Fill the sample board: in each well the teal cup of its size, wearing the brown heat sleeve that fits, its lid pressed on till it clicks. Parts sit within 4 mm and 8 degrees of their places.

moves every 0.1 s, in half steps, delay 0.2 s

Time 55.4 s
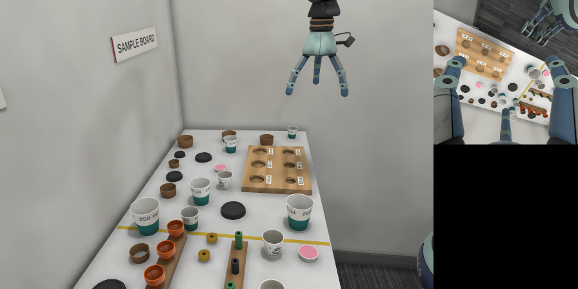C525 R566557456500600500472500404142t500418647i571541647m429541647e616490386

hold
B501499500
B502496501
B505492502
B508488502
B510484503
B512480503
B514477504
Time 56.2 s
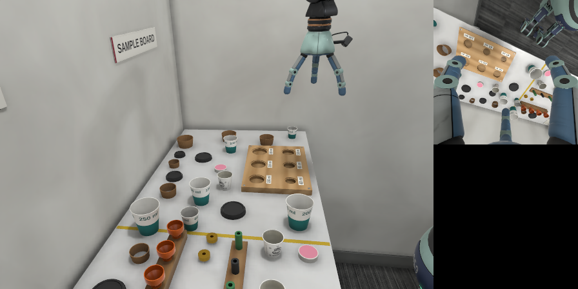C525 R564557460500600500473500404142t500418647i571541647m429541647e614490392

B516474505
B518472506
B520469506
B521467506
B522465506
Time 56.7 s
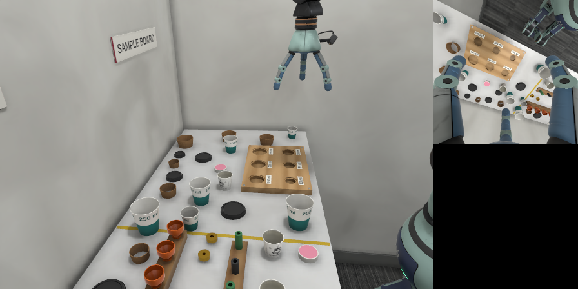C525 R559557473500600500474500403142t500418647i571541647m429541647e611490404

B522464506
B523463507
B524462507
B524462507
B524462507
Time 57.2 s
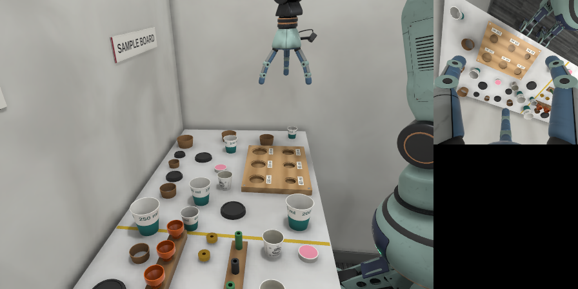C525 R549557495500600500477500403142t500418647i571541647m429541647e602490430

B523463507
B522464507
B521466507
B520467506
B519469505
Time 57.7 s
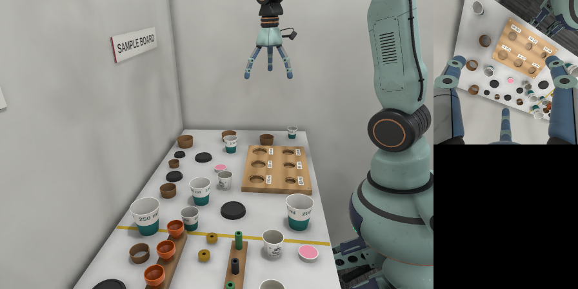C525 R541557514500600500479500402142t500418647i571541647m429541647e596490448

B517473505
B516476505
B514479504
B511482503
B509485503
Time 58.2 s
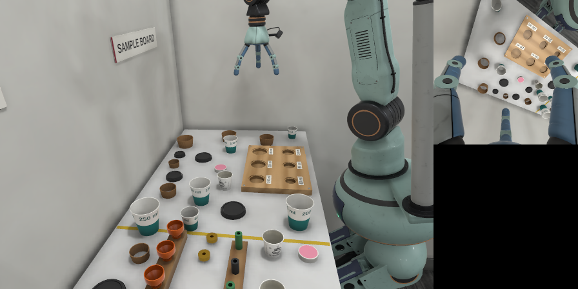C525 R532557532500600500481500402142t500418647i571541647m429541647e588490468

B506489502
B504494501
hold
hold
hold
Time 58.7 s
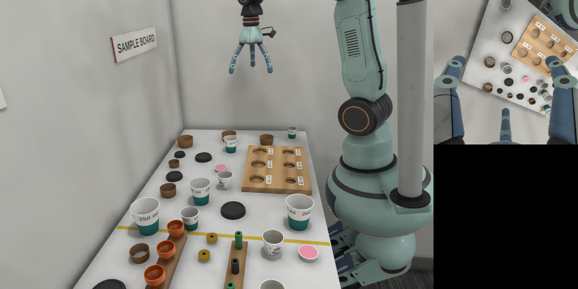C525 R529557538500600500482500402142t500418647i571541647m429541647e586490473

hold
hold
hold
hold
R478520504500496500500t500512500i490494500m510494500
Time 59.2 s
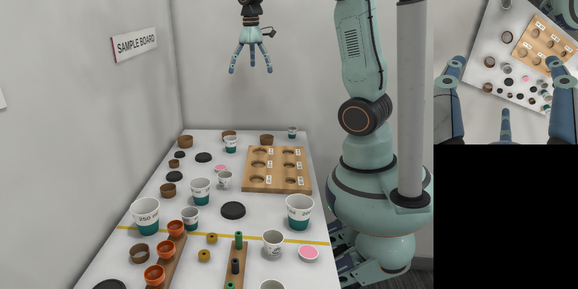C525 R529557538500600500482500402142t500418647i571541647m429541647e586490473

R453542506500490500500
R433558509500486500500t500511500i491495500m509495500
R423564511500484500500t500507499i491495499m509495499
R419570510500484500500t500506500i491495500m509495500
R419570512501484502500t500505500i491495500m509495500
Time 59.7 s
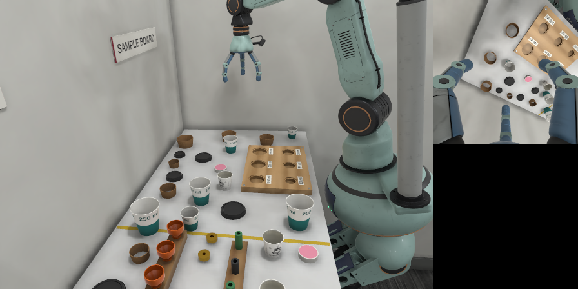C525 R518567539501600500490500401123t500431647i560535647m440535647e581492478

R419570512501484502500t500506500i490494500m510494500
R419572510501484502500t500507500i490494500m510494500
R419572510501484502500t500508500i491495500m509495500
R417572513501482502500t500508500i496498500m504498500
R419570512501482502500t500508500i497498500m503498500
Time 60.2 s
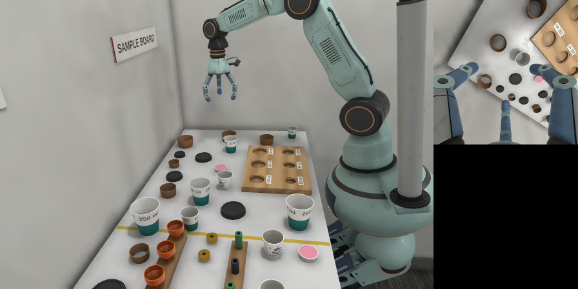C525 R493588542501600500507500400091t500442647i545526647m455526647e560505492

R419572510499484503500t500504500i499500500m501500500
R419570512501484502500t500504500i488493499m512493499
R419570512501484502500t500503500i499500500m501500500
R421570511501484504500t500510499i490494498m510494498
R423568511501484504500t500502500i505503500m495503500
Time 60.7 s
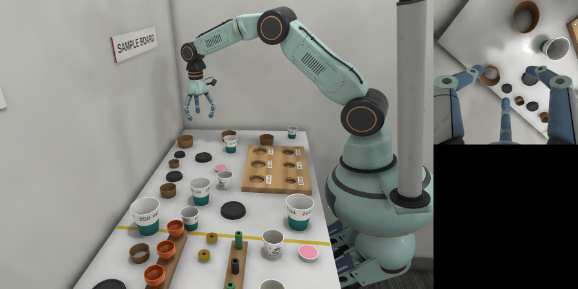C525 R471607545501600500523499403074t500450647i537521647m463521647e542524501

R434558511501486502500
R448546508501490502500
R472524504501494502500
R492506501
hold
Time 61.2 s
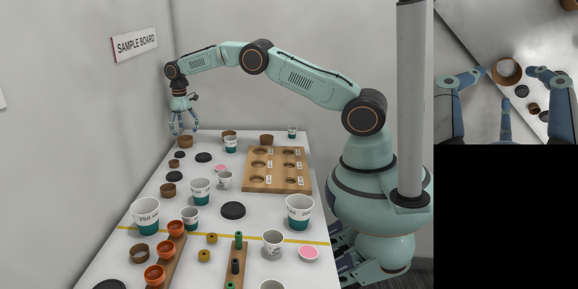C525 R456620547501600500534500406079t500452647i541524647m459524647e531544506

hold
R504518499
R509534495
R507544495
R503546497
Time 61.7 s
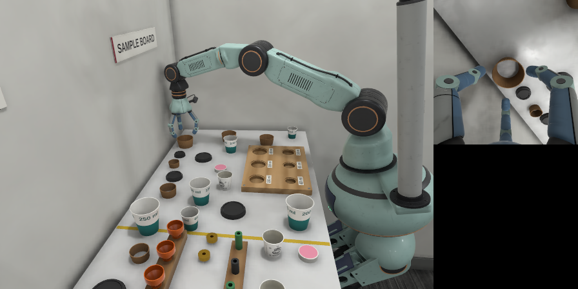C525 R457624547500600500534500406080t500452647i542524647m458524647e531544506

R502540499499500503500
R500530500
R500516500
hold
hold
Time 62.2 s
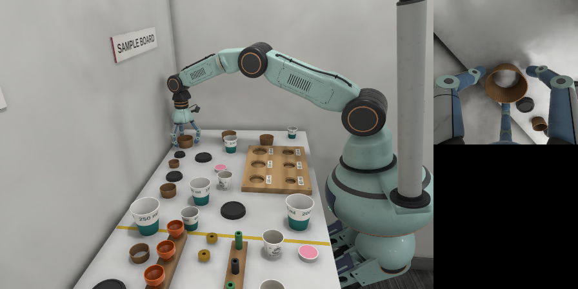C525 R457633546499600500534500406080t500452647i542524647m458524647e530546506

hold
Rt500505500i496497500m504497500
hold
Rt500505500i496497500m504497500
Rt500504500i496498500m504498500
hold
Ri497499500m503499500
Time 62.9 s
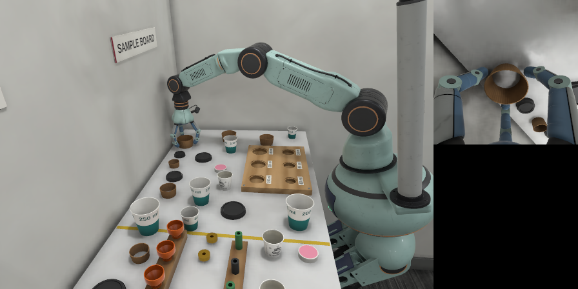C525 R457633546499600500534500406070t500458647i538521647m462521647e530546506

Rt500502500i497499500m503499500
Rt500501500i499499500m501499500
R500494500
R500482500
R500468500501500497500
R500452500
R500436500
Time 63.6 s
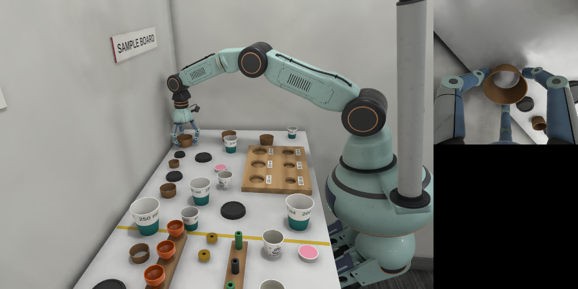C525 R457630546499600500534500406065t500460647i535520647m465520647e530544506

R500420500i499500500m501500500
R504410499t500500499
R509402497500502500500
R528420488500504500500
R555452476499508498500i499499500
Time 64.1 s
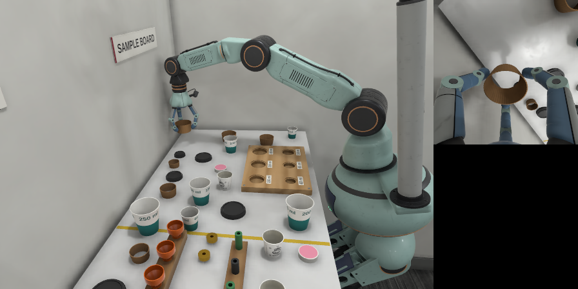C525 R458610546500600500533500406065t500459647i535520647m465520647e534537504

R580482467499510498500
R593504462500512500500t500501501
R596512459500512500500
R600516458499512498500m501499500
R600518458499514498500
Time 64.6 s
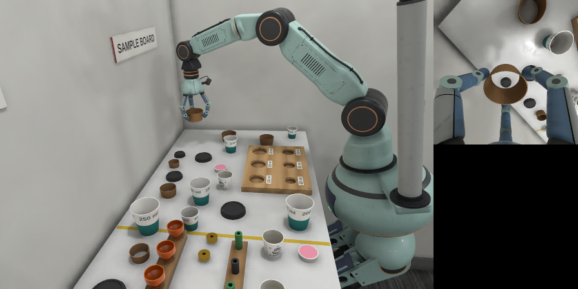C525 R476602539499600501525501403065t500459647i535520647m465520647e550513495

R600518458499514498500i498499500
R600516458499512498500
R600516458499512498500t500501499i498499499
R598518459499512498500m502499499
R598522459499514498500
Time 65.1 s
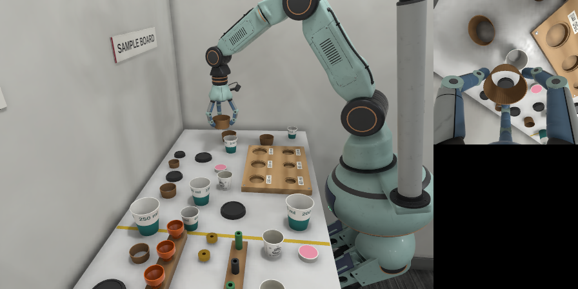C525 R504607527499600501513501401065t500460647i535520647m465520647e567499484

R595532462499512498500i499500500
R583544466499510498500
R566552472499510498500m501500500
R549554478
R531542487499504498500
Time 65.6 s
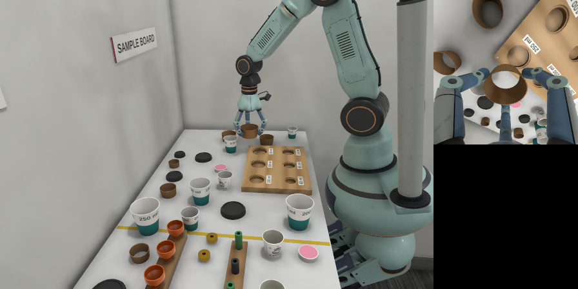C525 R528616517500600501502501400064t500460646i535520646m465520646e577493478

R513520495t500501500
hold
hold
R500514500
R500528500
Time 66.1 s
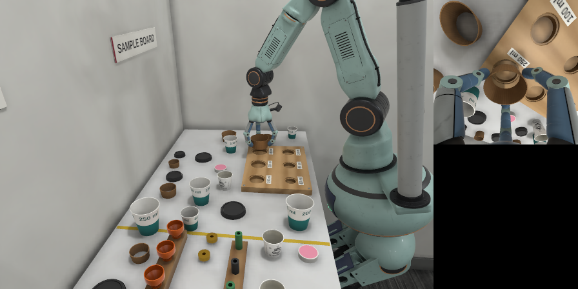C525 R534623515500600500499500400064t500460646i535520646m465520646e576494479

R500530500
R501522502i498499500
Rt500501501m501500501
R500502500
hold
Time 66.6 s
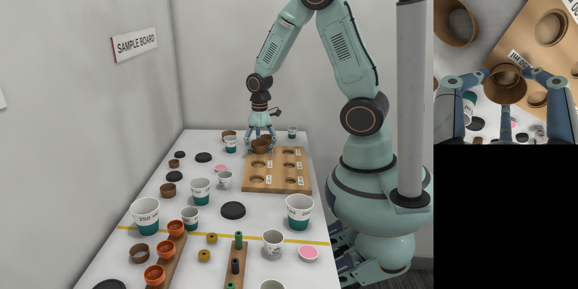C525 R534629515501600500499500400064t500460646i535520647m465520646e572496482

Rt500501500m502499500
Rt500496500i503502500m497502500
Rt500490499i508504500m492505499
Rt500490499i510505500m491505499
Rt500494499i506503500m494503499
Rt500499500m498501500
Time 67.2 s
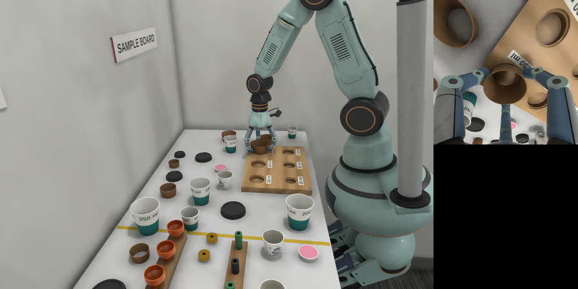C525 R534629515500600500499500400075t500454647i539522647m461523647e572496482

hold
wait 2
R500496500
R499476503
R494454506
R483440523
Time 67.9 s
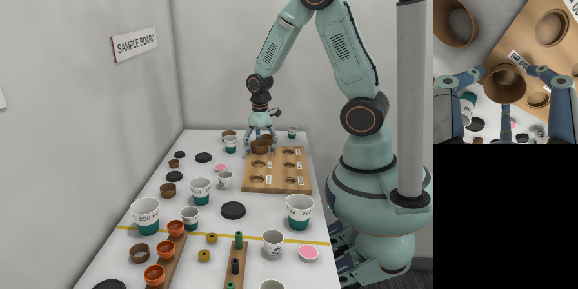C525 R534627515500600500499500400083t500451647i543524647m457525647e573495481

R469440545
R450458569
R441482583
R436496589
R434504589501500502500
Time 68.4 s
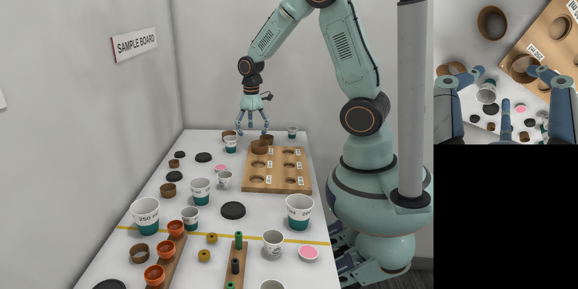C525 R526615526500600500499500400083t500451647i543524647m457525647e575495481

R437514586
R441524583
R450532569
R462532554
R479520529
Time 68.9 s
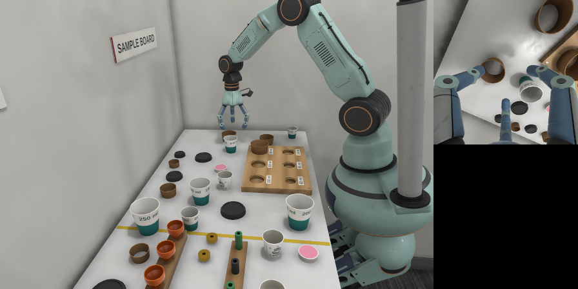C525 R508619551501600500499500400083t500451647i543524647m457525647e558509500

R494506508
hold
hold
R499516498500498500500
R501532496t500505499i493496499m506496499
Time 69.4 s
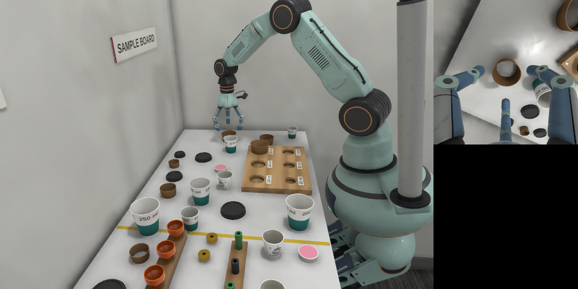C525 R505621555500600500499500400083t500451647i543524647m457525647e556512503

R501542497t500502500i498499500m502498500
R502544499t500507499i491495499m508495499
R500536500t500499500i501501500m499501500
R500526500t500499500
R500514500
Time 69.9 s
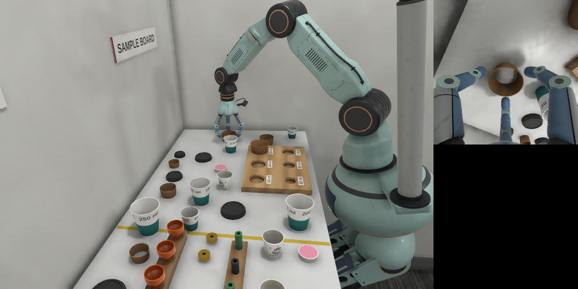C525 R505631554500600500500500400070t500456646i537521646m463521646e553516506

hold
hold
Rt500505500i496497500m504497500
hold
Rt500505500
Rt500505500i496498500m504498500
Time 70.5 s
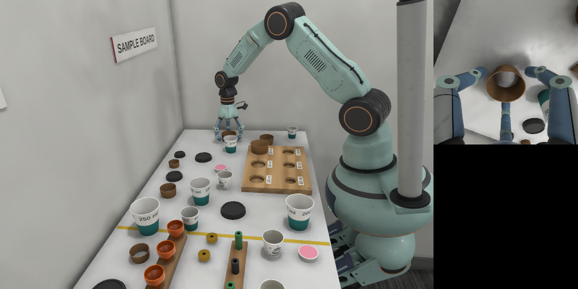C525 R505633554500600500500500400071t500457646i538521646m462522646e552517506

Rt500505500i496498500m504498500
Rt500501500i499500500m501500500
Rt500501500i498499500m502499500
Rt500501500m502499500
R500498500t500502500i498499500
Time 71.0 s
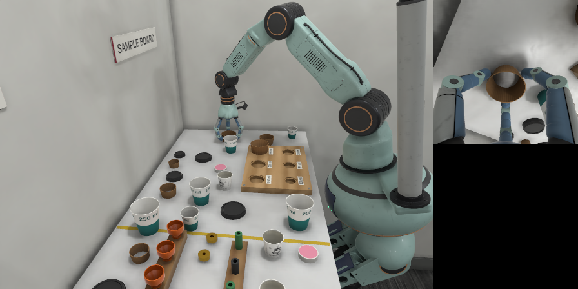C525 R505633554500600500500500400062t500461646i534519646m466520646e552517506

R501488497
R501474496500502500500t500502500i498499500m502499500
R502458493
R504444488500502500500
R510432473500506500500
R516426456500510500500
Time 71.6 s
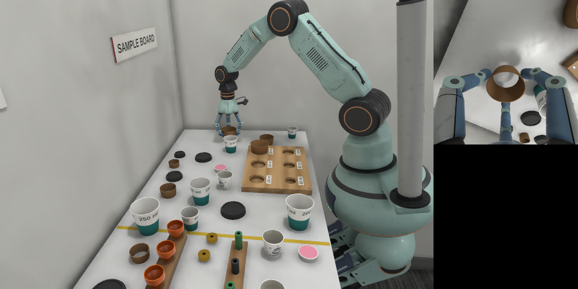C525 R506624553500600500499500400060t500463647i533519647m467519647e556512503

R524440432500516500500
R531464410497522499500
R536482400497524499500
R539494395499524498500
R539500395499524498500
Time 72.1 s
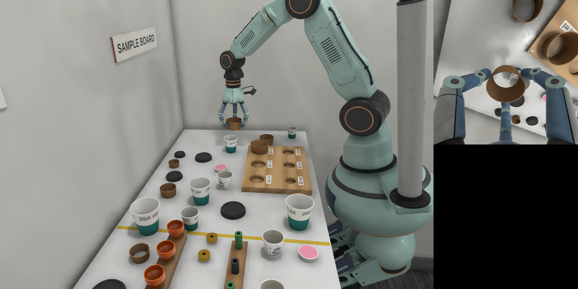C525 R512611536499600500484500401060t500463647i533519647m467519647e565501491

R539502395498524501500
R537504395498524501500
R537510395497524499500
R537522402497522499500
R533538409497520499500
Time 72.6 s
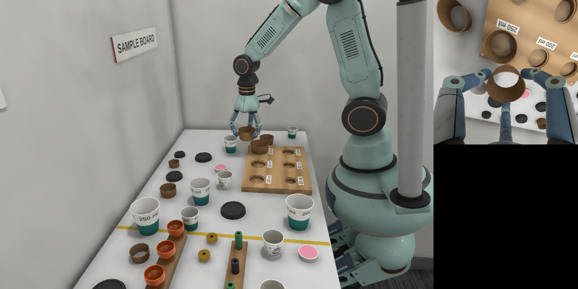C525 R524612505499600501460501408060t500463647i533519647m467519647e581492474

R525550434497516499500
R515552459497510499500
R506534481
hold
hold
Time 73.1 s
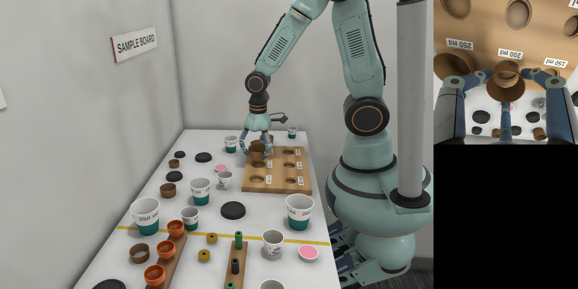C525 R530623489500600500449500414060t500463647i533519647m467519647e579492472

R500500500
R500504500
R500516500
R503528501
R503528501
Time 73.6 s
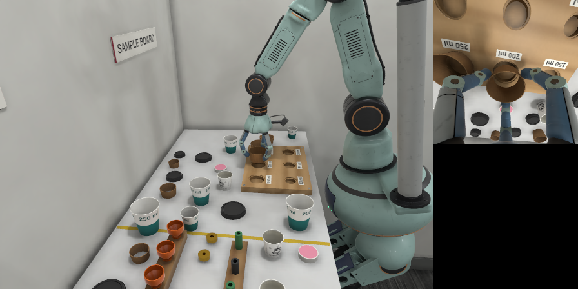C525 R530624489500600500449500414060t500463647i533519647m467519647e579492472

R500520500
R500510500
hold
hold
Rt500501500m501500500
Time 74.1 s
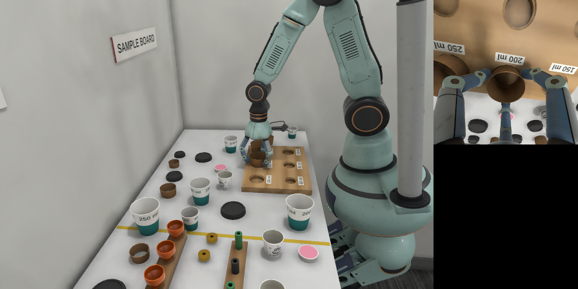C525 R530629489500600500449500414060t500463647i533519647m467519647e574494474

Rt500499500i500499500m501500500
Rt500498500i502501500m498501500
Rt500495500i504502500m496502500
Rt500492500i507505500m492504500
Ri506504500m494503500
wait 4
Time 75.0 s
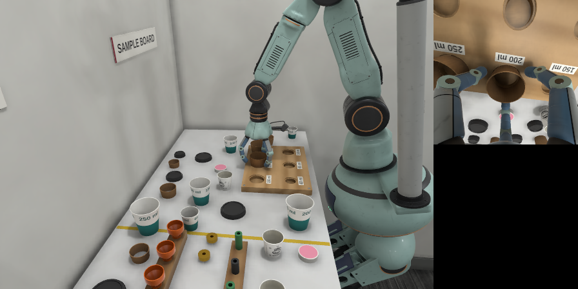C525 R530629489500600500449500414076t500454647i540523647m460523647e574494474

R500486500
R497466499
R490442501501498502500
R475422502500494500500
R457418505500490500500
R437424508500484500500
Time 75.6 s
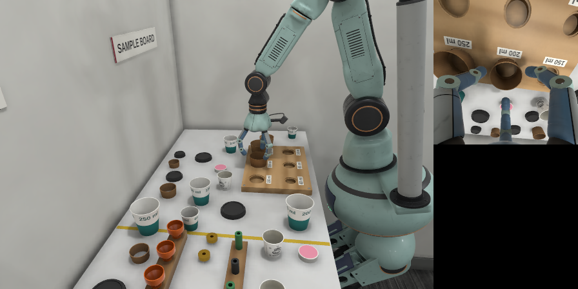C525 R529620490500600500450500413076t500454647i540523647m460523647e580492472

R419438512500480500500
R407458512499478498500
R398476513499474498500
R397492514500474500500
R393500515501474502500
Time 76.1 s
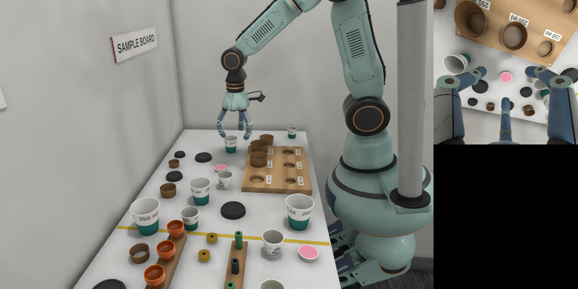C525 R509603492500600500466500406076t500454647i540523647m460523647e579492472

R393502515501474502500
R395510514501472502500
R398520513499474503500
R402536512499476503500
R410554511501478502500
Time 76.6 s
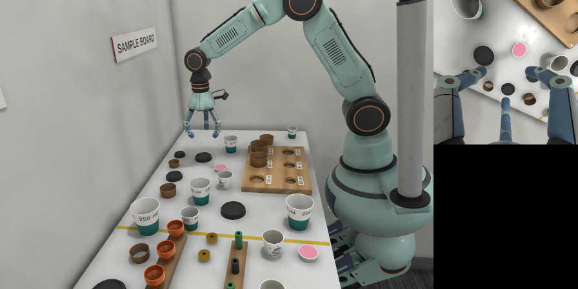C525 R477604496501600500493500400076t500454647i540523647m460523647e553505478

R417566511501478502500
R425570510501480502500
R431568510501484502500
R443556508499488503500
R463540505499490504500
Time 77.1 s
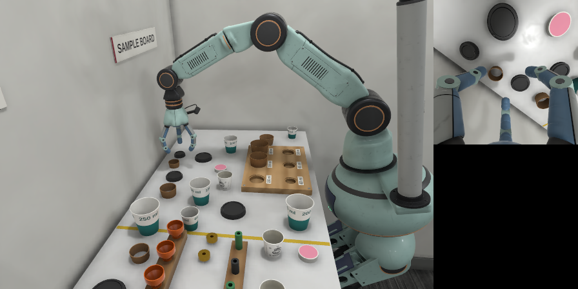C525 R455620499501600500512500401076t500454647i540523647m460523647e533526482

R486518503
R498504501501500502500
hold
hold
R501514504t500511500i490494500m510495500
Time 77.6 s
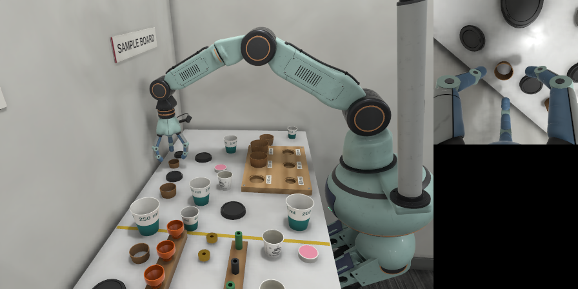C525 R450625499500600500516500401076t500454647i540523647m460523647e529532483

R503528509t500508499i491494499m510495499
R503532509t500504500i497498500m503498500
R503530508t500504500i496498500m504498500
R501528504t500511498i487493497m513492497
R501524502t500504500i497498500m503498500
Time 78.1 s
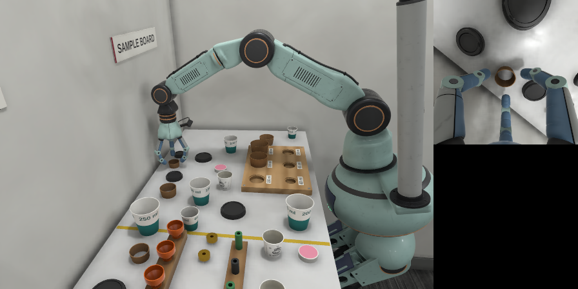C525 R451631501500600500516500401061t500461646i533519646m467519646e528533484

R500514500t500509498i489494497m511494497
Rt500496501i505503501m495503501
Ri504502501
hold
Rt500504501i498498501m502499501
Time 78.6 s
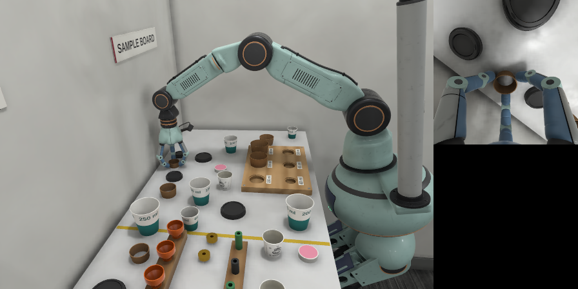C525 R451635501500600500516500401044t500469646i526515645m474515645e527535484

Rt500504501i497498501m503498501
Rt500505500i496498500
Rt500505500i495498500m504497500
Rt500503499i497499499m502498499
Rt500503499i498499499m502499499
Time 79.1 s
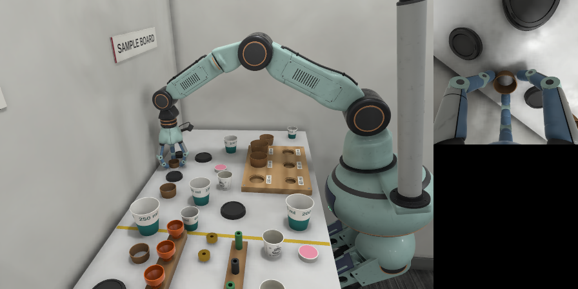C525 R451635501500600500516500401044t500470647i526515647m474515647e527535484

Rt500502499i498499499m502499499
R504490501m502499500
R509478501
R518466504
R529460509
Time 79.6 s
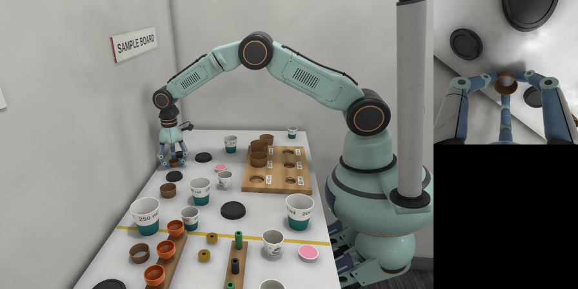C525 R452632501500600500516500401038t500473646i524514646m476514646e528533484

R550460514500502500500
R568464518500504500500
R584468521499504498500
R594470524499504498500
R596470525499504498500
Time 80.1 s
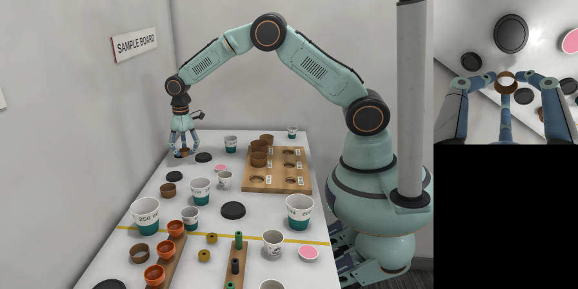C525 R467623505499600500514500401038t500473646i524514646m476514647e540518484

R599470526501504497500
R598472524501504497500
R598474524499504498500
R599480526499504498500i499499500m502499499
R601486526499504498500t500501500
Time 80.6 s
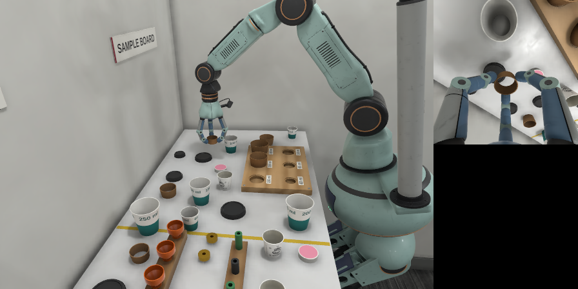C525 R494615512499600500510500401038t500473646i524514646m476514647e559503483

R601492526501504497500
R601498527501504497500
R601500527499506498500
R603502527m501499500
R601504526501504497500
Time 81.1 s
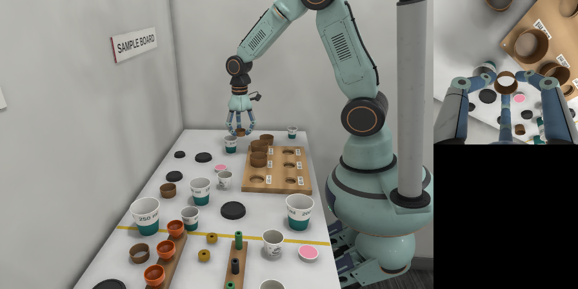C525 R519613519499600500506500400038t500473646i524514646m476514646e572496481

R601508527501504497500
R601512527501504497500
R599518526501504497500
R594526526501504497500
R589532523499504498500
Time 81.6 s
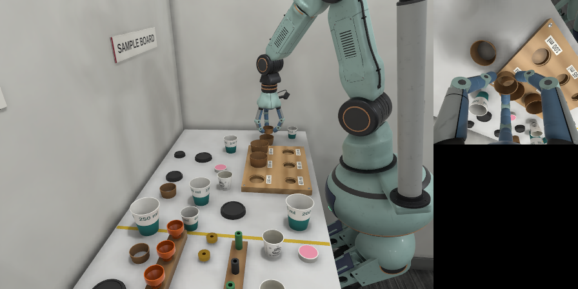C525 R546616526499600500502500400038t500473646i524514646m476514646e582492477

R575532520499504498500
R559526517
R533516509
Ri498500500
R501500502502500499500
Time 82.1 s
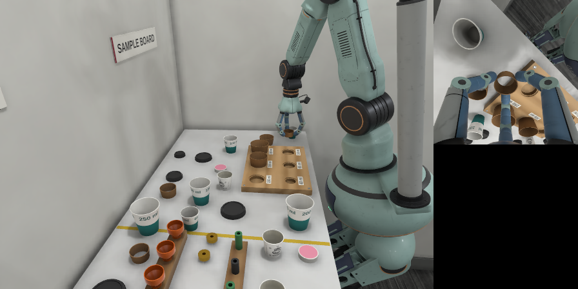C525 R567623531499600499499499400038t500473646i524514646m476514646e583492482

hold
R500500500
Ri499499499
B500502500
B500506500
Ri499499500 B500510500
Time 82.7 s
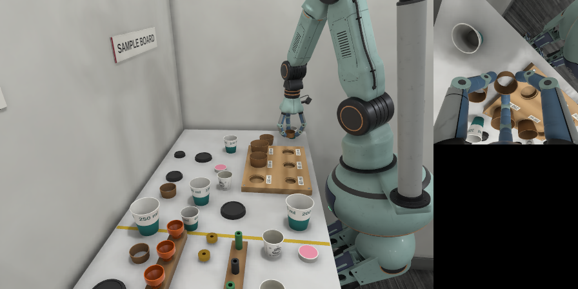C525 R567623532500600500499500400038t500473646i523514646m476514646e584492482

B500514500
B500518500
B500522500
B500525500
B500528500
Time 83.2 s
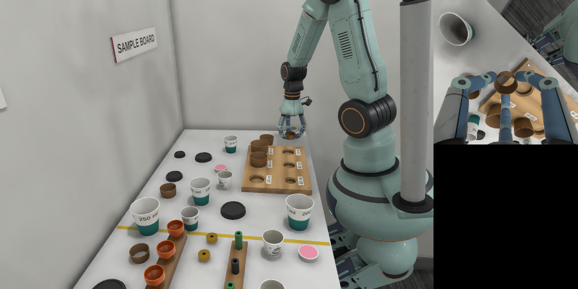C525 R566623526500600500499500400038t500473646i524514646m476514646e582492476

B500531500
B501533500
B501534500
B500536501
B500537501
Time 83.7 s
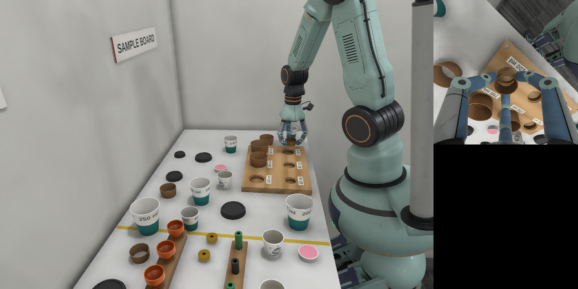C525 R562623508500600500499500400038t500473646i524514646m476514646e579492456

B500538500
B500538500
B500538500
B500537500
B500535500
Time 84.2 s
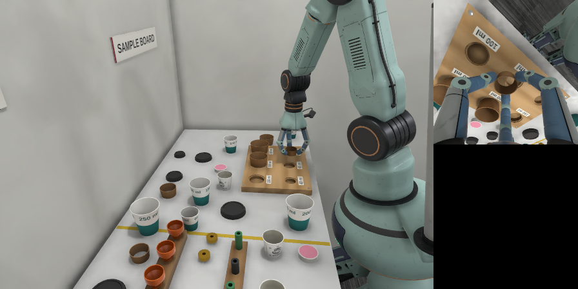C525 R559623490500600500500500400038t500473646i524514646m476514646e576492440

B501533500
B501531500
B500529500
B500526500
B500523500
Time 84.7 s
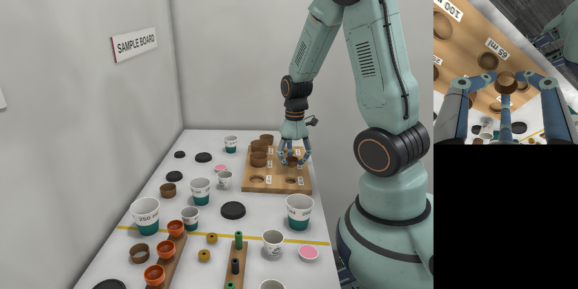C525 R555623471500600500500500400038t500473646i524514646m476514646e572492422

B500520500
B500516500
B500512501
B500508501
hold
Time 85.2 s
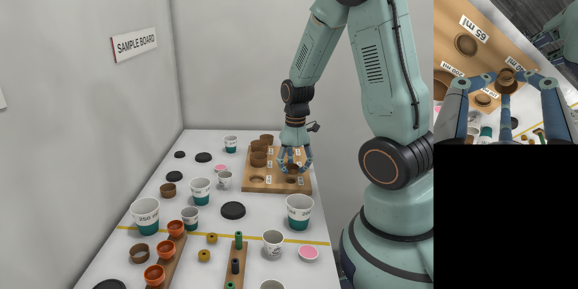C525 R553623459500600500500500400038t500473646i524514646m476514646e569492409

Ri498499499
hold
hold
Rm502499499
Ri499500500
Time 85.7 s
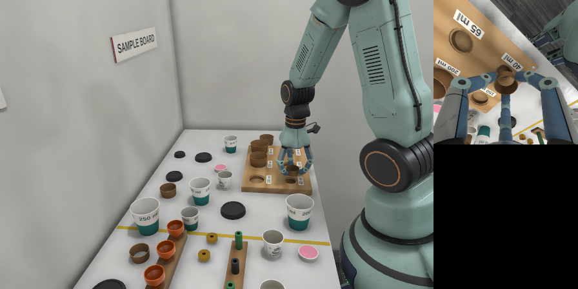C525 R553623458500600500500500400038t500473646i523513646m476514646e569492408

hold
hold
R499508504
R499514509
R501512508
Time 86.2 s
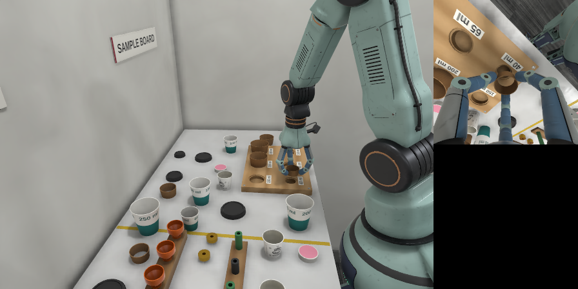C525 R552623458500600500500500400038t500473646i524514646m476513646e569492409

R501504502
hold
hold
R498514501
R496528499
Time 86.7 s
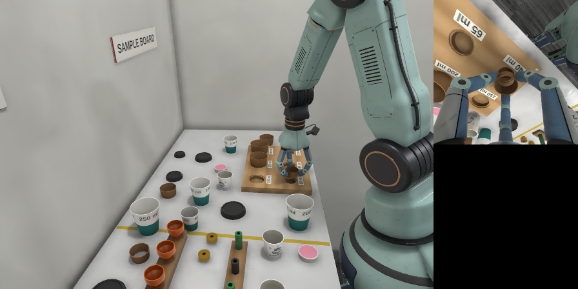C525 R552625459500600500500500400038t500473646i524514646m476513646e568493410

R496528499
R498520501
R500510500
R500504500i498499500
hold
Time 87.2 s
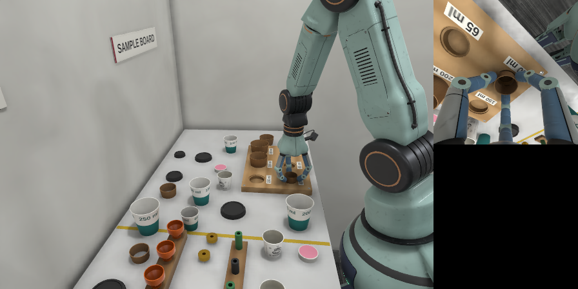C525 R552631459500600500500500400038t500473646i524514646m476513646e565495415

hold
Rm501500500
Rt500501500i500500499
Rt500499500i501501500m499501500
Rt500496500i503502500m497501500
Rt500494500i505503500m495502500
Rt500492500i507504500m493504500
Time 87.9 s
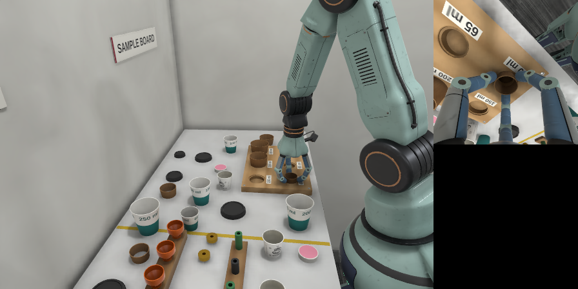C525 R552631459500600500500500400040t500472646i525514646m475514646e565495415

Rt500494500
Rt500496500
hold
hold
hold
R500498500
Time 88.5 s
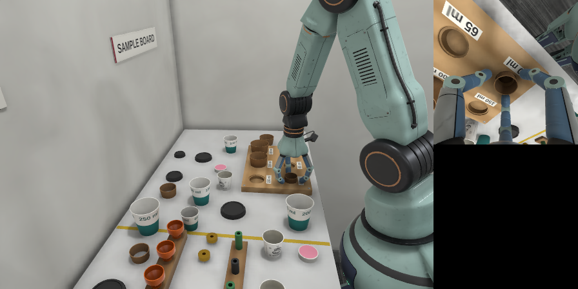C525 R552631459500600500500500400057t500464647i531518647m468518646e565495415

R500494500
R497476497500502500500
R489456493500504500500
R467446480500506500500
R445444465500510500500
R427456452500516500500
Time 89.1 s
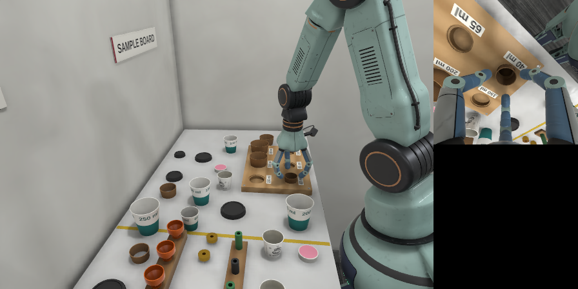C525 R548623457500600500497500400057t500464647i531518647m468518646e569492407

R414470444498518501500
R409478441498518501500
R409478441498518501500
R411478441498518501500
R408478439499520503500
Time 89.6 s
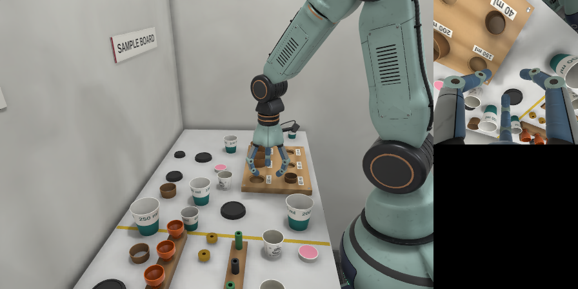C525 R526614442501600501481501402057t500464647i531518647m468518646e571490399

R408480439497520503500
R411480441496518501500
R408480439498520501500
R406480440499520503500
R406480438497518503500
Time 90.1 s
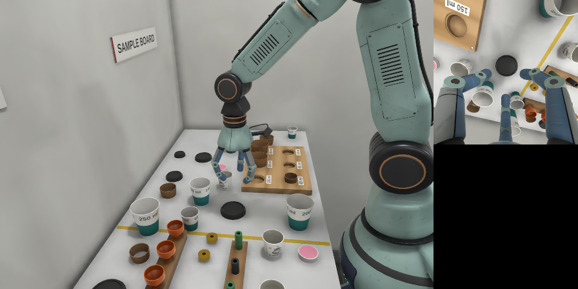C525 R504608427501600501465501406057t500464647i531518647m468518646e567491399

R408482439498518501500
R408486439498520501500
R406490438498520501500
R408494439498518501500
R408500439499518503500
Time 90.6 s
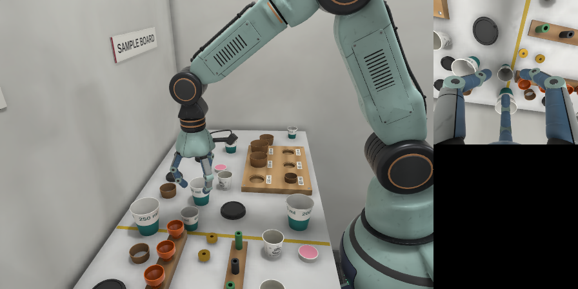C525 R477602409501600501447501415057t500464647i531518647m468518646e551497399

R406502438499520503500
R409506441499520503500
R414518444499518503500
R422534449498516501500
R445562465498510501500
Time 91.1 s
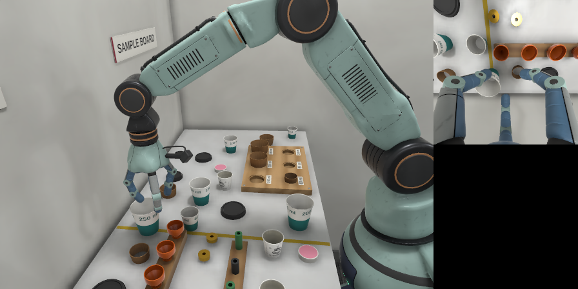C525 R454603394500600501434501425057t500464647i531518647m468518646e536506395

R467586480499506503500
R487586492
R497572497
R500540500
hold
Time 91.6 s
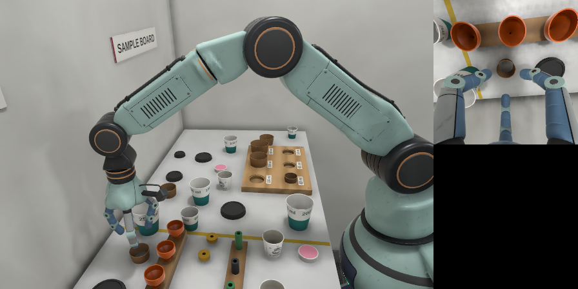C525 R444623387500600500429500430057t500464647i531518647m468518646e521521392

hold
hold
R500474500500502500500
R500444500500504500500
R500422500500510500500
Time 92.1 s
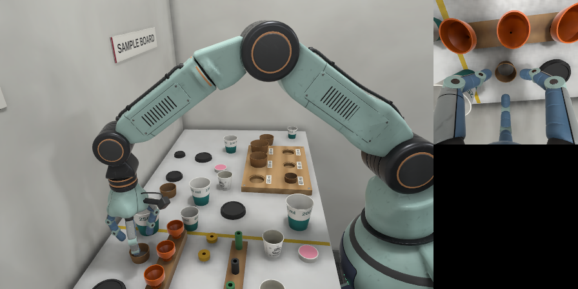C525 R444622387500600500428500430057t500464647i531518647m468518646e521521392

R500416500500518500500
R502432499500526500500
R502460499500530500500
R502498499499532498500
R502532499499530498500
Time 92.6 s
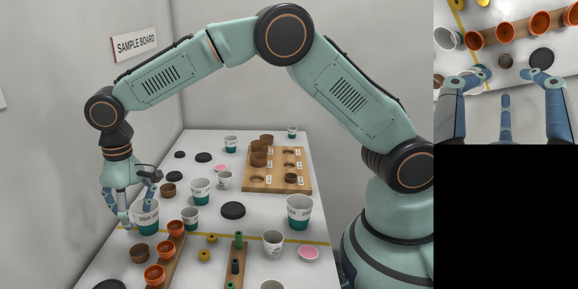C525 R444604387499600500416499445057t500464647i531518647m468518646e527515392

R502564499500520500500
R503582501
R501578502500502500500
R500560500
R502532499
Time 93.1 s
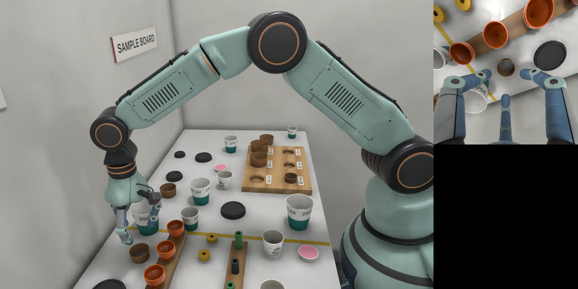C525 R445618387500600500409500459057t500464647i531518647m468518646e523518392

R500510500
R500500500
hold
R500504500
R500524500
R500544500
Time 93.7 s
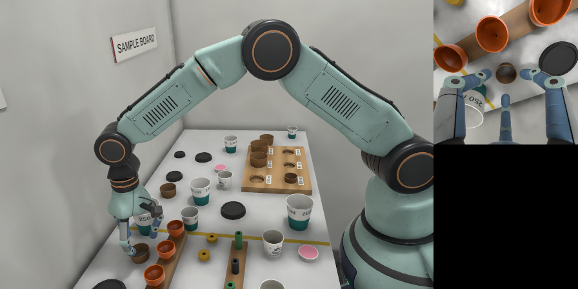C525 R445624387500600500409500459057t500464647i531518647m468518646e521521392

R499546498
R500540500
R500522500
R500508500
hold
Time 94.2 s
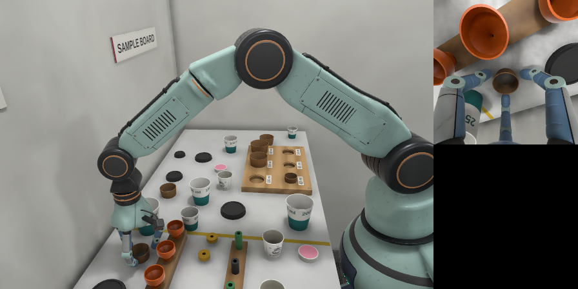C525 R444634387500600500409500459057t500464647i531518647m468518646e518525392

hold
R500500500t500505500i496497500m504498500
hold
Rt500505500m504498500
Rt500504500i496498500m504498500
Rt500502500i498499500m502499500
Ri498499500m502499500
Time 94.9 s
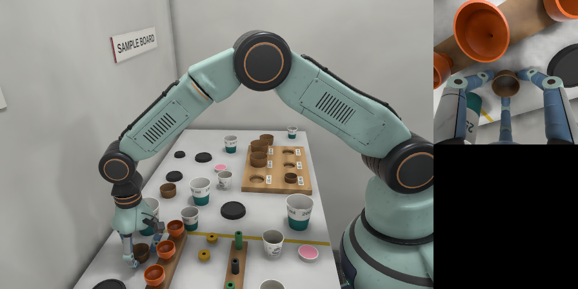C525 R444635387500600500409500459048t500468646i528516646m472516646e517526392

Rt500501500i498499500
hold
R500494500t500502499i498499499m502499499
R500482500
R500466500
R500450500t500501500
R500432500
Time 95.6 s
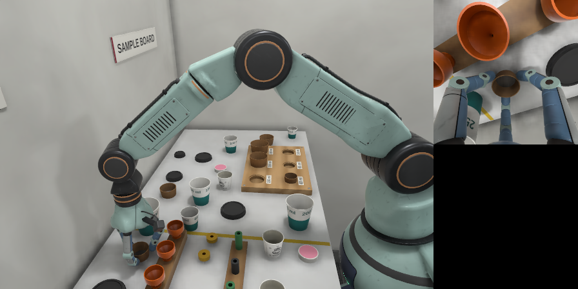C525 R444633387500600500409500459044t500471646i526515646m474515646e518525392

R500416500
R508406506
R525404517
R548418532
R571448545
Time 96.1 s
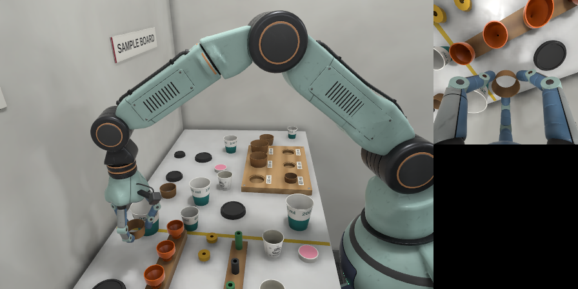C525 R445613387499600500409499459044t500471646i526515646m474515646e525517392

R585476554
R594490560
R596498561
R596502561
R591506559
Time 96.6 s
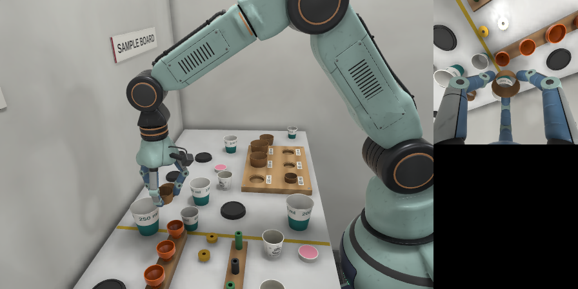C525 R467601402499600500409499459044t500471646i526515646m474515646e547499398

R594510560
R594512560
R594514562
R593516558
R590516557
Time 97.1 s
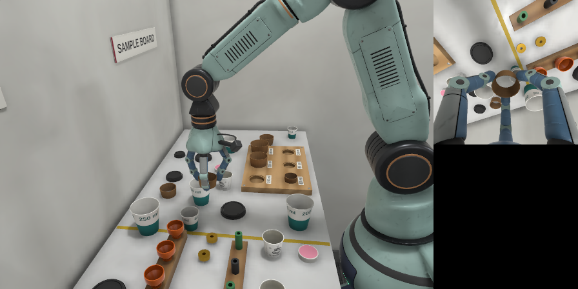C525 R493603418499600499409499459044t500471646i526515646m474515646e564492399

R583514553
R569512545
R545508531
R520504514m501499500
hold
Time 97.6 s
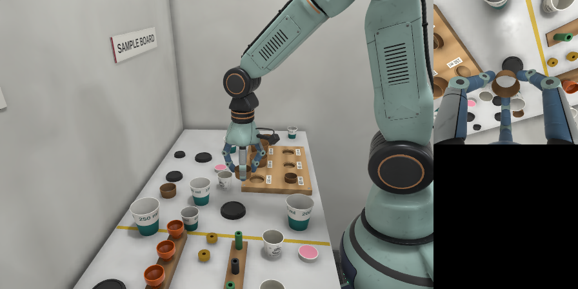C525 R514607432499600499409499459044t500471646i526515646m474515646e572490397

R498500501502498499500
Rm502499500
hold
B500498500
B500493500
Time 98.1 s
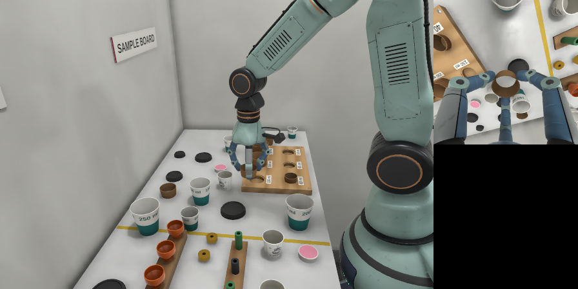C525 R516607433500600500409500458044t500471646i526515646m473515646e572490397

B500486500
B500479500
R501500502 B500473500
B500469500
Rm502500499 B500467500
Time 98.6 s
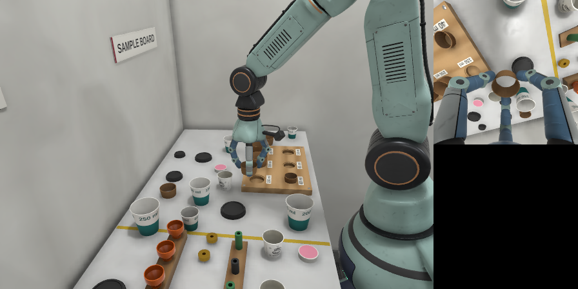C525 R517607439500600500409500458044t500471646i526515646m473515647e574490405

B500468500
B500470500
B500474500
B500479500
B499486500
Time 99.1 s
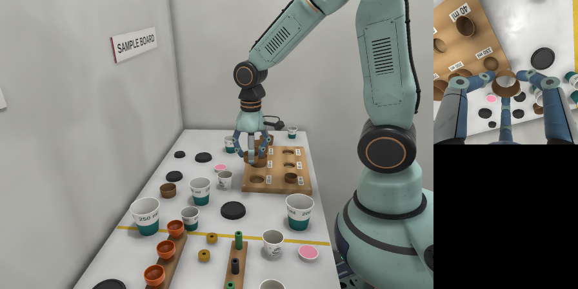C525 R520607455500600500409500458044t500471646i526515646m474516646e577490419

hold
hold
hold
hold
hold
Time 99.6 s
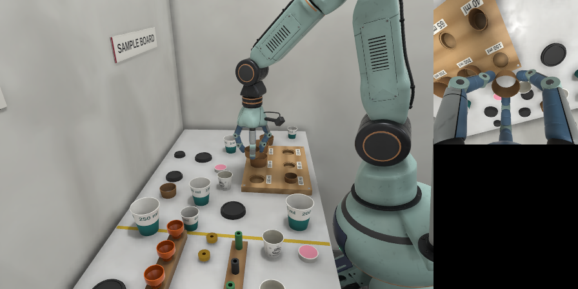C525 R521607461500600500409500458044t500471646i526515646m474516646e578490425

hold
Rm501499500
hold
hold
R522508515m502499500
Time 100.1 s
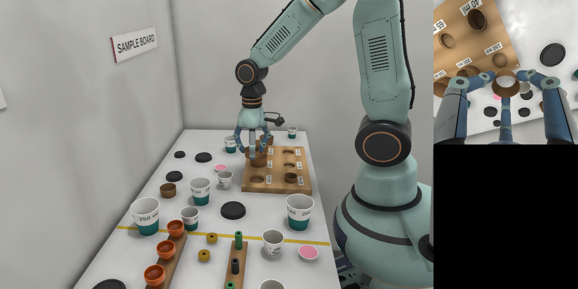C525 R521607461500600500409500458044t500471646i526515646m473515646e578490425

R548516532
R566522542
R578526551
R581528554
R581530554
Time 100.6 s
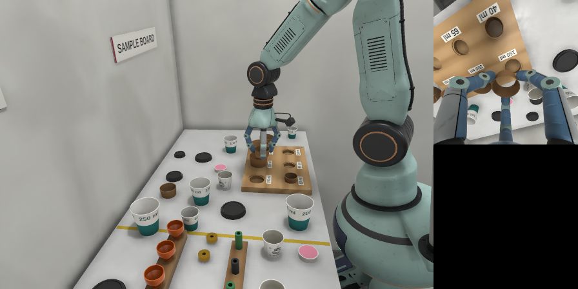C525 R534612470499600500409499458044t500471646i526515646m474515647e579490426

R578536551
R572544546
R558544539501502497500
R544540527
R522524513
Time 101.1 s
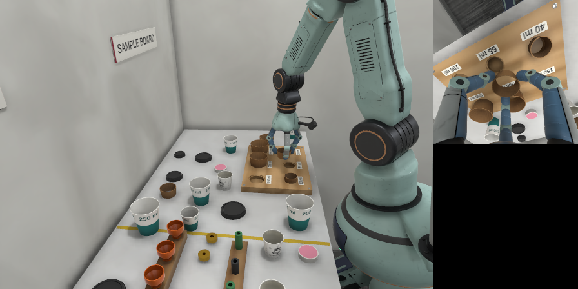C525 R553622483499600499409499458044t500471646i526515646m474515647e575491434

R508510504m502499499
hold
R500500500
R498502501
R500514500
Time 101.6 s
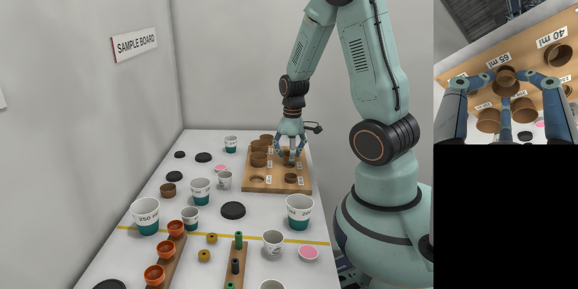C525 R556625485500600500409500459044t500471646i526515646m474515646e574492437

R502526499
R502526499
R500520500
R499510498
hold
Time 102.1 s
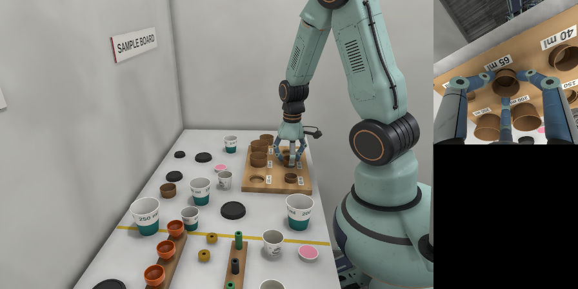C525 R557631485500600500409500459044t500471646i526515646m474515646e571494442

R500500500
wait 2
Ri499500500m501500500
Rt500499500i501501500m499501500
Rt500496500i503502500m497502500
Rt500494500i505503500m495503500
Rt500491500i507504500m493504500
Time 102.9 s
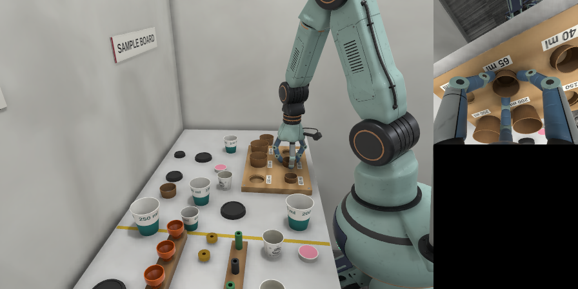C525 R557631485500600500409500459046t500469646i527516646m473516646e571494442

Rm495503500
hold
hold
hold
R500496500
R497476499
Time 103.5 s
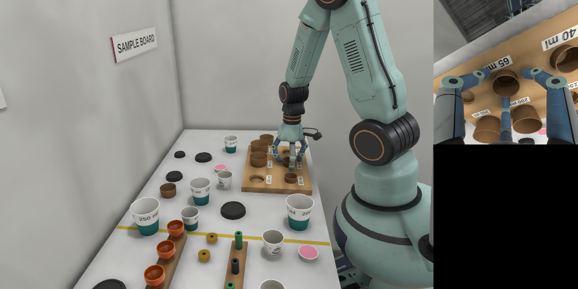C525 R557631485500600500409500459062t500461646i534520646m466520646e571494442

R491456499
R474438492
R452432485
R429440481
R411454477
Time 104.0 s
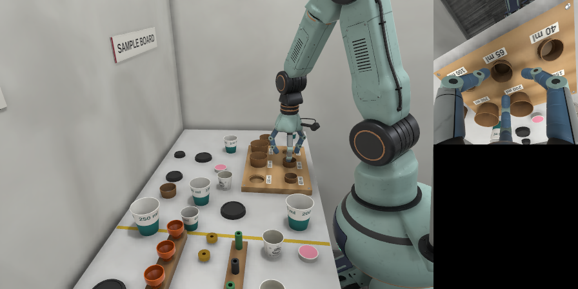C525 R551618483500600500409500459062t500461646i534520646m466520646e576491431

R401462474
R401466474
R403468471
R401470472
R399474473
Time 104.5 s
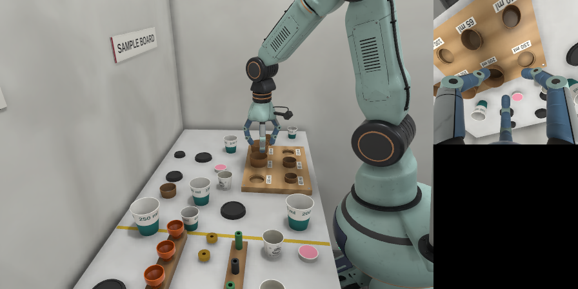C525 R528608477501600501409501459062t500461646i534520646m466520646e576491429

R396480471
R398490471
R396498471
R394504472499498503500
R396508471
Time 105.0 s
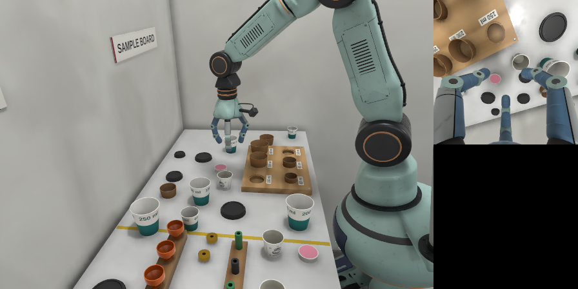C525 R498602468501600501409501459062t500461646i534520646m466520646e563495433

R401520472
R403534473
R408548474
R413556476
R418560478
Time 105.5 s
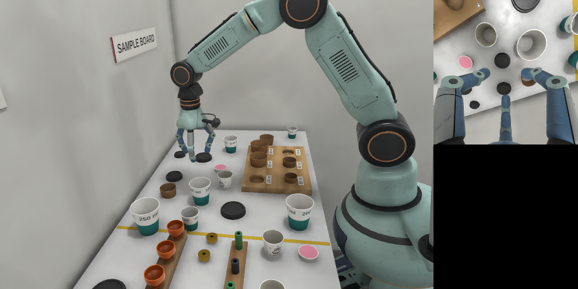C525 R474607461501600500409501458062t500461646i534520646m466520646e548503435

R420558480
R431554480
R448544485
R470526494
R491508499
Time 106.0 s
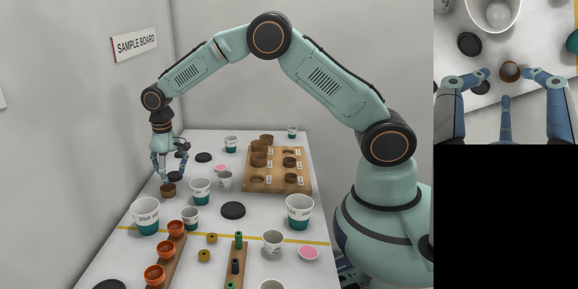C525 R452622454501600500409501458062t500461646i534520646m466520646e527522437

hold
hold
R506524500
R513548500
R510554499
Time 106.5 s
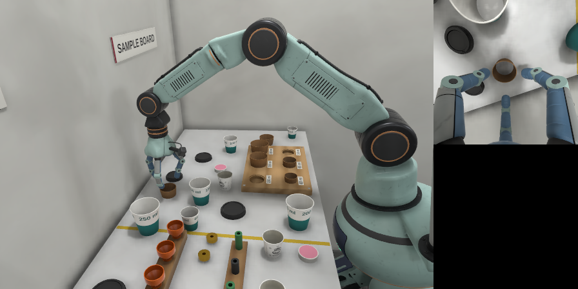C525 R451625454500600500409500458062t500461646i534520646m466520646e526523437

R504542499
R502524499
hold
hold
Rt500505500i496498500m504498500
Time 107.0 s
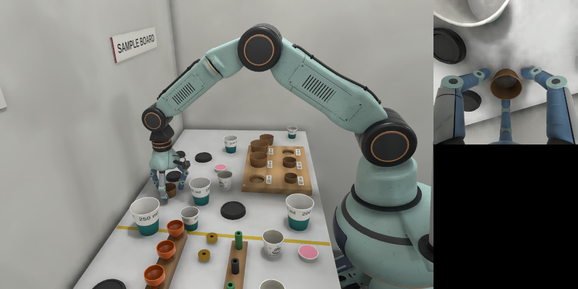C525 R452634454500600500409500458062t500461646i534520646m466520646e524526437

hold
Rt500505500i496498500m504498500
Rt500504500i496498500m504497500
Rt500501500i498499500m502499500
Rt500501500i498499500m502499500
Rt500501500m501499500
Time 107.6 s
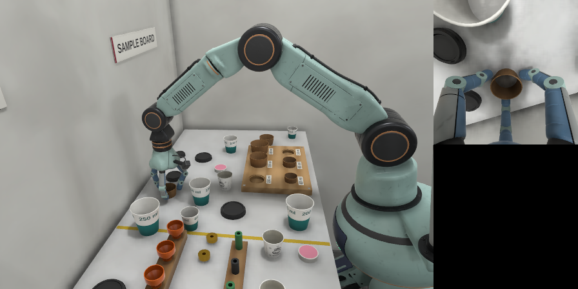C525 R452634454500600500409500458052t500466646i530517646m470517646e524526437

hold
Rt500502500i498499500m502499500
R501490502
R505478502
R513462506
R521452512
R536444519m502499499
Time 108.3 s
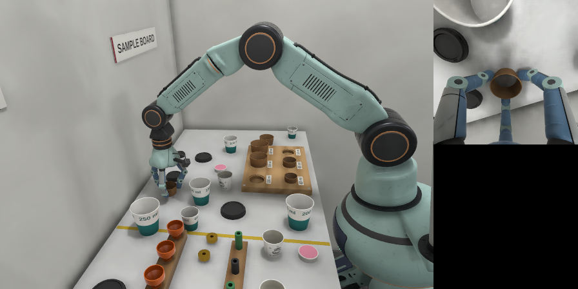C525 R453631454500600500409500458049t500468647i528517647m472516647e527523437

R550438527
R565434532
R570434536499500498500
R574434539m501499500
R578436540
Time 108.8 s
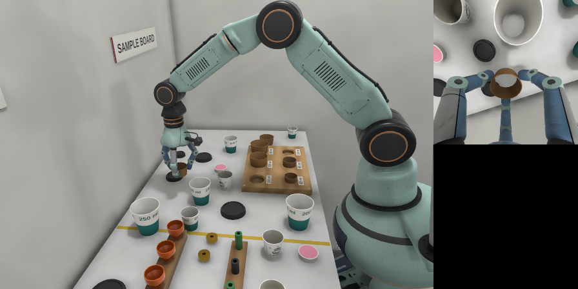C525 R466615461499600500409499458049t500468647i528517647m472516646e541509438

R583448541
R588460545
R590478549
R595490551
R596498548
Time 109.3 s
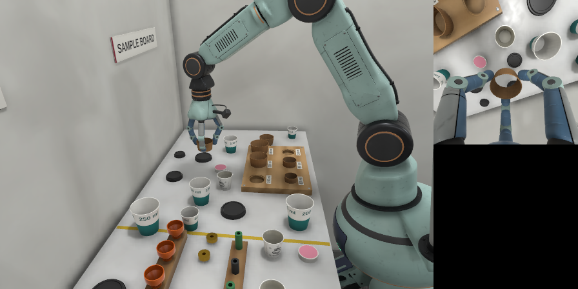C525 R486601471499600500409499458049t500468647i528517647m472516647e555500437

R596504548
R594510549
R592516550
R592524550
R594528549
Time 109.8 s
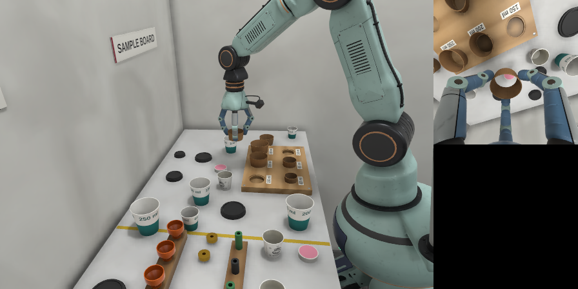C525 R512601485499600500409499458049t500468647i528517647m472516647e568494435

R593530547
R593532547
R593534547
R592536548
R585544546
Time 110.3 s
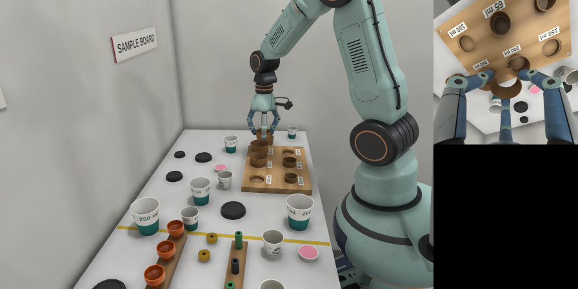C525 R540609499499600499409499458049t500468647i528517647m472516647e572493440

R576552539
R560556530
R542552521i498499499
R521532512
hold
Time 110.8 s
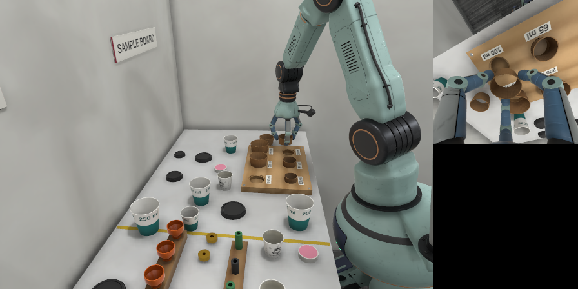C525 R559622509499600499409499458049t500468647i528517647m472516647e572497452

hold
Ri499499500
R500502500
R500514500
R499526498
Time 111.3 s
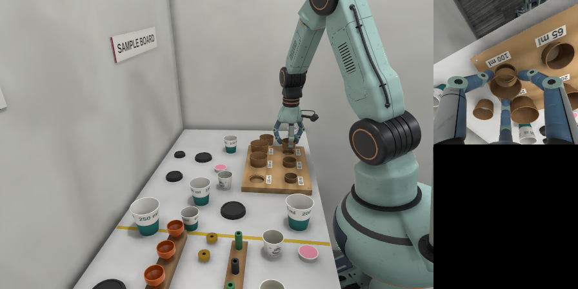C525 R561625510500600500409500458049t500468647i528517646m472516647e572498454

R500526500
R500522500
hold
hold
hold
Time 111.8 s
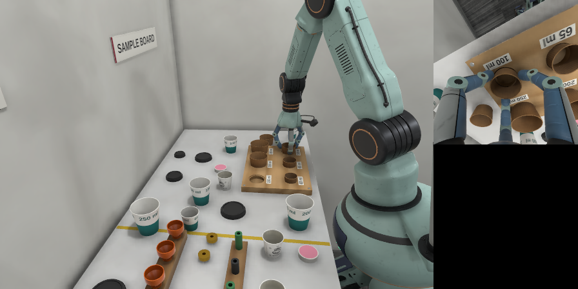C525 R561630510500600500409500458049t500468647i528517646m472516647e570500457

R500500500500502500500t500501500m501500500
Rt500499500i499500500m501500500
Rt500498500i502501500m498501500
Rt500495500i504502500m496502500
Rt500490500i509505500m491505500
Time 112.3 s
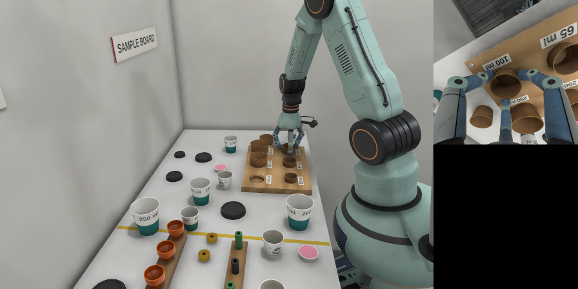C525 R561630510500600500409500459050t500467647i529517647m471516647e570500457

hold
Ri505503500m495503500
Rt500498500
hold
hold
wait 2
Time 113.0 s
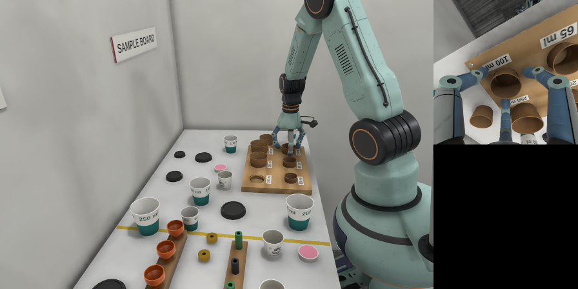C525 R561630510500600500409500459069t500457647i537521647m463521647e570500457

R500488500
R499468503500498500500
R492452518500492500500
R481448536500486500500
R470462560500478500500
R461482580500470500500
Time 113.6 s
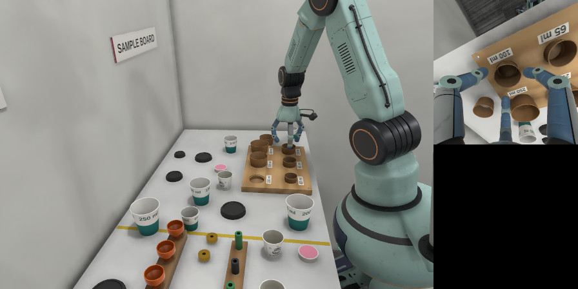C525 R559621514500600500411500454069t500457647i537521647m463521647e572498454

R455500588500466500500
R457510588500466500500
R462514577500470500500
R469518567501474502500
R478514544503482501500
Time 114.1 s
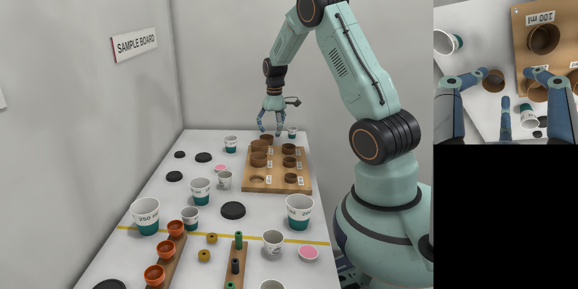C525 R549620534500600499427500432069t500457647i537521647m463521647e568505466

R490506519
R499500503
hold
hold
R498526501
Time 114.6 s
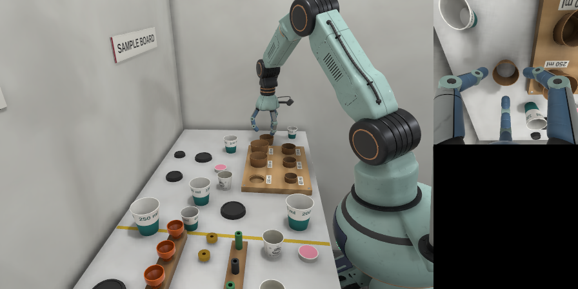C525 R545622542500600500435500424069t500457647i537521647m463521647e565511473

R498550501
R498556501
R500544500
R499524498
hold
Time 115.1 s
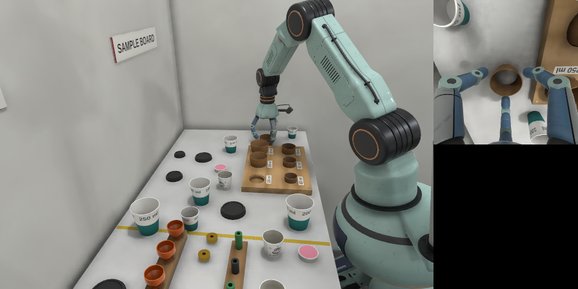C525 R545633542500600500435500424069t500457647i537521647m463521647e563516477

R500500500
hold
Rt500505500i496497500m504498500
hold
Rt500505500i496497500m504497500
Rt500502500i499499500m501499500
Rt500502499i497499499m503498499
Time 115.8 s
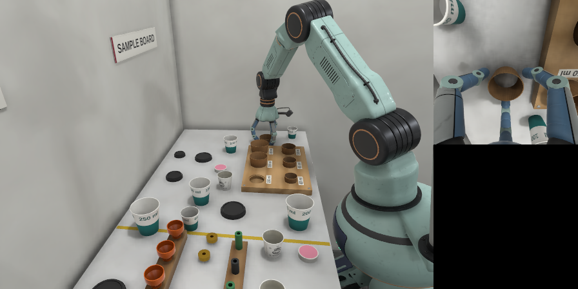C525 R545634542500600500434500424063t500460647i534520647m466520647e563516478

Rt500503500i497499500m503499500
Rt500502500
Rm502499500
R500498500t500502500i498499500
R499490498m502499499
R499476496
R499460492
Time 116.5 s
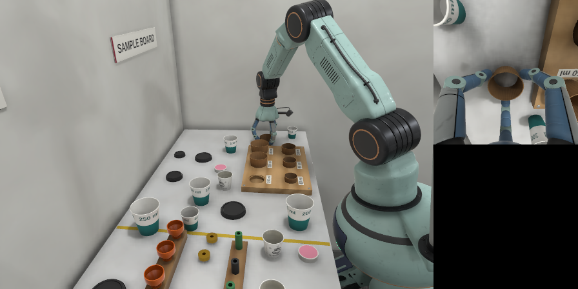C525 R545633542500600500434500424055t500464647i531518647m469518647e563516478

R497446486
R492436471m502499500
R488434453
R481448430
R476466411
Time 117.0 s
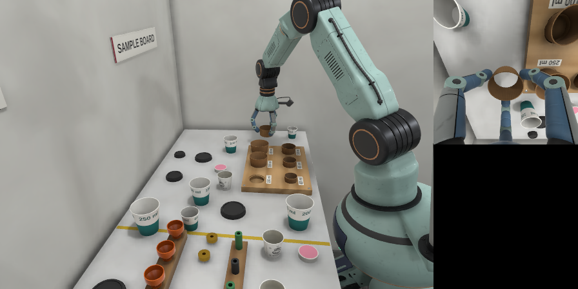C525 R543618535500600501434500424055t500465647i531518647m469518646e565507467

R472484398
R470494394
R471500396498498501500
R473500395
R473500395
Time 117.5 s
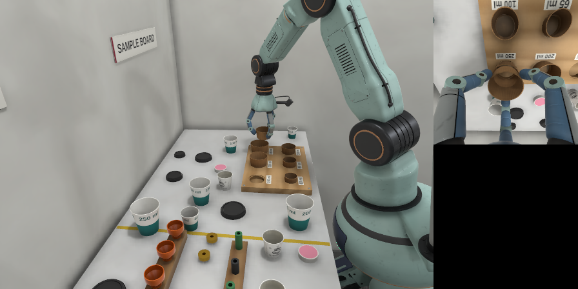C525 R536613508500600501435501424055t500465647i531518647m469518647e567497447

R473500395
R473502395
R471506396
R473518401
R477532413
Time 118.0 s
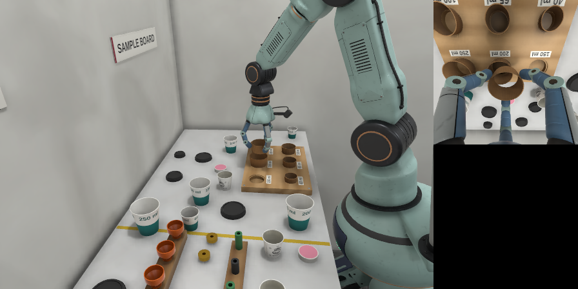C525 R529614479500600501435501424055t500465647i531518647m469518647e572492432

R483544434
R487548458
R493532479
hold
hold
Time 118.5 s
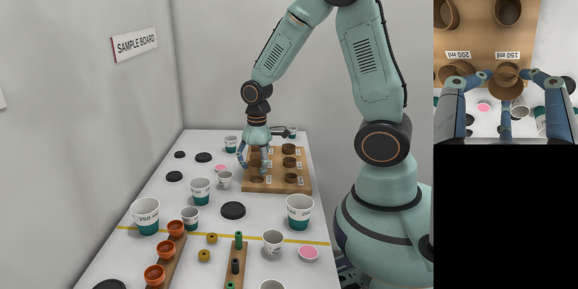C525 R525624464500600501435501424055t500465647i531518647m469518647e568493432

hold
R501514502
R503528501
R502528499
R500518500
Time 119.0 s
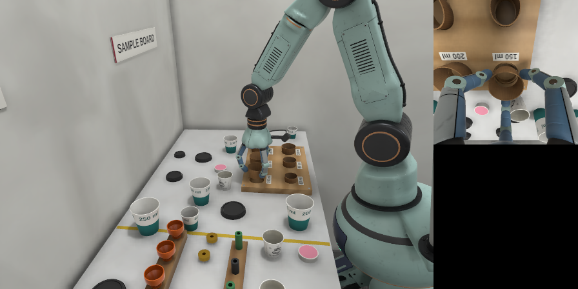C525 R525626464500600500435500424055t500465647i531518647m469518647e567494433

R500510500
hold
hold
Ri497499499
Ri498499500m501499500
Rt500501500i499500500
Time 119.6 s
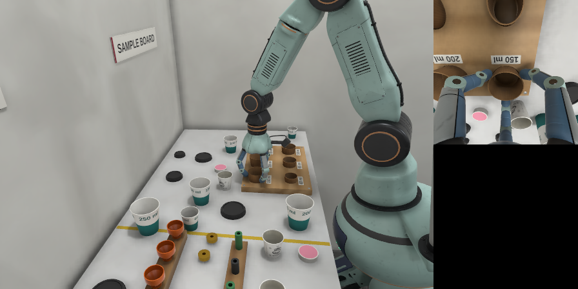C525 R525629464500600500435500424055t500465647i531518647m469518647e564495435

Rt500499500i501501500m499501500
Rt500496500i503502500m497502500
Rt500494500i505503500m495503500
Rt500484500i514508500m486508500
Ri512506500m488507500
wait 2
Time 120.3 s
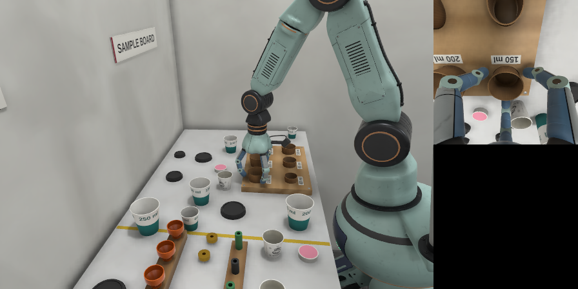C525 R525629464500600500435500424075t500454647i539523647m461523647e564495435

hold
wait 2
R500494500
R500476500
R500452500
R497426497
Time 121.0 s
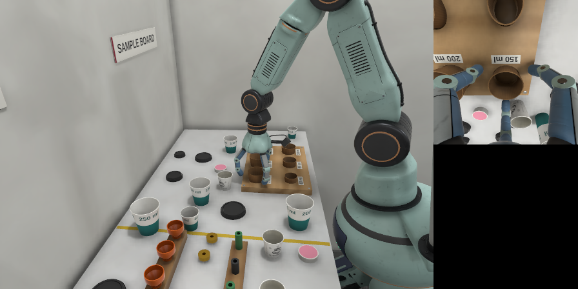C525 R525627464500600500435500424088t500448647i545526647m455526647e566494434

R490408495
R475410483
R456420473
R433452460
R413478448
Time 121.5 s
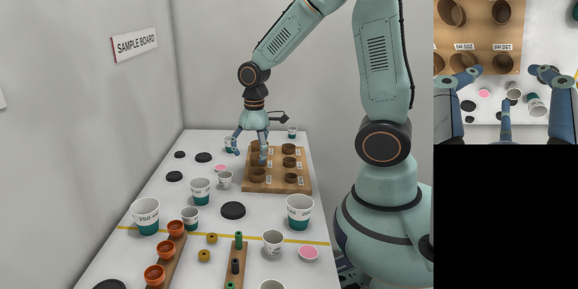C525 R521607461499600501435500424088t500448647i545526647m455526647e578490426

R407494442
R406500440
R406504440
R404504441
R404504441
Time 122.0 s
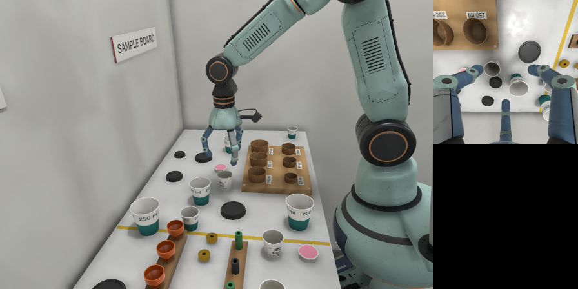C525 R498602447500600501435501424088t500448647i545526647m455526647e570492427

R406504440
R406502440
R407502442
R404504441
R407508442
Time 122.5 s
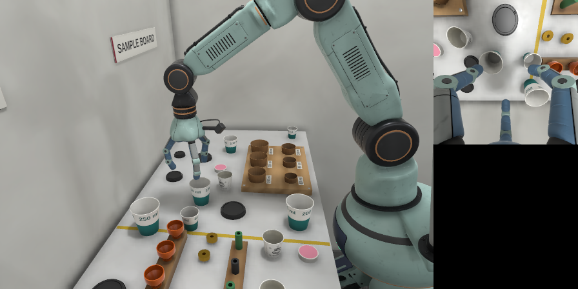C525 R470602429501600501435501424088t500448647i545526647m455526647e548502425

R410516443
R415526448
R432534459
R451538469
R473526484
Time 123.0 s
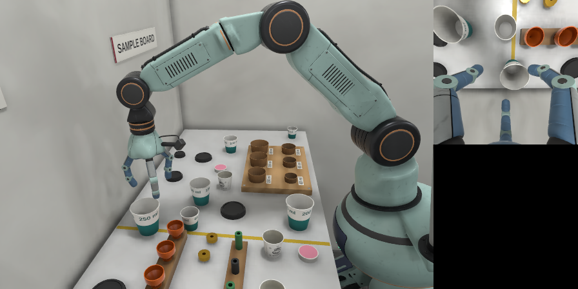C525 R448607415501600501435501424088t500448647i545526647m455526647e529517420

R492510494
hold
hold
R500522500
R500544500
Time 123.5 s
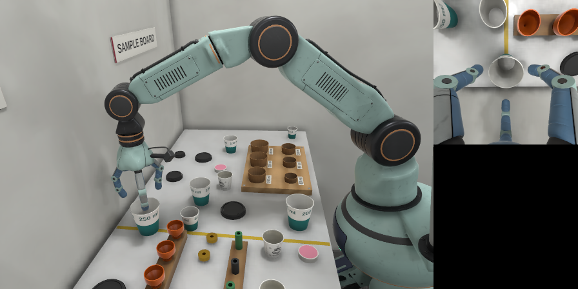C525 R444610412500600500435500424088t500448647i545526647m455526647e526521419

R500548500
R500538500498500501500
R502522499
hold
hold
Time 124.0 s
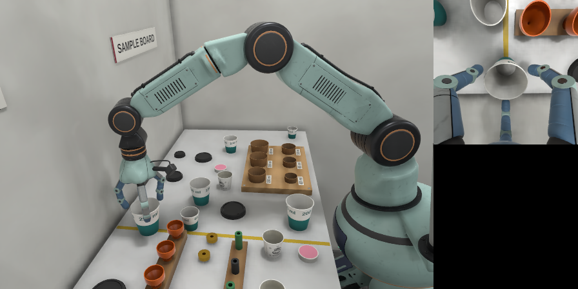C525 R444620412500600499435499424088t500448647i545526647m455526647e524524419

hold
Rt500505500i496498500m504498500
hold
Ri496498500m504497500
Rt500505500i496498500m504497500
Rt500502500i498499500m502499500
Rt500502500i497499500m502499500
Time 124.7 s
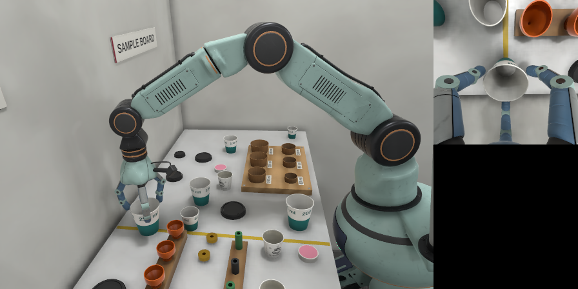C525 R444620412500600499435499424079t500452647i541524647m458524647e524524419

Rt500502500i497499500m503499500
hold
R501494502t500502499i498498499
R501484504t500500499i500499500m500499500
R506470506
R510458511
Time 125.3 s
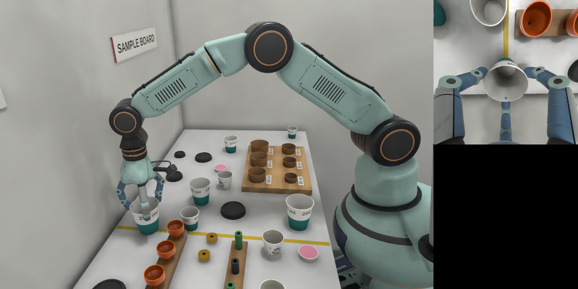C525 R444618413500600499435499424071t500456646i538522646m462522647e525523419

R521450522502500499500
R532444535
R543442548
R551444560
R558448568
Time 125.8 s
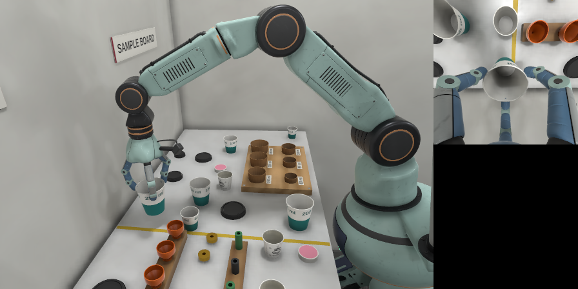C525 R451604420499600500435500424072t500456646i538522647m462522647e533513423

R564452571
R564458573
R565462574t500501501
R565464574
R565468574
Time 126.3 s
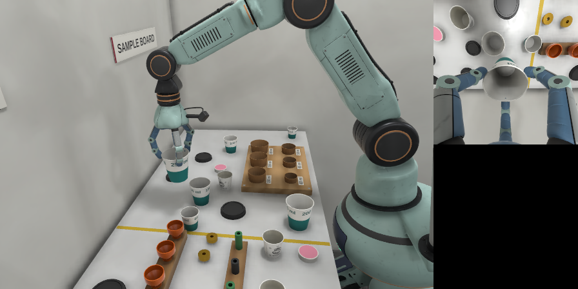C525 R467593438499600500435499424072t500456646i538522647m462522647e547503427

R566472576
R568480578501498497500
R570488581
R569496579
R569498579t500500499
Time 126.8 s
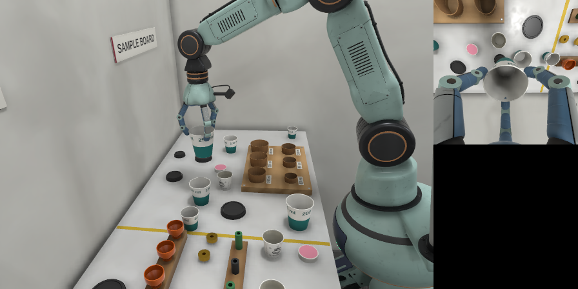C525 R487586461499600500436499423072t500456647i538522647m462522647e563495431

R571500581
R569502579
R569504579
R568508578
R569516579
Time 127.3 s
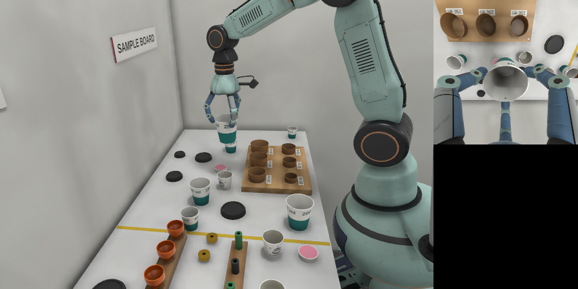C525 R504586481500600500436499423072t500456646i538522647m461522647e569493432

R568528578
R565536574
R564538573
R561540569
R554540561
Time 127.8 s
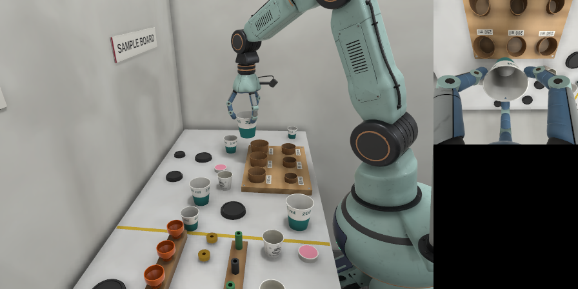C525 R522592502500600499436499423072t500456646i538522647m461522647e570494438

R544540550
R529528532
R513512512
hold
hold
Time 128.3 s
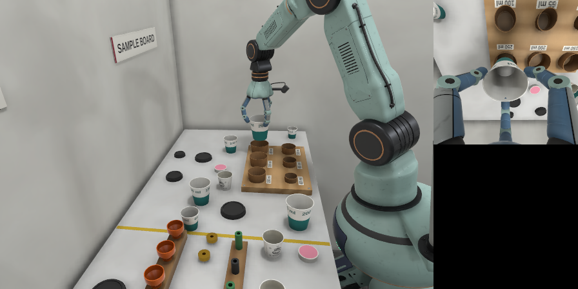C525 R534602515500600500436500423072t500456646i538522647m461522647e568497448

R498500501
hold
hold
R500516500498500501500
R501540502495500504500
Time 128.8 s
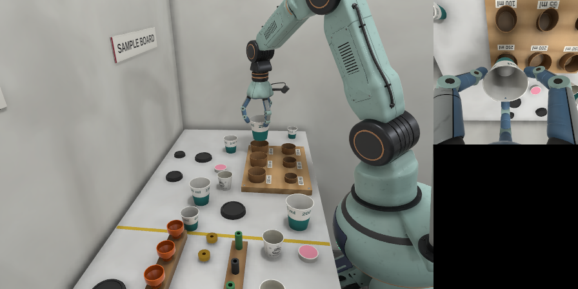C525 R534602515500600500436500423072t500456646i538522647m461522647e568497448

R501560502495500504500
R500566500
R501558497
R500540500
R500524500
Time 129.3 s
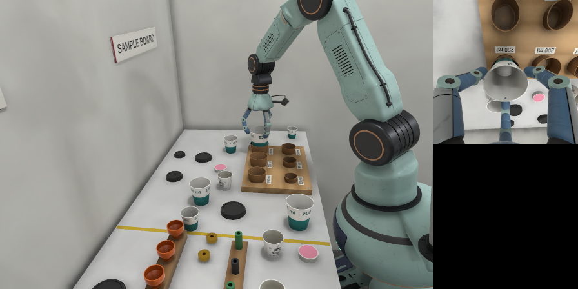C525 R534616515498600497436497423072t500456646i538522647m461522647e564501455

hold
hold
Rt500499501i501501500m499501500
Rt500492501i507505500m493505500
hold
hold
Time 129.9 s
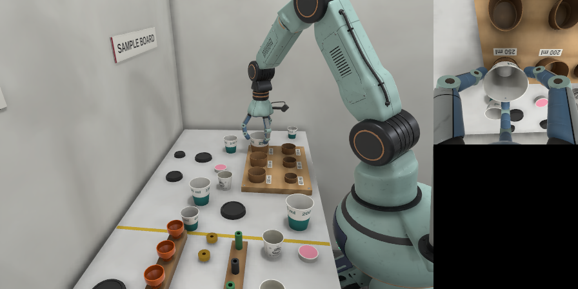C525 R534619515498600497436497423072t500456646i538522647m461522647e564502456

hold
hold
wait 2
R500498500
R498486501
R496470501502500499500
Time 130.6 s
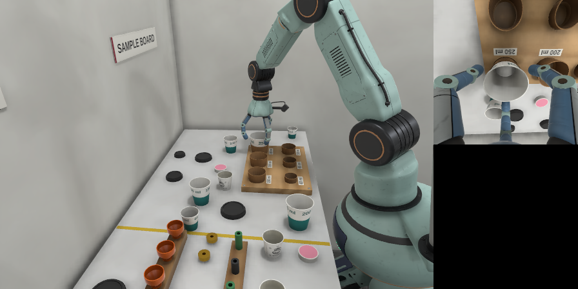C525 R534619515498600497436497423088t500448647i545526647m455526647e564502456

R486458507
R467454514502502499500
R446464526
R427484535501500497500
R420506537501500497500
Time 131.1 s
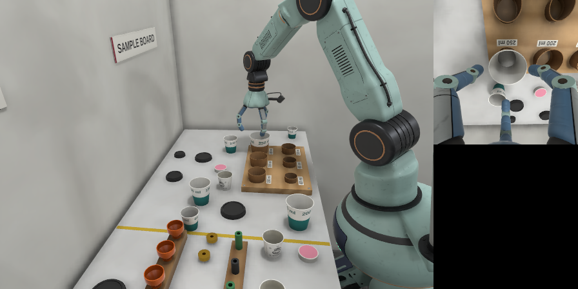C525 R527609518499600499435499424088t500448647i545526647m455526647e563501454

R424520536
R437528531
R451530524
R469524515
hold
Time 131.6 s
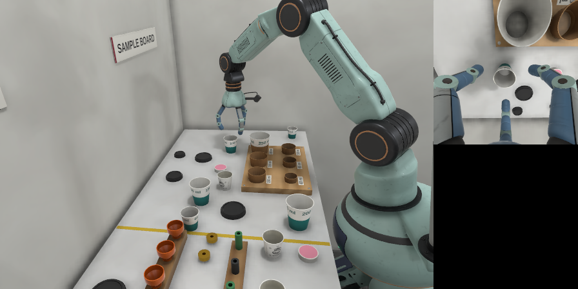C525 R509613526501600499435500424088t500448647i545526647m455526647e554510463

hold
hold
R500502500i499499500m501499500
R497516499t500504500i496497500m504498500
R495528498
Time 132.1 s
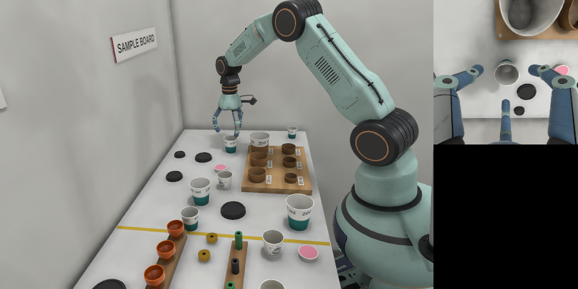C525 R507615528500600500435500424088t500448647i545526647m455526647e552513465

R495534498t500505500i496498500m504498500
R497532499t500505500i496498500m504497500
R500528500503500501500t500505500i496498500m504497500
R502524499t500503499
R500514500t500511497i487492497m513492497
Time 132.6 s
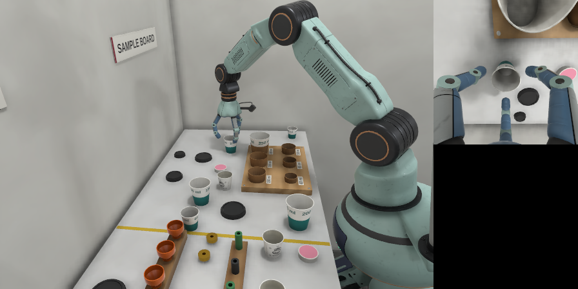C525 R506623527500600500435500424075t500455647i540523647m460523647e550516467

Rt500505499i495497499m505497499
Rt500499500i501500500m499501500
hold
Rt500499501i501501501m499501501
Rt500504500i496498500m504498500
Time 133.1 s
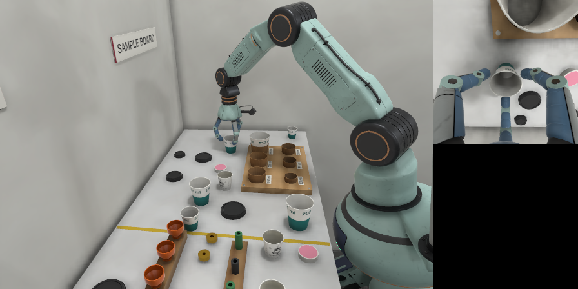C525 R506625527500600501435500424063t500460646i534520646m466520646e549517467

Ri496498500m504498500
Rt500505500i496498500m504498500
Rt500504500i496498500m504498500
Rt500501500i498499500m502499500
Rt500501500i498499500m502499500
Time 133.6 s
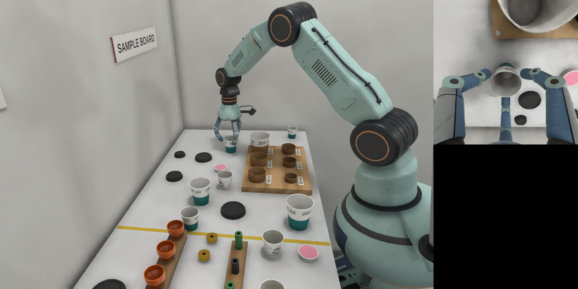C525 R506625527500600501435500424056t500464646i531518646m468518646e549517467

Rt500501500i498499500m502499500
hold
R502494499i498499500m502499500
R502482499t500501500
R504468499
R508454497497502499500m502499500
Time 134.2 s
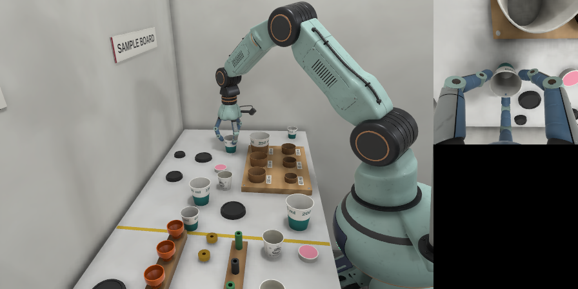C525 R506624527499600501435500424052t500465646i529517646m471517646e549516467

R513440495t500501500
R521428494500504500500i498499500
R535420490500506500500
R552418484498506501500i499499500
R570436477497508499500m501499500
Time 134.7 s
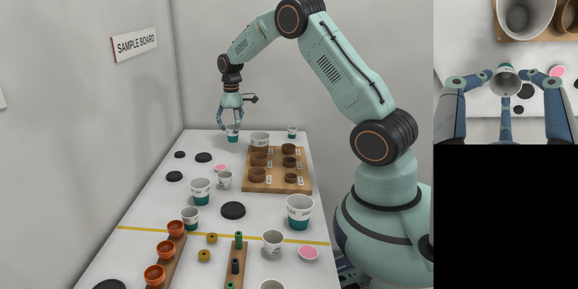C525 R510608526499600500433500425051t500466646i529517647m471517647e556508461

R588464473499512498500
R595486470499514498500
R601496468499514498500m500500499
R599500469499514498500
R599502469499514498500i499500499
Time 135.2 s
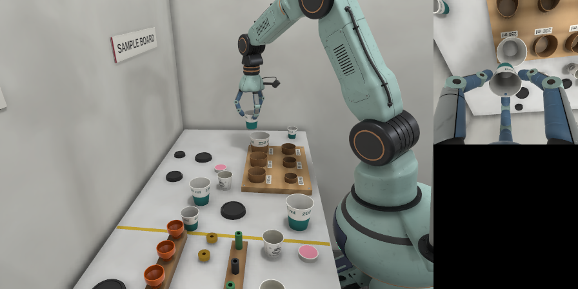C525 R532597519499600500426499433051t500466646i529516647m471517647e569497448

R593516469499512498500
R584536472499510498500t500499500m501500500
R565552481499508498500t500501500m501499500
R543556489499506498500i499499500m502499500
R521542493
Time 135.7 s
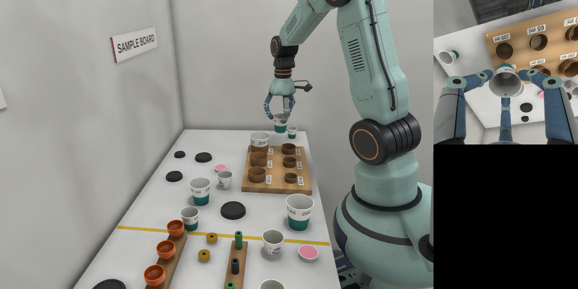C525 R557602511499600500419499442051t500466646i528516646m471517646e576493441

R507518495
hold
R500500500
Ri499500500m501500500
R498514501
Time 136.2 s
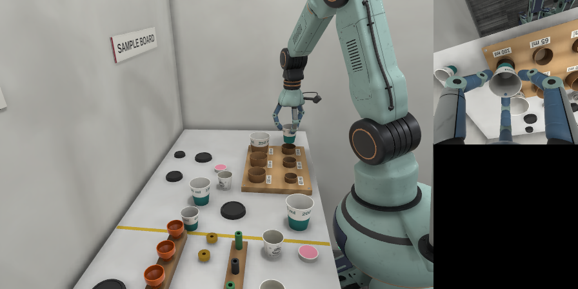C525 R561609510500600500418500443050t500466647i528516646m471517646e575493443

R498534501
R500550500t500499500m500499500
R500554500
R500548500
R499534498
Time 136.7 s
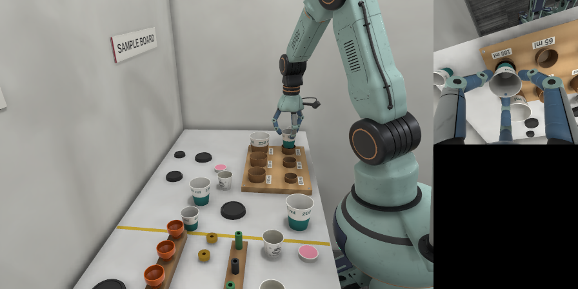C525 R561615510500600499418500443051t500466647i528517646m471517647e574495447

R499520498t500501500m501500500
hold
Rm502500500
Rt500501500
hold
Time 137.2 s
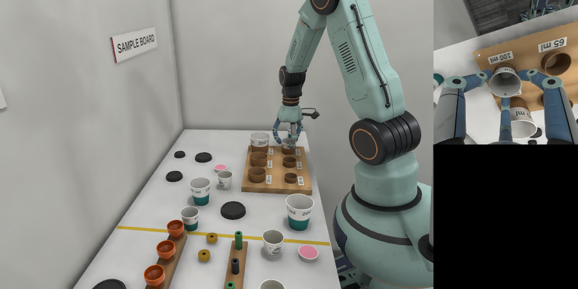C525 R561624510500600499418500443051t500466647i528516646m471517647e572497453

Rt500499500i501500500m500500499
Rt500496500i504502500m497502500
Rt500493500i507504500m493504500
Rt500493500i507504500m493504500
hold
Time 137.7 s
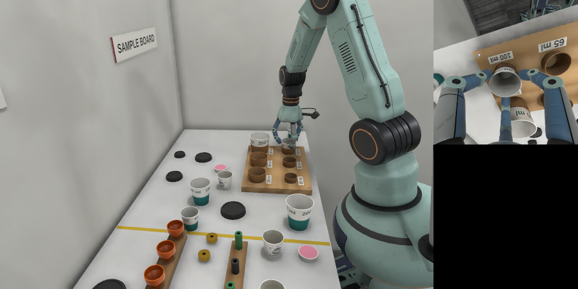C525 R561623510500600500418500443057t500462647i531518646m469518646e572497453

Rt500498500
hold
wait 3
R501486504
R503466508
R508456523
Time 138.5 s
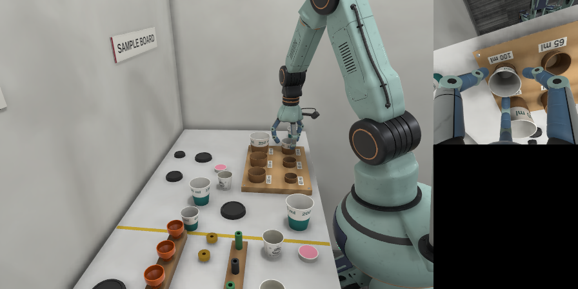C525 R561623510500600500418500443067t500458647i536521646m464521646e572497453

R514456544
R521470569
R527488586
R530502595
R531512597502502499500
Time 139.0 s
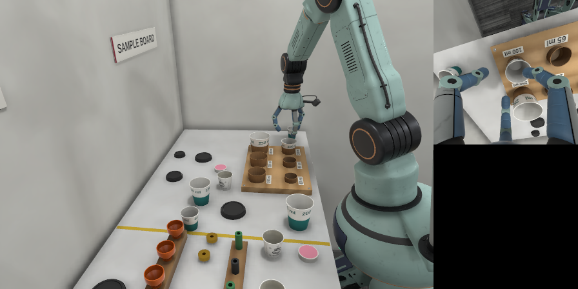C525 R564613522500600499418500443067t500458647i536521646m464521646e574498457

R531516593
R530520589
R525520580
R520520567
R513512542
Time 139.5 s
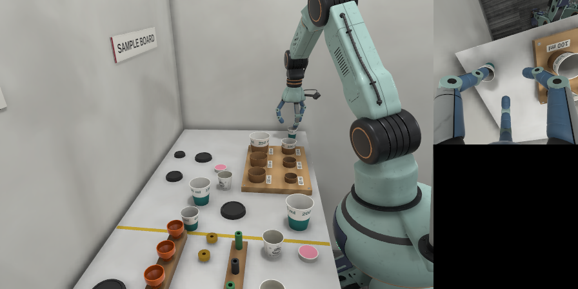C525 R572616545500600499417500444067t500458647i536521646m464521646e576507473

R506506517
R501500502
hold
Rt500501500i499500500m501499500
R497514499t500505500i496498500m504497500
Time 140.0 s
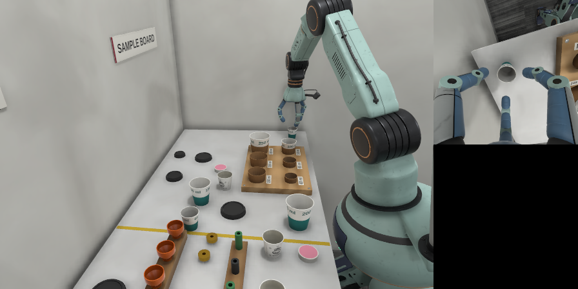C525 R575619555500600500417500444067t500458647i536521646m464521646e578512480

R497536497
R497546497t500505500i496498500m504498500
R497544499t500507498i491494498m509495498
R500528500t500502500i498499500m502499500
hold
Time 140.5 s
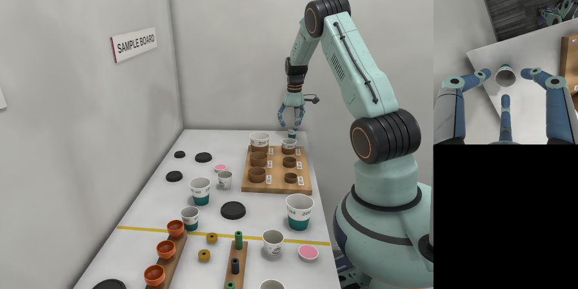C525 R574625554500600500417500444059t500463647i533519647m467519646e577514482

R502502499t500498501i503502501m497502501
hold
R500500500t500501500i499500500m501500500
Rt500505500i496498500m504498500
hold
Rt500505500i496497500m504498500
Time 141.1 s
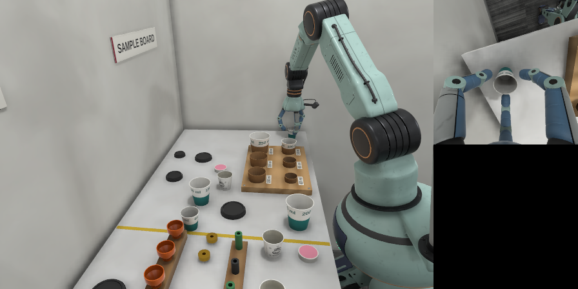C525 R574629554500600500417500444054t500465647i531518647m469518646e577516484

Rt500504500i496497500m504498500
Rt500502500i498499500m502499500
Rt500502500i498499500m502499500
Rt500502500i498499500m502499500
hold
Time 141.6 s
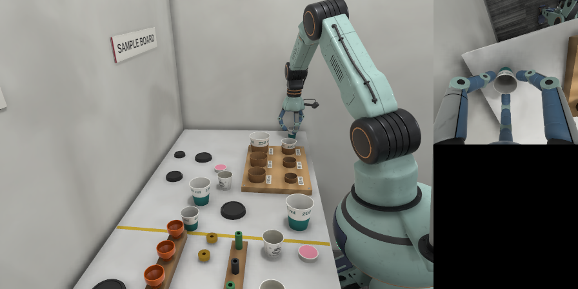C525 R574629554500600500417500444041t500472647i525514646m475515646e577516484

R500494500m502499500
R499482498t500499500m500499500
R498468494
R496454489
R491440482
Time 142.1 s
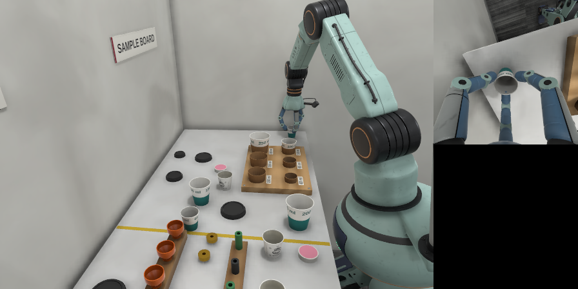C525 R574626554500600500417500444038t500473647i524514647m476514646e577514482

R488430472
R487430469
R487438469
R492460477498498501500
R497482491
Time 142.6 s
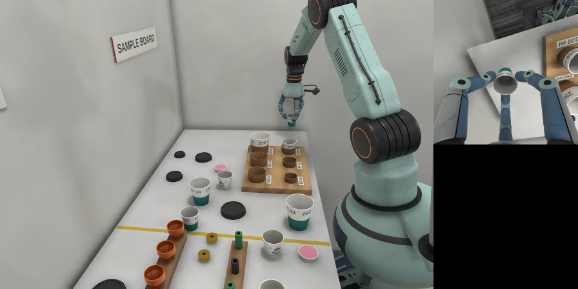C525 R572611548500600501417501444038t500472647i523514646m476513646e577506472

hold
hold
hold
hold
B500501500
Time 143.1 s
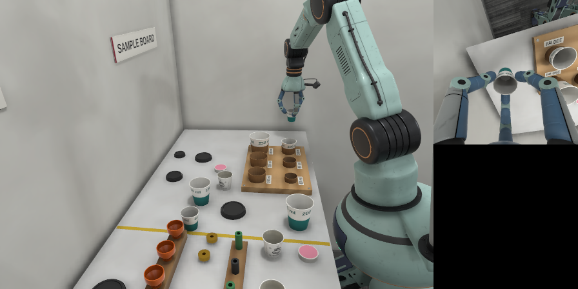C525 R571606545500600500418500443038t500472647i523514646m476513646e577504468

B500503500
B500504500
R499500498 B500506500
B500507500
B500508500
B500509500
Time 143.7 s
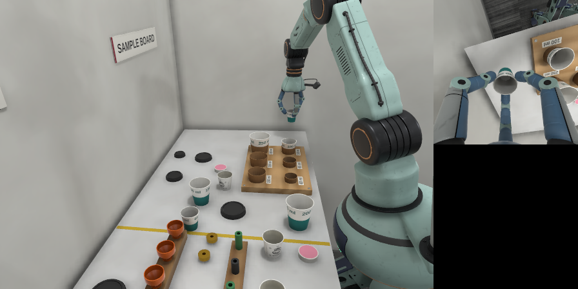C525 R570606543500600500418500443038t500472647i523514646m476513646e576504466

B500510500
B500510500
B500510500
B500510500
B501510500
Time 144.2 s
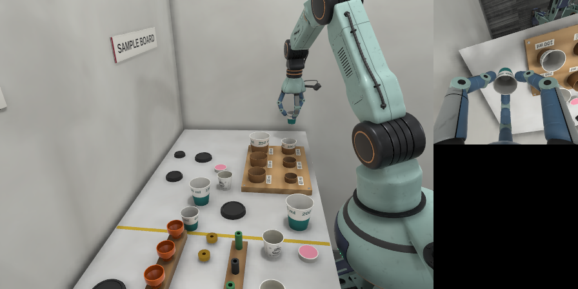C525 R569606539500600500418500443038t500472647i523514646m476513646e576504462

B501509500
B500508500
B500507500
B500506500
B500505500
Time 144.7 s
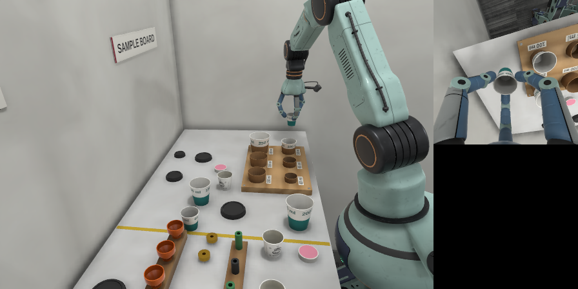C525 R568606534500600500418500443038t500472647i523514646m476513646e574504457

hold
B500501500
hold
B500502500
B500504500
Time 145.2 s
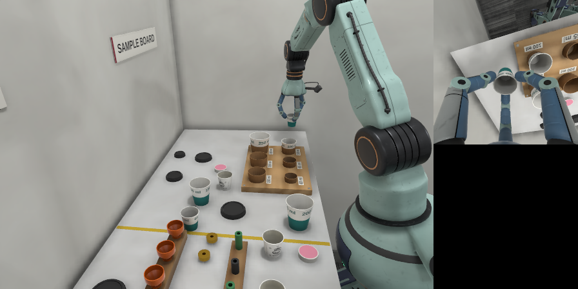C525 R568606532500600500418500443038t500472647i523514646m476513646e574504455

B500506500
B500507500
B500508500
B500508500
B500509500
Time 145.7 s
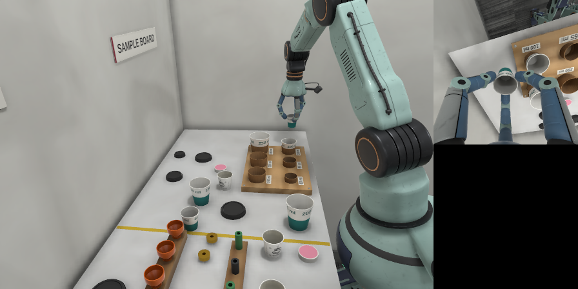C525 R567606529500600500418500443038t500472647i523514646m476513646e573504452

B500510500
B500510500
B500510500
B500510500
B500510500
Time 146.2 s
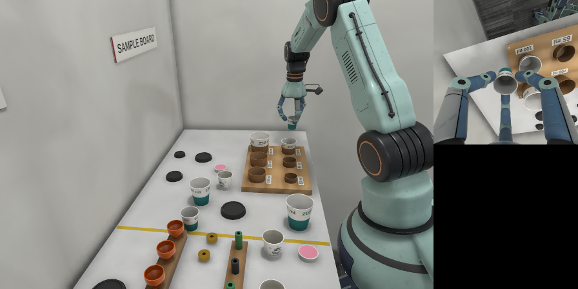C525 R566606524500600500418500443038t500472647i523514646m476513646e573504448

B500509500
B500507500
B501506500
B501505500
B500503500
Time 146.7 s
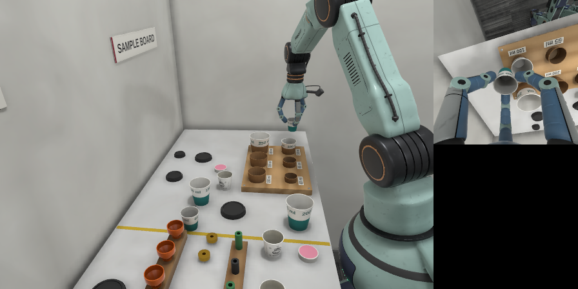C525 R565606519500600500418500443038t500472647i523514646m476513646e572504442

B500502500
hold
B500501500
B500503500
B500504500
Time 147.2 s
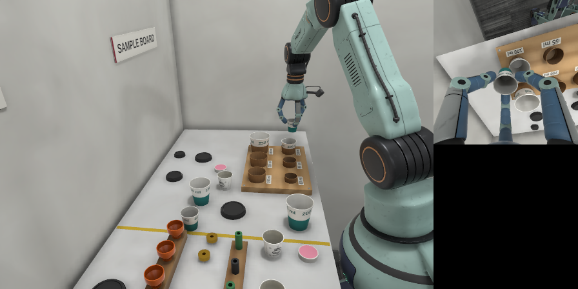C525 R565606518500600500418500443038t500472647i523514646m476513646e571504441

B500506500
B500507499
B500508500
B500509500
B500510500
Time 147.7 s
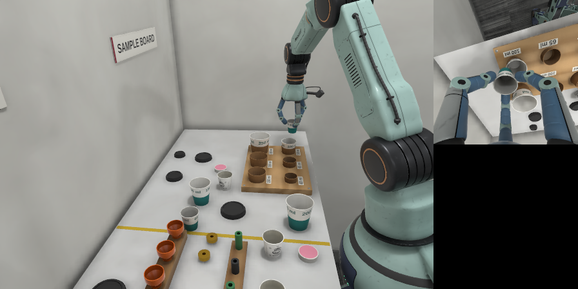C525 R565606515500600500418500443038t500472647i523514646m476513646e571504438

B500510500
B500510500
B500510500
B500510500
B500509500
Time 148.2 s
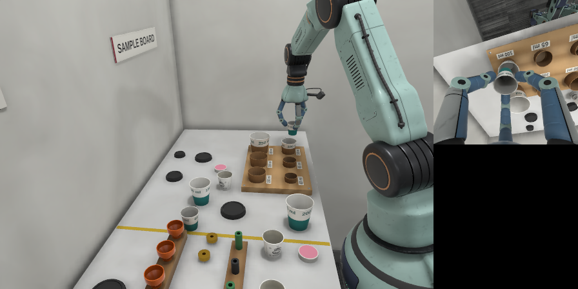C525 R564606510500600500418500443038t500472647i523514646m476513646e570504433

B500509500
B500508500
B500507500
B500506500
B500504500
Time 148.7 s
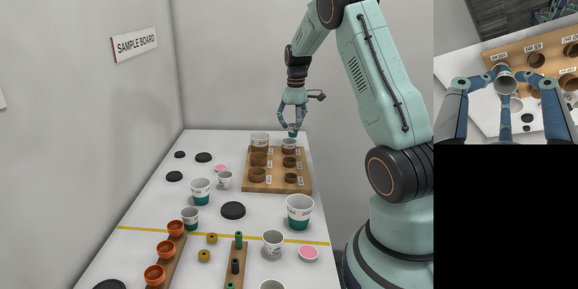C525 R563606505500600500418500443038t500472647i523514646m476513646e569504428

B500503500
hold
hold
B500501500
B500503500
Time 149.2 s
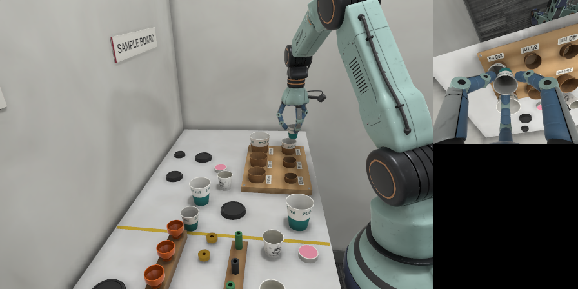C525 R562606503500600500418500443038t500472647i523514646m476513646e569504427

B500505500
B500507500
B501508500
B501509500
B500509500
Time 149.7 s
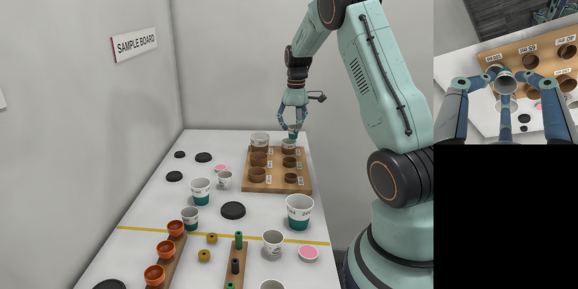C525 R562606501500600500418500443038t500472647i523514646m476513646e568504424

B500510500
B500510500
B500510500
B500510500
B500509500
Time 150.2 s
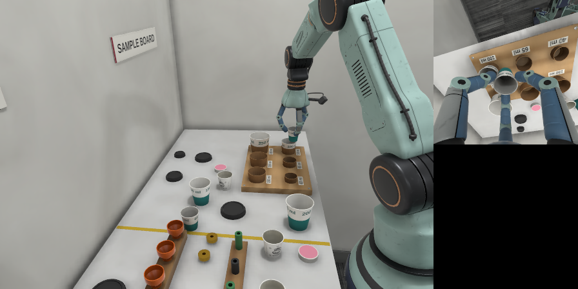C525 R561606496500600500418500443038t500472647i523514646m476513646e567504420

B500509500
B500508500
B500506500
B500505500
B500504500
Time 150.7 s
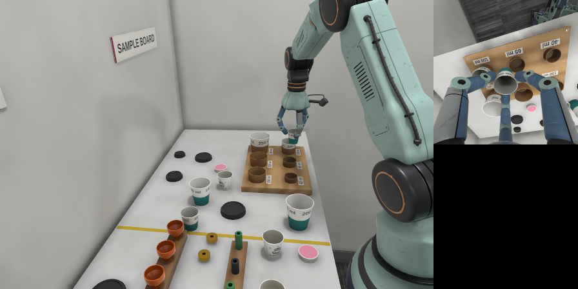C525 R560606491500600500418500443038t500472647i523514646m476513646e566504414

hold
hold
B500501500
B500503500
B500505500
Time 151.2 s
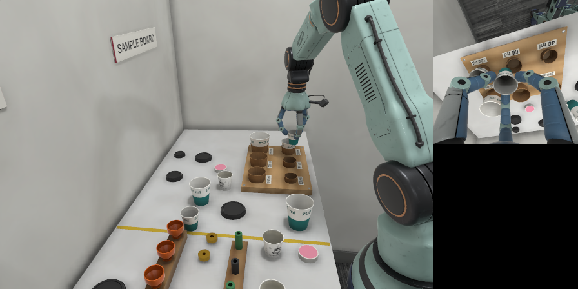C525 R560606490500600500418500443038t500472647i523514646m476513646e566504413

B500506500
B500507500
B500508500
B500509499
B500510499
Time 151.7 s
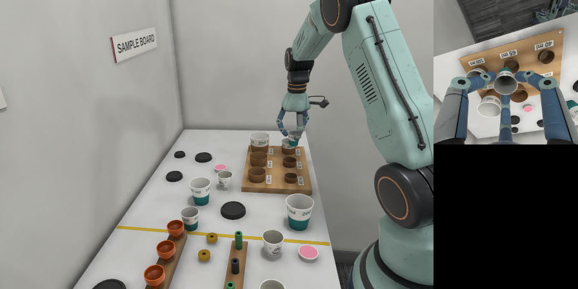C525 R559606487500600500418500443038t500472647i523514646m476513646e565504410

B501510500
B501510501
B500510500
B500510500
B500509500
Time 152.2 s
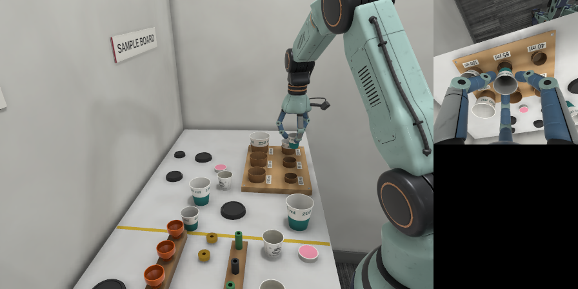C525 R558606482500600500418500443038t500472647i523514646m476513646e564504405

B500508500
B500506500
B500505500
B500504500
B500503500
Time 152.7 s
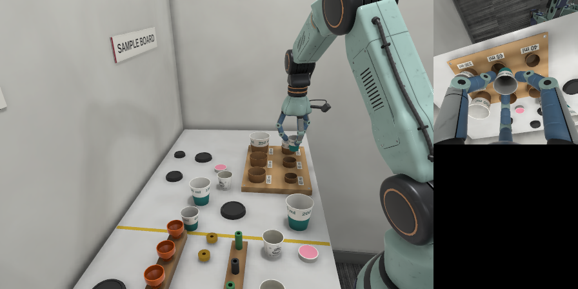C525 R557606478500600500418500443038t500472647i523514646m476513646e563504401

hold
B500501500
B500502500
B500504500
B500506500
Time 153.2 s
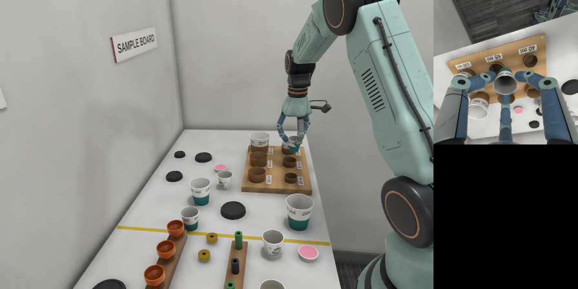C525 R557606476500600500418500443038t500472647i523514646m476513646e563504399

B500507500
B500508500
B500509500
B500510500
B500510500
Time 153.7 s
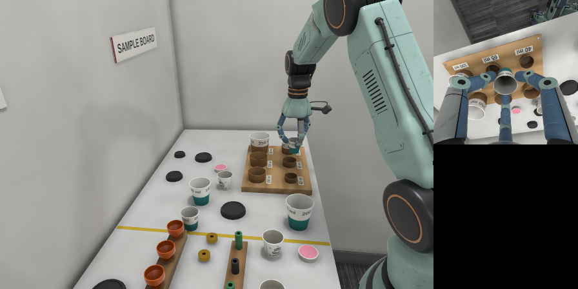C525 R556606473500600500418500443038t500472647i523514646m476513646e562504395

B500510500
B500510500
B501509500
B501509500
B500508500
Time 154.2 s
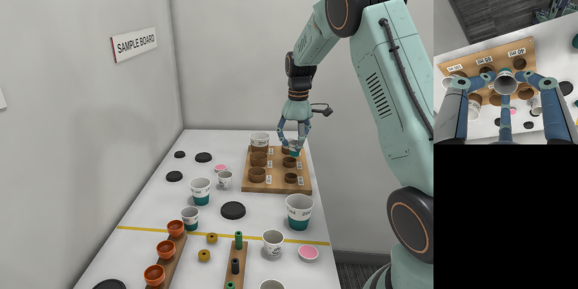C525 R555606468500600500418500443038t500472647i523514646m476513646e562504391

B500506500
B500505500
hold
B500502500
hold
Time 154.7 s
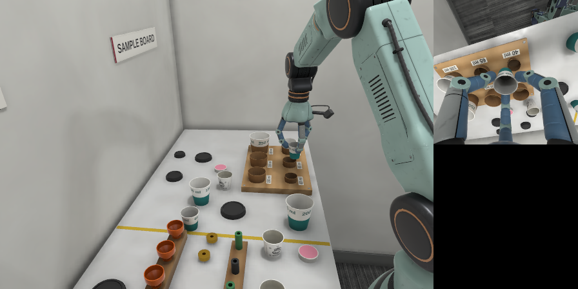C525 R554606464500600500418500443038t500472647i523514646m476513646e561504387

hold
hold
R499504498
R494518489
R489532481
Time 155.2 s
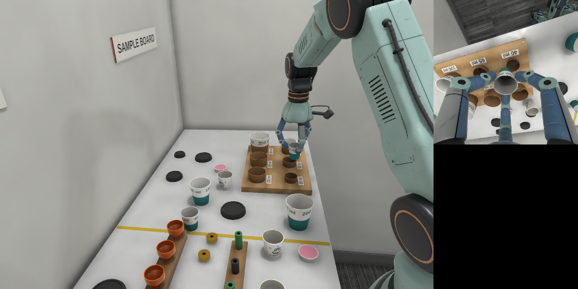C525 R554606463500600500418500443038t500472647i523514646m476513646e561504387

R488540479
R489540483
R495526491
hold
hold
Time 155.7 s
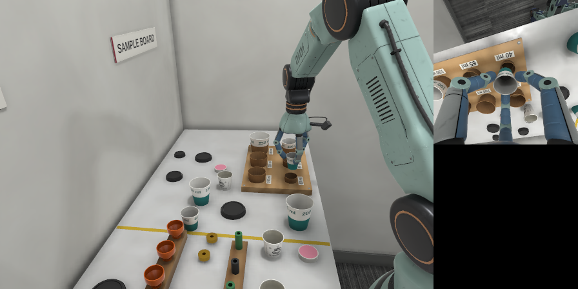C525 R552615459500600500418500443038t500472647i523514646m476513646e559505387

hold
R497518499
R495538498
R497548497
R499544498
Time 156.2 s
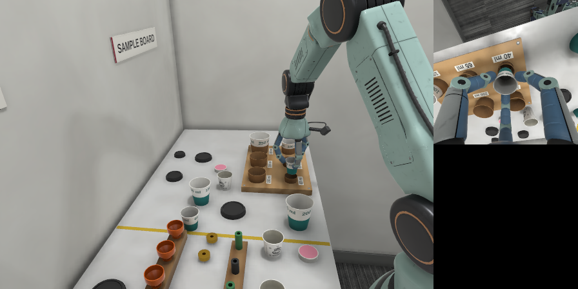C525 R551619459500600500418500443038t500472647i523514646m476513646e558506389

R500534500
R500524500
R500512500
R500504500
hold
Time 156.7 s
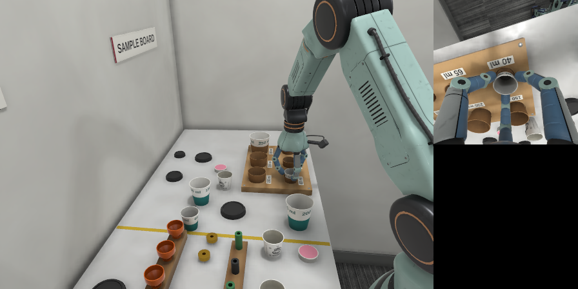C525 R551627459500600500418500443038t500472647i523514646m476513646e557509393

hold
Rt500491500i509505500m492505500
Rt500479500i519511500m482511500
hold
Ri512507500
hold
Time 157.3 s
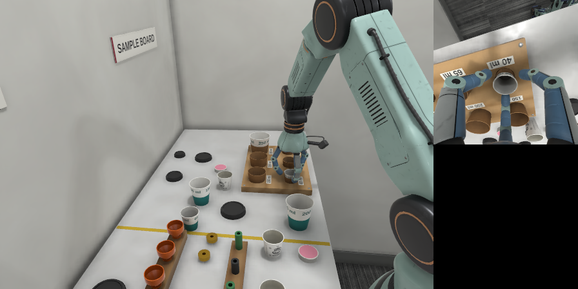C525 R551627459500600500418500443070t500456647i537521647m463521647e557509393

hold
hold
hold
R499490498
R501470496
R498454484
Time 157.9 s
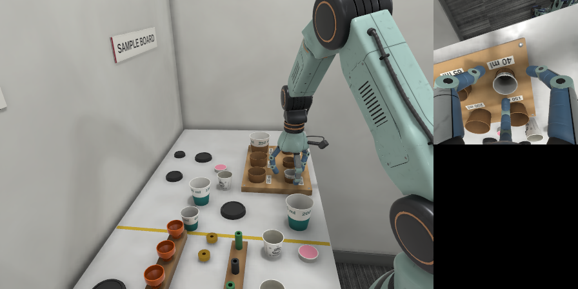C525 R551627459500600500418500443080t500452647i542524647m458524646e557509393

R495444457
R491442433
R489456415
R488470402
R486480397
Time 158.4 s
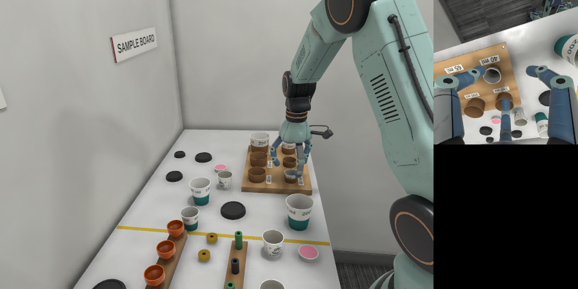C525 R550613445500600501418500443080t500452647i542524647m458524646e558499376

R486488397
R487494398
R488500407
R491502422
R492502443
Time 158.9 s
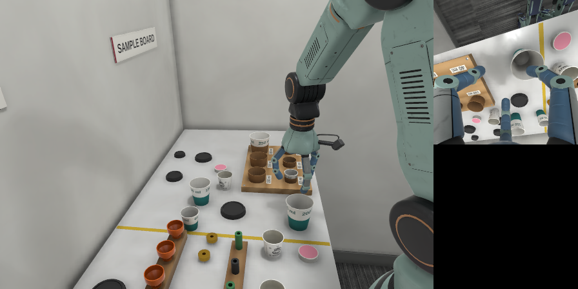C525 R547610420500600501418500443080t500452647i542524647m458524646e560492357

R496502472
hold
hold
R501522504
R503544503
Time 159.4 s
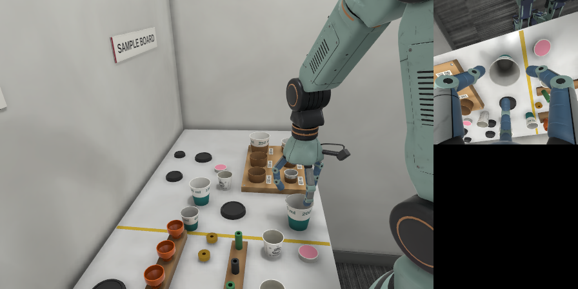C525 R546611410500600500418500443080t500452647i542524647m458524646e563490348

R503548503
R501538502
R500522500500500500500
hold
hold
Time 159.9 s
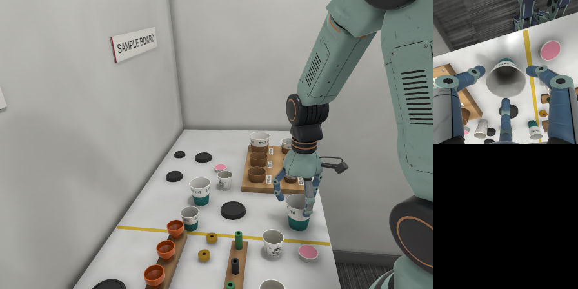C525 R546620410500600500418500443080t500452647i542524647m458524646e560492355

hold
Rt500505500i496497500m504497500
hold
Rt500505500i496497500m504498500
Rt500505500i496498500m504498500
Rt500502500
Rt500502500
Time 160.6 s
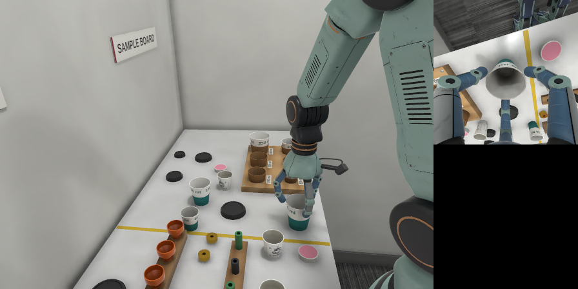C525 R546621410500600500418500443071t500456647i538522647m462522646e559492356

Rt500502500i497499500m502499500
Rt500501500i499499500m501500500
Rt500502500i497499500m502499500
Rm503499500
R499494503
R499482504m502499500
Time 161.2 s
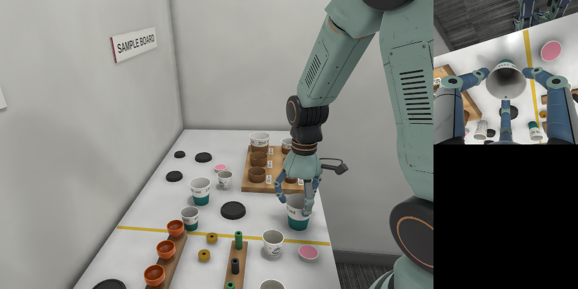C525 R546621410500600500418500443066t500459647i535520647m464521647e559492356

R497470514m501499500
R494460525i499499500
R491458546
R486460569
R482464585
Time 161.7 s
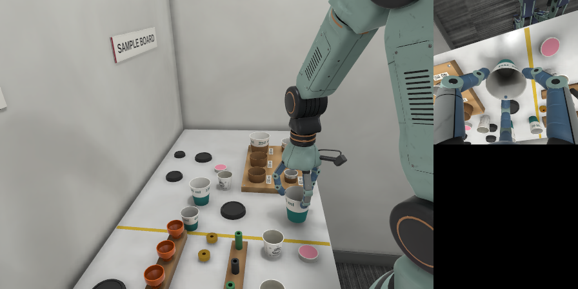C525 R545615413500600500418500443065t500460647i535520647m465520647e560491354

R479466597
R479470601m501500500
R478472606
R477478608
R477488608
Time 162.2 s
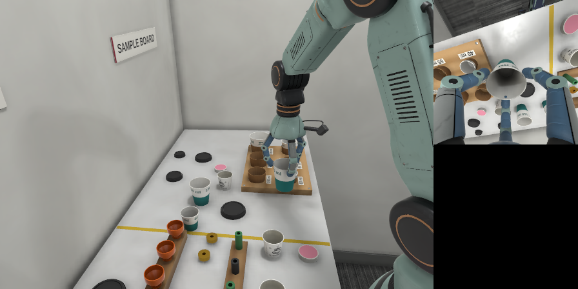C525 R540604436500600499418500443065t500460647i535520647m465520647e558495366

R478494606
R476498606
R476500606
R478504606t500500499
R479508597
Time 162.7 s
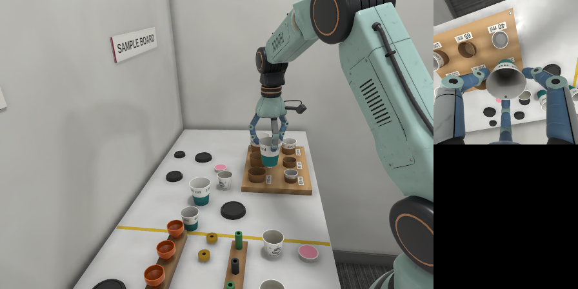C525 R533601469500600499418500443065t500460647i535520647m465521647e553511393

R484512580
R489512553i499500499
R494506524t500501501
Ri498499499m502499499
hold
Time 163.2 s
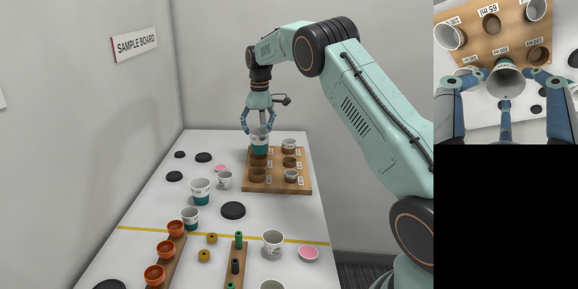C525 R529603489500600499418500443065t500460646i535520647m465521647e552525408

Rt500501500
R500514500i499499500m501499500
R500536500
R497554499i499500500
R497564499m501500500
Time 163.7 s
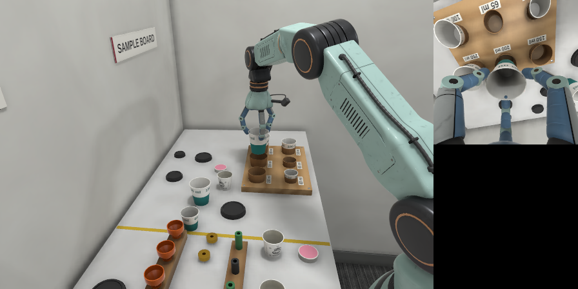C525 R529604489500600500418500443064t500460647i535520646m465520646e552525408

R500558500
R502540499
R500522500
R500508500
hold
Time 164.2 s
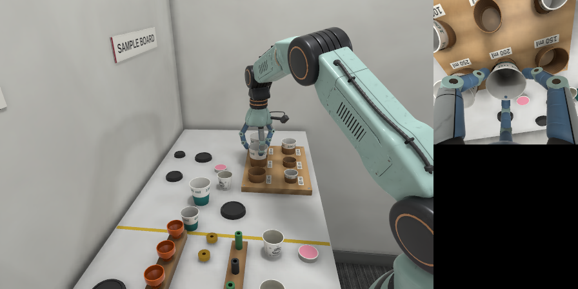C525 R529618489500600499418500443064t500460647i535520646m465521646e550529410

hold
R500500500t500500499m500499500
Rt500498500i502501500m498500500
Rt500494500i505503500m495502500
Rt500492500i507504500m493504500
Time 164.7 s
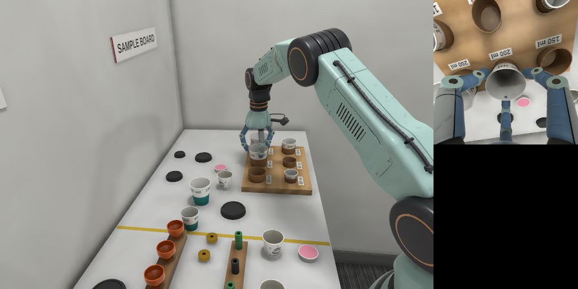C525 R529619489500600500418500443064t500460646i535520646m465520646e550530410

Rt500493500i507504500
Ri504502500
hold
hold
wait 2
R500496500
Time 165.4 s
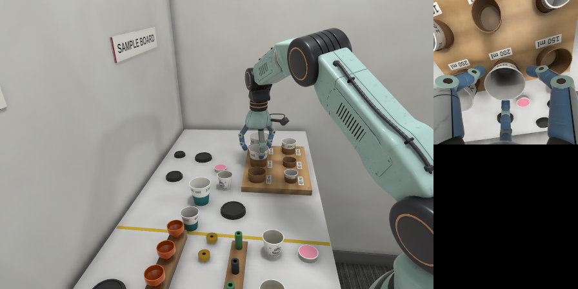C525 R529619489500600500418500443081t500451647i542524646m458524646e550530410

R497476497
R491456493
R474444475
R455442457
R437452442500498500500
R427468433
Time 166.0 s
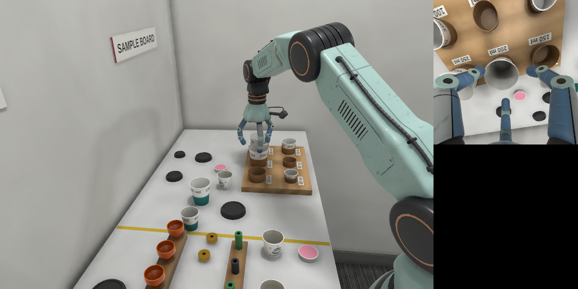C525 R525610485500600500418500443081t500451647i542524646m458524646e549523404

R423480428500500500500
R421486427
R421492427
R420496425
R422498426
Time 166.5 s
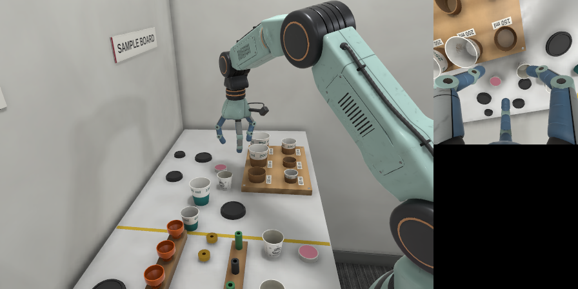C525 R507603469500600501418501443081t500451647i542524646m458524646e543516393

R421502427
R427516433
R433532437
R452546456
R474550475
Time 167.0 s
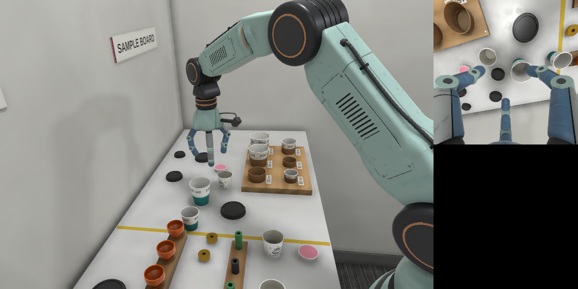C525 R486604449500600501418501443081t500451647i542524646m458524646e535513383

R490534491
hold
hold
hold
R500522500t500503500i497498500m503498500
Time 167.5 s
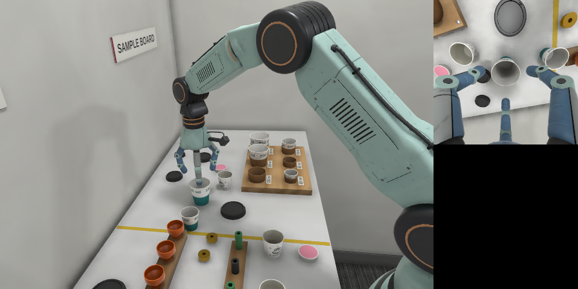C525 R479613442500600500418500443081t500451647i542524646m458524646e531516382

R501544502t500509499i488493499m512493499
R501546502t500504500i495497500m505497500
R500538500t500511498i487492497m514492497
R499522498t500497501i505503501m495503501
hold
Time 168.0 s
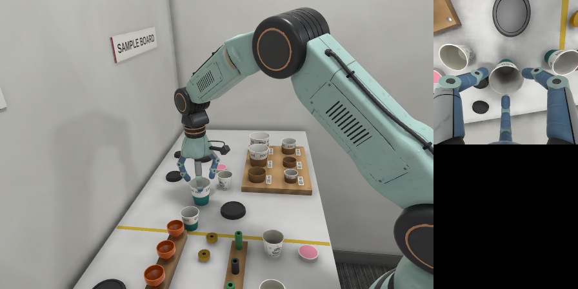C525 R479622442500600500418500443064t500458646i534520646m466519646e529519384

Rt500493501i509505501m491505501
Rt500497500i504502500m496502500
Rt500505500i496498500m504498500
Rt500505500i496498500m504498500
Rt500505500i496498500m504498500
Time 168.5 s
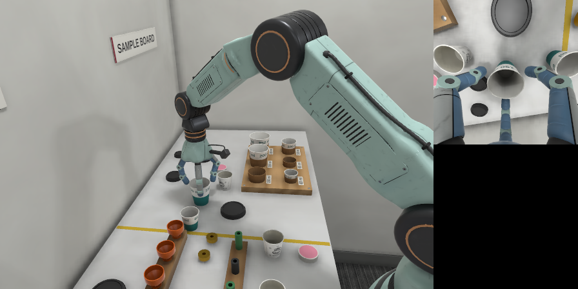C525 R479622442500600500418500443076t500454647i540523647m460523647e529519384

Rt500504500i496498500m504498500
Rt500502499
Rt500503500i497498500
R500498500i498499499m502499499
R501488502t500500501i499500500m501499500
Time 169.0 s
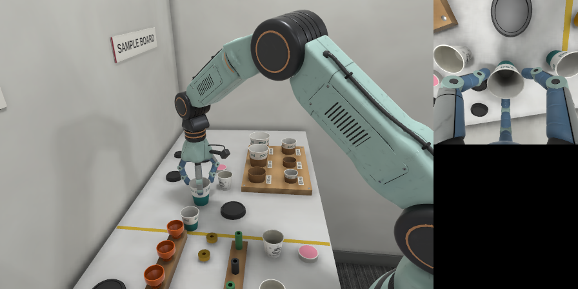C525 R479622442500600500418500443062t500461646i534520647m466520647e529519384

R501476502t500501500
R503460501
R505444502t500501500i500499500
R510428505
R516416509
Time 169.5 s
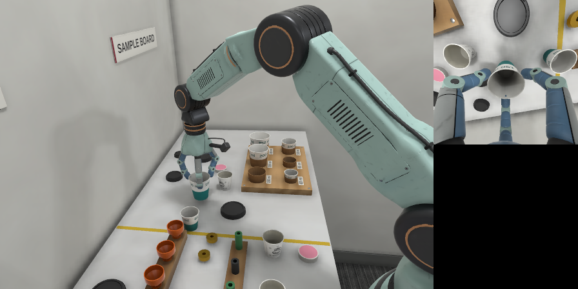C525 R479614442500600501418500443060t500462647i533520647m467519647e531516382

R524406513
R536406517i499500500
R556430527t500500499
R577456536
R590480544
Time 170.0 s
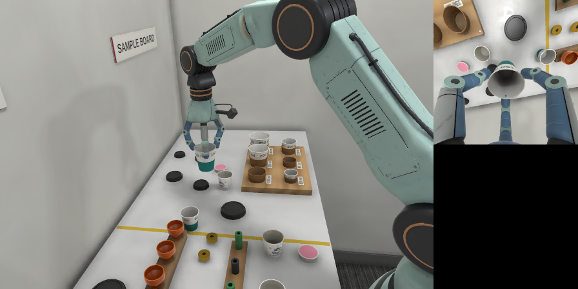C525 R488591447499600501418500443060t500462647i533519647m467519647e539508379

R597494546499500498500
R597506546
R595518545
R582542539
R564566530
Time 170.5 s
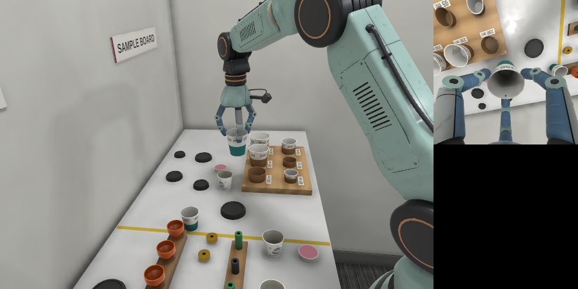C525 R514590459499600500418500443060t500462646i533519647m467519647e548506383

R541570519
R526562512
R512536504
hold
hold
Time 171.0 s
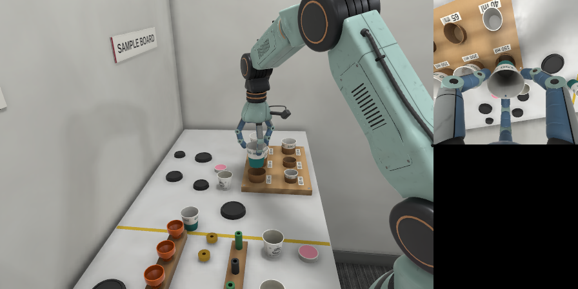C525 R524606464500600500418500443060t500462646i533519647m467519647e550509389

hold
R498522501
R497546499
R497558499
R500558500
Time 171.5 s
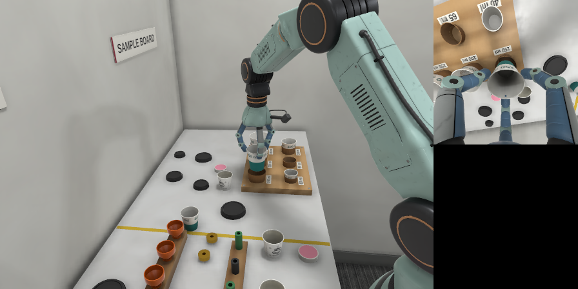C525 R524610464500600500418500443060t500462646i533519647m467519647e549510390

R500546500
R502530499
R502514499
R500504500
hold
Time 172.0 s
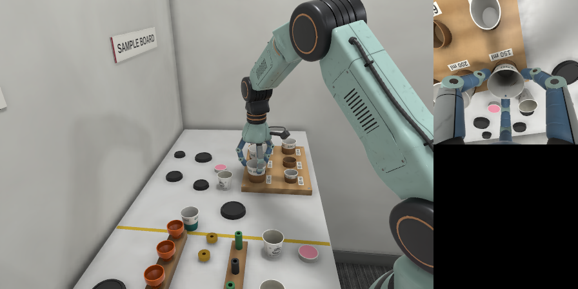C525 R524621464500600500418500443060t500462646i533519647m467519647e547514393

hold
Rt500494501i505503500m495503500
Rt500483501i515509500m485509500
Rt500483500
hold
hold
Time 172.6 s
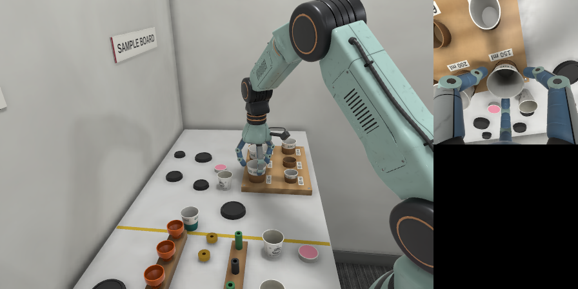C525 R524621464500600500418500443078t500452647i541524647m459523647e547514393

Rt500499500
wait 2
R500496500
R499476498
R496452495
R486430484498498501500
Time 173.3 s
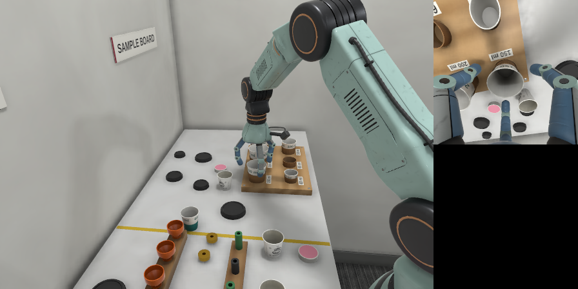C525 R524619464500600500418500443094t500444647i548528647m452527647e548513393

R471422468498494501500
R451440447500490500500
R436464429498488501500
R429482419498488501500
R427494420500486500500
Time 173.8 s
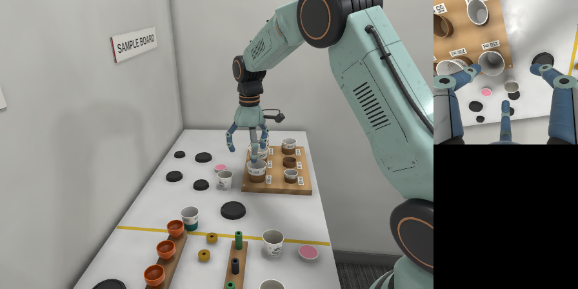C525 R514603452500600500422499438095t500444647i548528647m452528647e547505381

R426500418500486500500
R426500418498486501500
R429500419498486501500
R429500419498486501500
R426500418498486501500
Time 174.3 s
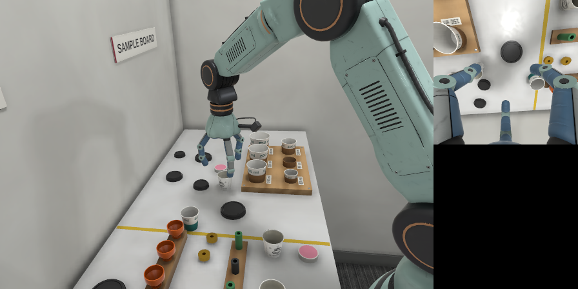C525 R496602432500600500430500429095t500444647i548528647m452528647e544502371

R425500416498486501500
R426500418498486501500
R425500416498486501500
R428500417499488503500
R429502419499488503500
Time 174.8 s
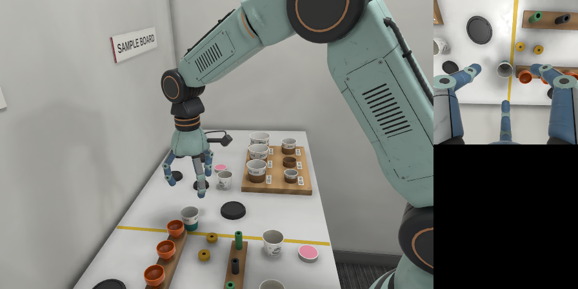C525 R476602409500600500440500420095t500444647i548528647m452528647e539502363

R426502418498486501500
R426500418498486501500
R426500418498486501500
R429502419500486500500
R428502417501486502500
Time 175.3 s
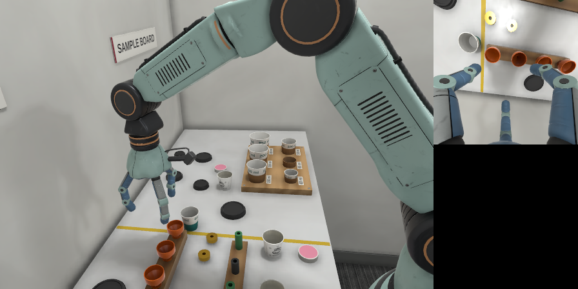C525 R454602384500600499451500413095t500444647i548528647m452528647e529506356

R429506419499486503500
R436526427498488501500
R444550439498490501500
R461576457498492501500
R477592470
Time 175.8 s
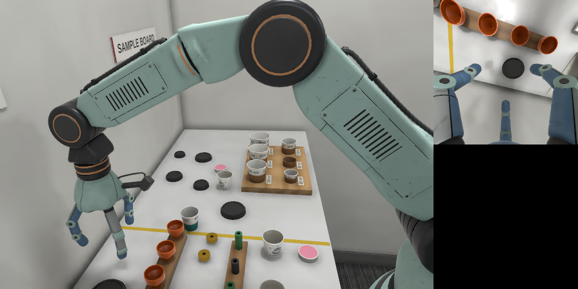C525 R438606365501600500461500408095t500444647i548528647m452528647e519513351

R488586483499498503500
R492566490
R496536495501498502500
R499514498
hold
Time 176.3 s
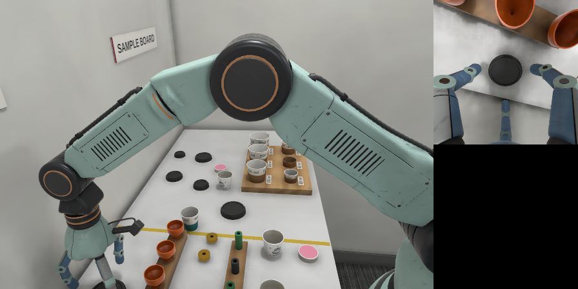C525 R433626359500600499464499407095t500444647i548528647m452528647e509523350

hold
R499522503
R497544503
R499546503
R501534502
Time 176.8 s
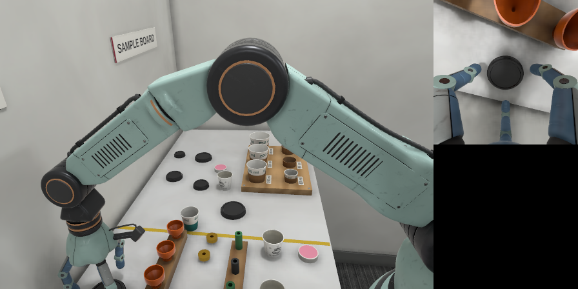C525 R432632359500600499465499406095t500444647i548528647m452528647e507527350

R502518499
R500506500
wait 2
R500502500t500505500i496497500m504498500
hold
R500500500t500505500
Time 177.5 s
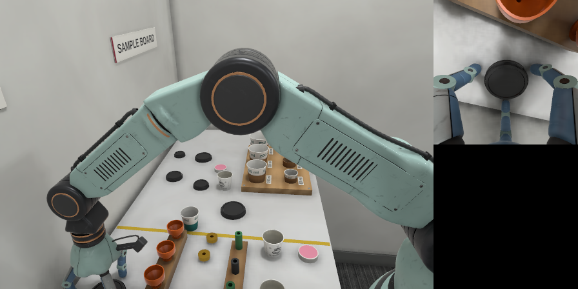C525 R432636360500600499465499406094t500445647i548528647m452528647e505528351

Rt500504500i495498500m504498500
Rt500504500i495498500m504497500
Rt500504500i496498500m504497500
Rt500501500i499499500m501499500
Rt500502500i498499500m502499500
Ri498498500m503499500
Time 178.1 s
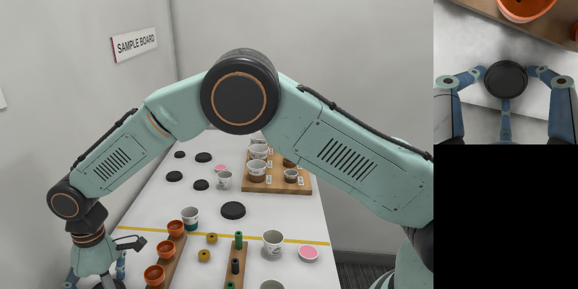C525 R432636360500600499465499406080t500453647i541524646m458524647e505528350

Ri497498500
Rt500502500
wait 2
R500490500m503498500
R500478500
R500462500m502498500
R503448501
R506432504
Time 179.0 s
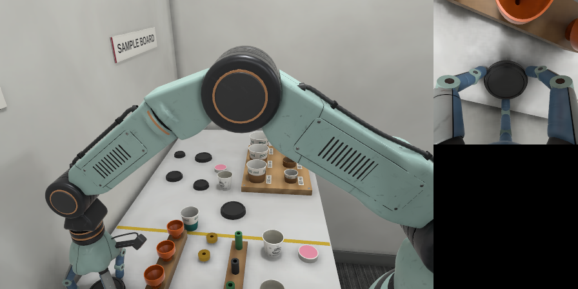C525 R432633360500600499465499406078t500454647i541524647m459524647e506527350

R512420509
R520410514
R532410523
R550426537
R566450548
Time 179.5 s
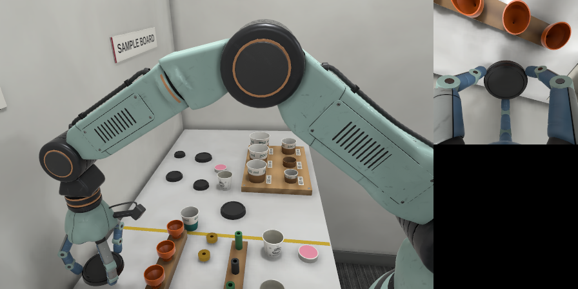C525 R435614361499600499465499406078t500453647i541523647m458523647e514518350

R577472555
R577490555
R568498548
R554500538
R529500521
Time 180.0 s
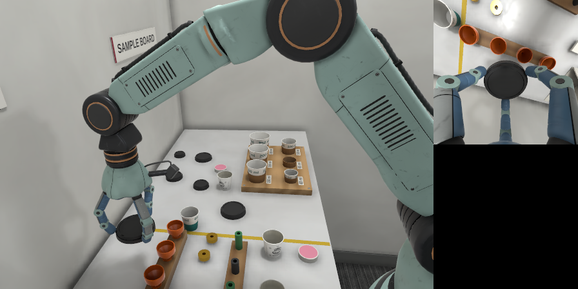C525 R452602374499600499465499406078t500453647i541523647m458523647e529505353

R509500507
R500500500
hold
hold
B500498500
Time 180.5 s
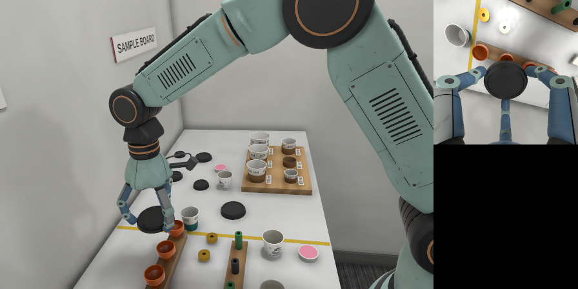C525 R460602379500600499465499406078t500453647i541523647m458523647e533502353

B500495500
B500492500
B500489500
B500485500
B500482500
B500479500
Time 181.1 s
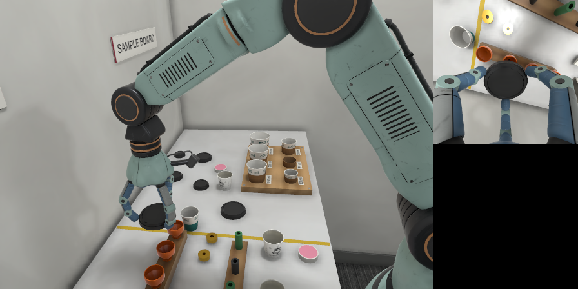C525 R461602383500600499465499406078t500453647i541523647m458523647e534503358

B500476500
B500473500
B500471500
B500469500
B500467500
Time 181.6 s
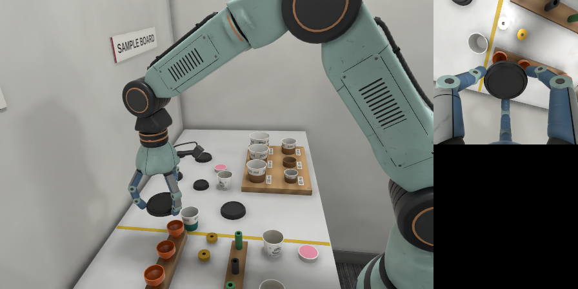C525 R463602396500600499465499406078t500453647i541523647m458523647e537503372

B500465500
B500464500
B501463500
B501462500
B500461501
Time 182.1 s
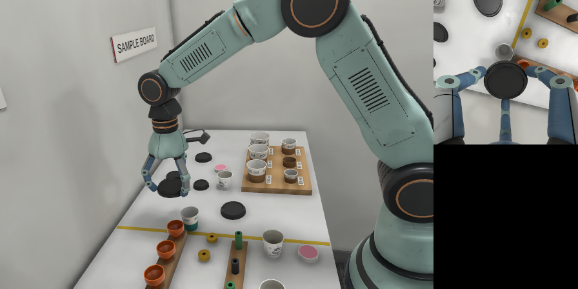C525 R466602414500600499465499406078t500453647i541523647m458523647e540503390

B500461501
B500461500
B500461500
B500462500
B500463500
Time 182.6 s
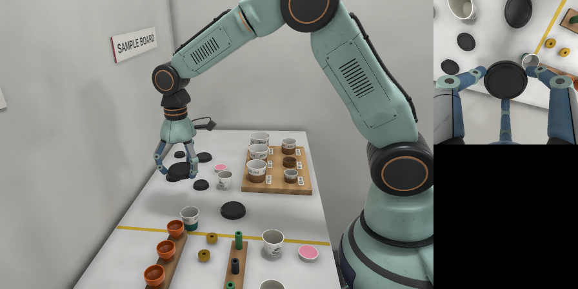C525 R470602435500600499465499406078t500453647i541523647m458523647e544503411

B500464500
B500465500
B500468500
B500469500
B500472500
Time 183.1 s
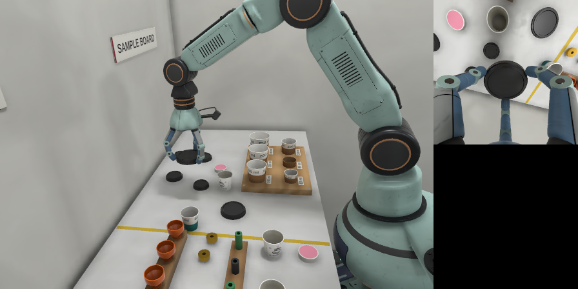C525 R473602453500600499465499406078t500453647i541523647m458523647e547503427

B500474500
B500478500
B500480500
B500483500
B500486500
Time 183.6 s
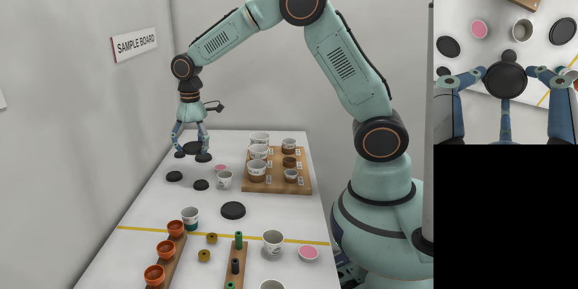C525 R476602469500600499465499406078t500453647i541523647m458523647e550503444

B500489500
B500492500
hold
hold
hold
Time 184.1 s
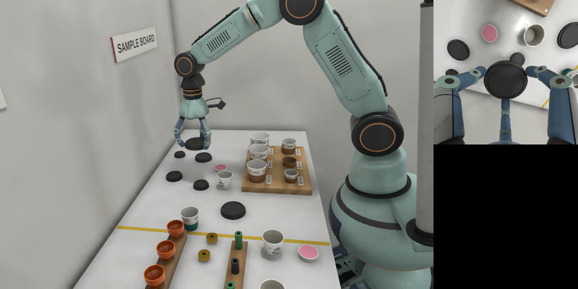C525 R477602475500600499465499406078t500453647i541523647m458523647e551503449

hold
hold
R523500517
R548500534
R571498549
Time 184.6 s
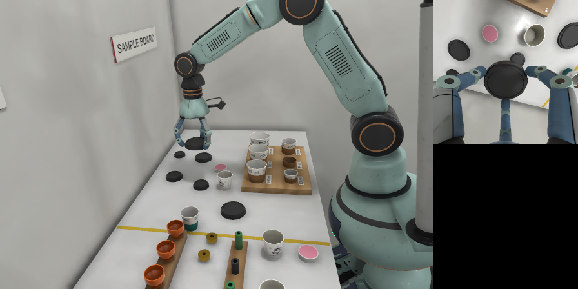C525 R477602475500600499465499406078t500453647i541523647m458523647e551503449

R580498556
R583500559
R583500559
R584502561
R586506561
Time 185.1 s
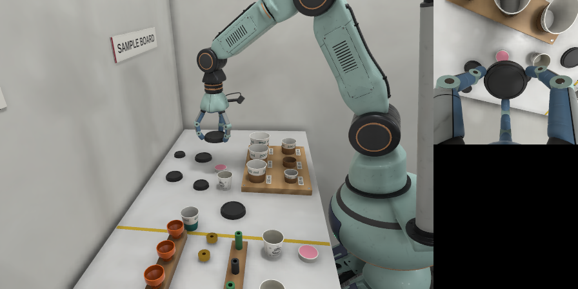C525 R498602489499600499465499406078t500453647i541523647m458523647e563497450

R583510559
R582514558
R582518558
R577522555
R563524545
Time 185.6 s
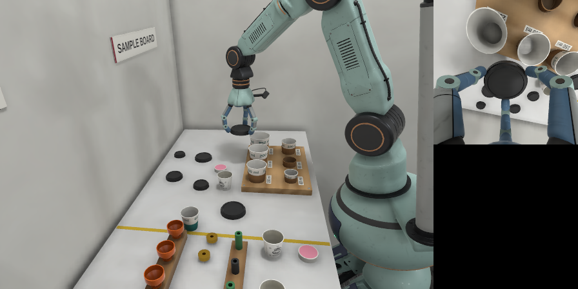C525 R520605506499600499465498406078t500453647i541523647m458523647e569495453

R549524536i498498500m503500500
R528514520
R508504506
hold
hold
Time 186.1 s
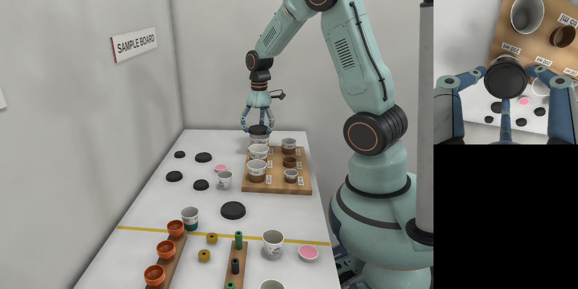C525 R533610515499600499465499406078t500454647i541523647m459524647e569495457

R502514499i497499500m501498500
R506530498
R503530497
R502522499
R500510500
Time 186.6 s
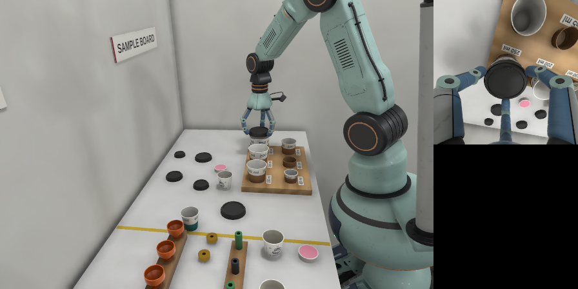C525 R534614515500600499465499406078t500453647i541523647m458524647e568496458

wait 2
Rt500503499i496498499m504498499
R500502500t500507499i491495499m509495499
Rt500510499i488493498m512493498
hold
R500502500t500509499
R500506500
R500510500
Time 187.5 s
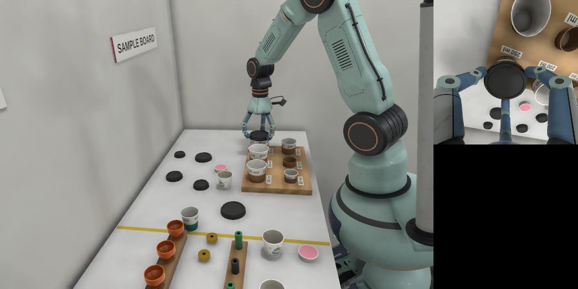C525 R534616515500600499465499406075t500455647i539523647m459523646e567497459

R500512500
R500514500
R499516498
R499518498
hold
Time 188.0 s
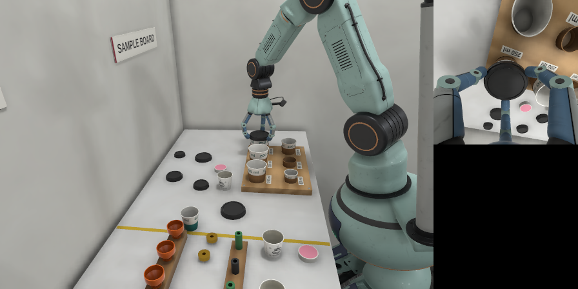C525 R534617515500600499465499406076t500455647i540523646m459523646e567497460

R500516500
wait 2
R500508500t500507499i491495499m509496499
R500500500t500502500i497498500m503498500
Rt500499500i501501500m499500500
R499498498t500497500i503502500m497501500
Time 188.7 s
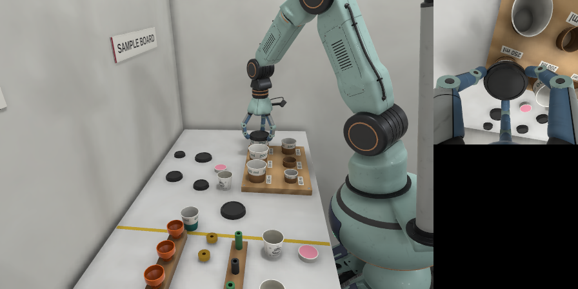C525 R534617515500600499465499406077t500454647i541523646m459523646e567497459

R496480499t500495500i504502500m496502500
R487460498t500491500i507504500m493505500
R461454499500504500500t500493500i505503500m495504500
R434460498500506500500t500496500
R410480498500508500500
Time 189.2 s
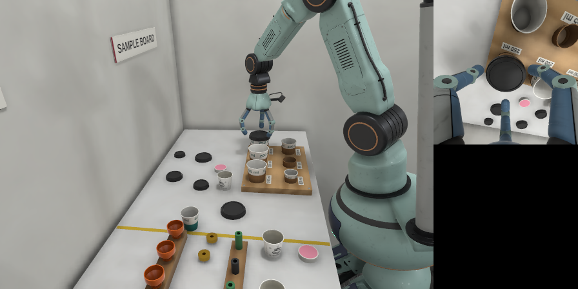C525 R530609514500600499464499407092t500446647i547526646m453527646e568496457

R399500496500510500500
R395514497500510500500
R394522495499510503500
R394530495499510503500
R399534496501508502500
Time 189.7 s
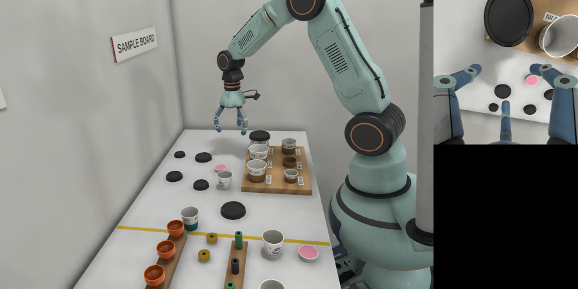C525 R506609514501600499457500410094t500445647i548527646m452528646e560501461

R410546498501508502500
R421560499501506502500
R444564499501504502500
R466558500501504502500
R485534501
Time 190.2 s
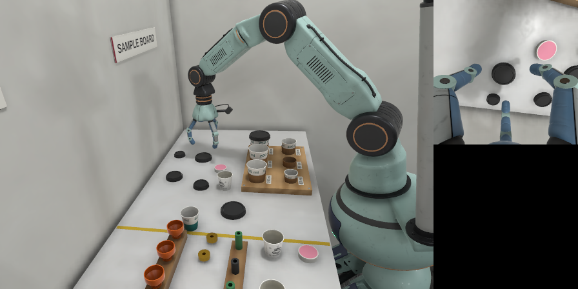C525 R482621513501600499451500413094t500445647i548527646m452528646e543514468

hold
hold
hold
R498524505t500505500i496498501m504498501
R495544510499500503500t500508500i490495500m510494500
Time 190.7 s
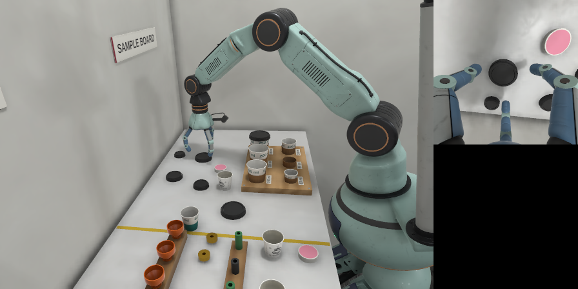C525 R479627513500600500449500414094t500445647i548527646m452528646e539519470

R496544508t500504500i496498500m504498500
R499534504t500509499i489494499m511493499
R500518500t500499500i502501500m498501500
Rt500498500i503502500
Rt500495500
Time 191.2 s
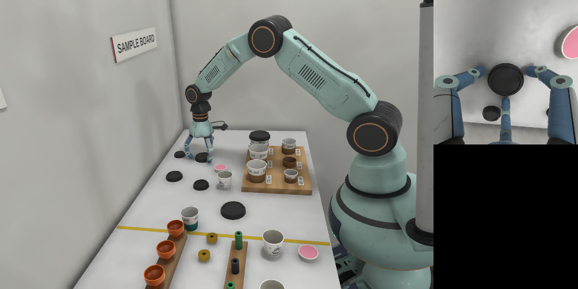C525 R478636514499600499449499414075t500454646i539522646m461523646e536524472

Rt500496500i505503500
Rt500504500i496498500m504498500
Rt500511500
hold
Rt500505500i496498500m504497500
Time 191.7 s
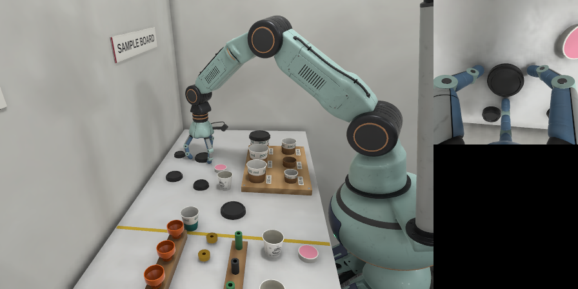C525 R478636514499600499449499414078t500453646i541523646m460523646e536524472

Rt500503500i496498500m504498500
Ri496498500m504498500
Ri498499500m501499500
Rt500502500m501499500
Ri499499500
Rt500502500
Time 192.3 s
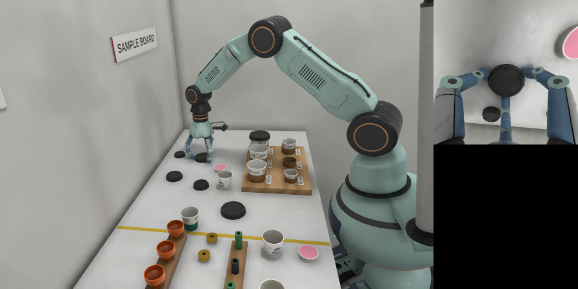C525 R478636514499600499449499414066t500460647i536521646m464521646e536524472

Rm501499500
R500502500t500502500
hold
R500500500
R500492500
R501478497
R505462496i498499500m502499500
R506448494
R510434488
R517424481
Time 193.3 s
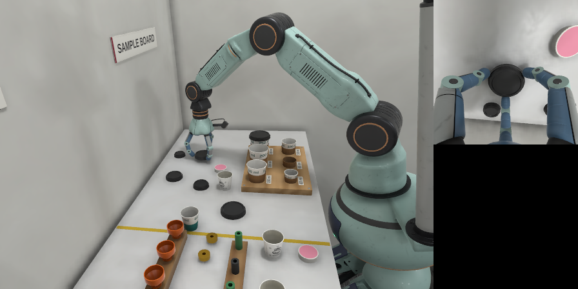C525 R478631514499600499449499414066t500460647i536521646m464521647e537522471

R524416472499500498500
R530412466
R543424453
R553444441
R562466431
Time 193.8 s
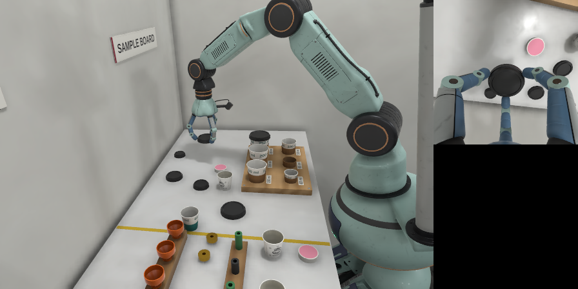C525 R485608506499600499449499414065t500460647i536521647m464521647e550506460

R567486425
R570498422
R572504421
R572512423
R569518426
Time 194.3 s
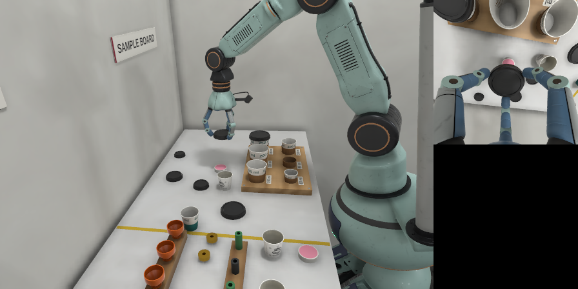C525 R501602489499600500449499414065t500460647i536521647m464521647e564496449

R567524427
R560530432
R549534446
R535534462
R518522479
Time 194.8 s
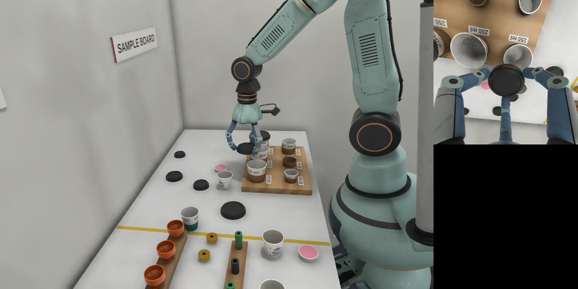C525 R521609467499600500449499414065t500460647i536521647m464521647e580490438

hold
hold
hold
R503514503
R508528504
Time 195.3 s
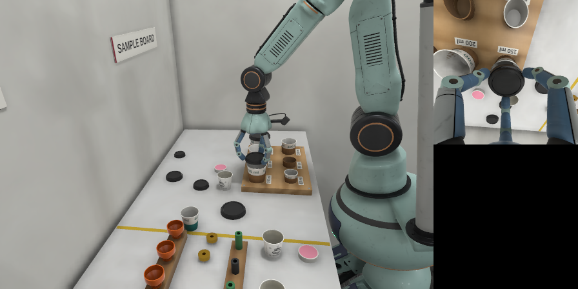C525 R525613464499600499449499414065t500460647i536521647m464521647e581489438

R505528502
R500520500
R500512500
R500504500m501500500
hold
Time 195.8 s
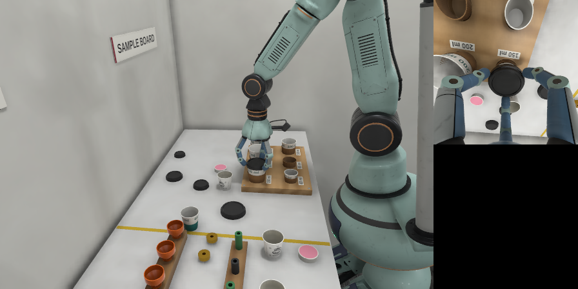C525 R525619464500600499449499414065t500460647i536521647m464521647e577490440

hold
Rt500503499i497498499m503498499
Rt500507498i492496498m508495498
Rt500510498i489494497m511493497
hold
R500502500i489494498m511494498
R500506500
R500508500
R500512500
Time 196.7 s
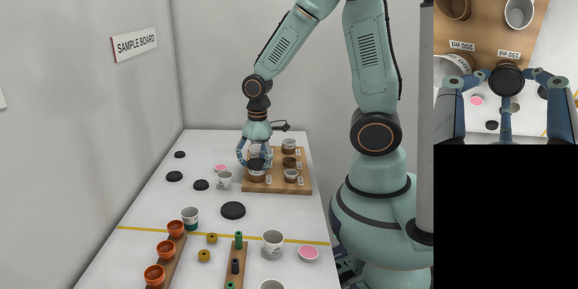C525 R525619464499600499449499414063t500462646i534521646m466520646e576491440

R500514500
R500516500
R502516499
R501516497
hold
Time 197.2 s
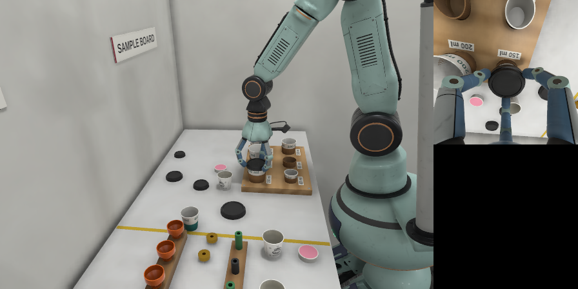C525 R525620464499600499449499414063t500462646i535521646m466520646e575491440

hold
R500508500t500507499i492495499m508495499
R500500500t500502500i497498500m503498500
Rt500499500i501500500m499500500
R502498499t500497500i502502500m497502500
R501480497t500495500i504503500m496503500
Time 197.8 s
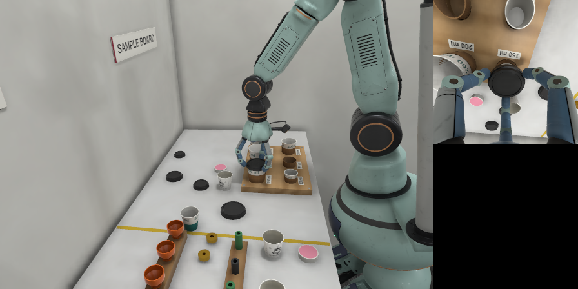C525 R525619464499600499449499414065t500460647i536521646m465520646e576491440

R499460496t500487500i511506500m489506500
R492438488t500489500i508504500m492505500
R483426476500504500500t500493500m494503500
R468442452499506498500
R454468431499510498500
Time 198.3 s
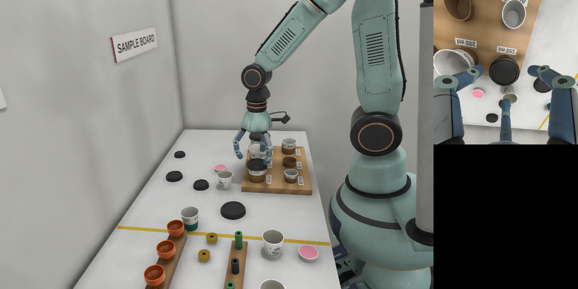C525 R524607461499600499448499414087t500448647i545526646m456526646e585489436

R448500421500510500500
R448524419500510500500
R452548426498510501500
R457566433498510501500
R463576439498508501500
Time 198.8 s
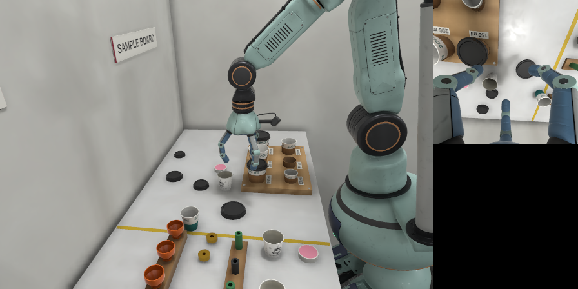C525 R512606444500600501441501419088t500448647i545526646m455526646e581489437

R466574446498506501500
R471566455498506501500
R480552467499506503500
R489530483
R497512492
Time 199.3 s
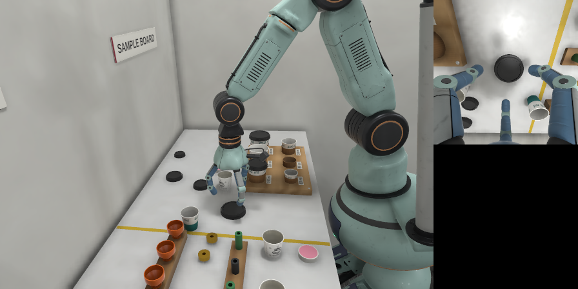C525 R503624429501600500436501423088t500448647i545526646m455526646e561496436

R499502498498500501500
R500500500
hold
R503504501
R508522504
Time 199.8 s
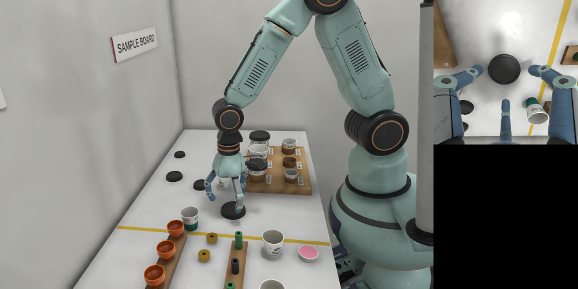C525 R502627427500600499435499424088t500448647i545526646m455526646e557498435

R511542507
R508544506
R503534503
R502518499
R500506500
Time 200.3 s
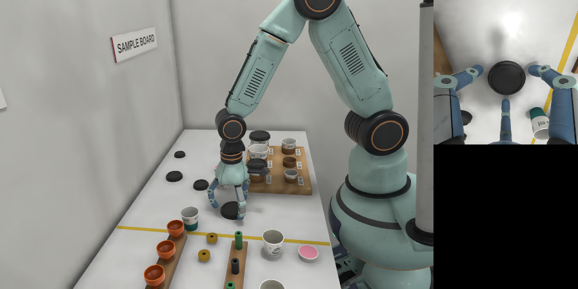C525 R504636429500600499435499424088t500448647i545526646m455526646e551501435

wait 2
R500502500500500500500t500505500i496497501m505497501
hold
Rt500505500
Rt500505500i496497500m504498500
Rt500505500i496498500m504498500
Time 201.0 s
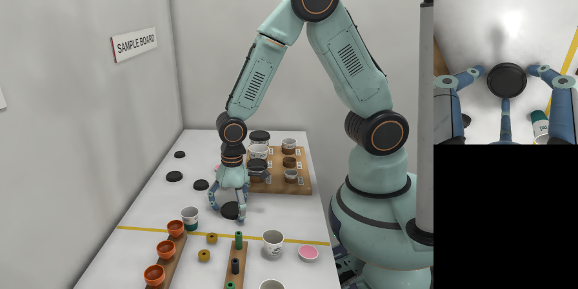C525 R504636428499600499435499424082t500452647i544525647m457524647e551501435

Ri496498500m504498500
Ri496498500m504498500
Ri496497500m504498500
Rt500502500i498499500m502499500
Ri498499500m502499500
hold
Rt500502500
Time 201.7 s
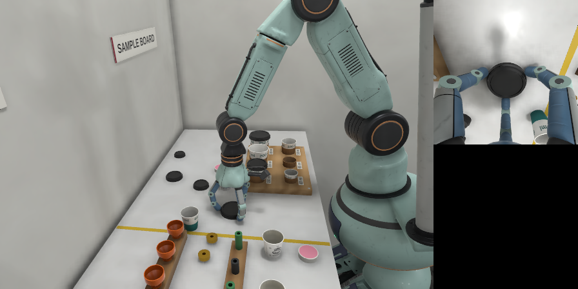C525 R504636428499600499435499424072t500458647i540523647m461523647e551501435

hold
R500500500
R501490502
R501478504m502498500
R503460508
R505446513
R511432526m502499500
R515420537
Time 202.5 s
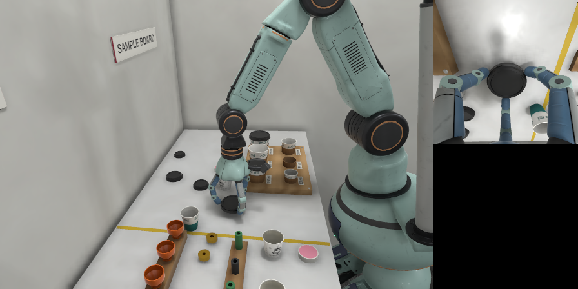C525 R505628430499600499435499424072t500458647i539523647m461522647e558497436

R519412546i498498500
R524414555
R529428570
R534450583i498499500
R538474595
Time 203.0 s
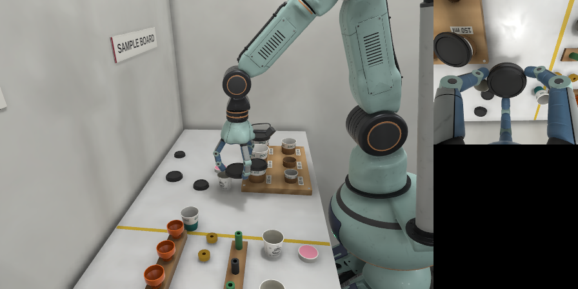C525 R511606444499600499435498424071t500458647i539522647m462522647e579490438

R543494602
R543508603
R543518602
R541524598
R540528594
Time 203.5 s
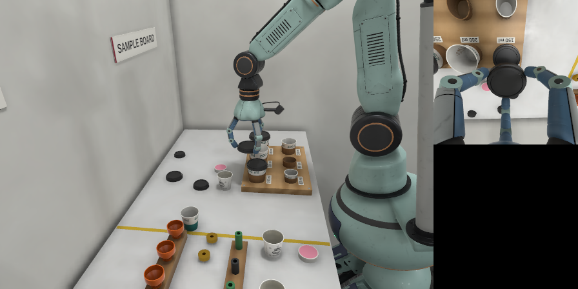C525 R522604471499600498435498424071t500458647i539523647m462522647e582489437

R535530579
R527528563
R515518535
hold
R500502500
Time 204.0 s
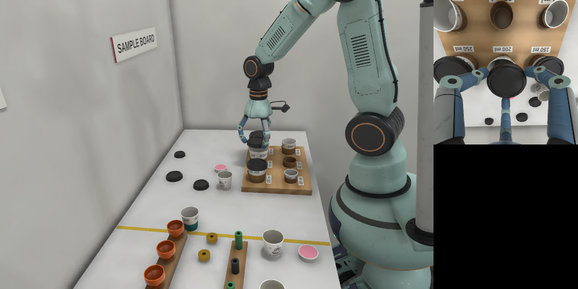C525 R530611489499600498435498424071t500458647i539523647m462522647e575491444

hold
hold
hold
R501514502
R503528503
R501528504
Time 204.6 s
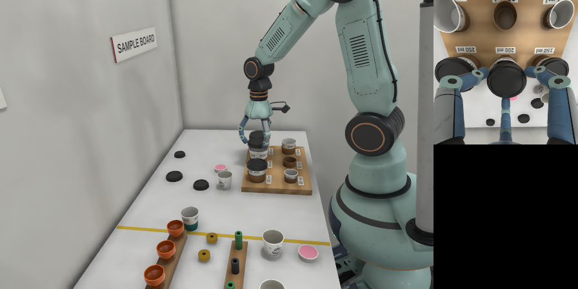C525 R530611489499600499435499424071t500458647i539523647m462522647e575491444

R500520500
R501512497
hold
hold
Rt500503499i497498499m504498499
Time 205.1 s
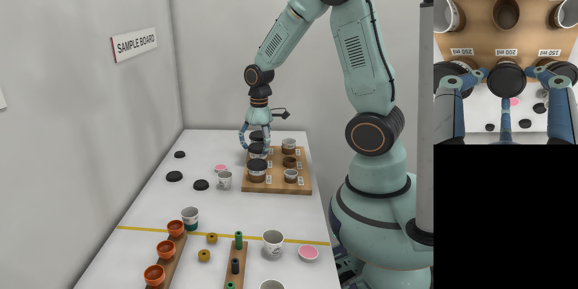C525 R530617490499600499435499424071t500458647i539523647m462522647e572492446

Rt500507498i492495498m508496498
R500502500t500510498i488493498m512494498
Rm512494498
Ri489493498
R500506500
R500510500
R500512500
R500514500
R500516500
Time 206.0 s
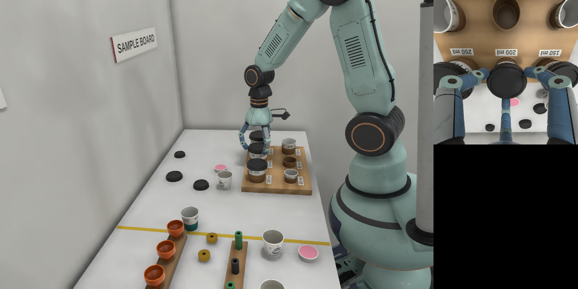C525 R530617490499600499435499424069t500459646i538522646m463522646e572493447

R502516499
hold
hold
R500508500t500507499i491495499m508495499
R500502500t500502500i497498500m503498500
R500500500t500499500i501500500m499501500
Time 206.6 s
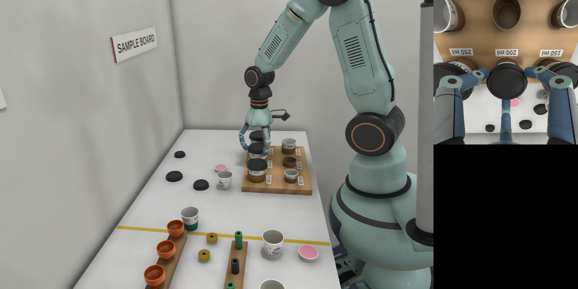C525 R530618490499600499435499424069t500459646i538522646m463522646e572493447

R499498498t500497500i503501500m497502500
R497480499t500495500i504502500m496502500
R491460499500502500500t500490500i507504500m493504500
R469448496500504500500t500492500i504503500m495502500
R442446493500506500500
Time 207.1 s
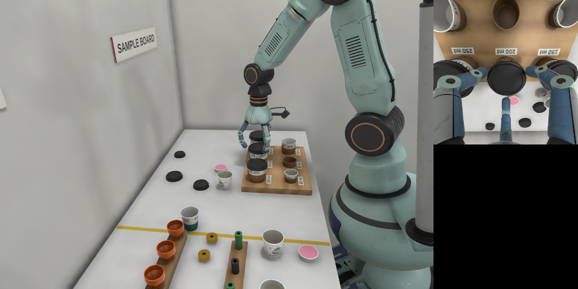C525 R529613490499600499435499424080t500454646i543524646m459525646e574492445

R418462491499510498500
R403480490500514500500
R396490488498514501500
R396494488498514501500
R396506488501514502500
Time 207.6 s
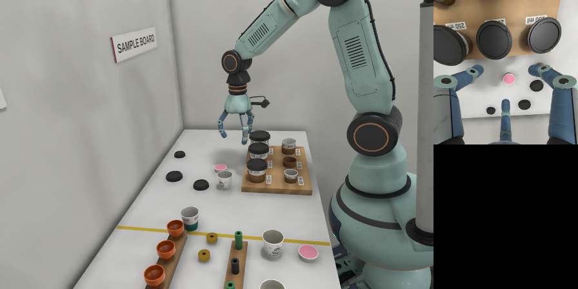C525 R507604487500600499428500431087t500449646i545526646m456526646e567494447

R398522488501512502500
R402538488499512503500
R407548489499512503500
R411552489499512503500
R411556489501512502500
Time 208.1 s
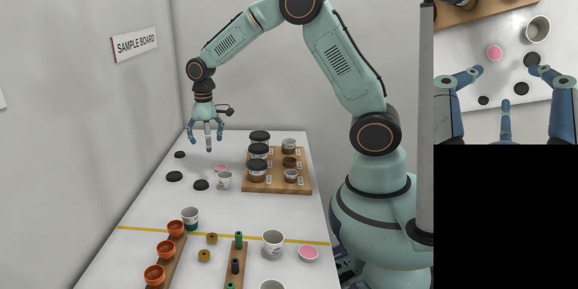C525 R480610484501600499420500440087t500449646i545526646m456526646e548505453

R414554491501512502500
R416554492501510502500
R432546495501508502500
R447538495499508504500
R470520498
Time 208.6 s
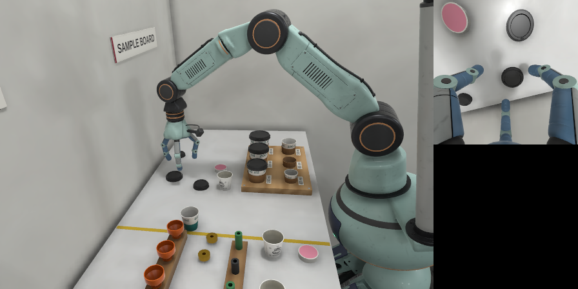C525 R457624481501600499414501449087t500449646i545526646m456526646e530522456

R489506500
hold
hold
R500522500t500505500i495497500m505497500
R500544500502500499500
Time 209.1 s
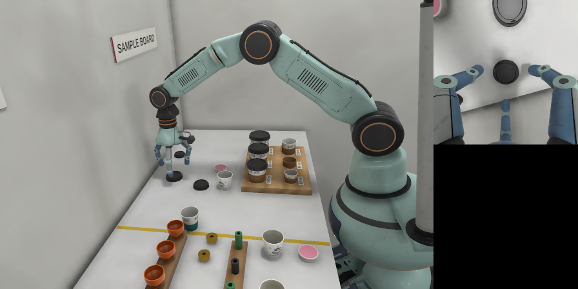C525 R454627480499600499413499451087t500449646i545526646m456526646e527526456

R500544500t500505500
R502532499t500501500i499499500m501499500
R502518499t500507499i492495499m508495499
Rt500501500i499499500m501500500
Rt500507499i492495499m509495499
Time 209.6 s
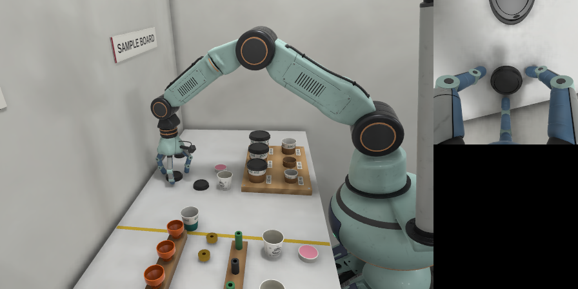C525 R454636480500600500413500451075t500454646i540523646m461522646e525529457

Rt500499501i502501501m498501501
Rt500504501i497498501m504498501
Rt500504501i497498501m503498501
Rt500505500
Rt500505500i496498500m504498500
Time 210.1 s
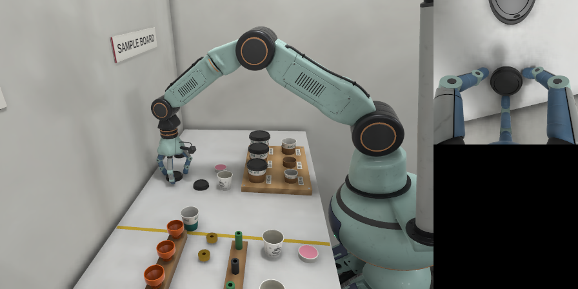C525 R454636480499600500413499451064t500460647i535520646m466520647e525529457

Rt500502500i498499500
Rt500502500i498499500
Rm503499500
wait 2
R503492501
R509478501
R518462504m502498499
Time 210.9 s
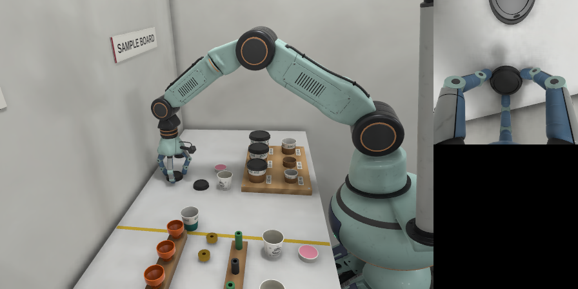C525 R454635480500600500413500451057t500463647i533519647m469518647e525529457

R533454509
R555454516m501498499
R573458520
R587458524t500502499
R597460527m502499500
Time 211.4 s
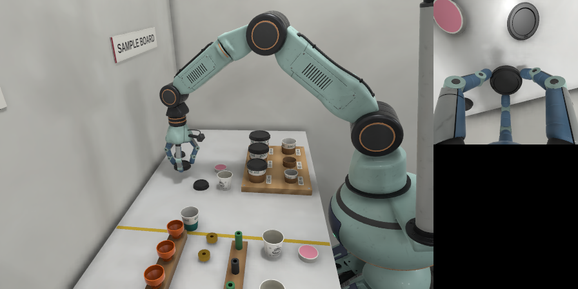C525 R466624484499600500413499451057t500463647i532518647m468518647e535517456

R599460528
R601460527
R599460528
R601460527
R601466527
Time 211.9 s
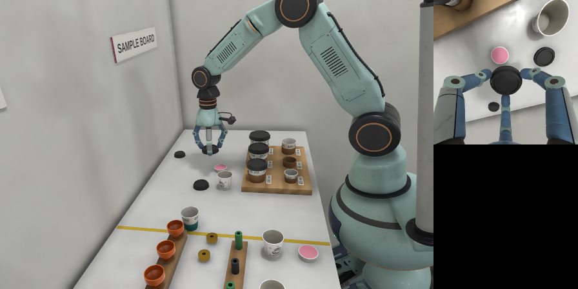C525 R492613491498600500413499451057t500464646i532519647m468518647e554502454

R604472529
R604482529
R606488530499500498500
R606494530
R609498531
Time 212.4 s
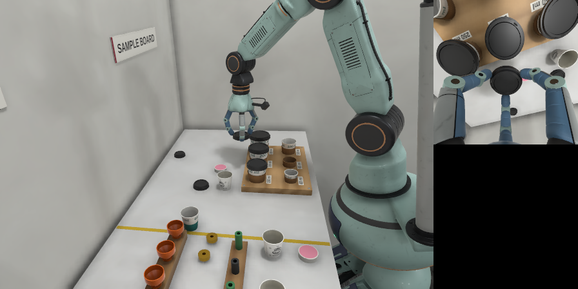C525 R518607498498600500413498451057t500464646i532519647m468518647e568494450

R606500530
R606502530
R606510530
R597522527
R573536520
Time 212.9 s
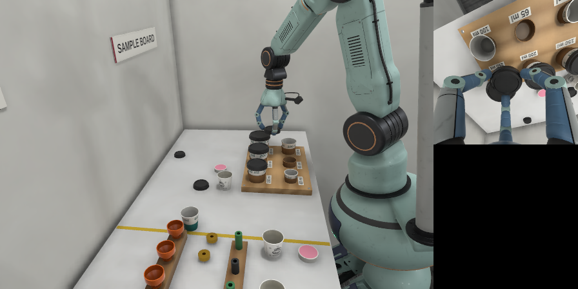C525 R550607507498600499413498451057t500464646i532519647m468518647e578491446

R547546513
R522532507
hold
hold
R500500500
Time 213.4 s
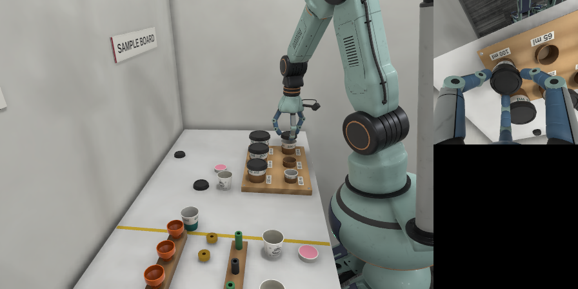C525 R561615510499600499413499451057t500464646i532519647m468518647e577492451

R501504502
R501516502
R501528502
R500528500
R500520500
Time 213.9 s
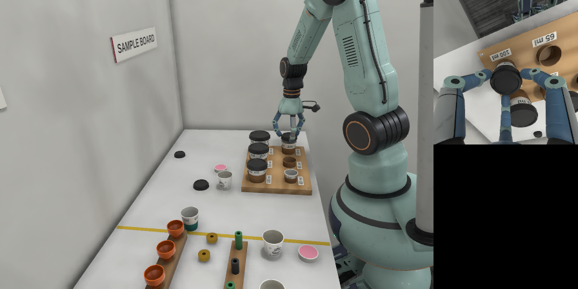C525 R561617510499600499413499451057t500464646i532519647m468518647e577492452

R500510500
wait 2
Rt500504499i494496498m506497498
R500502500t500508499i489494497m511494497
Rt500509498i488493496m512493496
R500502500
R500504500i489494497
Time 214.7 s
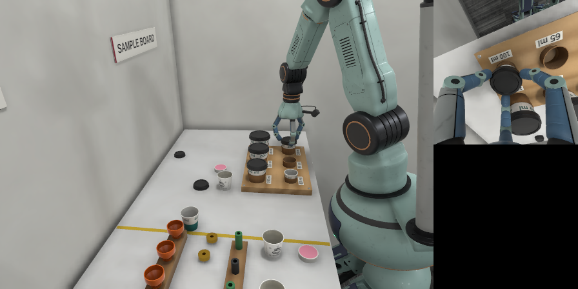C525 R561621510499600500413499451054t500465646i531517646m470518646e575493456

R500508500
R500510500
R500512500
R500516500
R500516500
R500516500
hold
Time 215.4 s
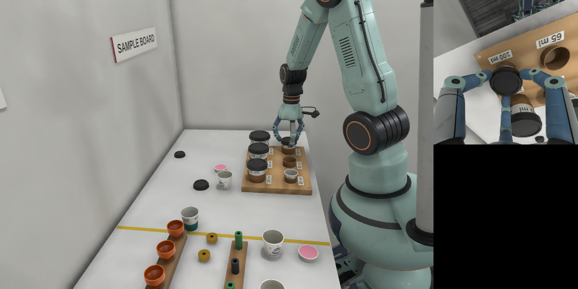C525 R561622510499600500413499451055t500465646i531518646m470518646e575494456

hold
hold
R500506500t500504499i494497499m506497499
R500502500t500501500i499500500m501500500
R500502500t500498500i502501500m498501500
R500498500t500496500i503502500m497502500
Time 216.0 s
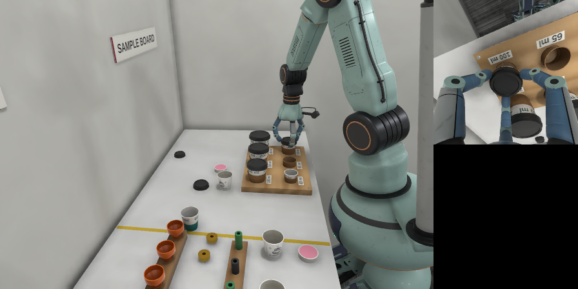C525 R561622510499600500413499451055t500464646i531518646m469518646e575494456

R498482501t500493500i506503500m494503500
R494460502t500493500i506503500m494503500
R482440502500504500500t500496500i503502501m496502501
R463432505500508500500i501501501
R435448508500512500500
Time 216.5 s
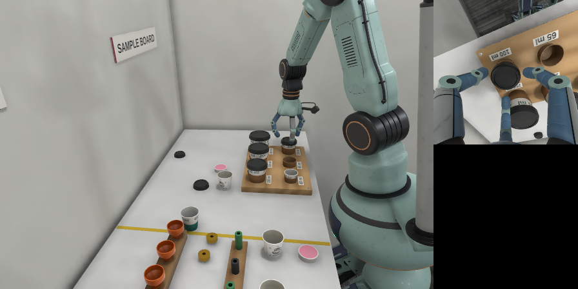C525 R560616510499600500413499451070t500457646i537521646m463521646e576492453

R412472510500514500500
R400490512498518501500
R397498514498520501500
R398502513498518501500
R398502513501518502500
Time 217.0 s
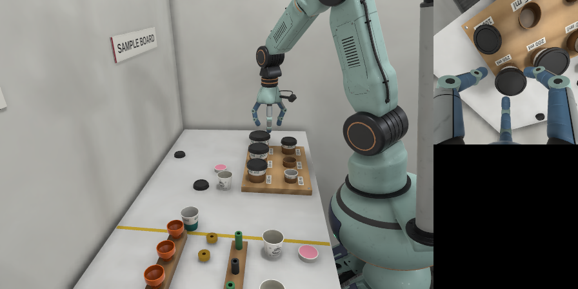C525 R536606513500600500406500465071t500456646i538522647m462522647e572494453

R398504513501518502500
R398506513499520503500
R398514513501520502500
R398522513501518502500
R400528512501518502500
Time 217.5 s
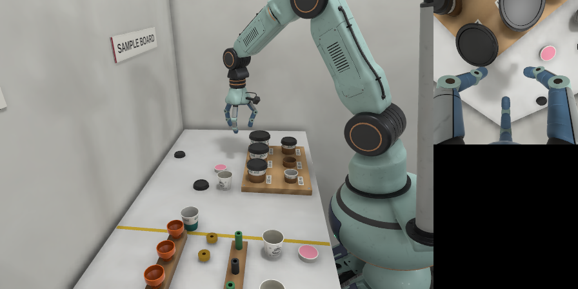C525 R509608517500600500402500483071t500456646i538522647m462522647e559501462

R403534514501518502500
R405536513501518504500
R402538512501518504500
R404538511499518503500
R405538513499518503500
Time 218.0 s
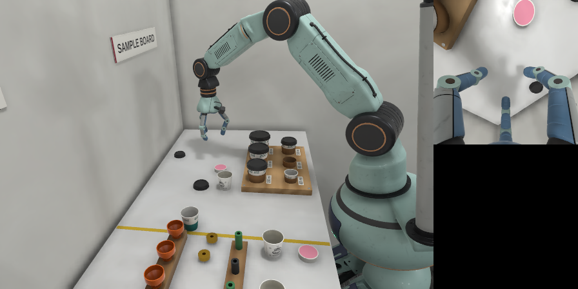C525 R484615519500600500400500498071t500456646i538522647m462522647e546513469

R405538515501516502500
R413536512501516502500
R425532510501514502500
R439526509501510502500
R468516505501506502500
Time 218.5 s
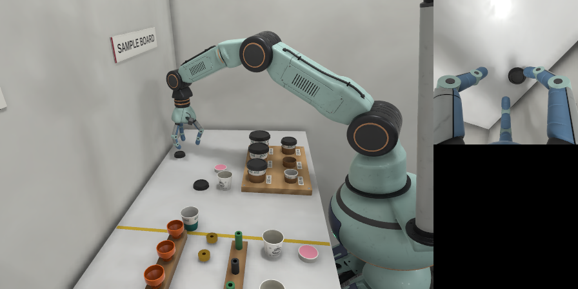C525 R460624522500600499401500514071t500456646i538522647m462522647e530534476

hold
hold
hold
R498522501501500502500t500505500i496498500m504497500
R498542501t500507499i490495498m509494498
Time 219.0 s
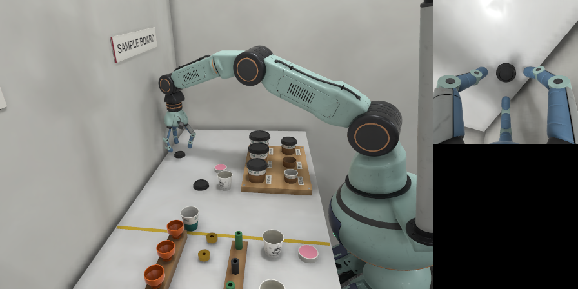C525 R454627523500600500402500518071t500456646i538522647m462522647e525545478

R500544500t500504500i496498500m503498500
R500532500t500509498i489494497m511494497
R500518500t500499501i502501501m498501501
hold
hold
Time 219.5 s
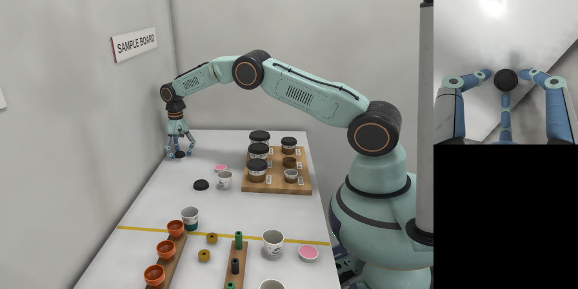C525 R453636523499600500402499518053t500465645i529517645m470517645e524548479

hold
Rt500505500i496497500m505497500
Rt500509500m509495500
Rt500505500m506497500
Rt500505500i496498500m504498500
Rt500503500i496498500m503499500
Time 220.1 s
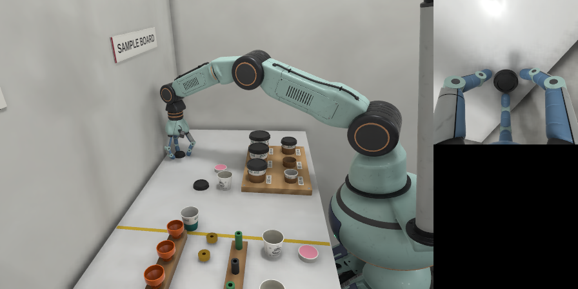C525 R453636523499600500402499518053t500466646i530517647m470517647e524548479

Rt500501500i498499500m501500500
Rt500501500i498499500m502499500
Rt500501500m502499500
hold
Rm502499499
hold
R500500500
R502492499
R508480497i498499499
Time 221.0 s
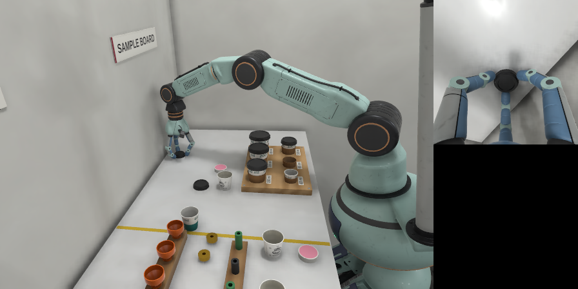C525 R453636523499600500402499518043t500471647i527515647m475515646e524548479

R516466496502498499500
R526458495
R545458490500496500500
R566460483500494500500i499499500
R582460479499492498500
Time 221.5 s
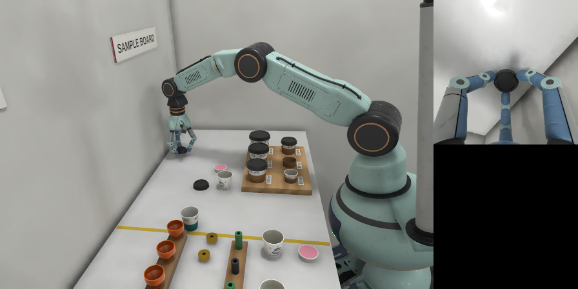C525 R457629522499600501401499517043t500471647i526515646m475515646e527540477

R590460478499490498500
R594462479499490498500m501499500
R596464478499492498500
R594464477499492498500
R596462476499490498500
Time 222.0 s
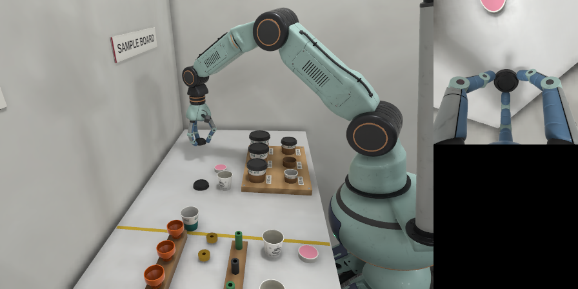C525 R481618517498600501400498508043t500471647i527515647m475514646e544514468

R596464476499490498500
R596466476499492498500
R594472477499492498500
R590480478499492496500
R579488482499492496500
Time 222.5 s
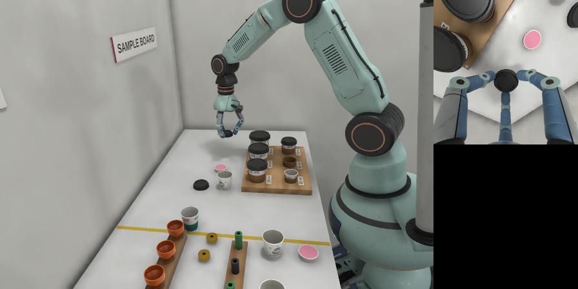C525 R507609510498600501400498500043t500471647i527515647m475514646e562498457

R563494486499494498500
R533498492499496498500
R510500499
hold
hold
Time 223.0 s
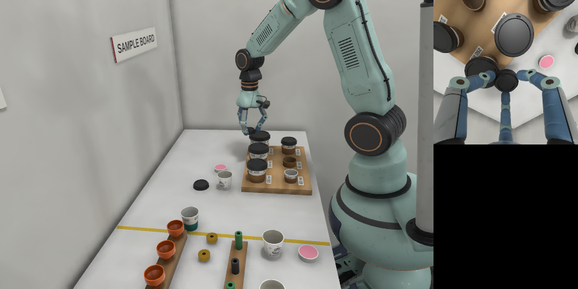C525 R524607506499600501400499495043t500471647i527515647m475514646e569494452

hold
B500504500
B500509500
B500515500
B499521500
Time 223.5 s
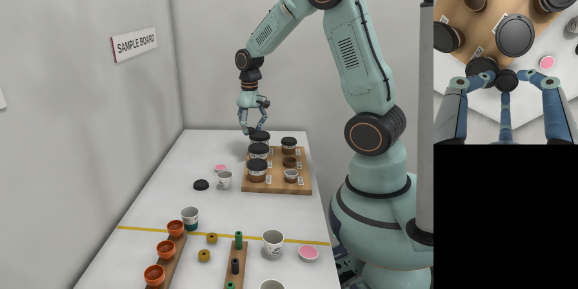C525 R523607506499600500400499494043t500471647i527515647m475514646e569494451

B499527500
B499530500
B499532500
R500500500 B499534500
B499535500
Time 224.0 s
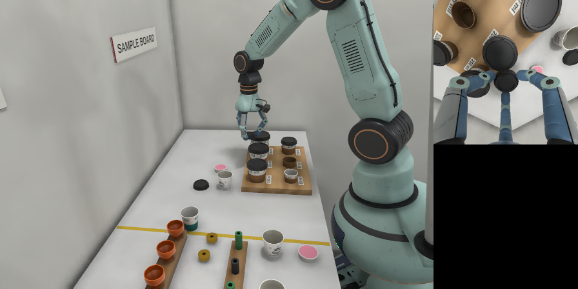C525 R521607492499600501400499495043t500471647i527515647m475514646e567494436

B499534500
B499532500
B500528500
B500524500
B500519500
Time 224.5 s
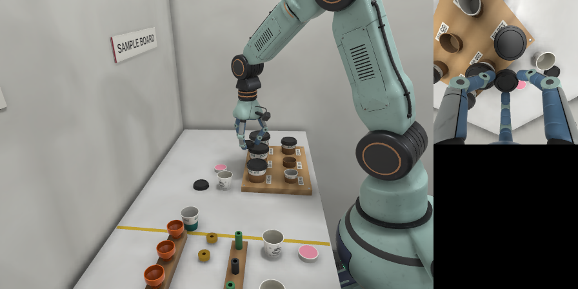C525 R519607476499600501400499494043t500471647i527515647m475514646e564494421

R501500502 B499513500
B499507500
hold
hold
hold
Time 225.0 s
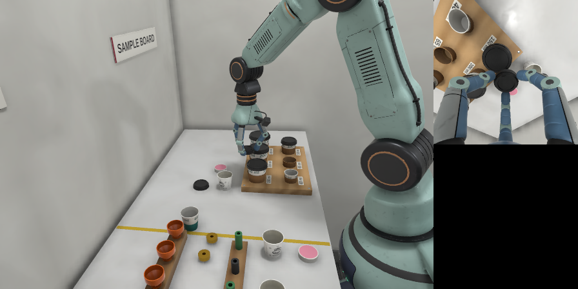C525 R517607466499600501400499495043t500471647i527515647m475514646e563494412

hold
hold
R531502493500498500500
R563506486500494500500
R588508479500492500500i498500500
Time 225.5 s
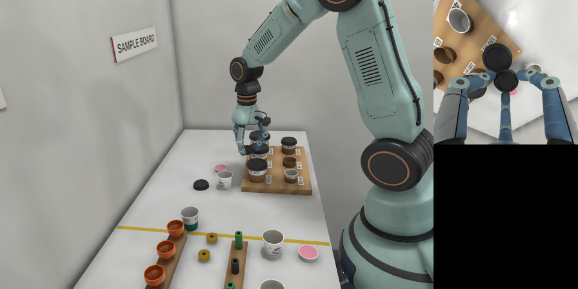C525 R518607467499600501400499494043t500471647i527515647m475514646e564494411

R601512474500490500500
R604524476499490498500
R594536479499492498500i498499499
R573546484499494498500m502500500
R551546488499496498500i499499499
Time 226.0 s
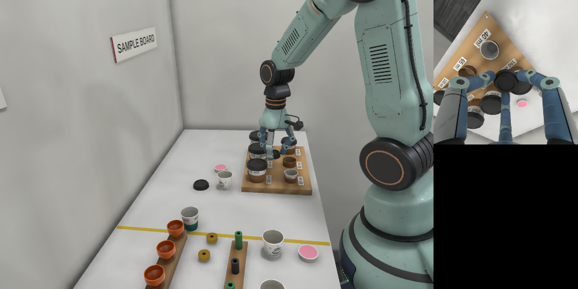C525 R543611461499600500401499486043t500471647i526515647m474514646e573490403

R525530493
hold
hold
hold
hold
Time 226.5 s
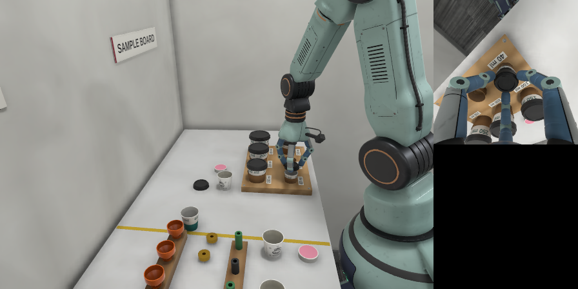C525 R552619459499600500401499484043t500471647i527515646m475515647e572491406

hold
R501500502
hold
hold
hold
R498516501
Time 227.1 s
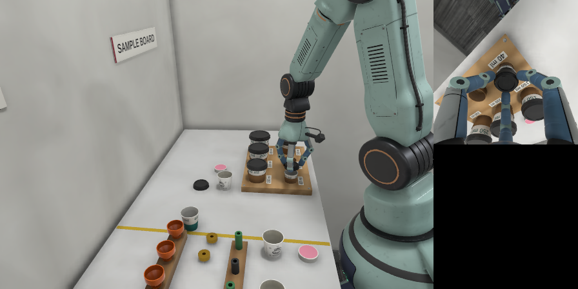C525 R552619459499600500401499484043t500471647i527515646m475515647e572491406

R499530503
R499530503
R498520501m501499499
R499510498
hold
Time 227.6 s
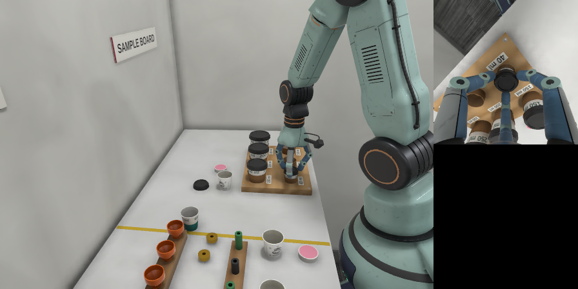C525 R552624459500600500401499484043t500471647i527515646m475515647e569492410

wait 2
R500502500t500504499i495497499m505497499
Rt500508497i491495497m510494497
Rt500509497i489494496m511494496
hold
R500504500
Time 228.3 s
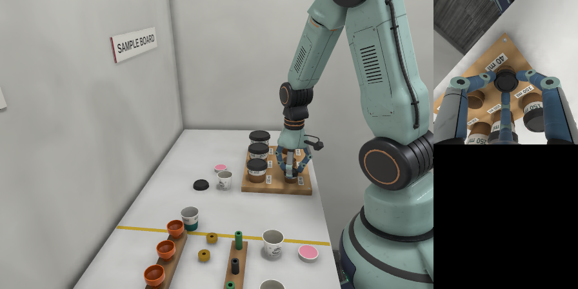C525 R552625459499600500401499484040t500472646i525515646m476514646e569492411

R500508500
R500510500
R500512500
R500514500
R500516500
R500516500
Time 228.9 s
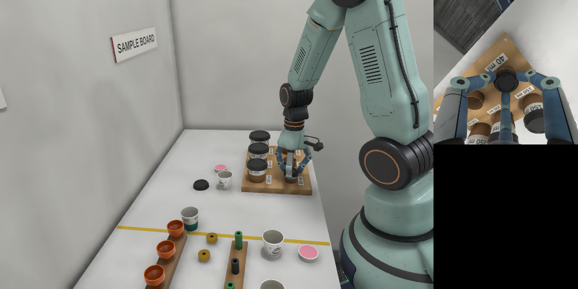C525 R552626459499600500401499484040t500472646i525515646m476514646e568493412

hold
hold
hold
R499506498t500504499i495496499m504497499
R499502498t500499500i499500500m501500500
R502502499t500498500i502501500m498501500
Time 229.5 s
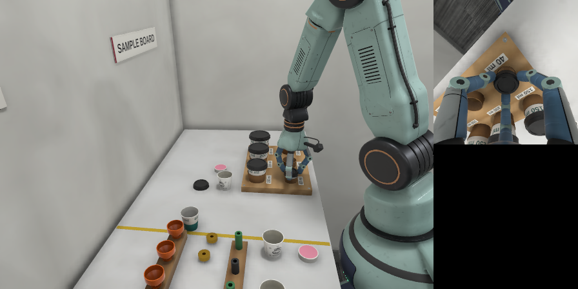C525 R552626459499600500401499484041t500471646i526515646m476514645e568493413

R500498500t500496500i504502500m497502500
R499480498500498500500t500493500i507504500m493504500
R494458496t500493500m493504500
R479436488500496500500i503502501m495503501
R460428478499494498500m497502501
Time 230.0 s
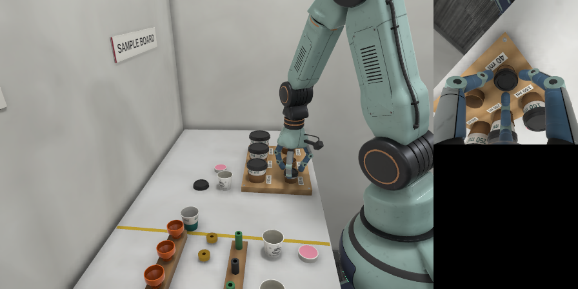C525 R552623459499600500401499483053t500465646i531518646m471516646e569492411

R438442465499488498500
R420460454500484500500
R412478451498484501500
R411488447498484501500
R406492446498482501500
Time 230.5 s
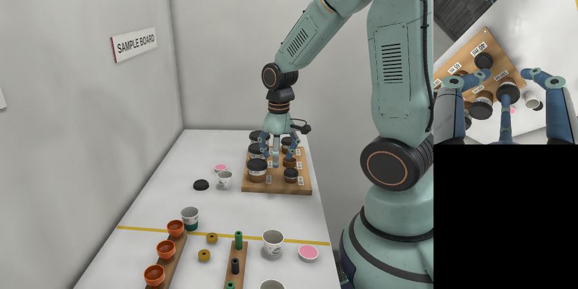C525 R534608449501600501404501472060t500462646i533519647m467519647e576489398

R406492446498482501500
R408494446496482501500
R408494446497482503500
R406494446499482503500
R406494445499482503500
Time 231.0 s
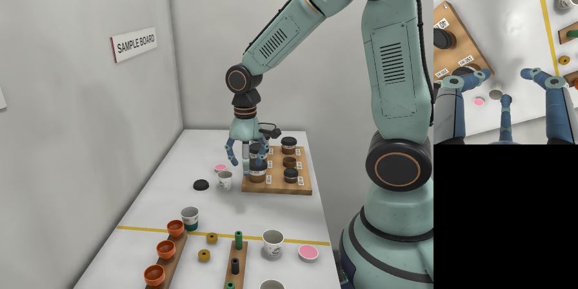C525 R510606434501600500410501457060t500462646i533519647m467519647e570491401

R408494446499482503500
R408494446498482501500
R408498446498482501500
R412506449499484503500
R430528459499486503500
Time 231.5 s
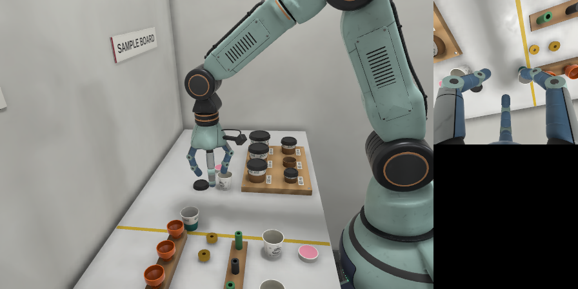C525 R485604420501600501419501442060t500462646i533519647m467519647e556496402

R449550471498490501500
R473562484
R490560495499498503500
R499536498
R502512499
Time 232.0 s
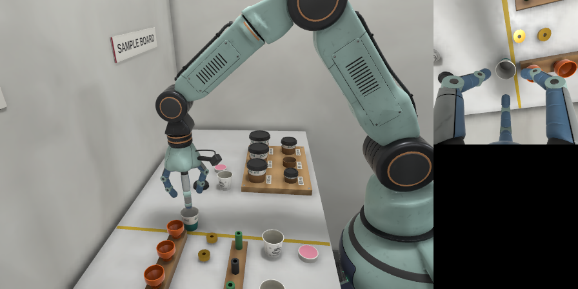C525 R473616413501600500423501436060t500462646i533519647m467519647e542503403

hold
hold
R501522502
R503542503
R503546501
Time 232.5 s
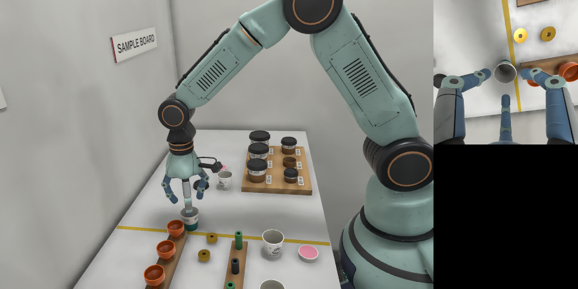C525 R473619413500600500423500436060t500462646i533519647m467519647e541504403

R503538501
R502520499
R500506500
hold
hold
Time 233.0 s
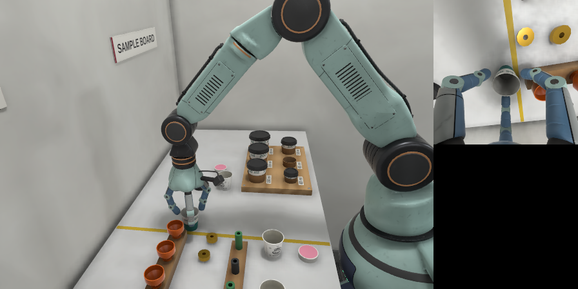C525 R474627413500600500423500436060t500462646i533519647m467519647e537507404

Rt500504500i495497500m504497500
hold
Rt500504500m504497500
Rt500504500i497498500m504498500
Rt500501500i498498499
Rt500501500i497498499
Rt500501500m502499499
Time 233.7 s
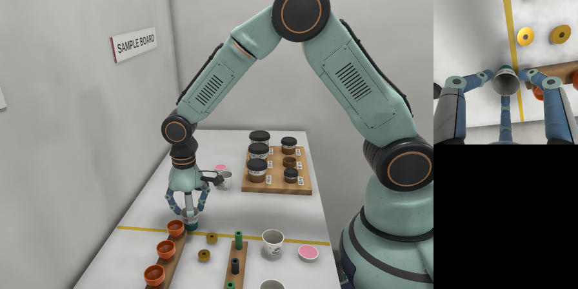C525 R474627413500600500423500436048t500468646i528516647m472516647e537507404

R503490501
R503476503m502499500
R509460507
R516450515500502500500m502499500
R535450532
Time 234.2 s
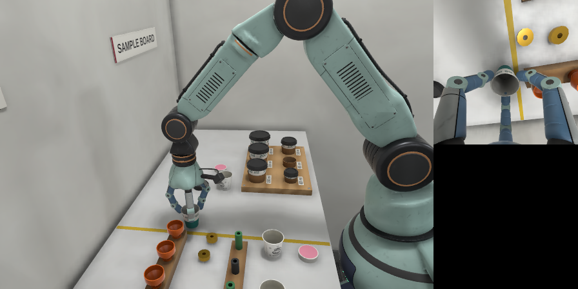C525 R474625413500600500423500436045t500468646i526515646m474515646e539505404

R555454546499504498500
R570460558
R576464564502504499500t500501500
R577466568502506499500
R579466567499506498500
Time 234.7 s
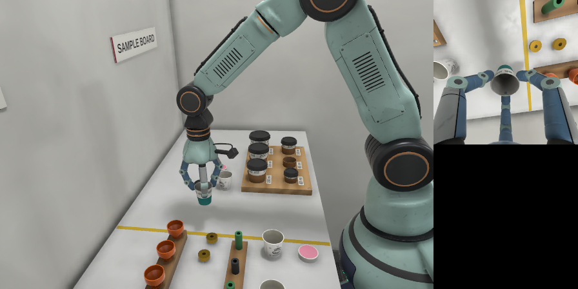C525 R485612423500600499422499438044t500468646i526515646m474515646e552498404

R580468569499504498500
R581470571501504497500
R580476569501506497500
R583480570502506499500
R583486572501504497500
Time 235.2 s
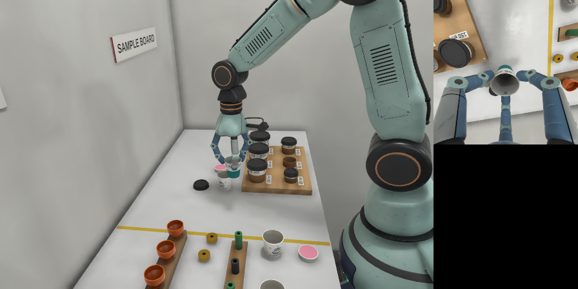C525 R507603442499600499419499441044t500468646i526515646m475515646e567492403

R583494572501504497500
R584500574501506497500
R583504572501506497500
R585512571501506497500
R583522570i498499500
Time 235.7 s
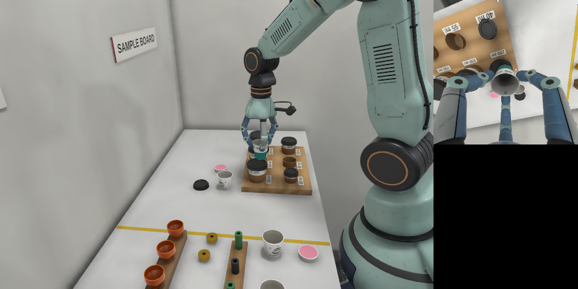C525 R529600461499600499416499446044t500469646i526515646m475515646e572490403

R577534566504504499500
R572544564503504497500
R559546551501504497500i499499500m502498499
R544542539
R525526521502502499500
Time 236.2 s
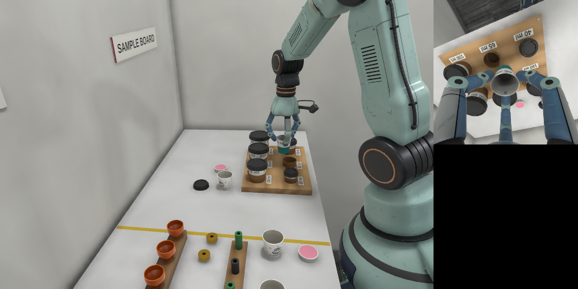C525 R550607479500600499414499449044t500469646i525515646m475515646e570492413

hold
Rm501499500
R500500500
R500504500
R497520499
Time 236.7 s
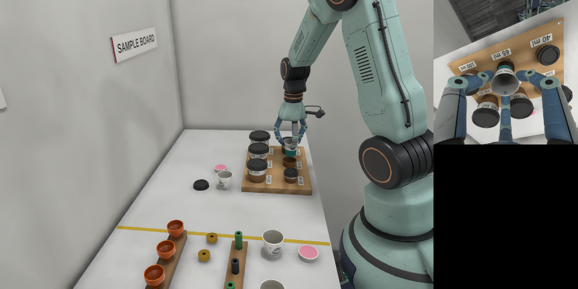C525 R556612484500600500413500451044t500468646i526514646m475514646e570494420

R495538498
R497548497
R499550498
R499542498
R500526500
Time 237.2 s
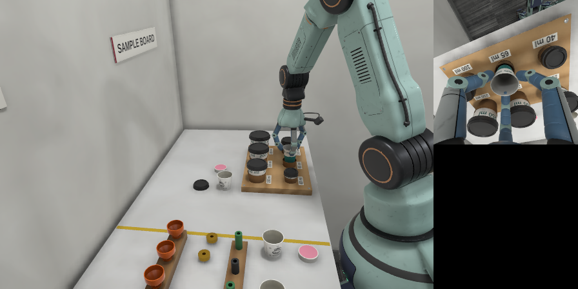C525 R556621484500600500413500451044t500468646i525514646m475514646e567497426

R500512500
R500504500
hold
hold
Rm501500500
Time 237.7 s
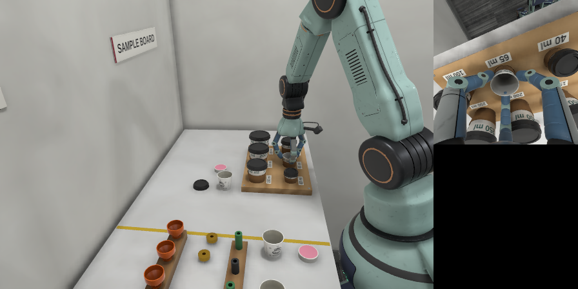C525 R556626484500600500413500451044t500468646i525514646m475514646e566498428

Ri499500500
Rt500499500i501501500m499501500
Rt500496500i503502500m497501500
Rt500494500i505503500m495503500
Rt500491500i510506500m490505500
Rm492505500
R500498500
hold
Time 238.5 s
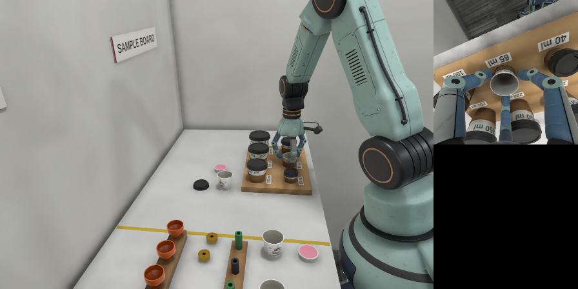C525 R556626484500600500413500451059t500461647i532518647m468518647e566498428

R500500500m499501500
hold
hold
R500496500
R500478500
R496456499
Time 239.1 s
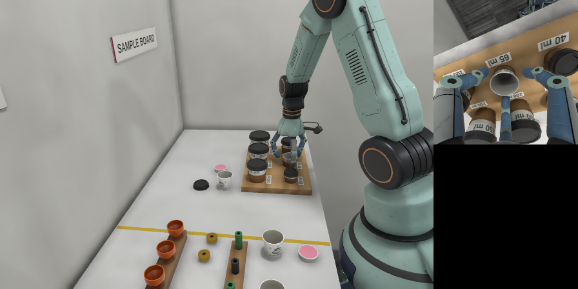C525 R556626484500600500413500451067t500458646i536521647m464521647e566498428

R486434497
R475422494
R449432488
R425454480
R407472478
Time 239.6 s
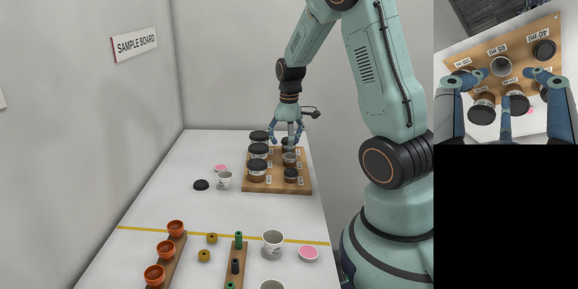C525 R550609482500600500413500451067t500458646i536521646m464521647e569494417

R402482476
R401488474
R399490474
R399492474
R398494475
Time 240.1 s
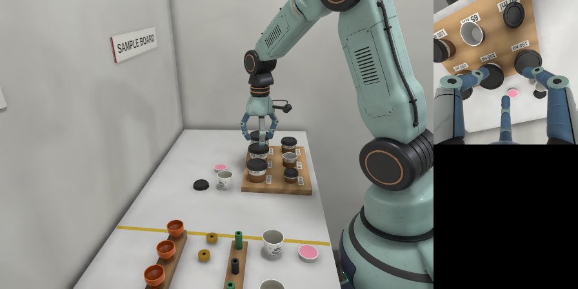C525 R524603476501600500413501451067t500458646i536521646m464521647e564495415

R399496474
R399498474
R402504476499500503500
R402512476
R415532477
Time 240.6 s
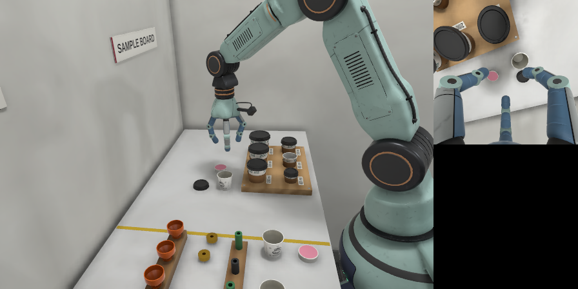C525 R499602469501600500413501451067t500458646i536521646m464521647e556498417

R432556482
R454578489
R472588493
R483580495
R490562497
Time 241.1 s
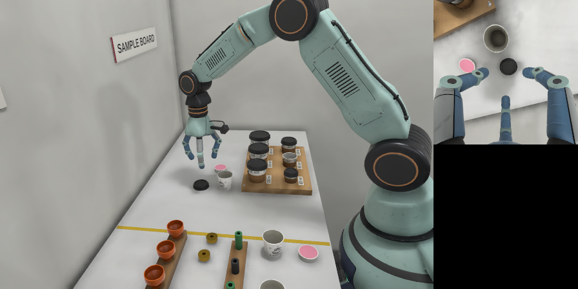C525 R480618464500600500413500451067t500458646i536521646m464521647e540510423

R496536499
hold
hold
hold
R500524500
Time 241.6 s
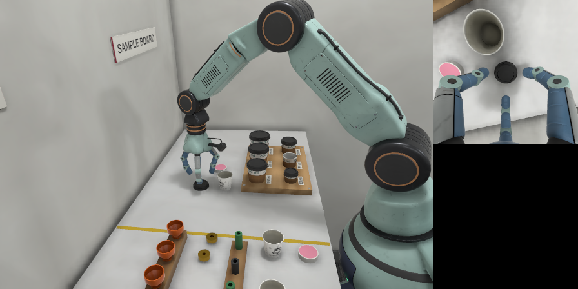C525 R478627464500600500413500451067t500458646i536521646m464521647e536513425

R498544501
R498544501
R500532500501500502500
R502518499
hold
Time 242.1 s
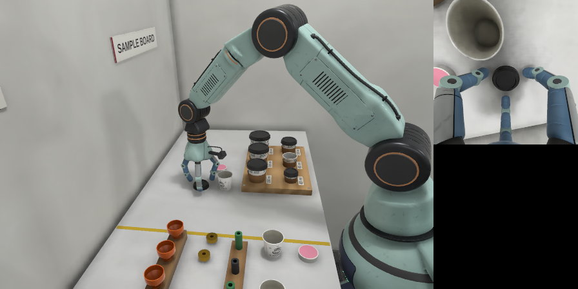C525 R478635464499600500413499451067t500458646i536521646m464521647e533517427

hold
Rt500505500i495497500m504498500
Ri492495500
Ri496498500
Rt500505500i496498500m504497500
Rt500505500i497498500m504497500
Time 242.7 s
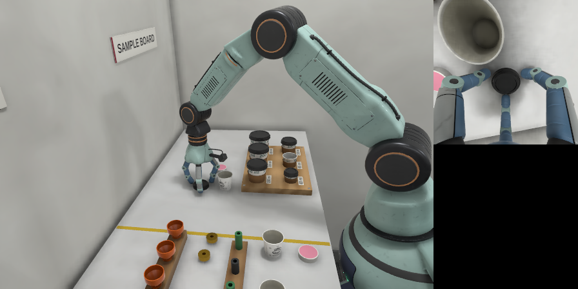C525 R478636464499600500413499451058t500463647i531518646m467519647e533517427

Rt500505500m504497500
Rt500501500m502499500
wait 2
R500490500
R500478500
R501462502t500501500
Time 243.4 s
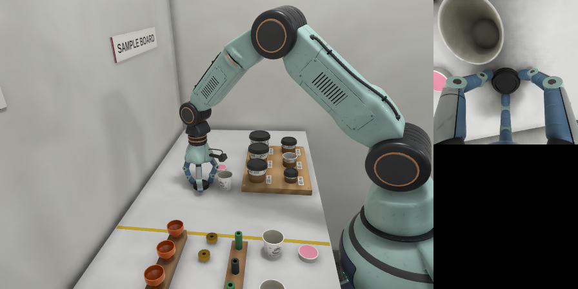C525 R478636464499600500413499451052t500466647i529517647m470517647e533517427

R501448502
R503434501
R505422502
R511410502
R521406505
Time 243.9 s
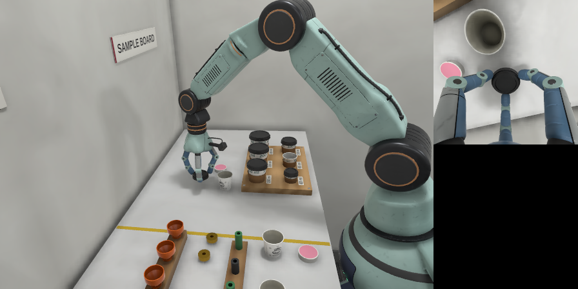C525 R478622464499600500413499451051t500466647i529517647m470517647e539510423

R543426512
R566450519
R585474523
R596490525
R599500526
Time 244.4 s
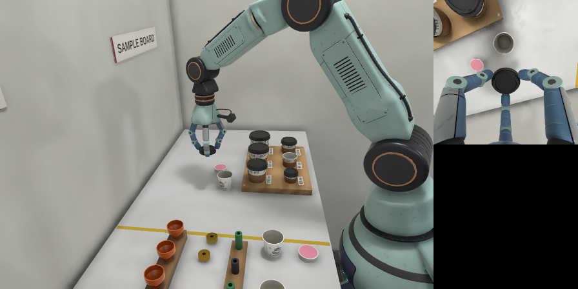C525 R488604467499600500413499451051t500466647i529517647m470517647e549502419

R599502526
R601506526
R601508526
R601510526499500498500
R599512526
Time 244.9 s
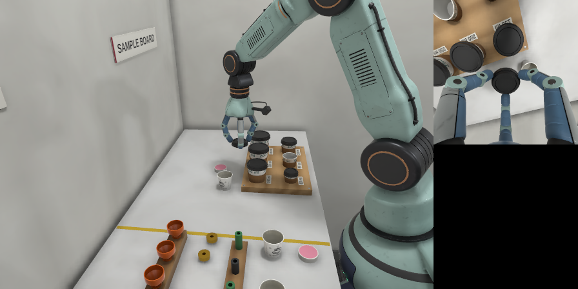C525 R518603474498600500413498451051t500466647i529517647m470517647e563495415

R599514526m501499500
R598516524
R594526524
R581540520m501499499
R561548516
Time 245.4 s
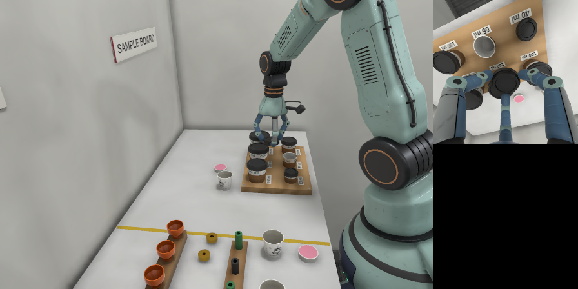C525 R544607481498600499413498451051t500466647i529517647m470517647e569494417

R538548512
R518530504
hold
R500500500
hold
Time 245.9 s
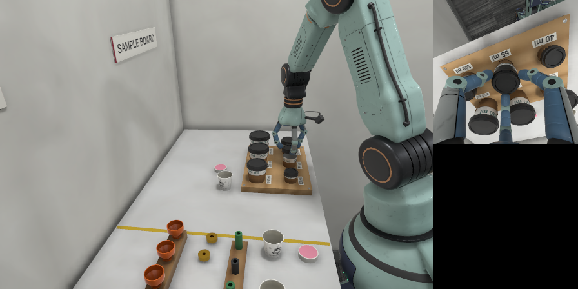C525 R556617485499600499413498451051t500466647i529517647m470516646e569495423

R500504500
R498516501
R498528501
R500528500
R500520500
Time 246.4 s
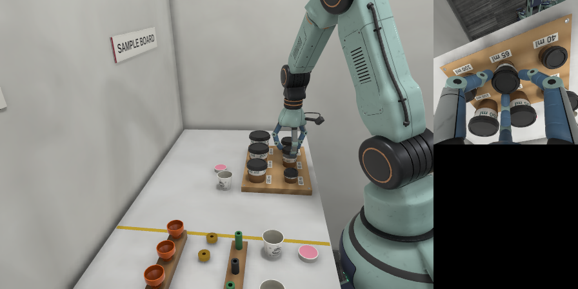C525 R556619485499600499413499451051t500466647i529517647m470516646e568496424

R499510498t500501500i498499500m502500500
R499504498
hold
Rm502499500
hold
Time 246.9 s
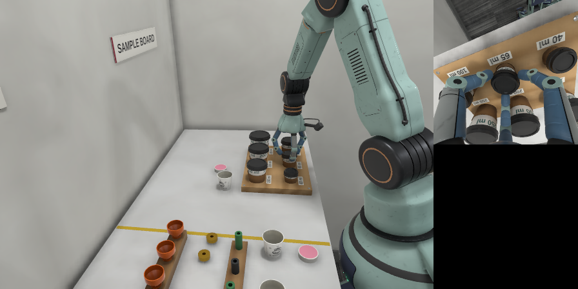C525 R556623485499600499413499451051t500466647i529516647m471516646e567497427

R502500499
hold
R501502497
R501502497
hold
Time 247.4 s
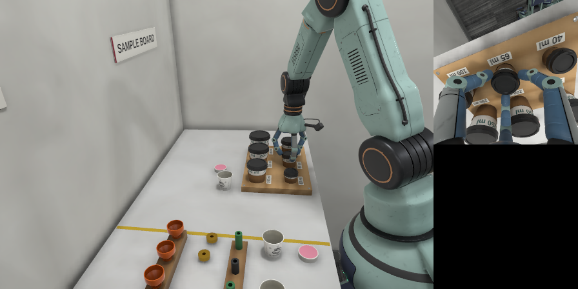C525 R556623484499600499413499451051t500466647i529516647m471517646e567497427

hold
Ri499500500m501499500
Rt500499500i500500501m501500500
R499500503t500498500i502501500m498501500
Rt500496500i503502500m497502500
Rt500497500
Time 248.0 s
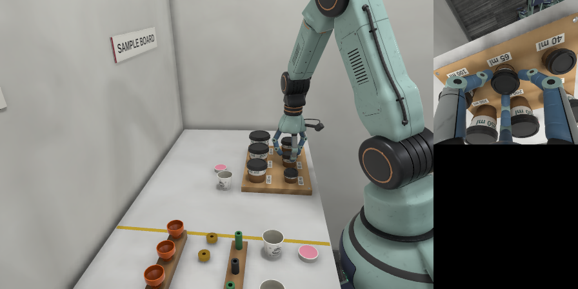C525 R556623484499600499413499451052t500466647i529516647m470517646e567497427

Ri503502500m499501500
Ri501501500
Rt500501500
Rt500506499i495498499m504497500
R502500499
Rt500502500i498499500m501499500
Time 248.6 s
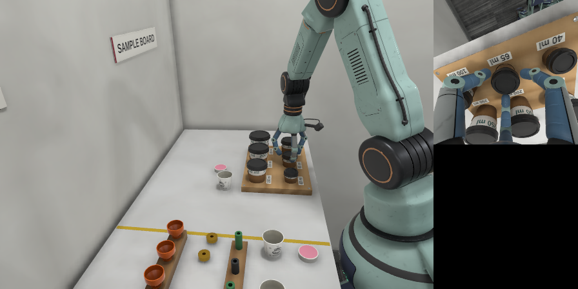C525 R556623484499600499413499451058t500463647i532519647m468519647e567497427

Rt500501500i498499500m501499500
hold
Ri498498499m502499499
hold
hold
Rt500505499i494497499m506497499
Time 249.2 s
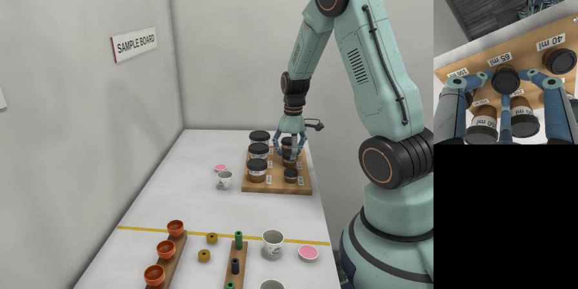C525 R556623484499600499413499451051t500466647i529517647m470517646e567497427

Rt500508497i490495497m510495497
Rt500510497i488494496m511494497
R500502500
R500504500t500508498m510493497
R500506500
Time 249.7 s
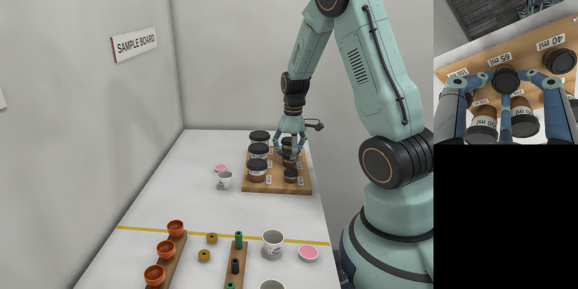C525 R556623484499600499413499451049t500468646i528516646m471517646e567497427

R500508500
R500512500
R500514500
R500516500
hold
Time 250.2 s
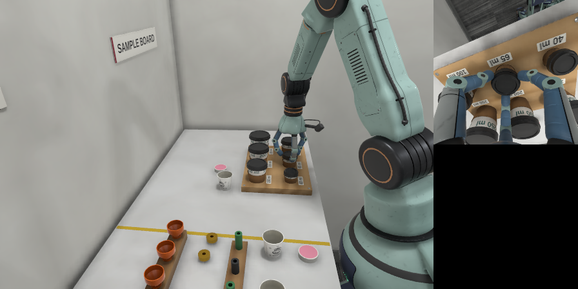C525 R556624484499600500413499451048t500468646i527516646m471516646e567498428

R500514500
hold
hold
R502506499t500506499i492495498m508495498
R502500499t500502500i497498500m503498500
R500502500t500499500i501500500m499500500
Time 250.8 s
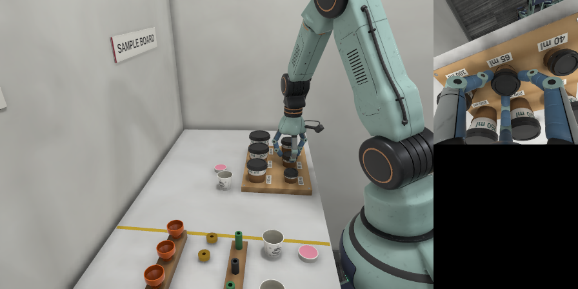C525 R556624484499600500413499451049t500468646i527516645m471517646e567498428

R500500500t500497500i503502500m498501500
R500484500t500495500i504502500m496502500
R500462500t500482500i516509500m485509500
R504438499t500472500i525514501m476514500
R510424499499500498500t500474500i524513501m477513500
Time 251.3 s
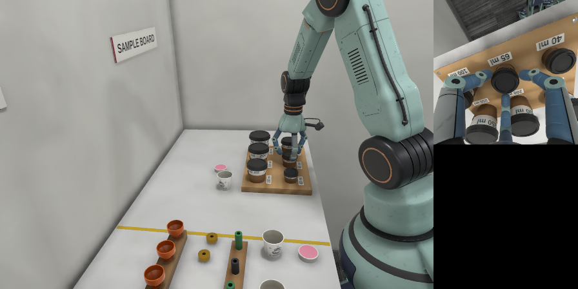C525 R556620484499600499413499451062t500461647i533519646m466519647e568496425

R526424495
R542434493
R550458491
R550480491
R530494496
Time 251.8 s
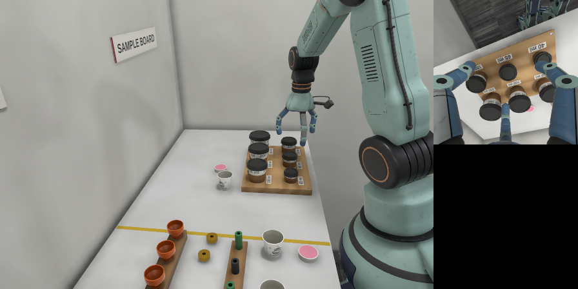C525 R565603483499600500413499451114t500435647i556532647m443532647e573491412

hold
hold
hold
hold
hold
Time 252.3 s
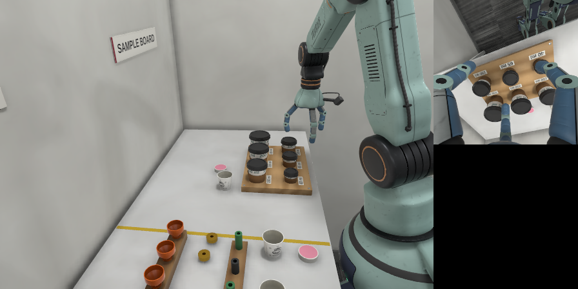C525 R569602482500600499413499451114t500435647i556532647m443532647e574491411

hold
hold
hold
hold
hold
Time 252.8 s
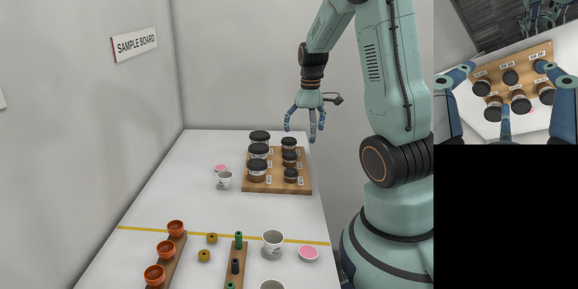C525 R569602482500600499413499451114t500435647i556532647m443532647e574491411

hold
hold
hold
hold
hold
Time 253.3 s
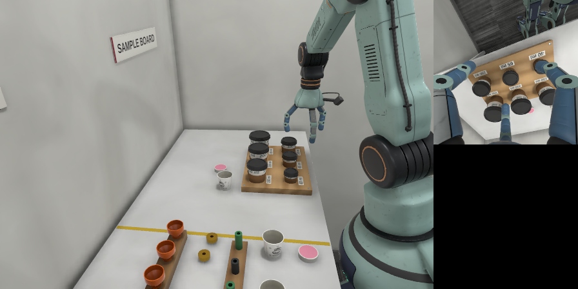C525 R569602482500600499413499451114t500435647i556532647m443532647e574491411

done
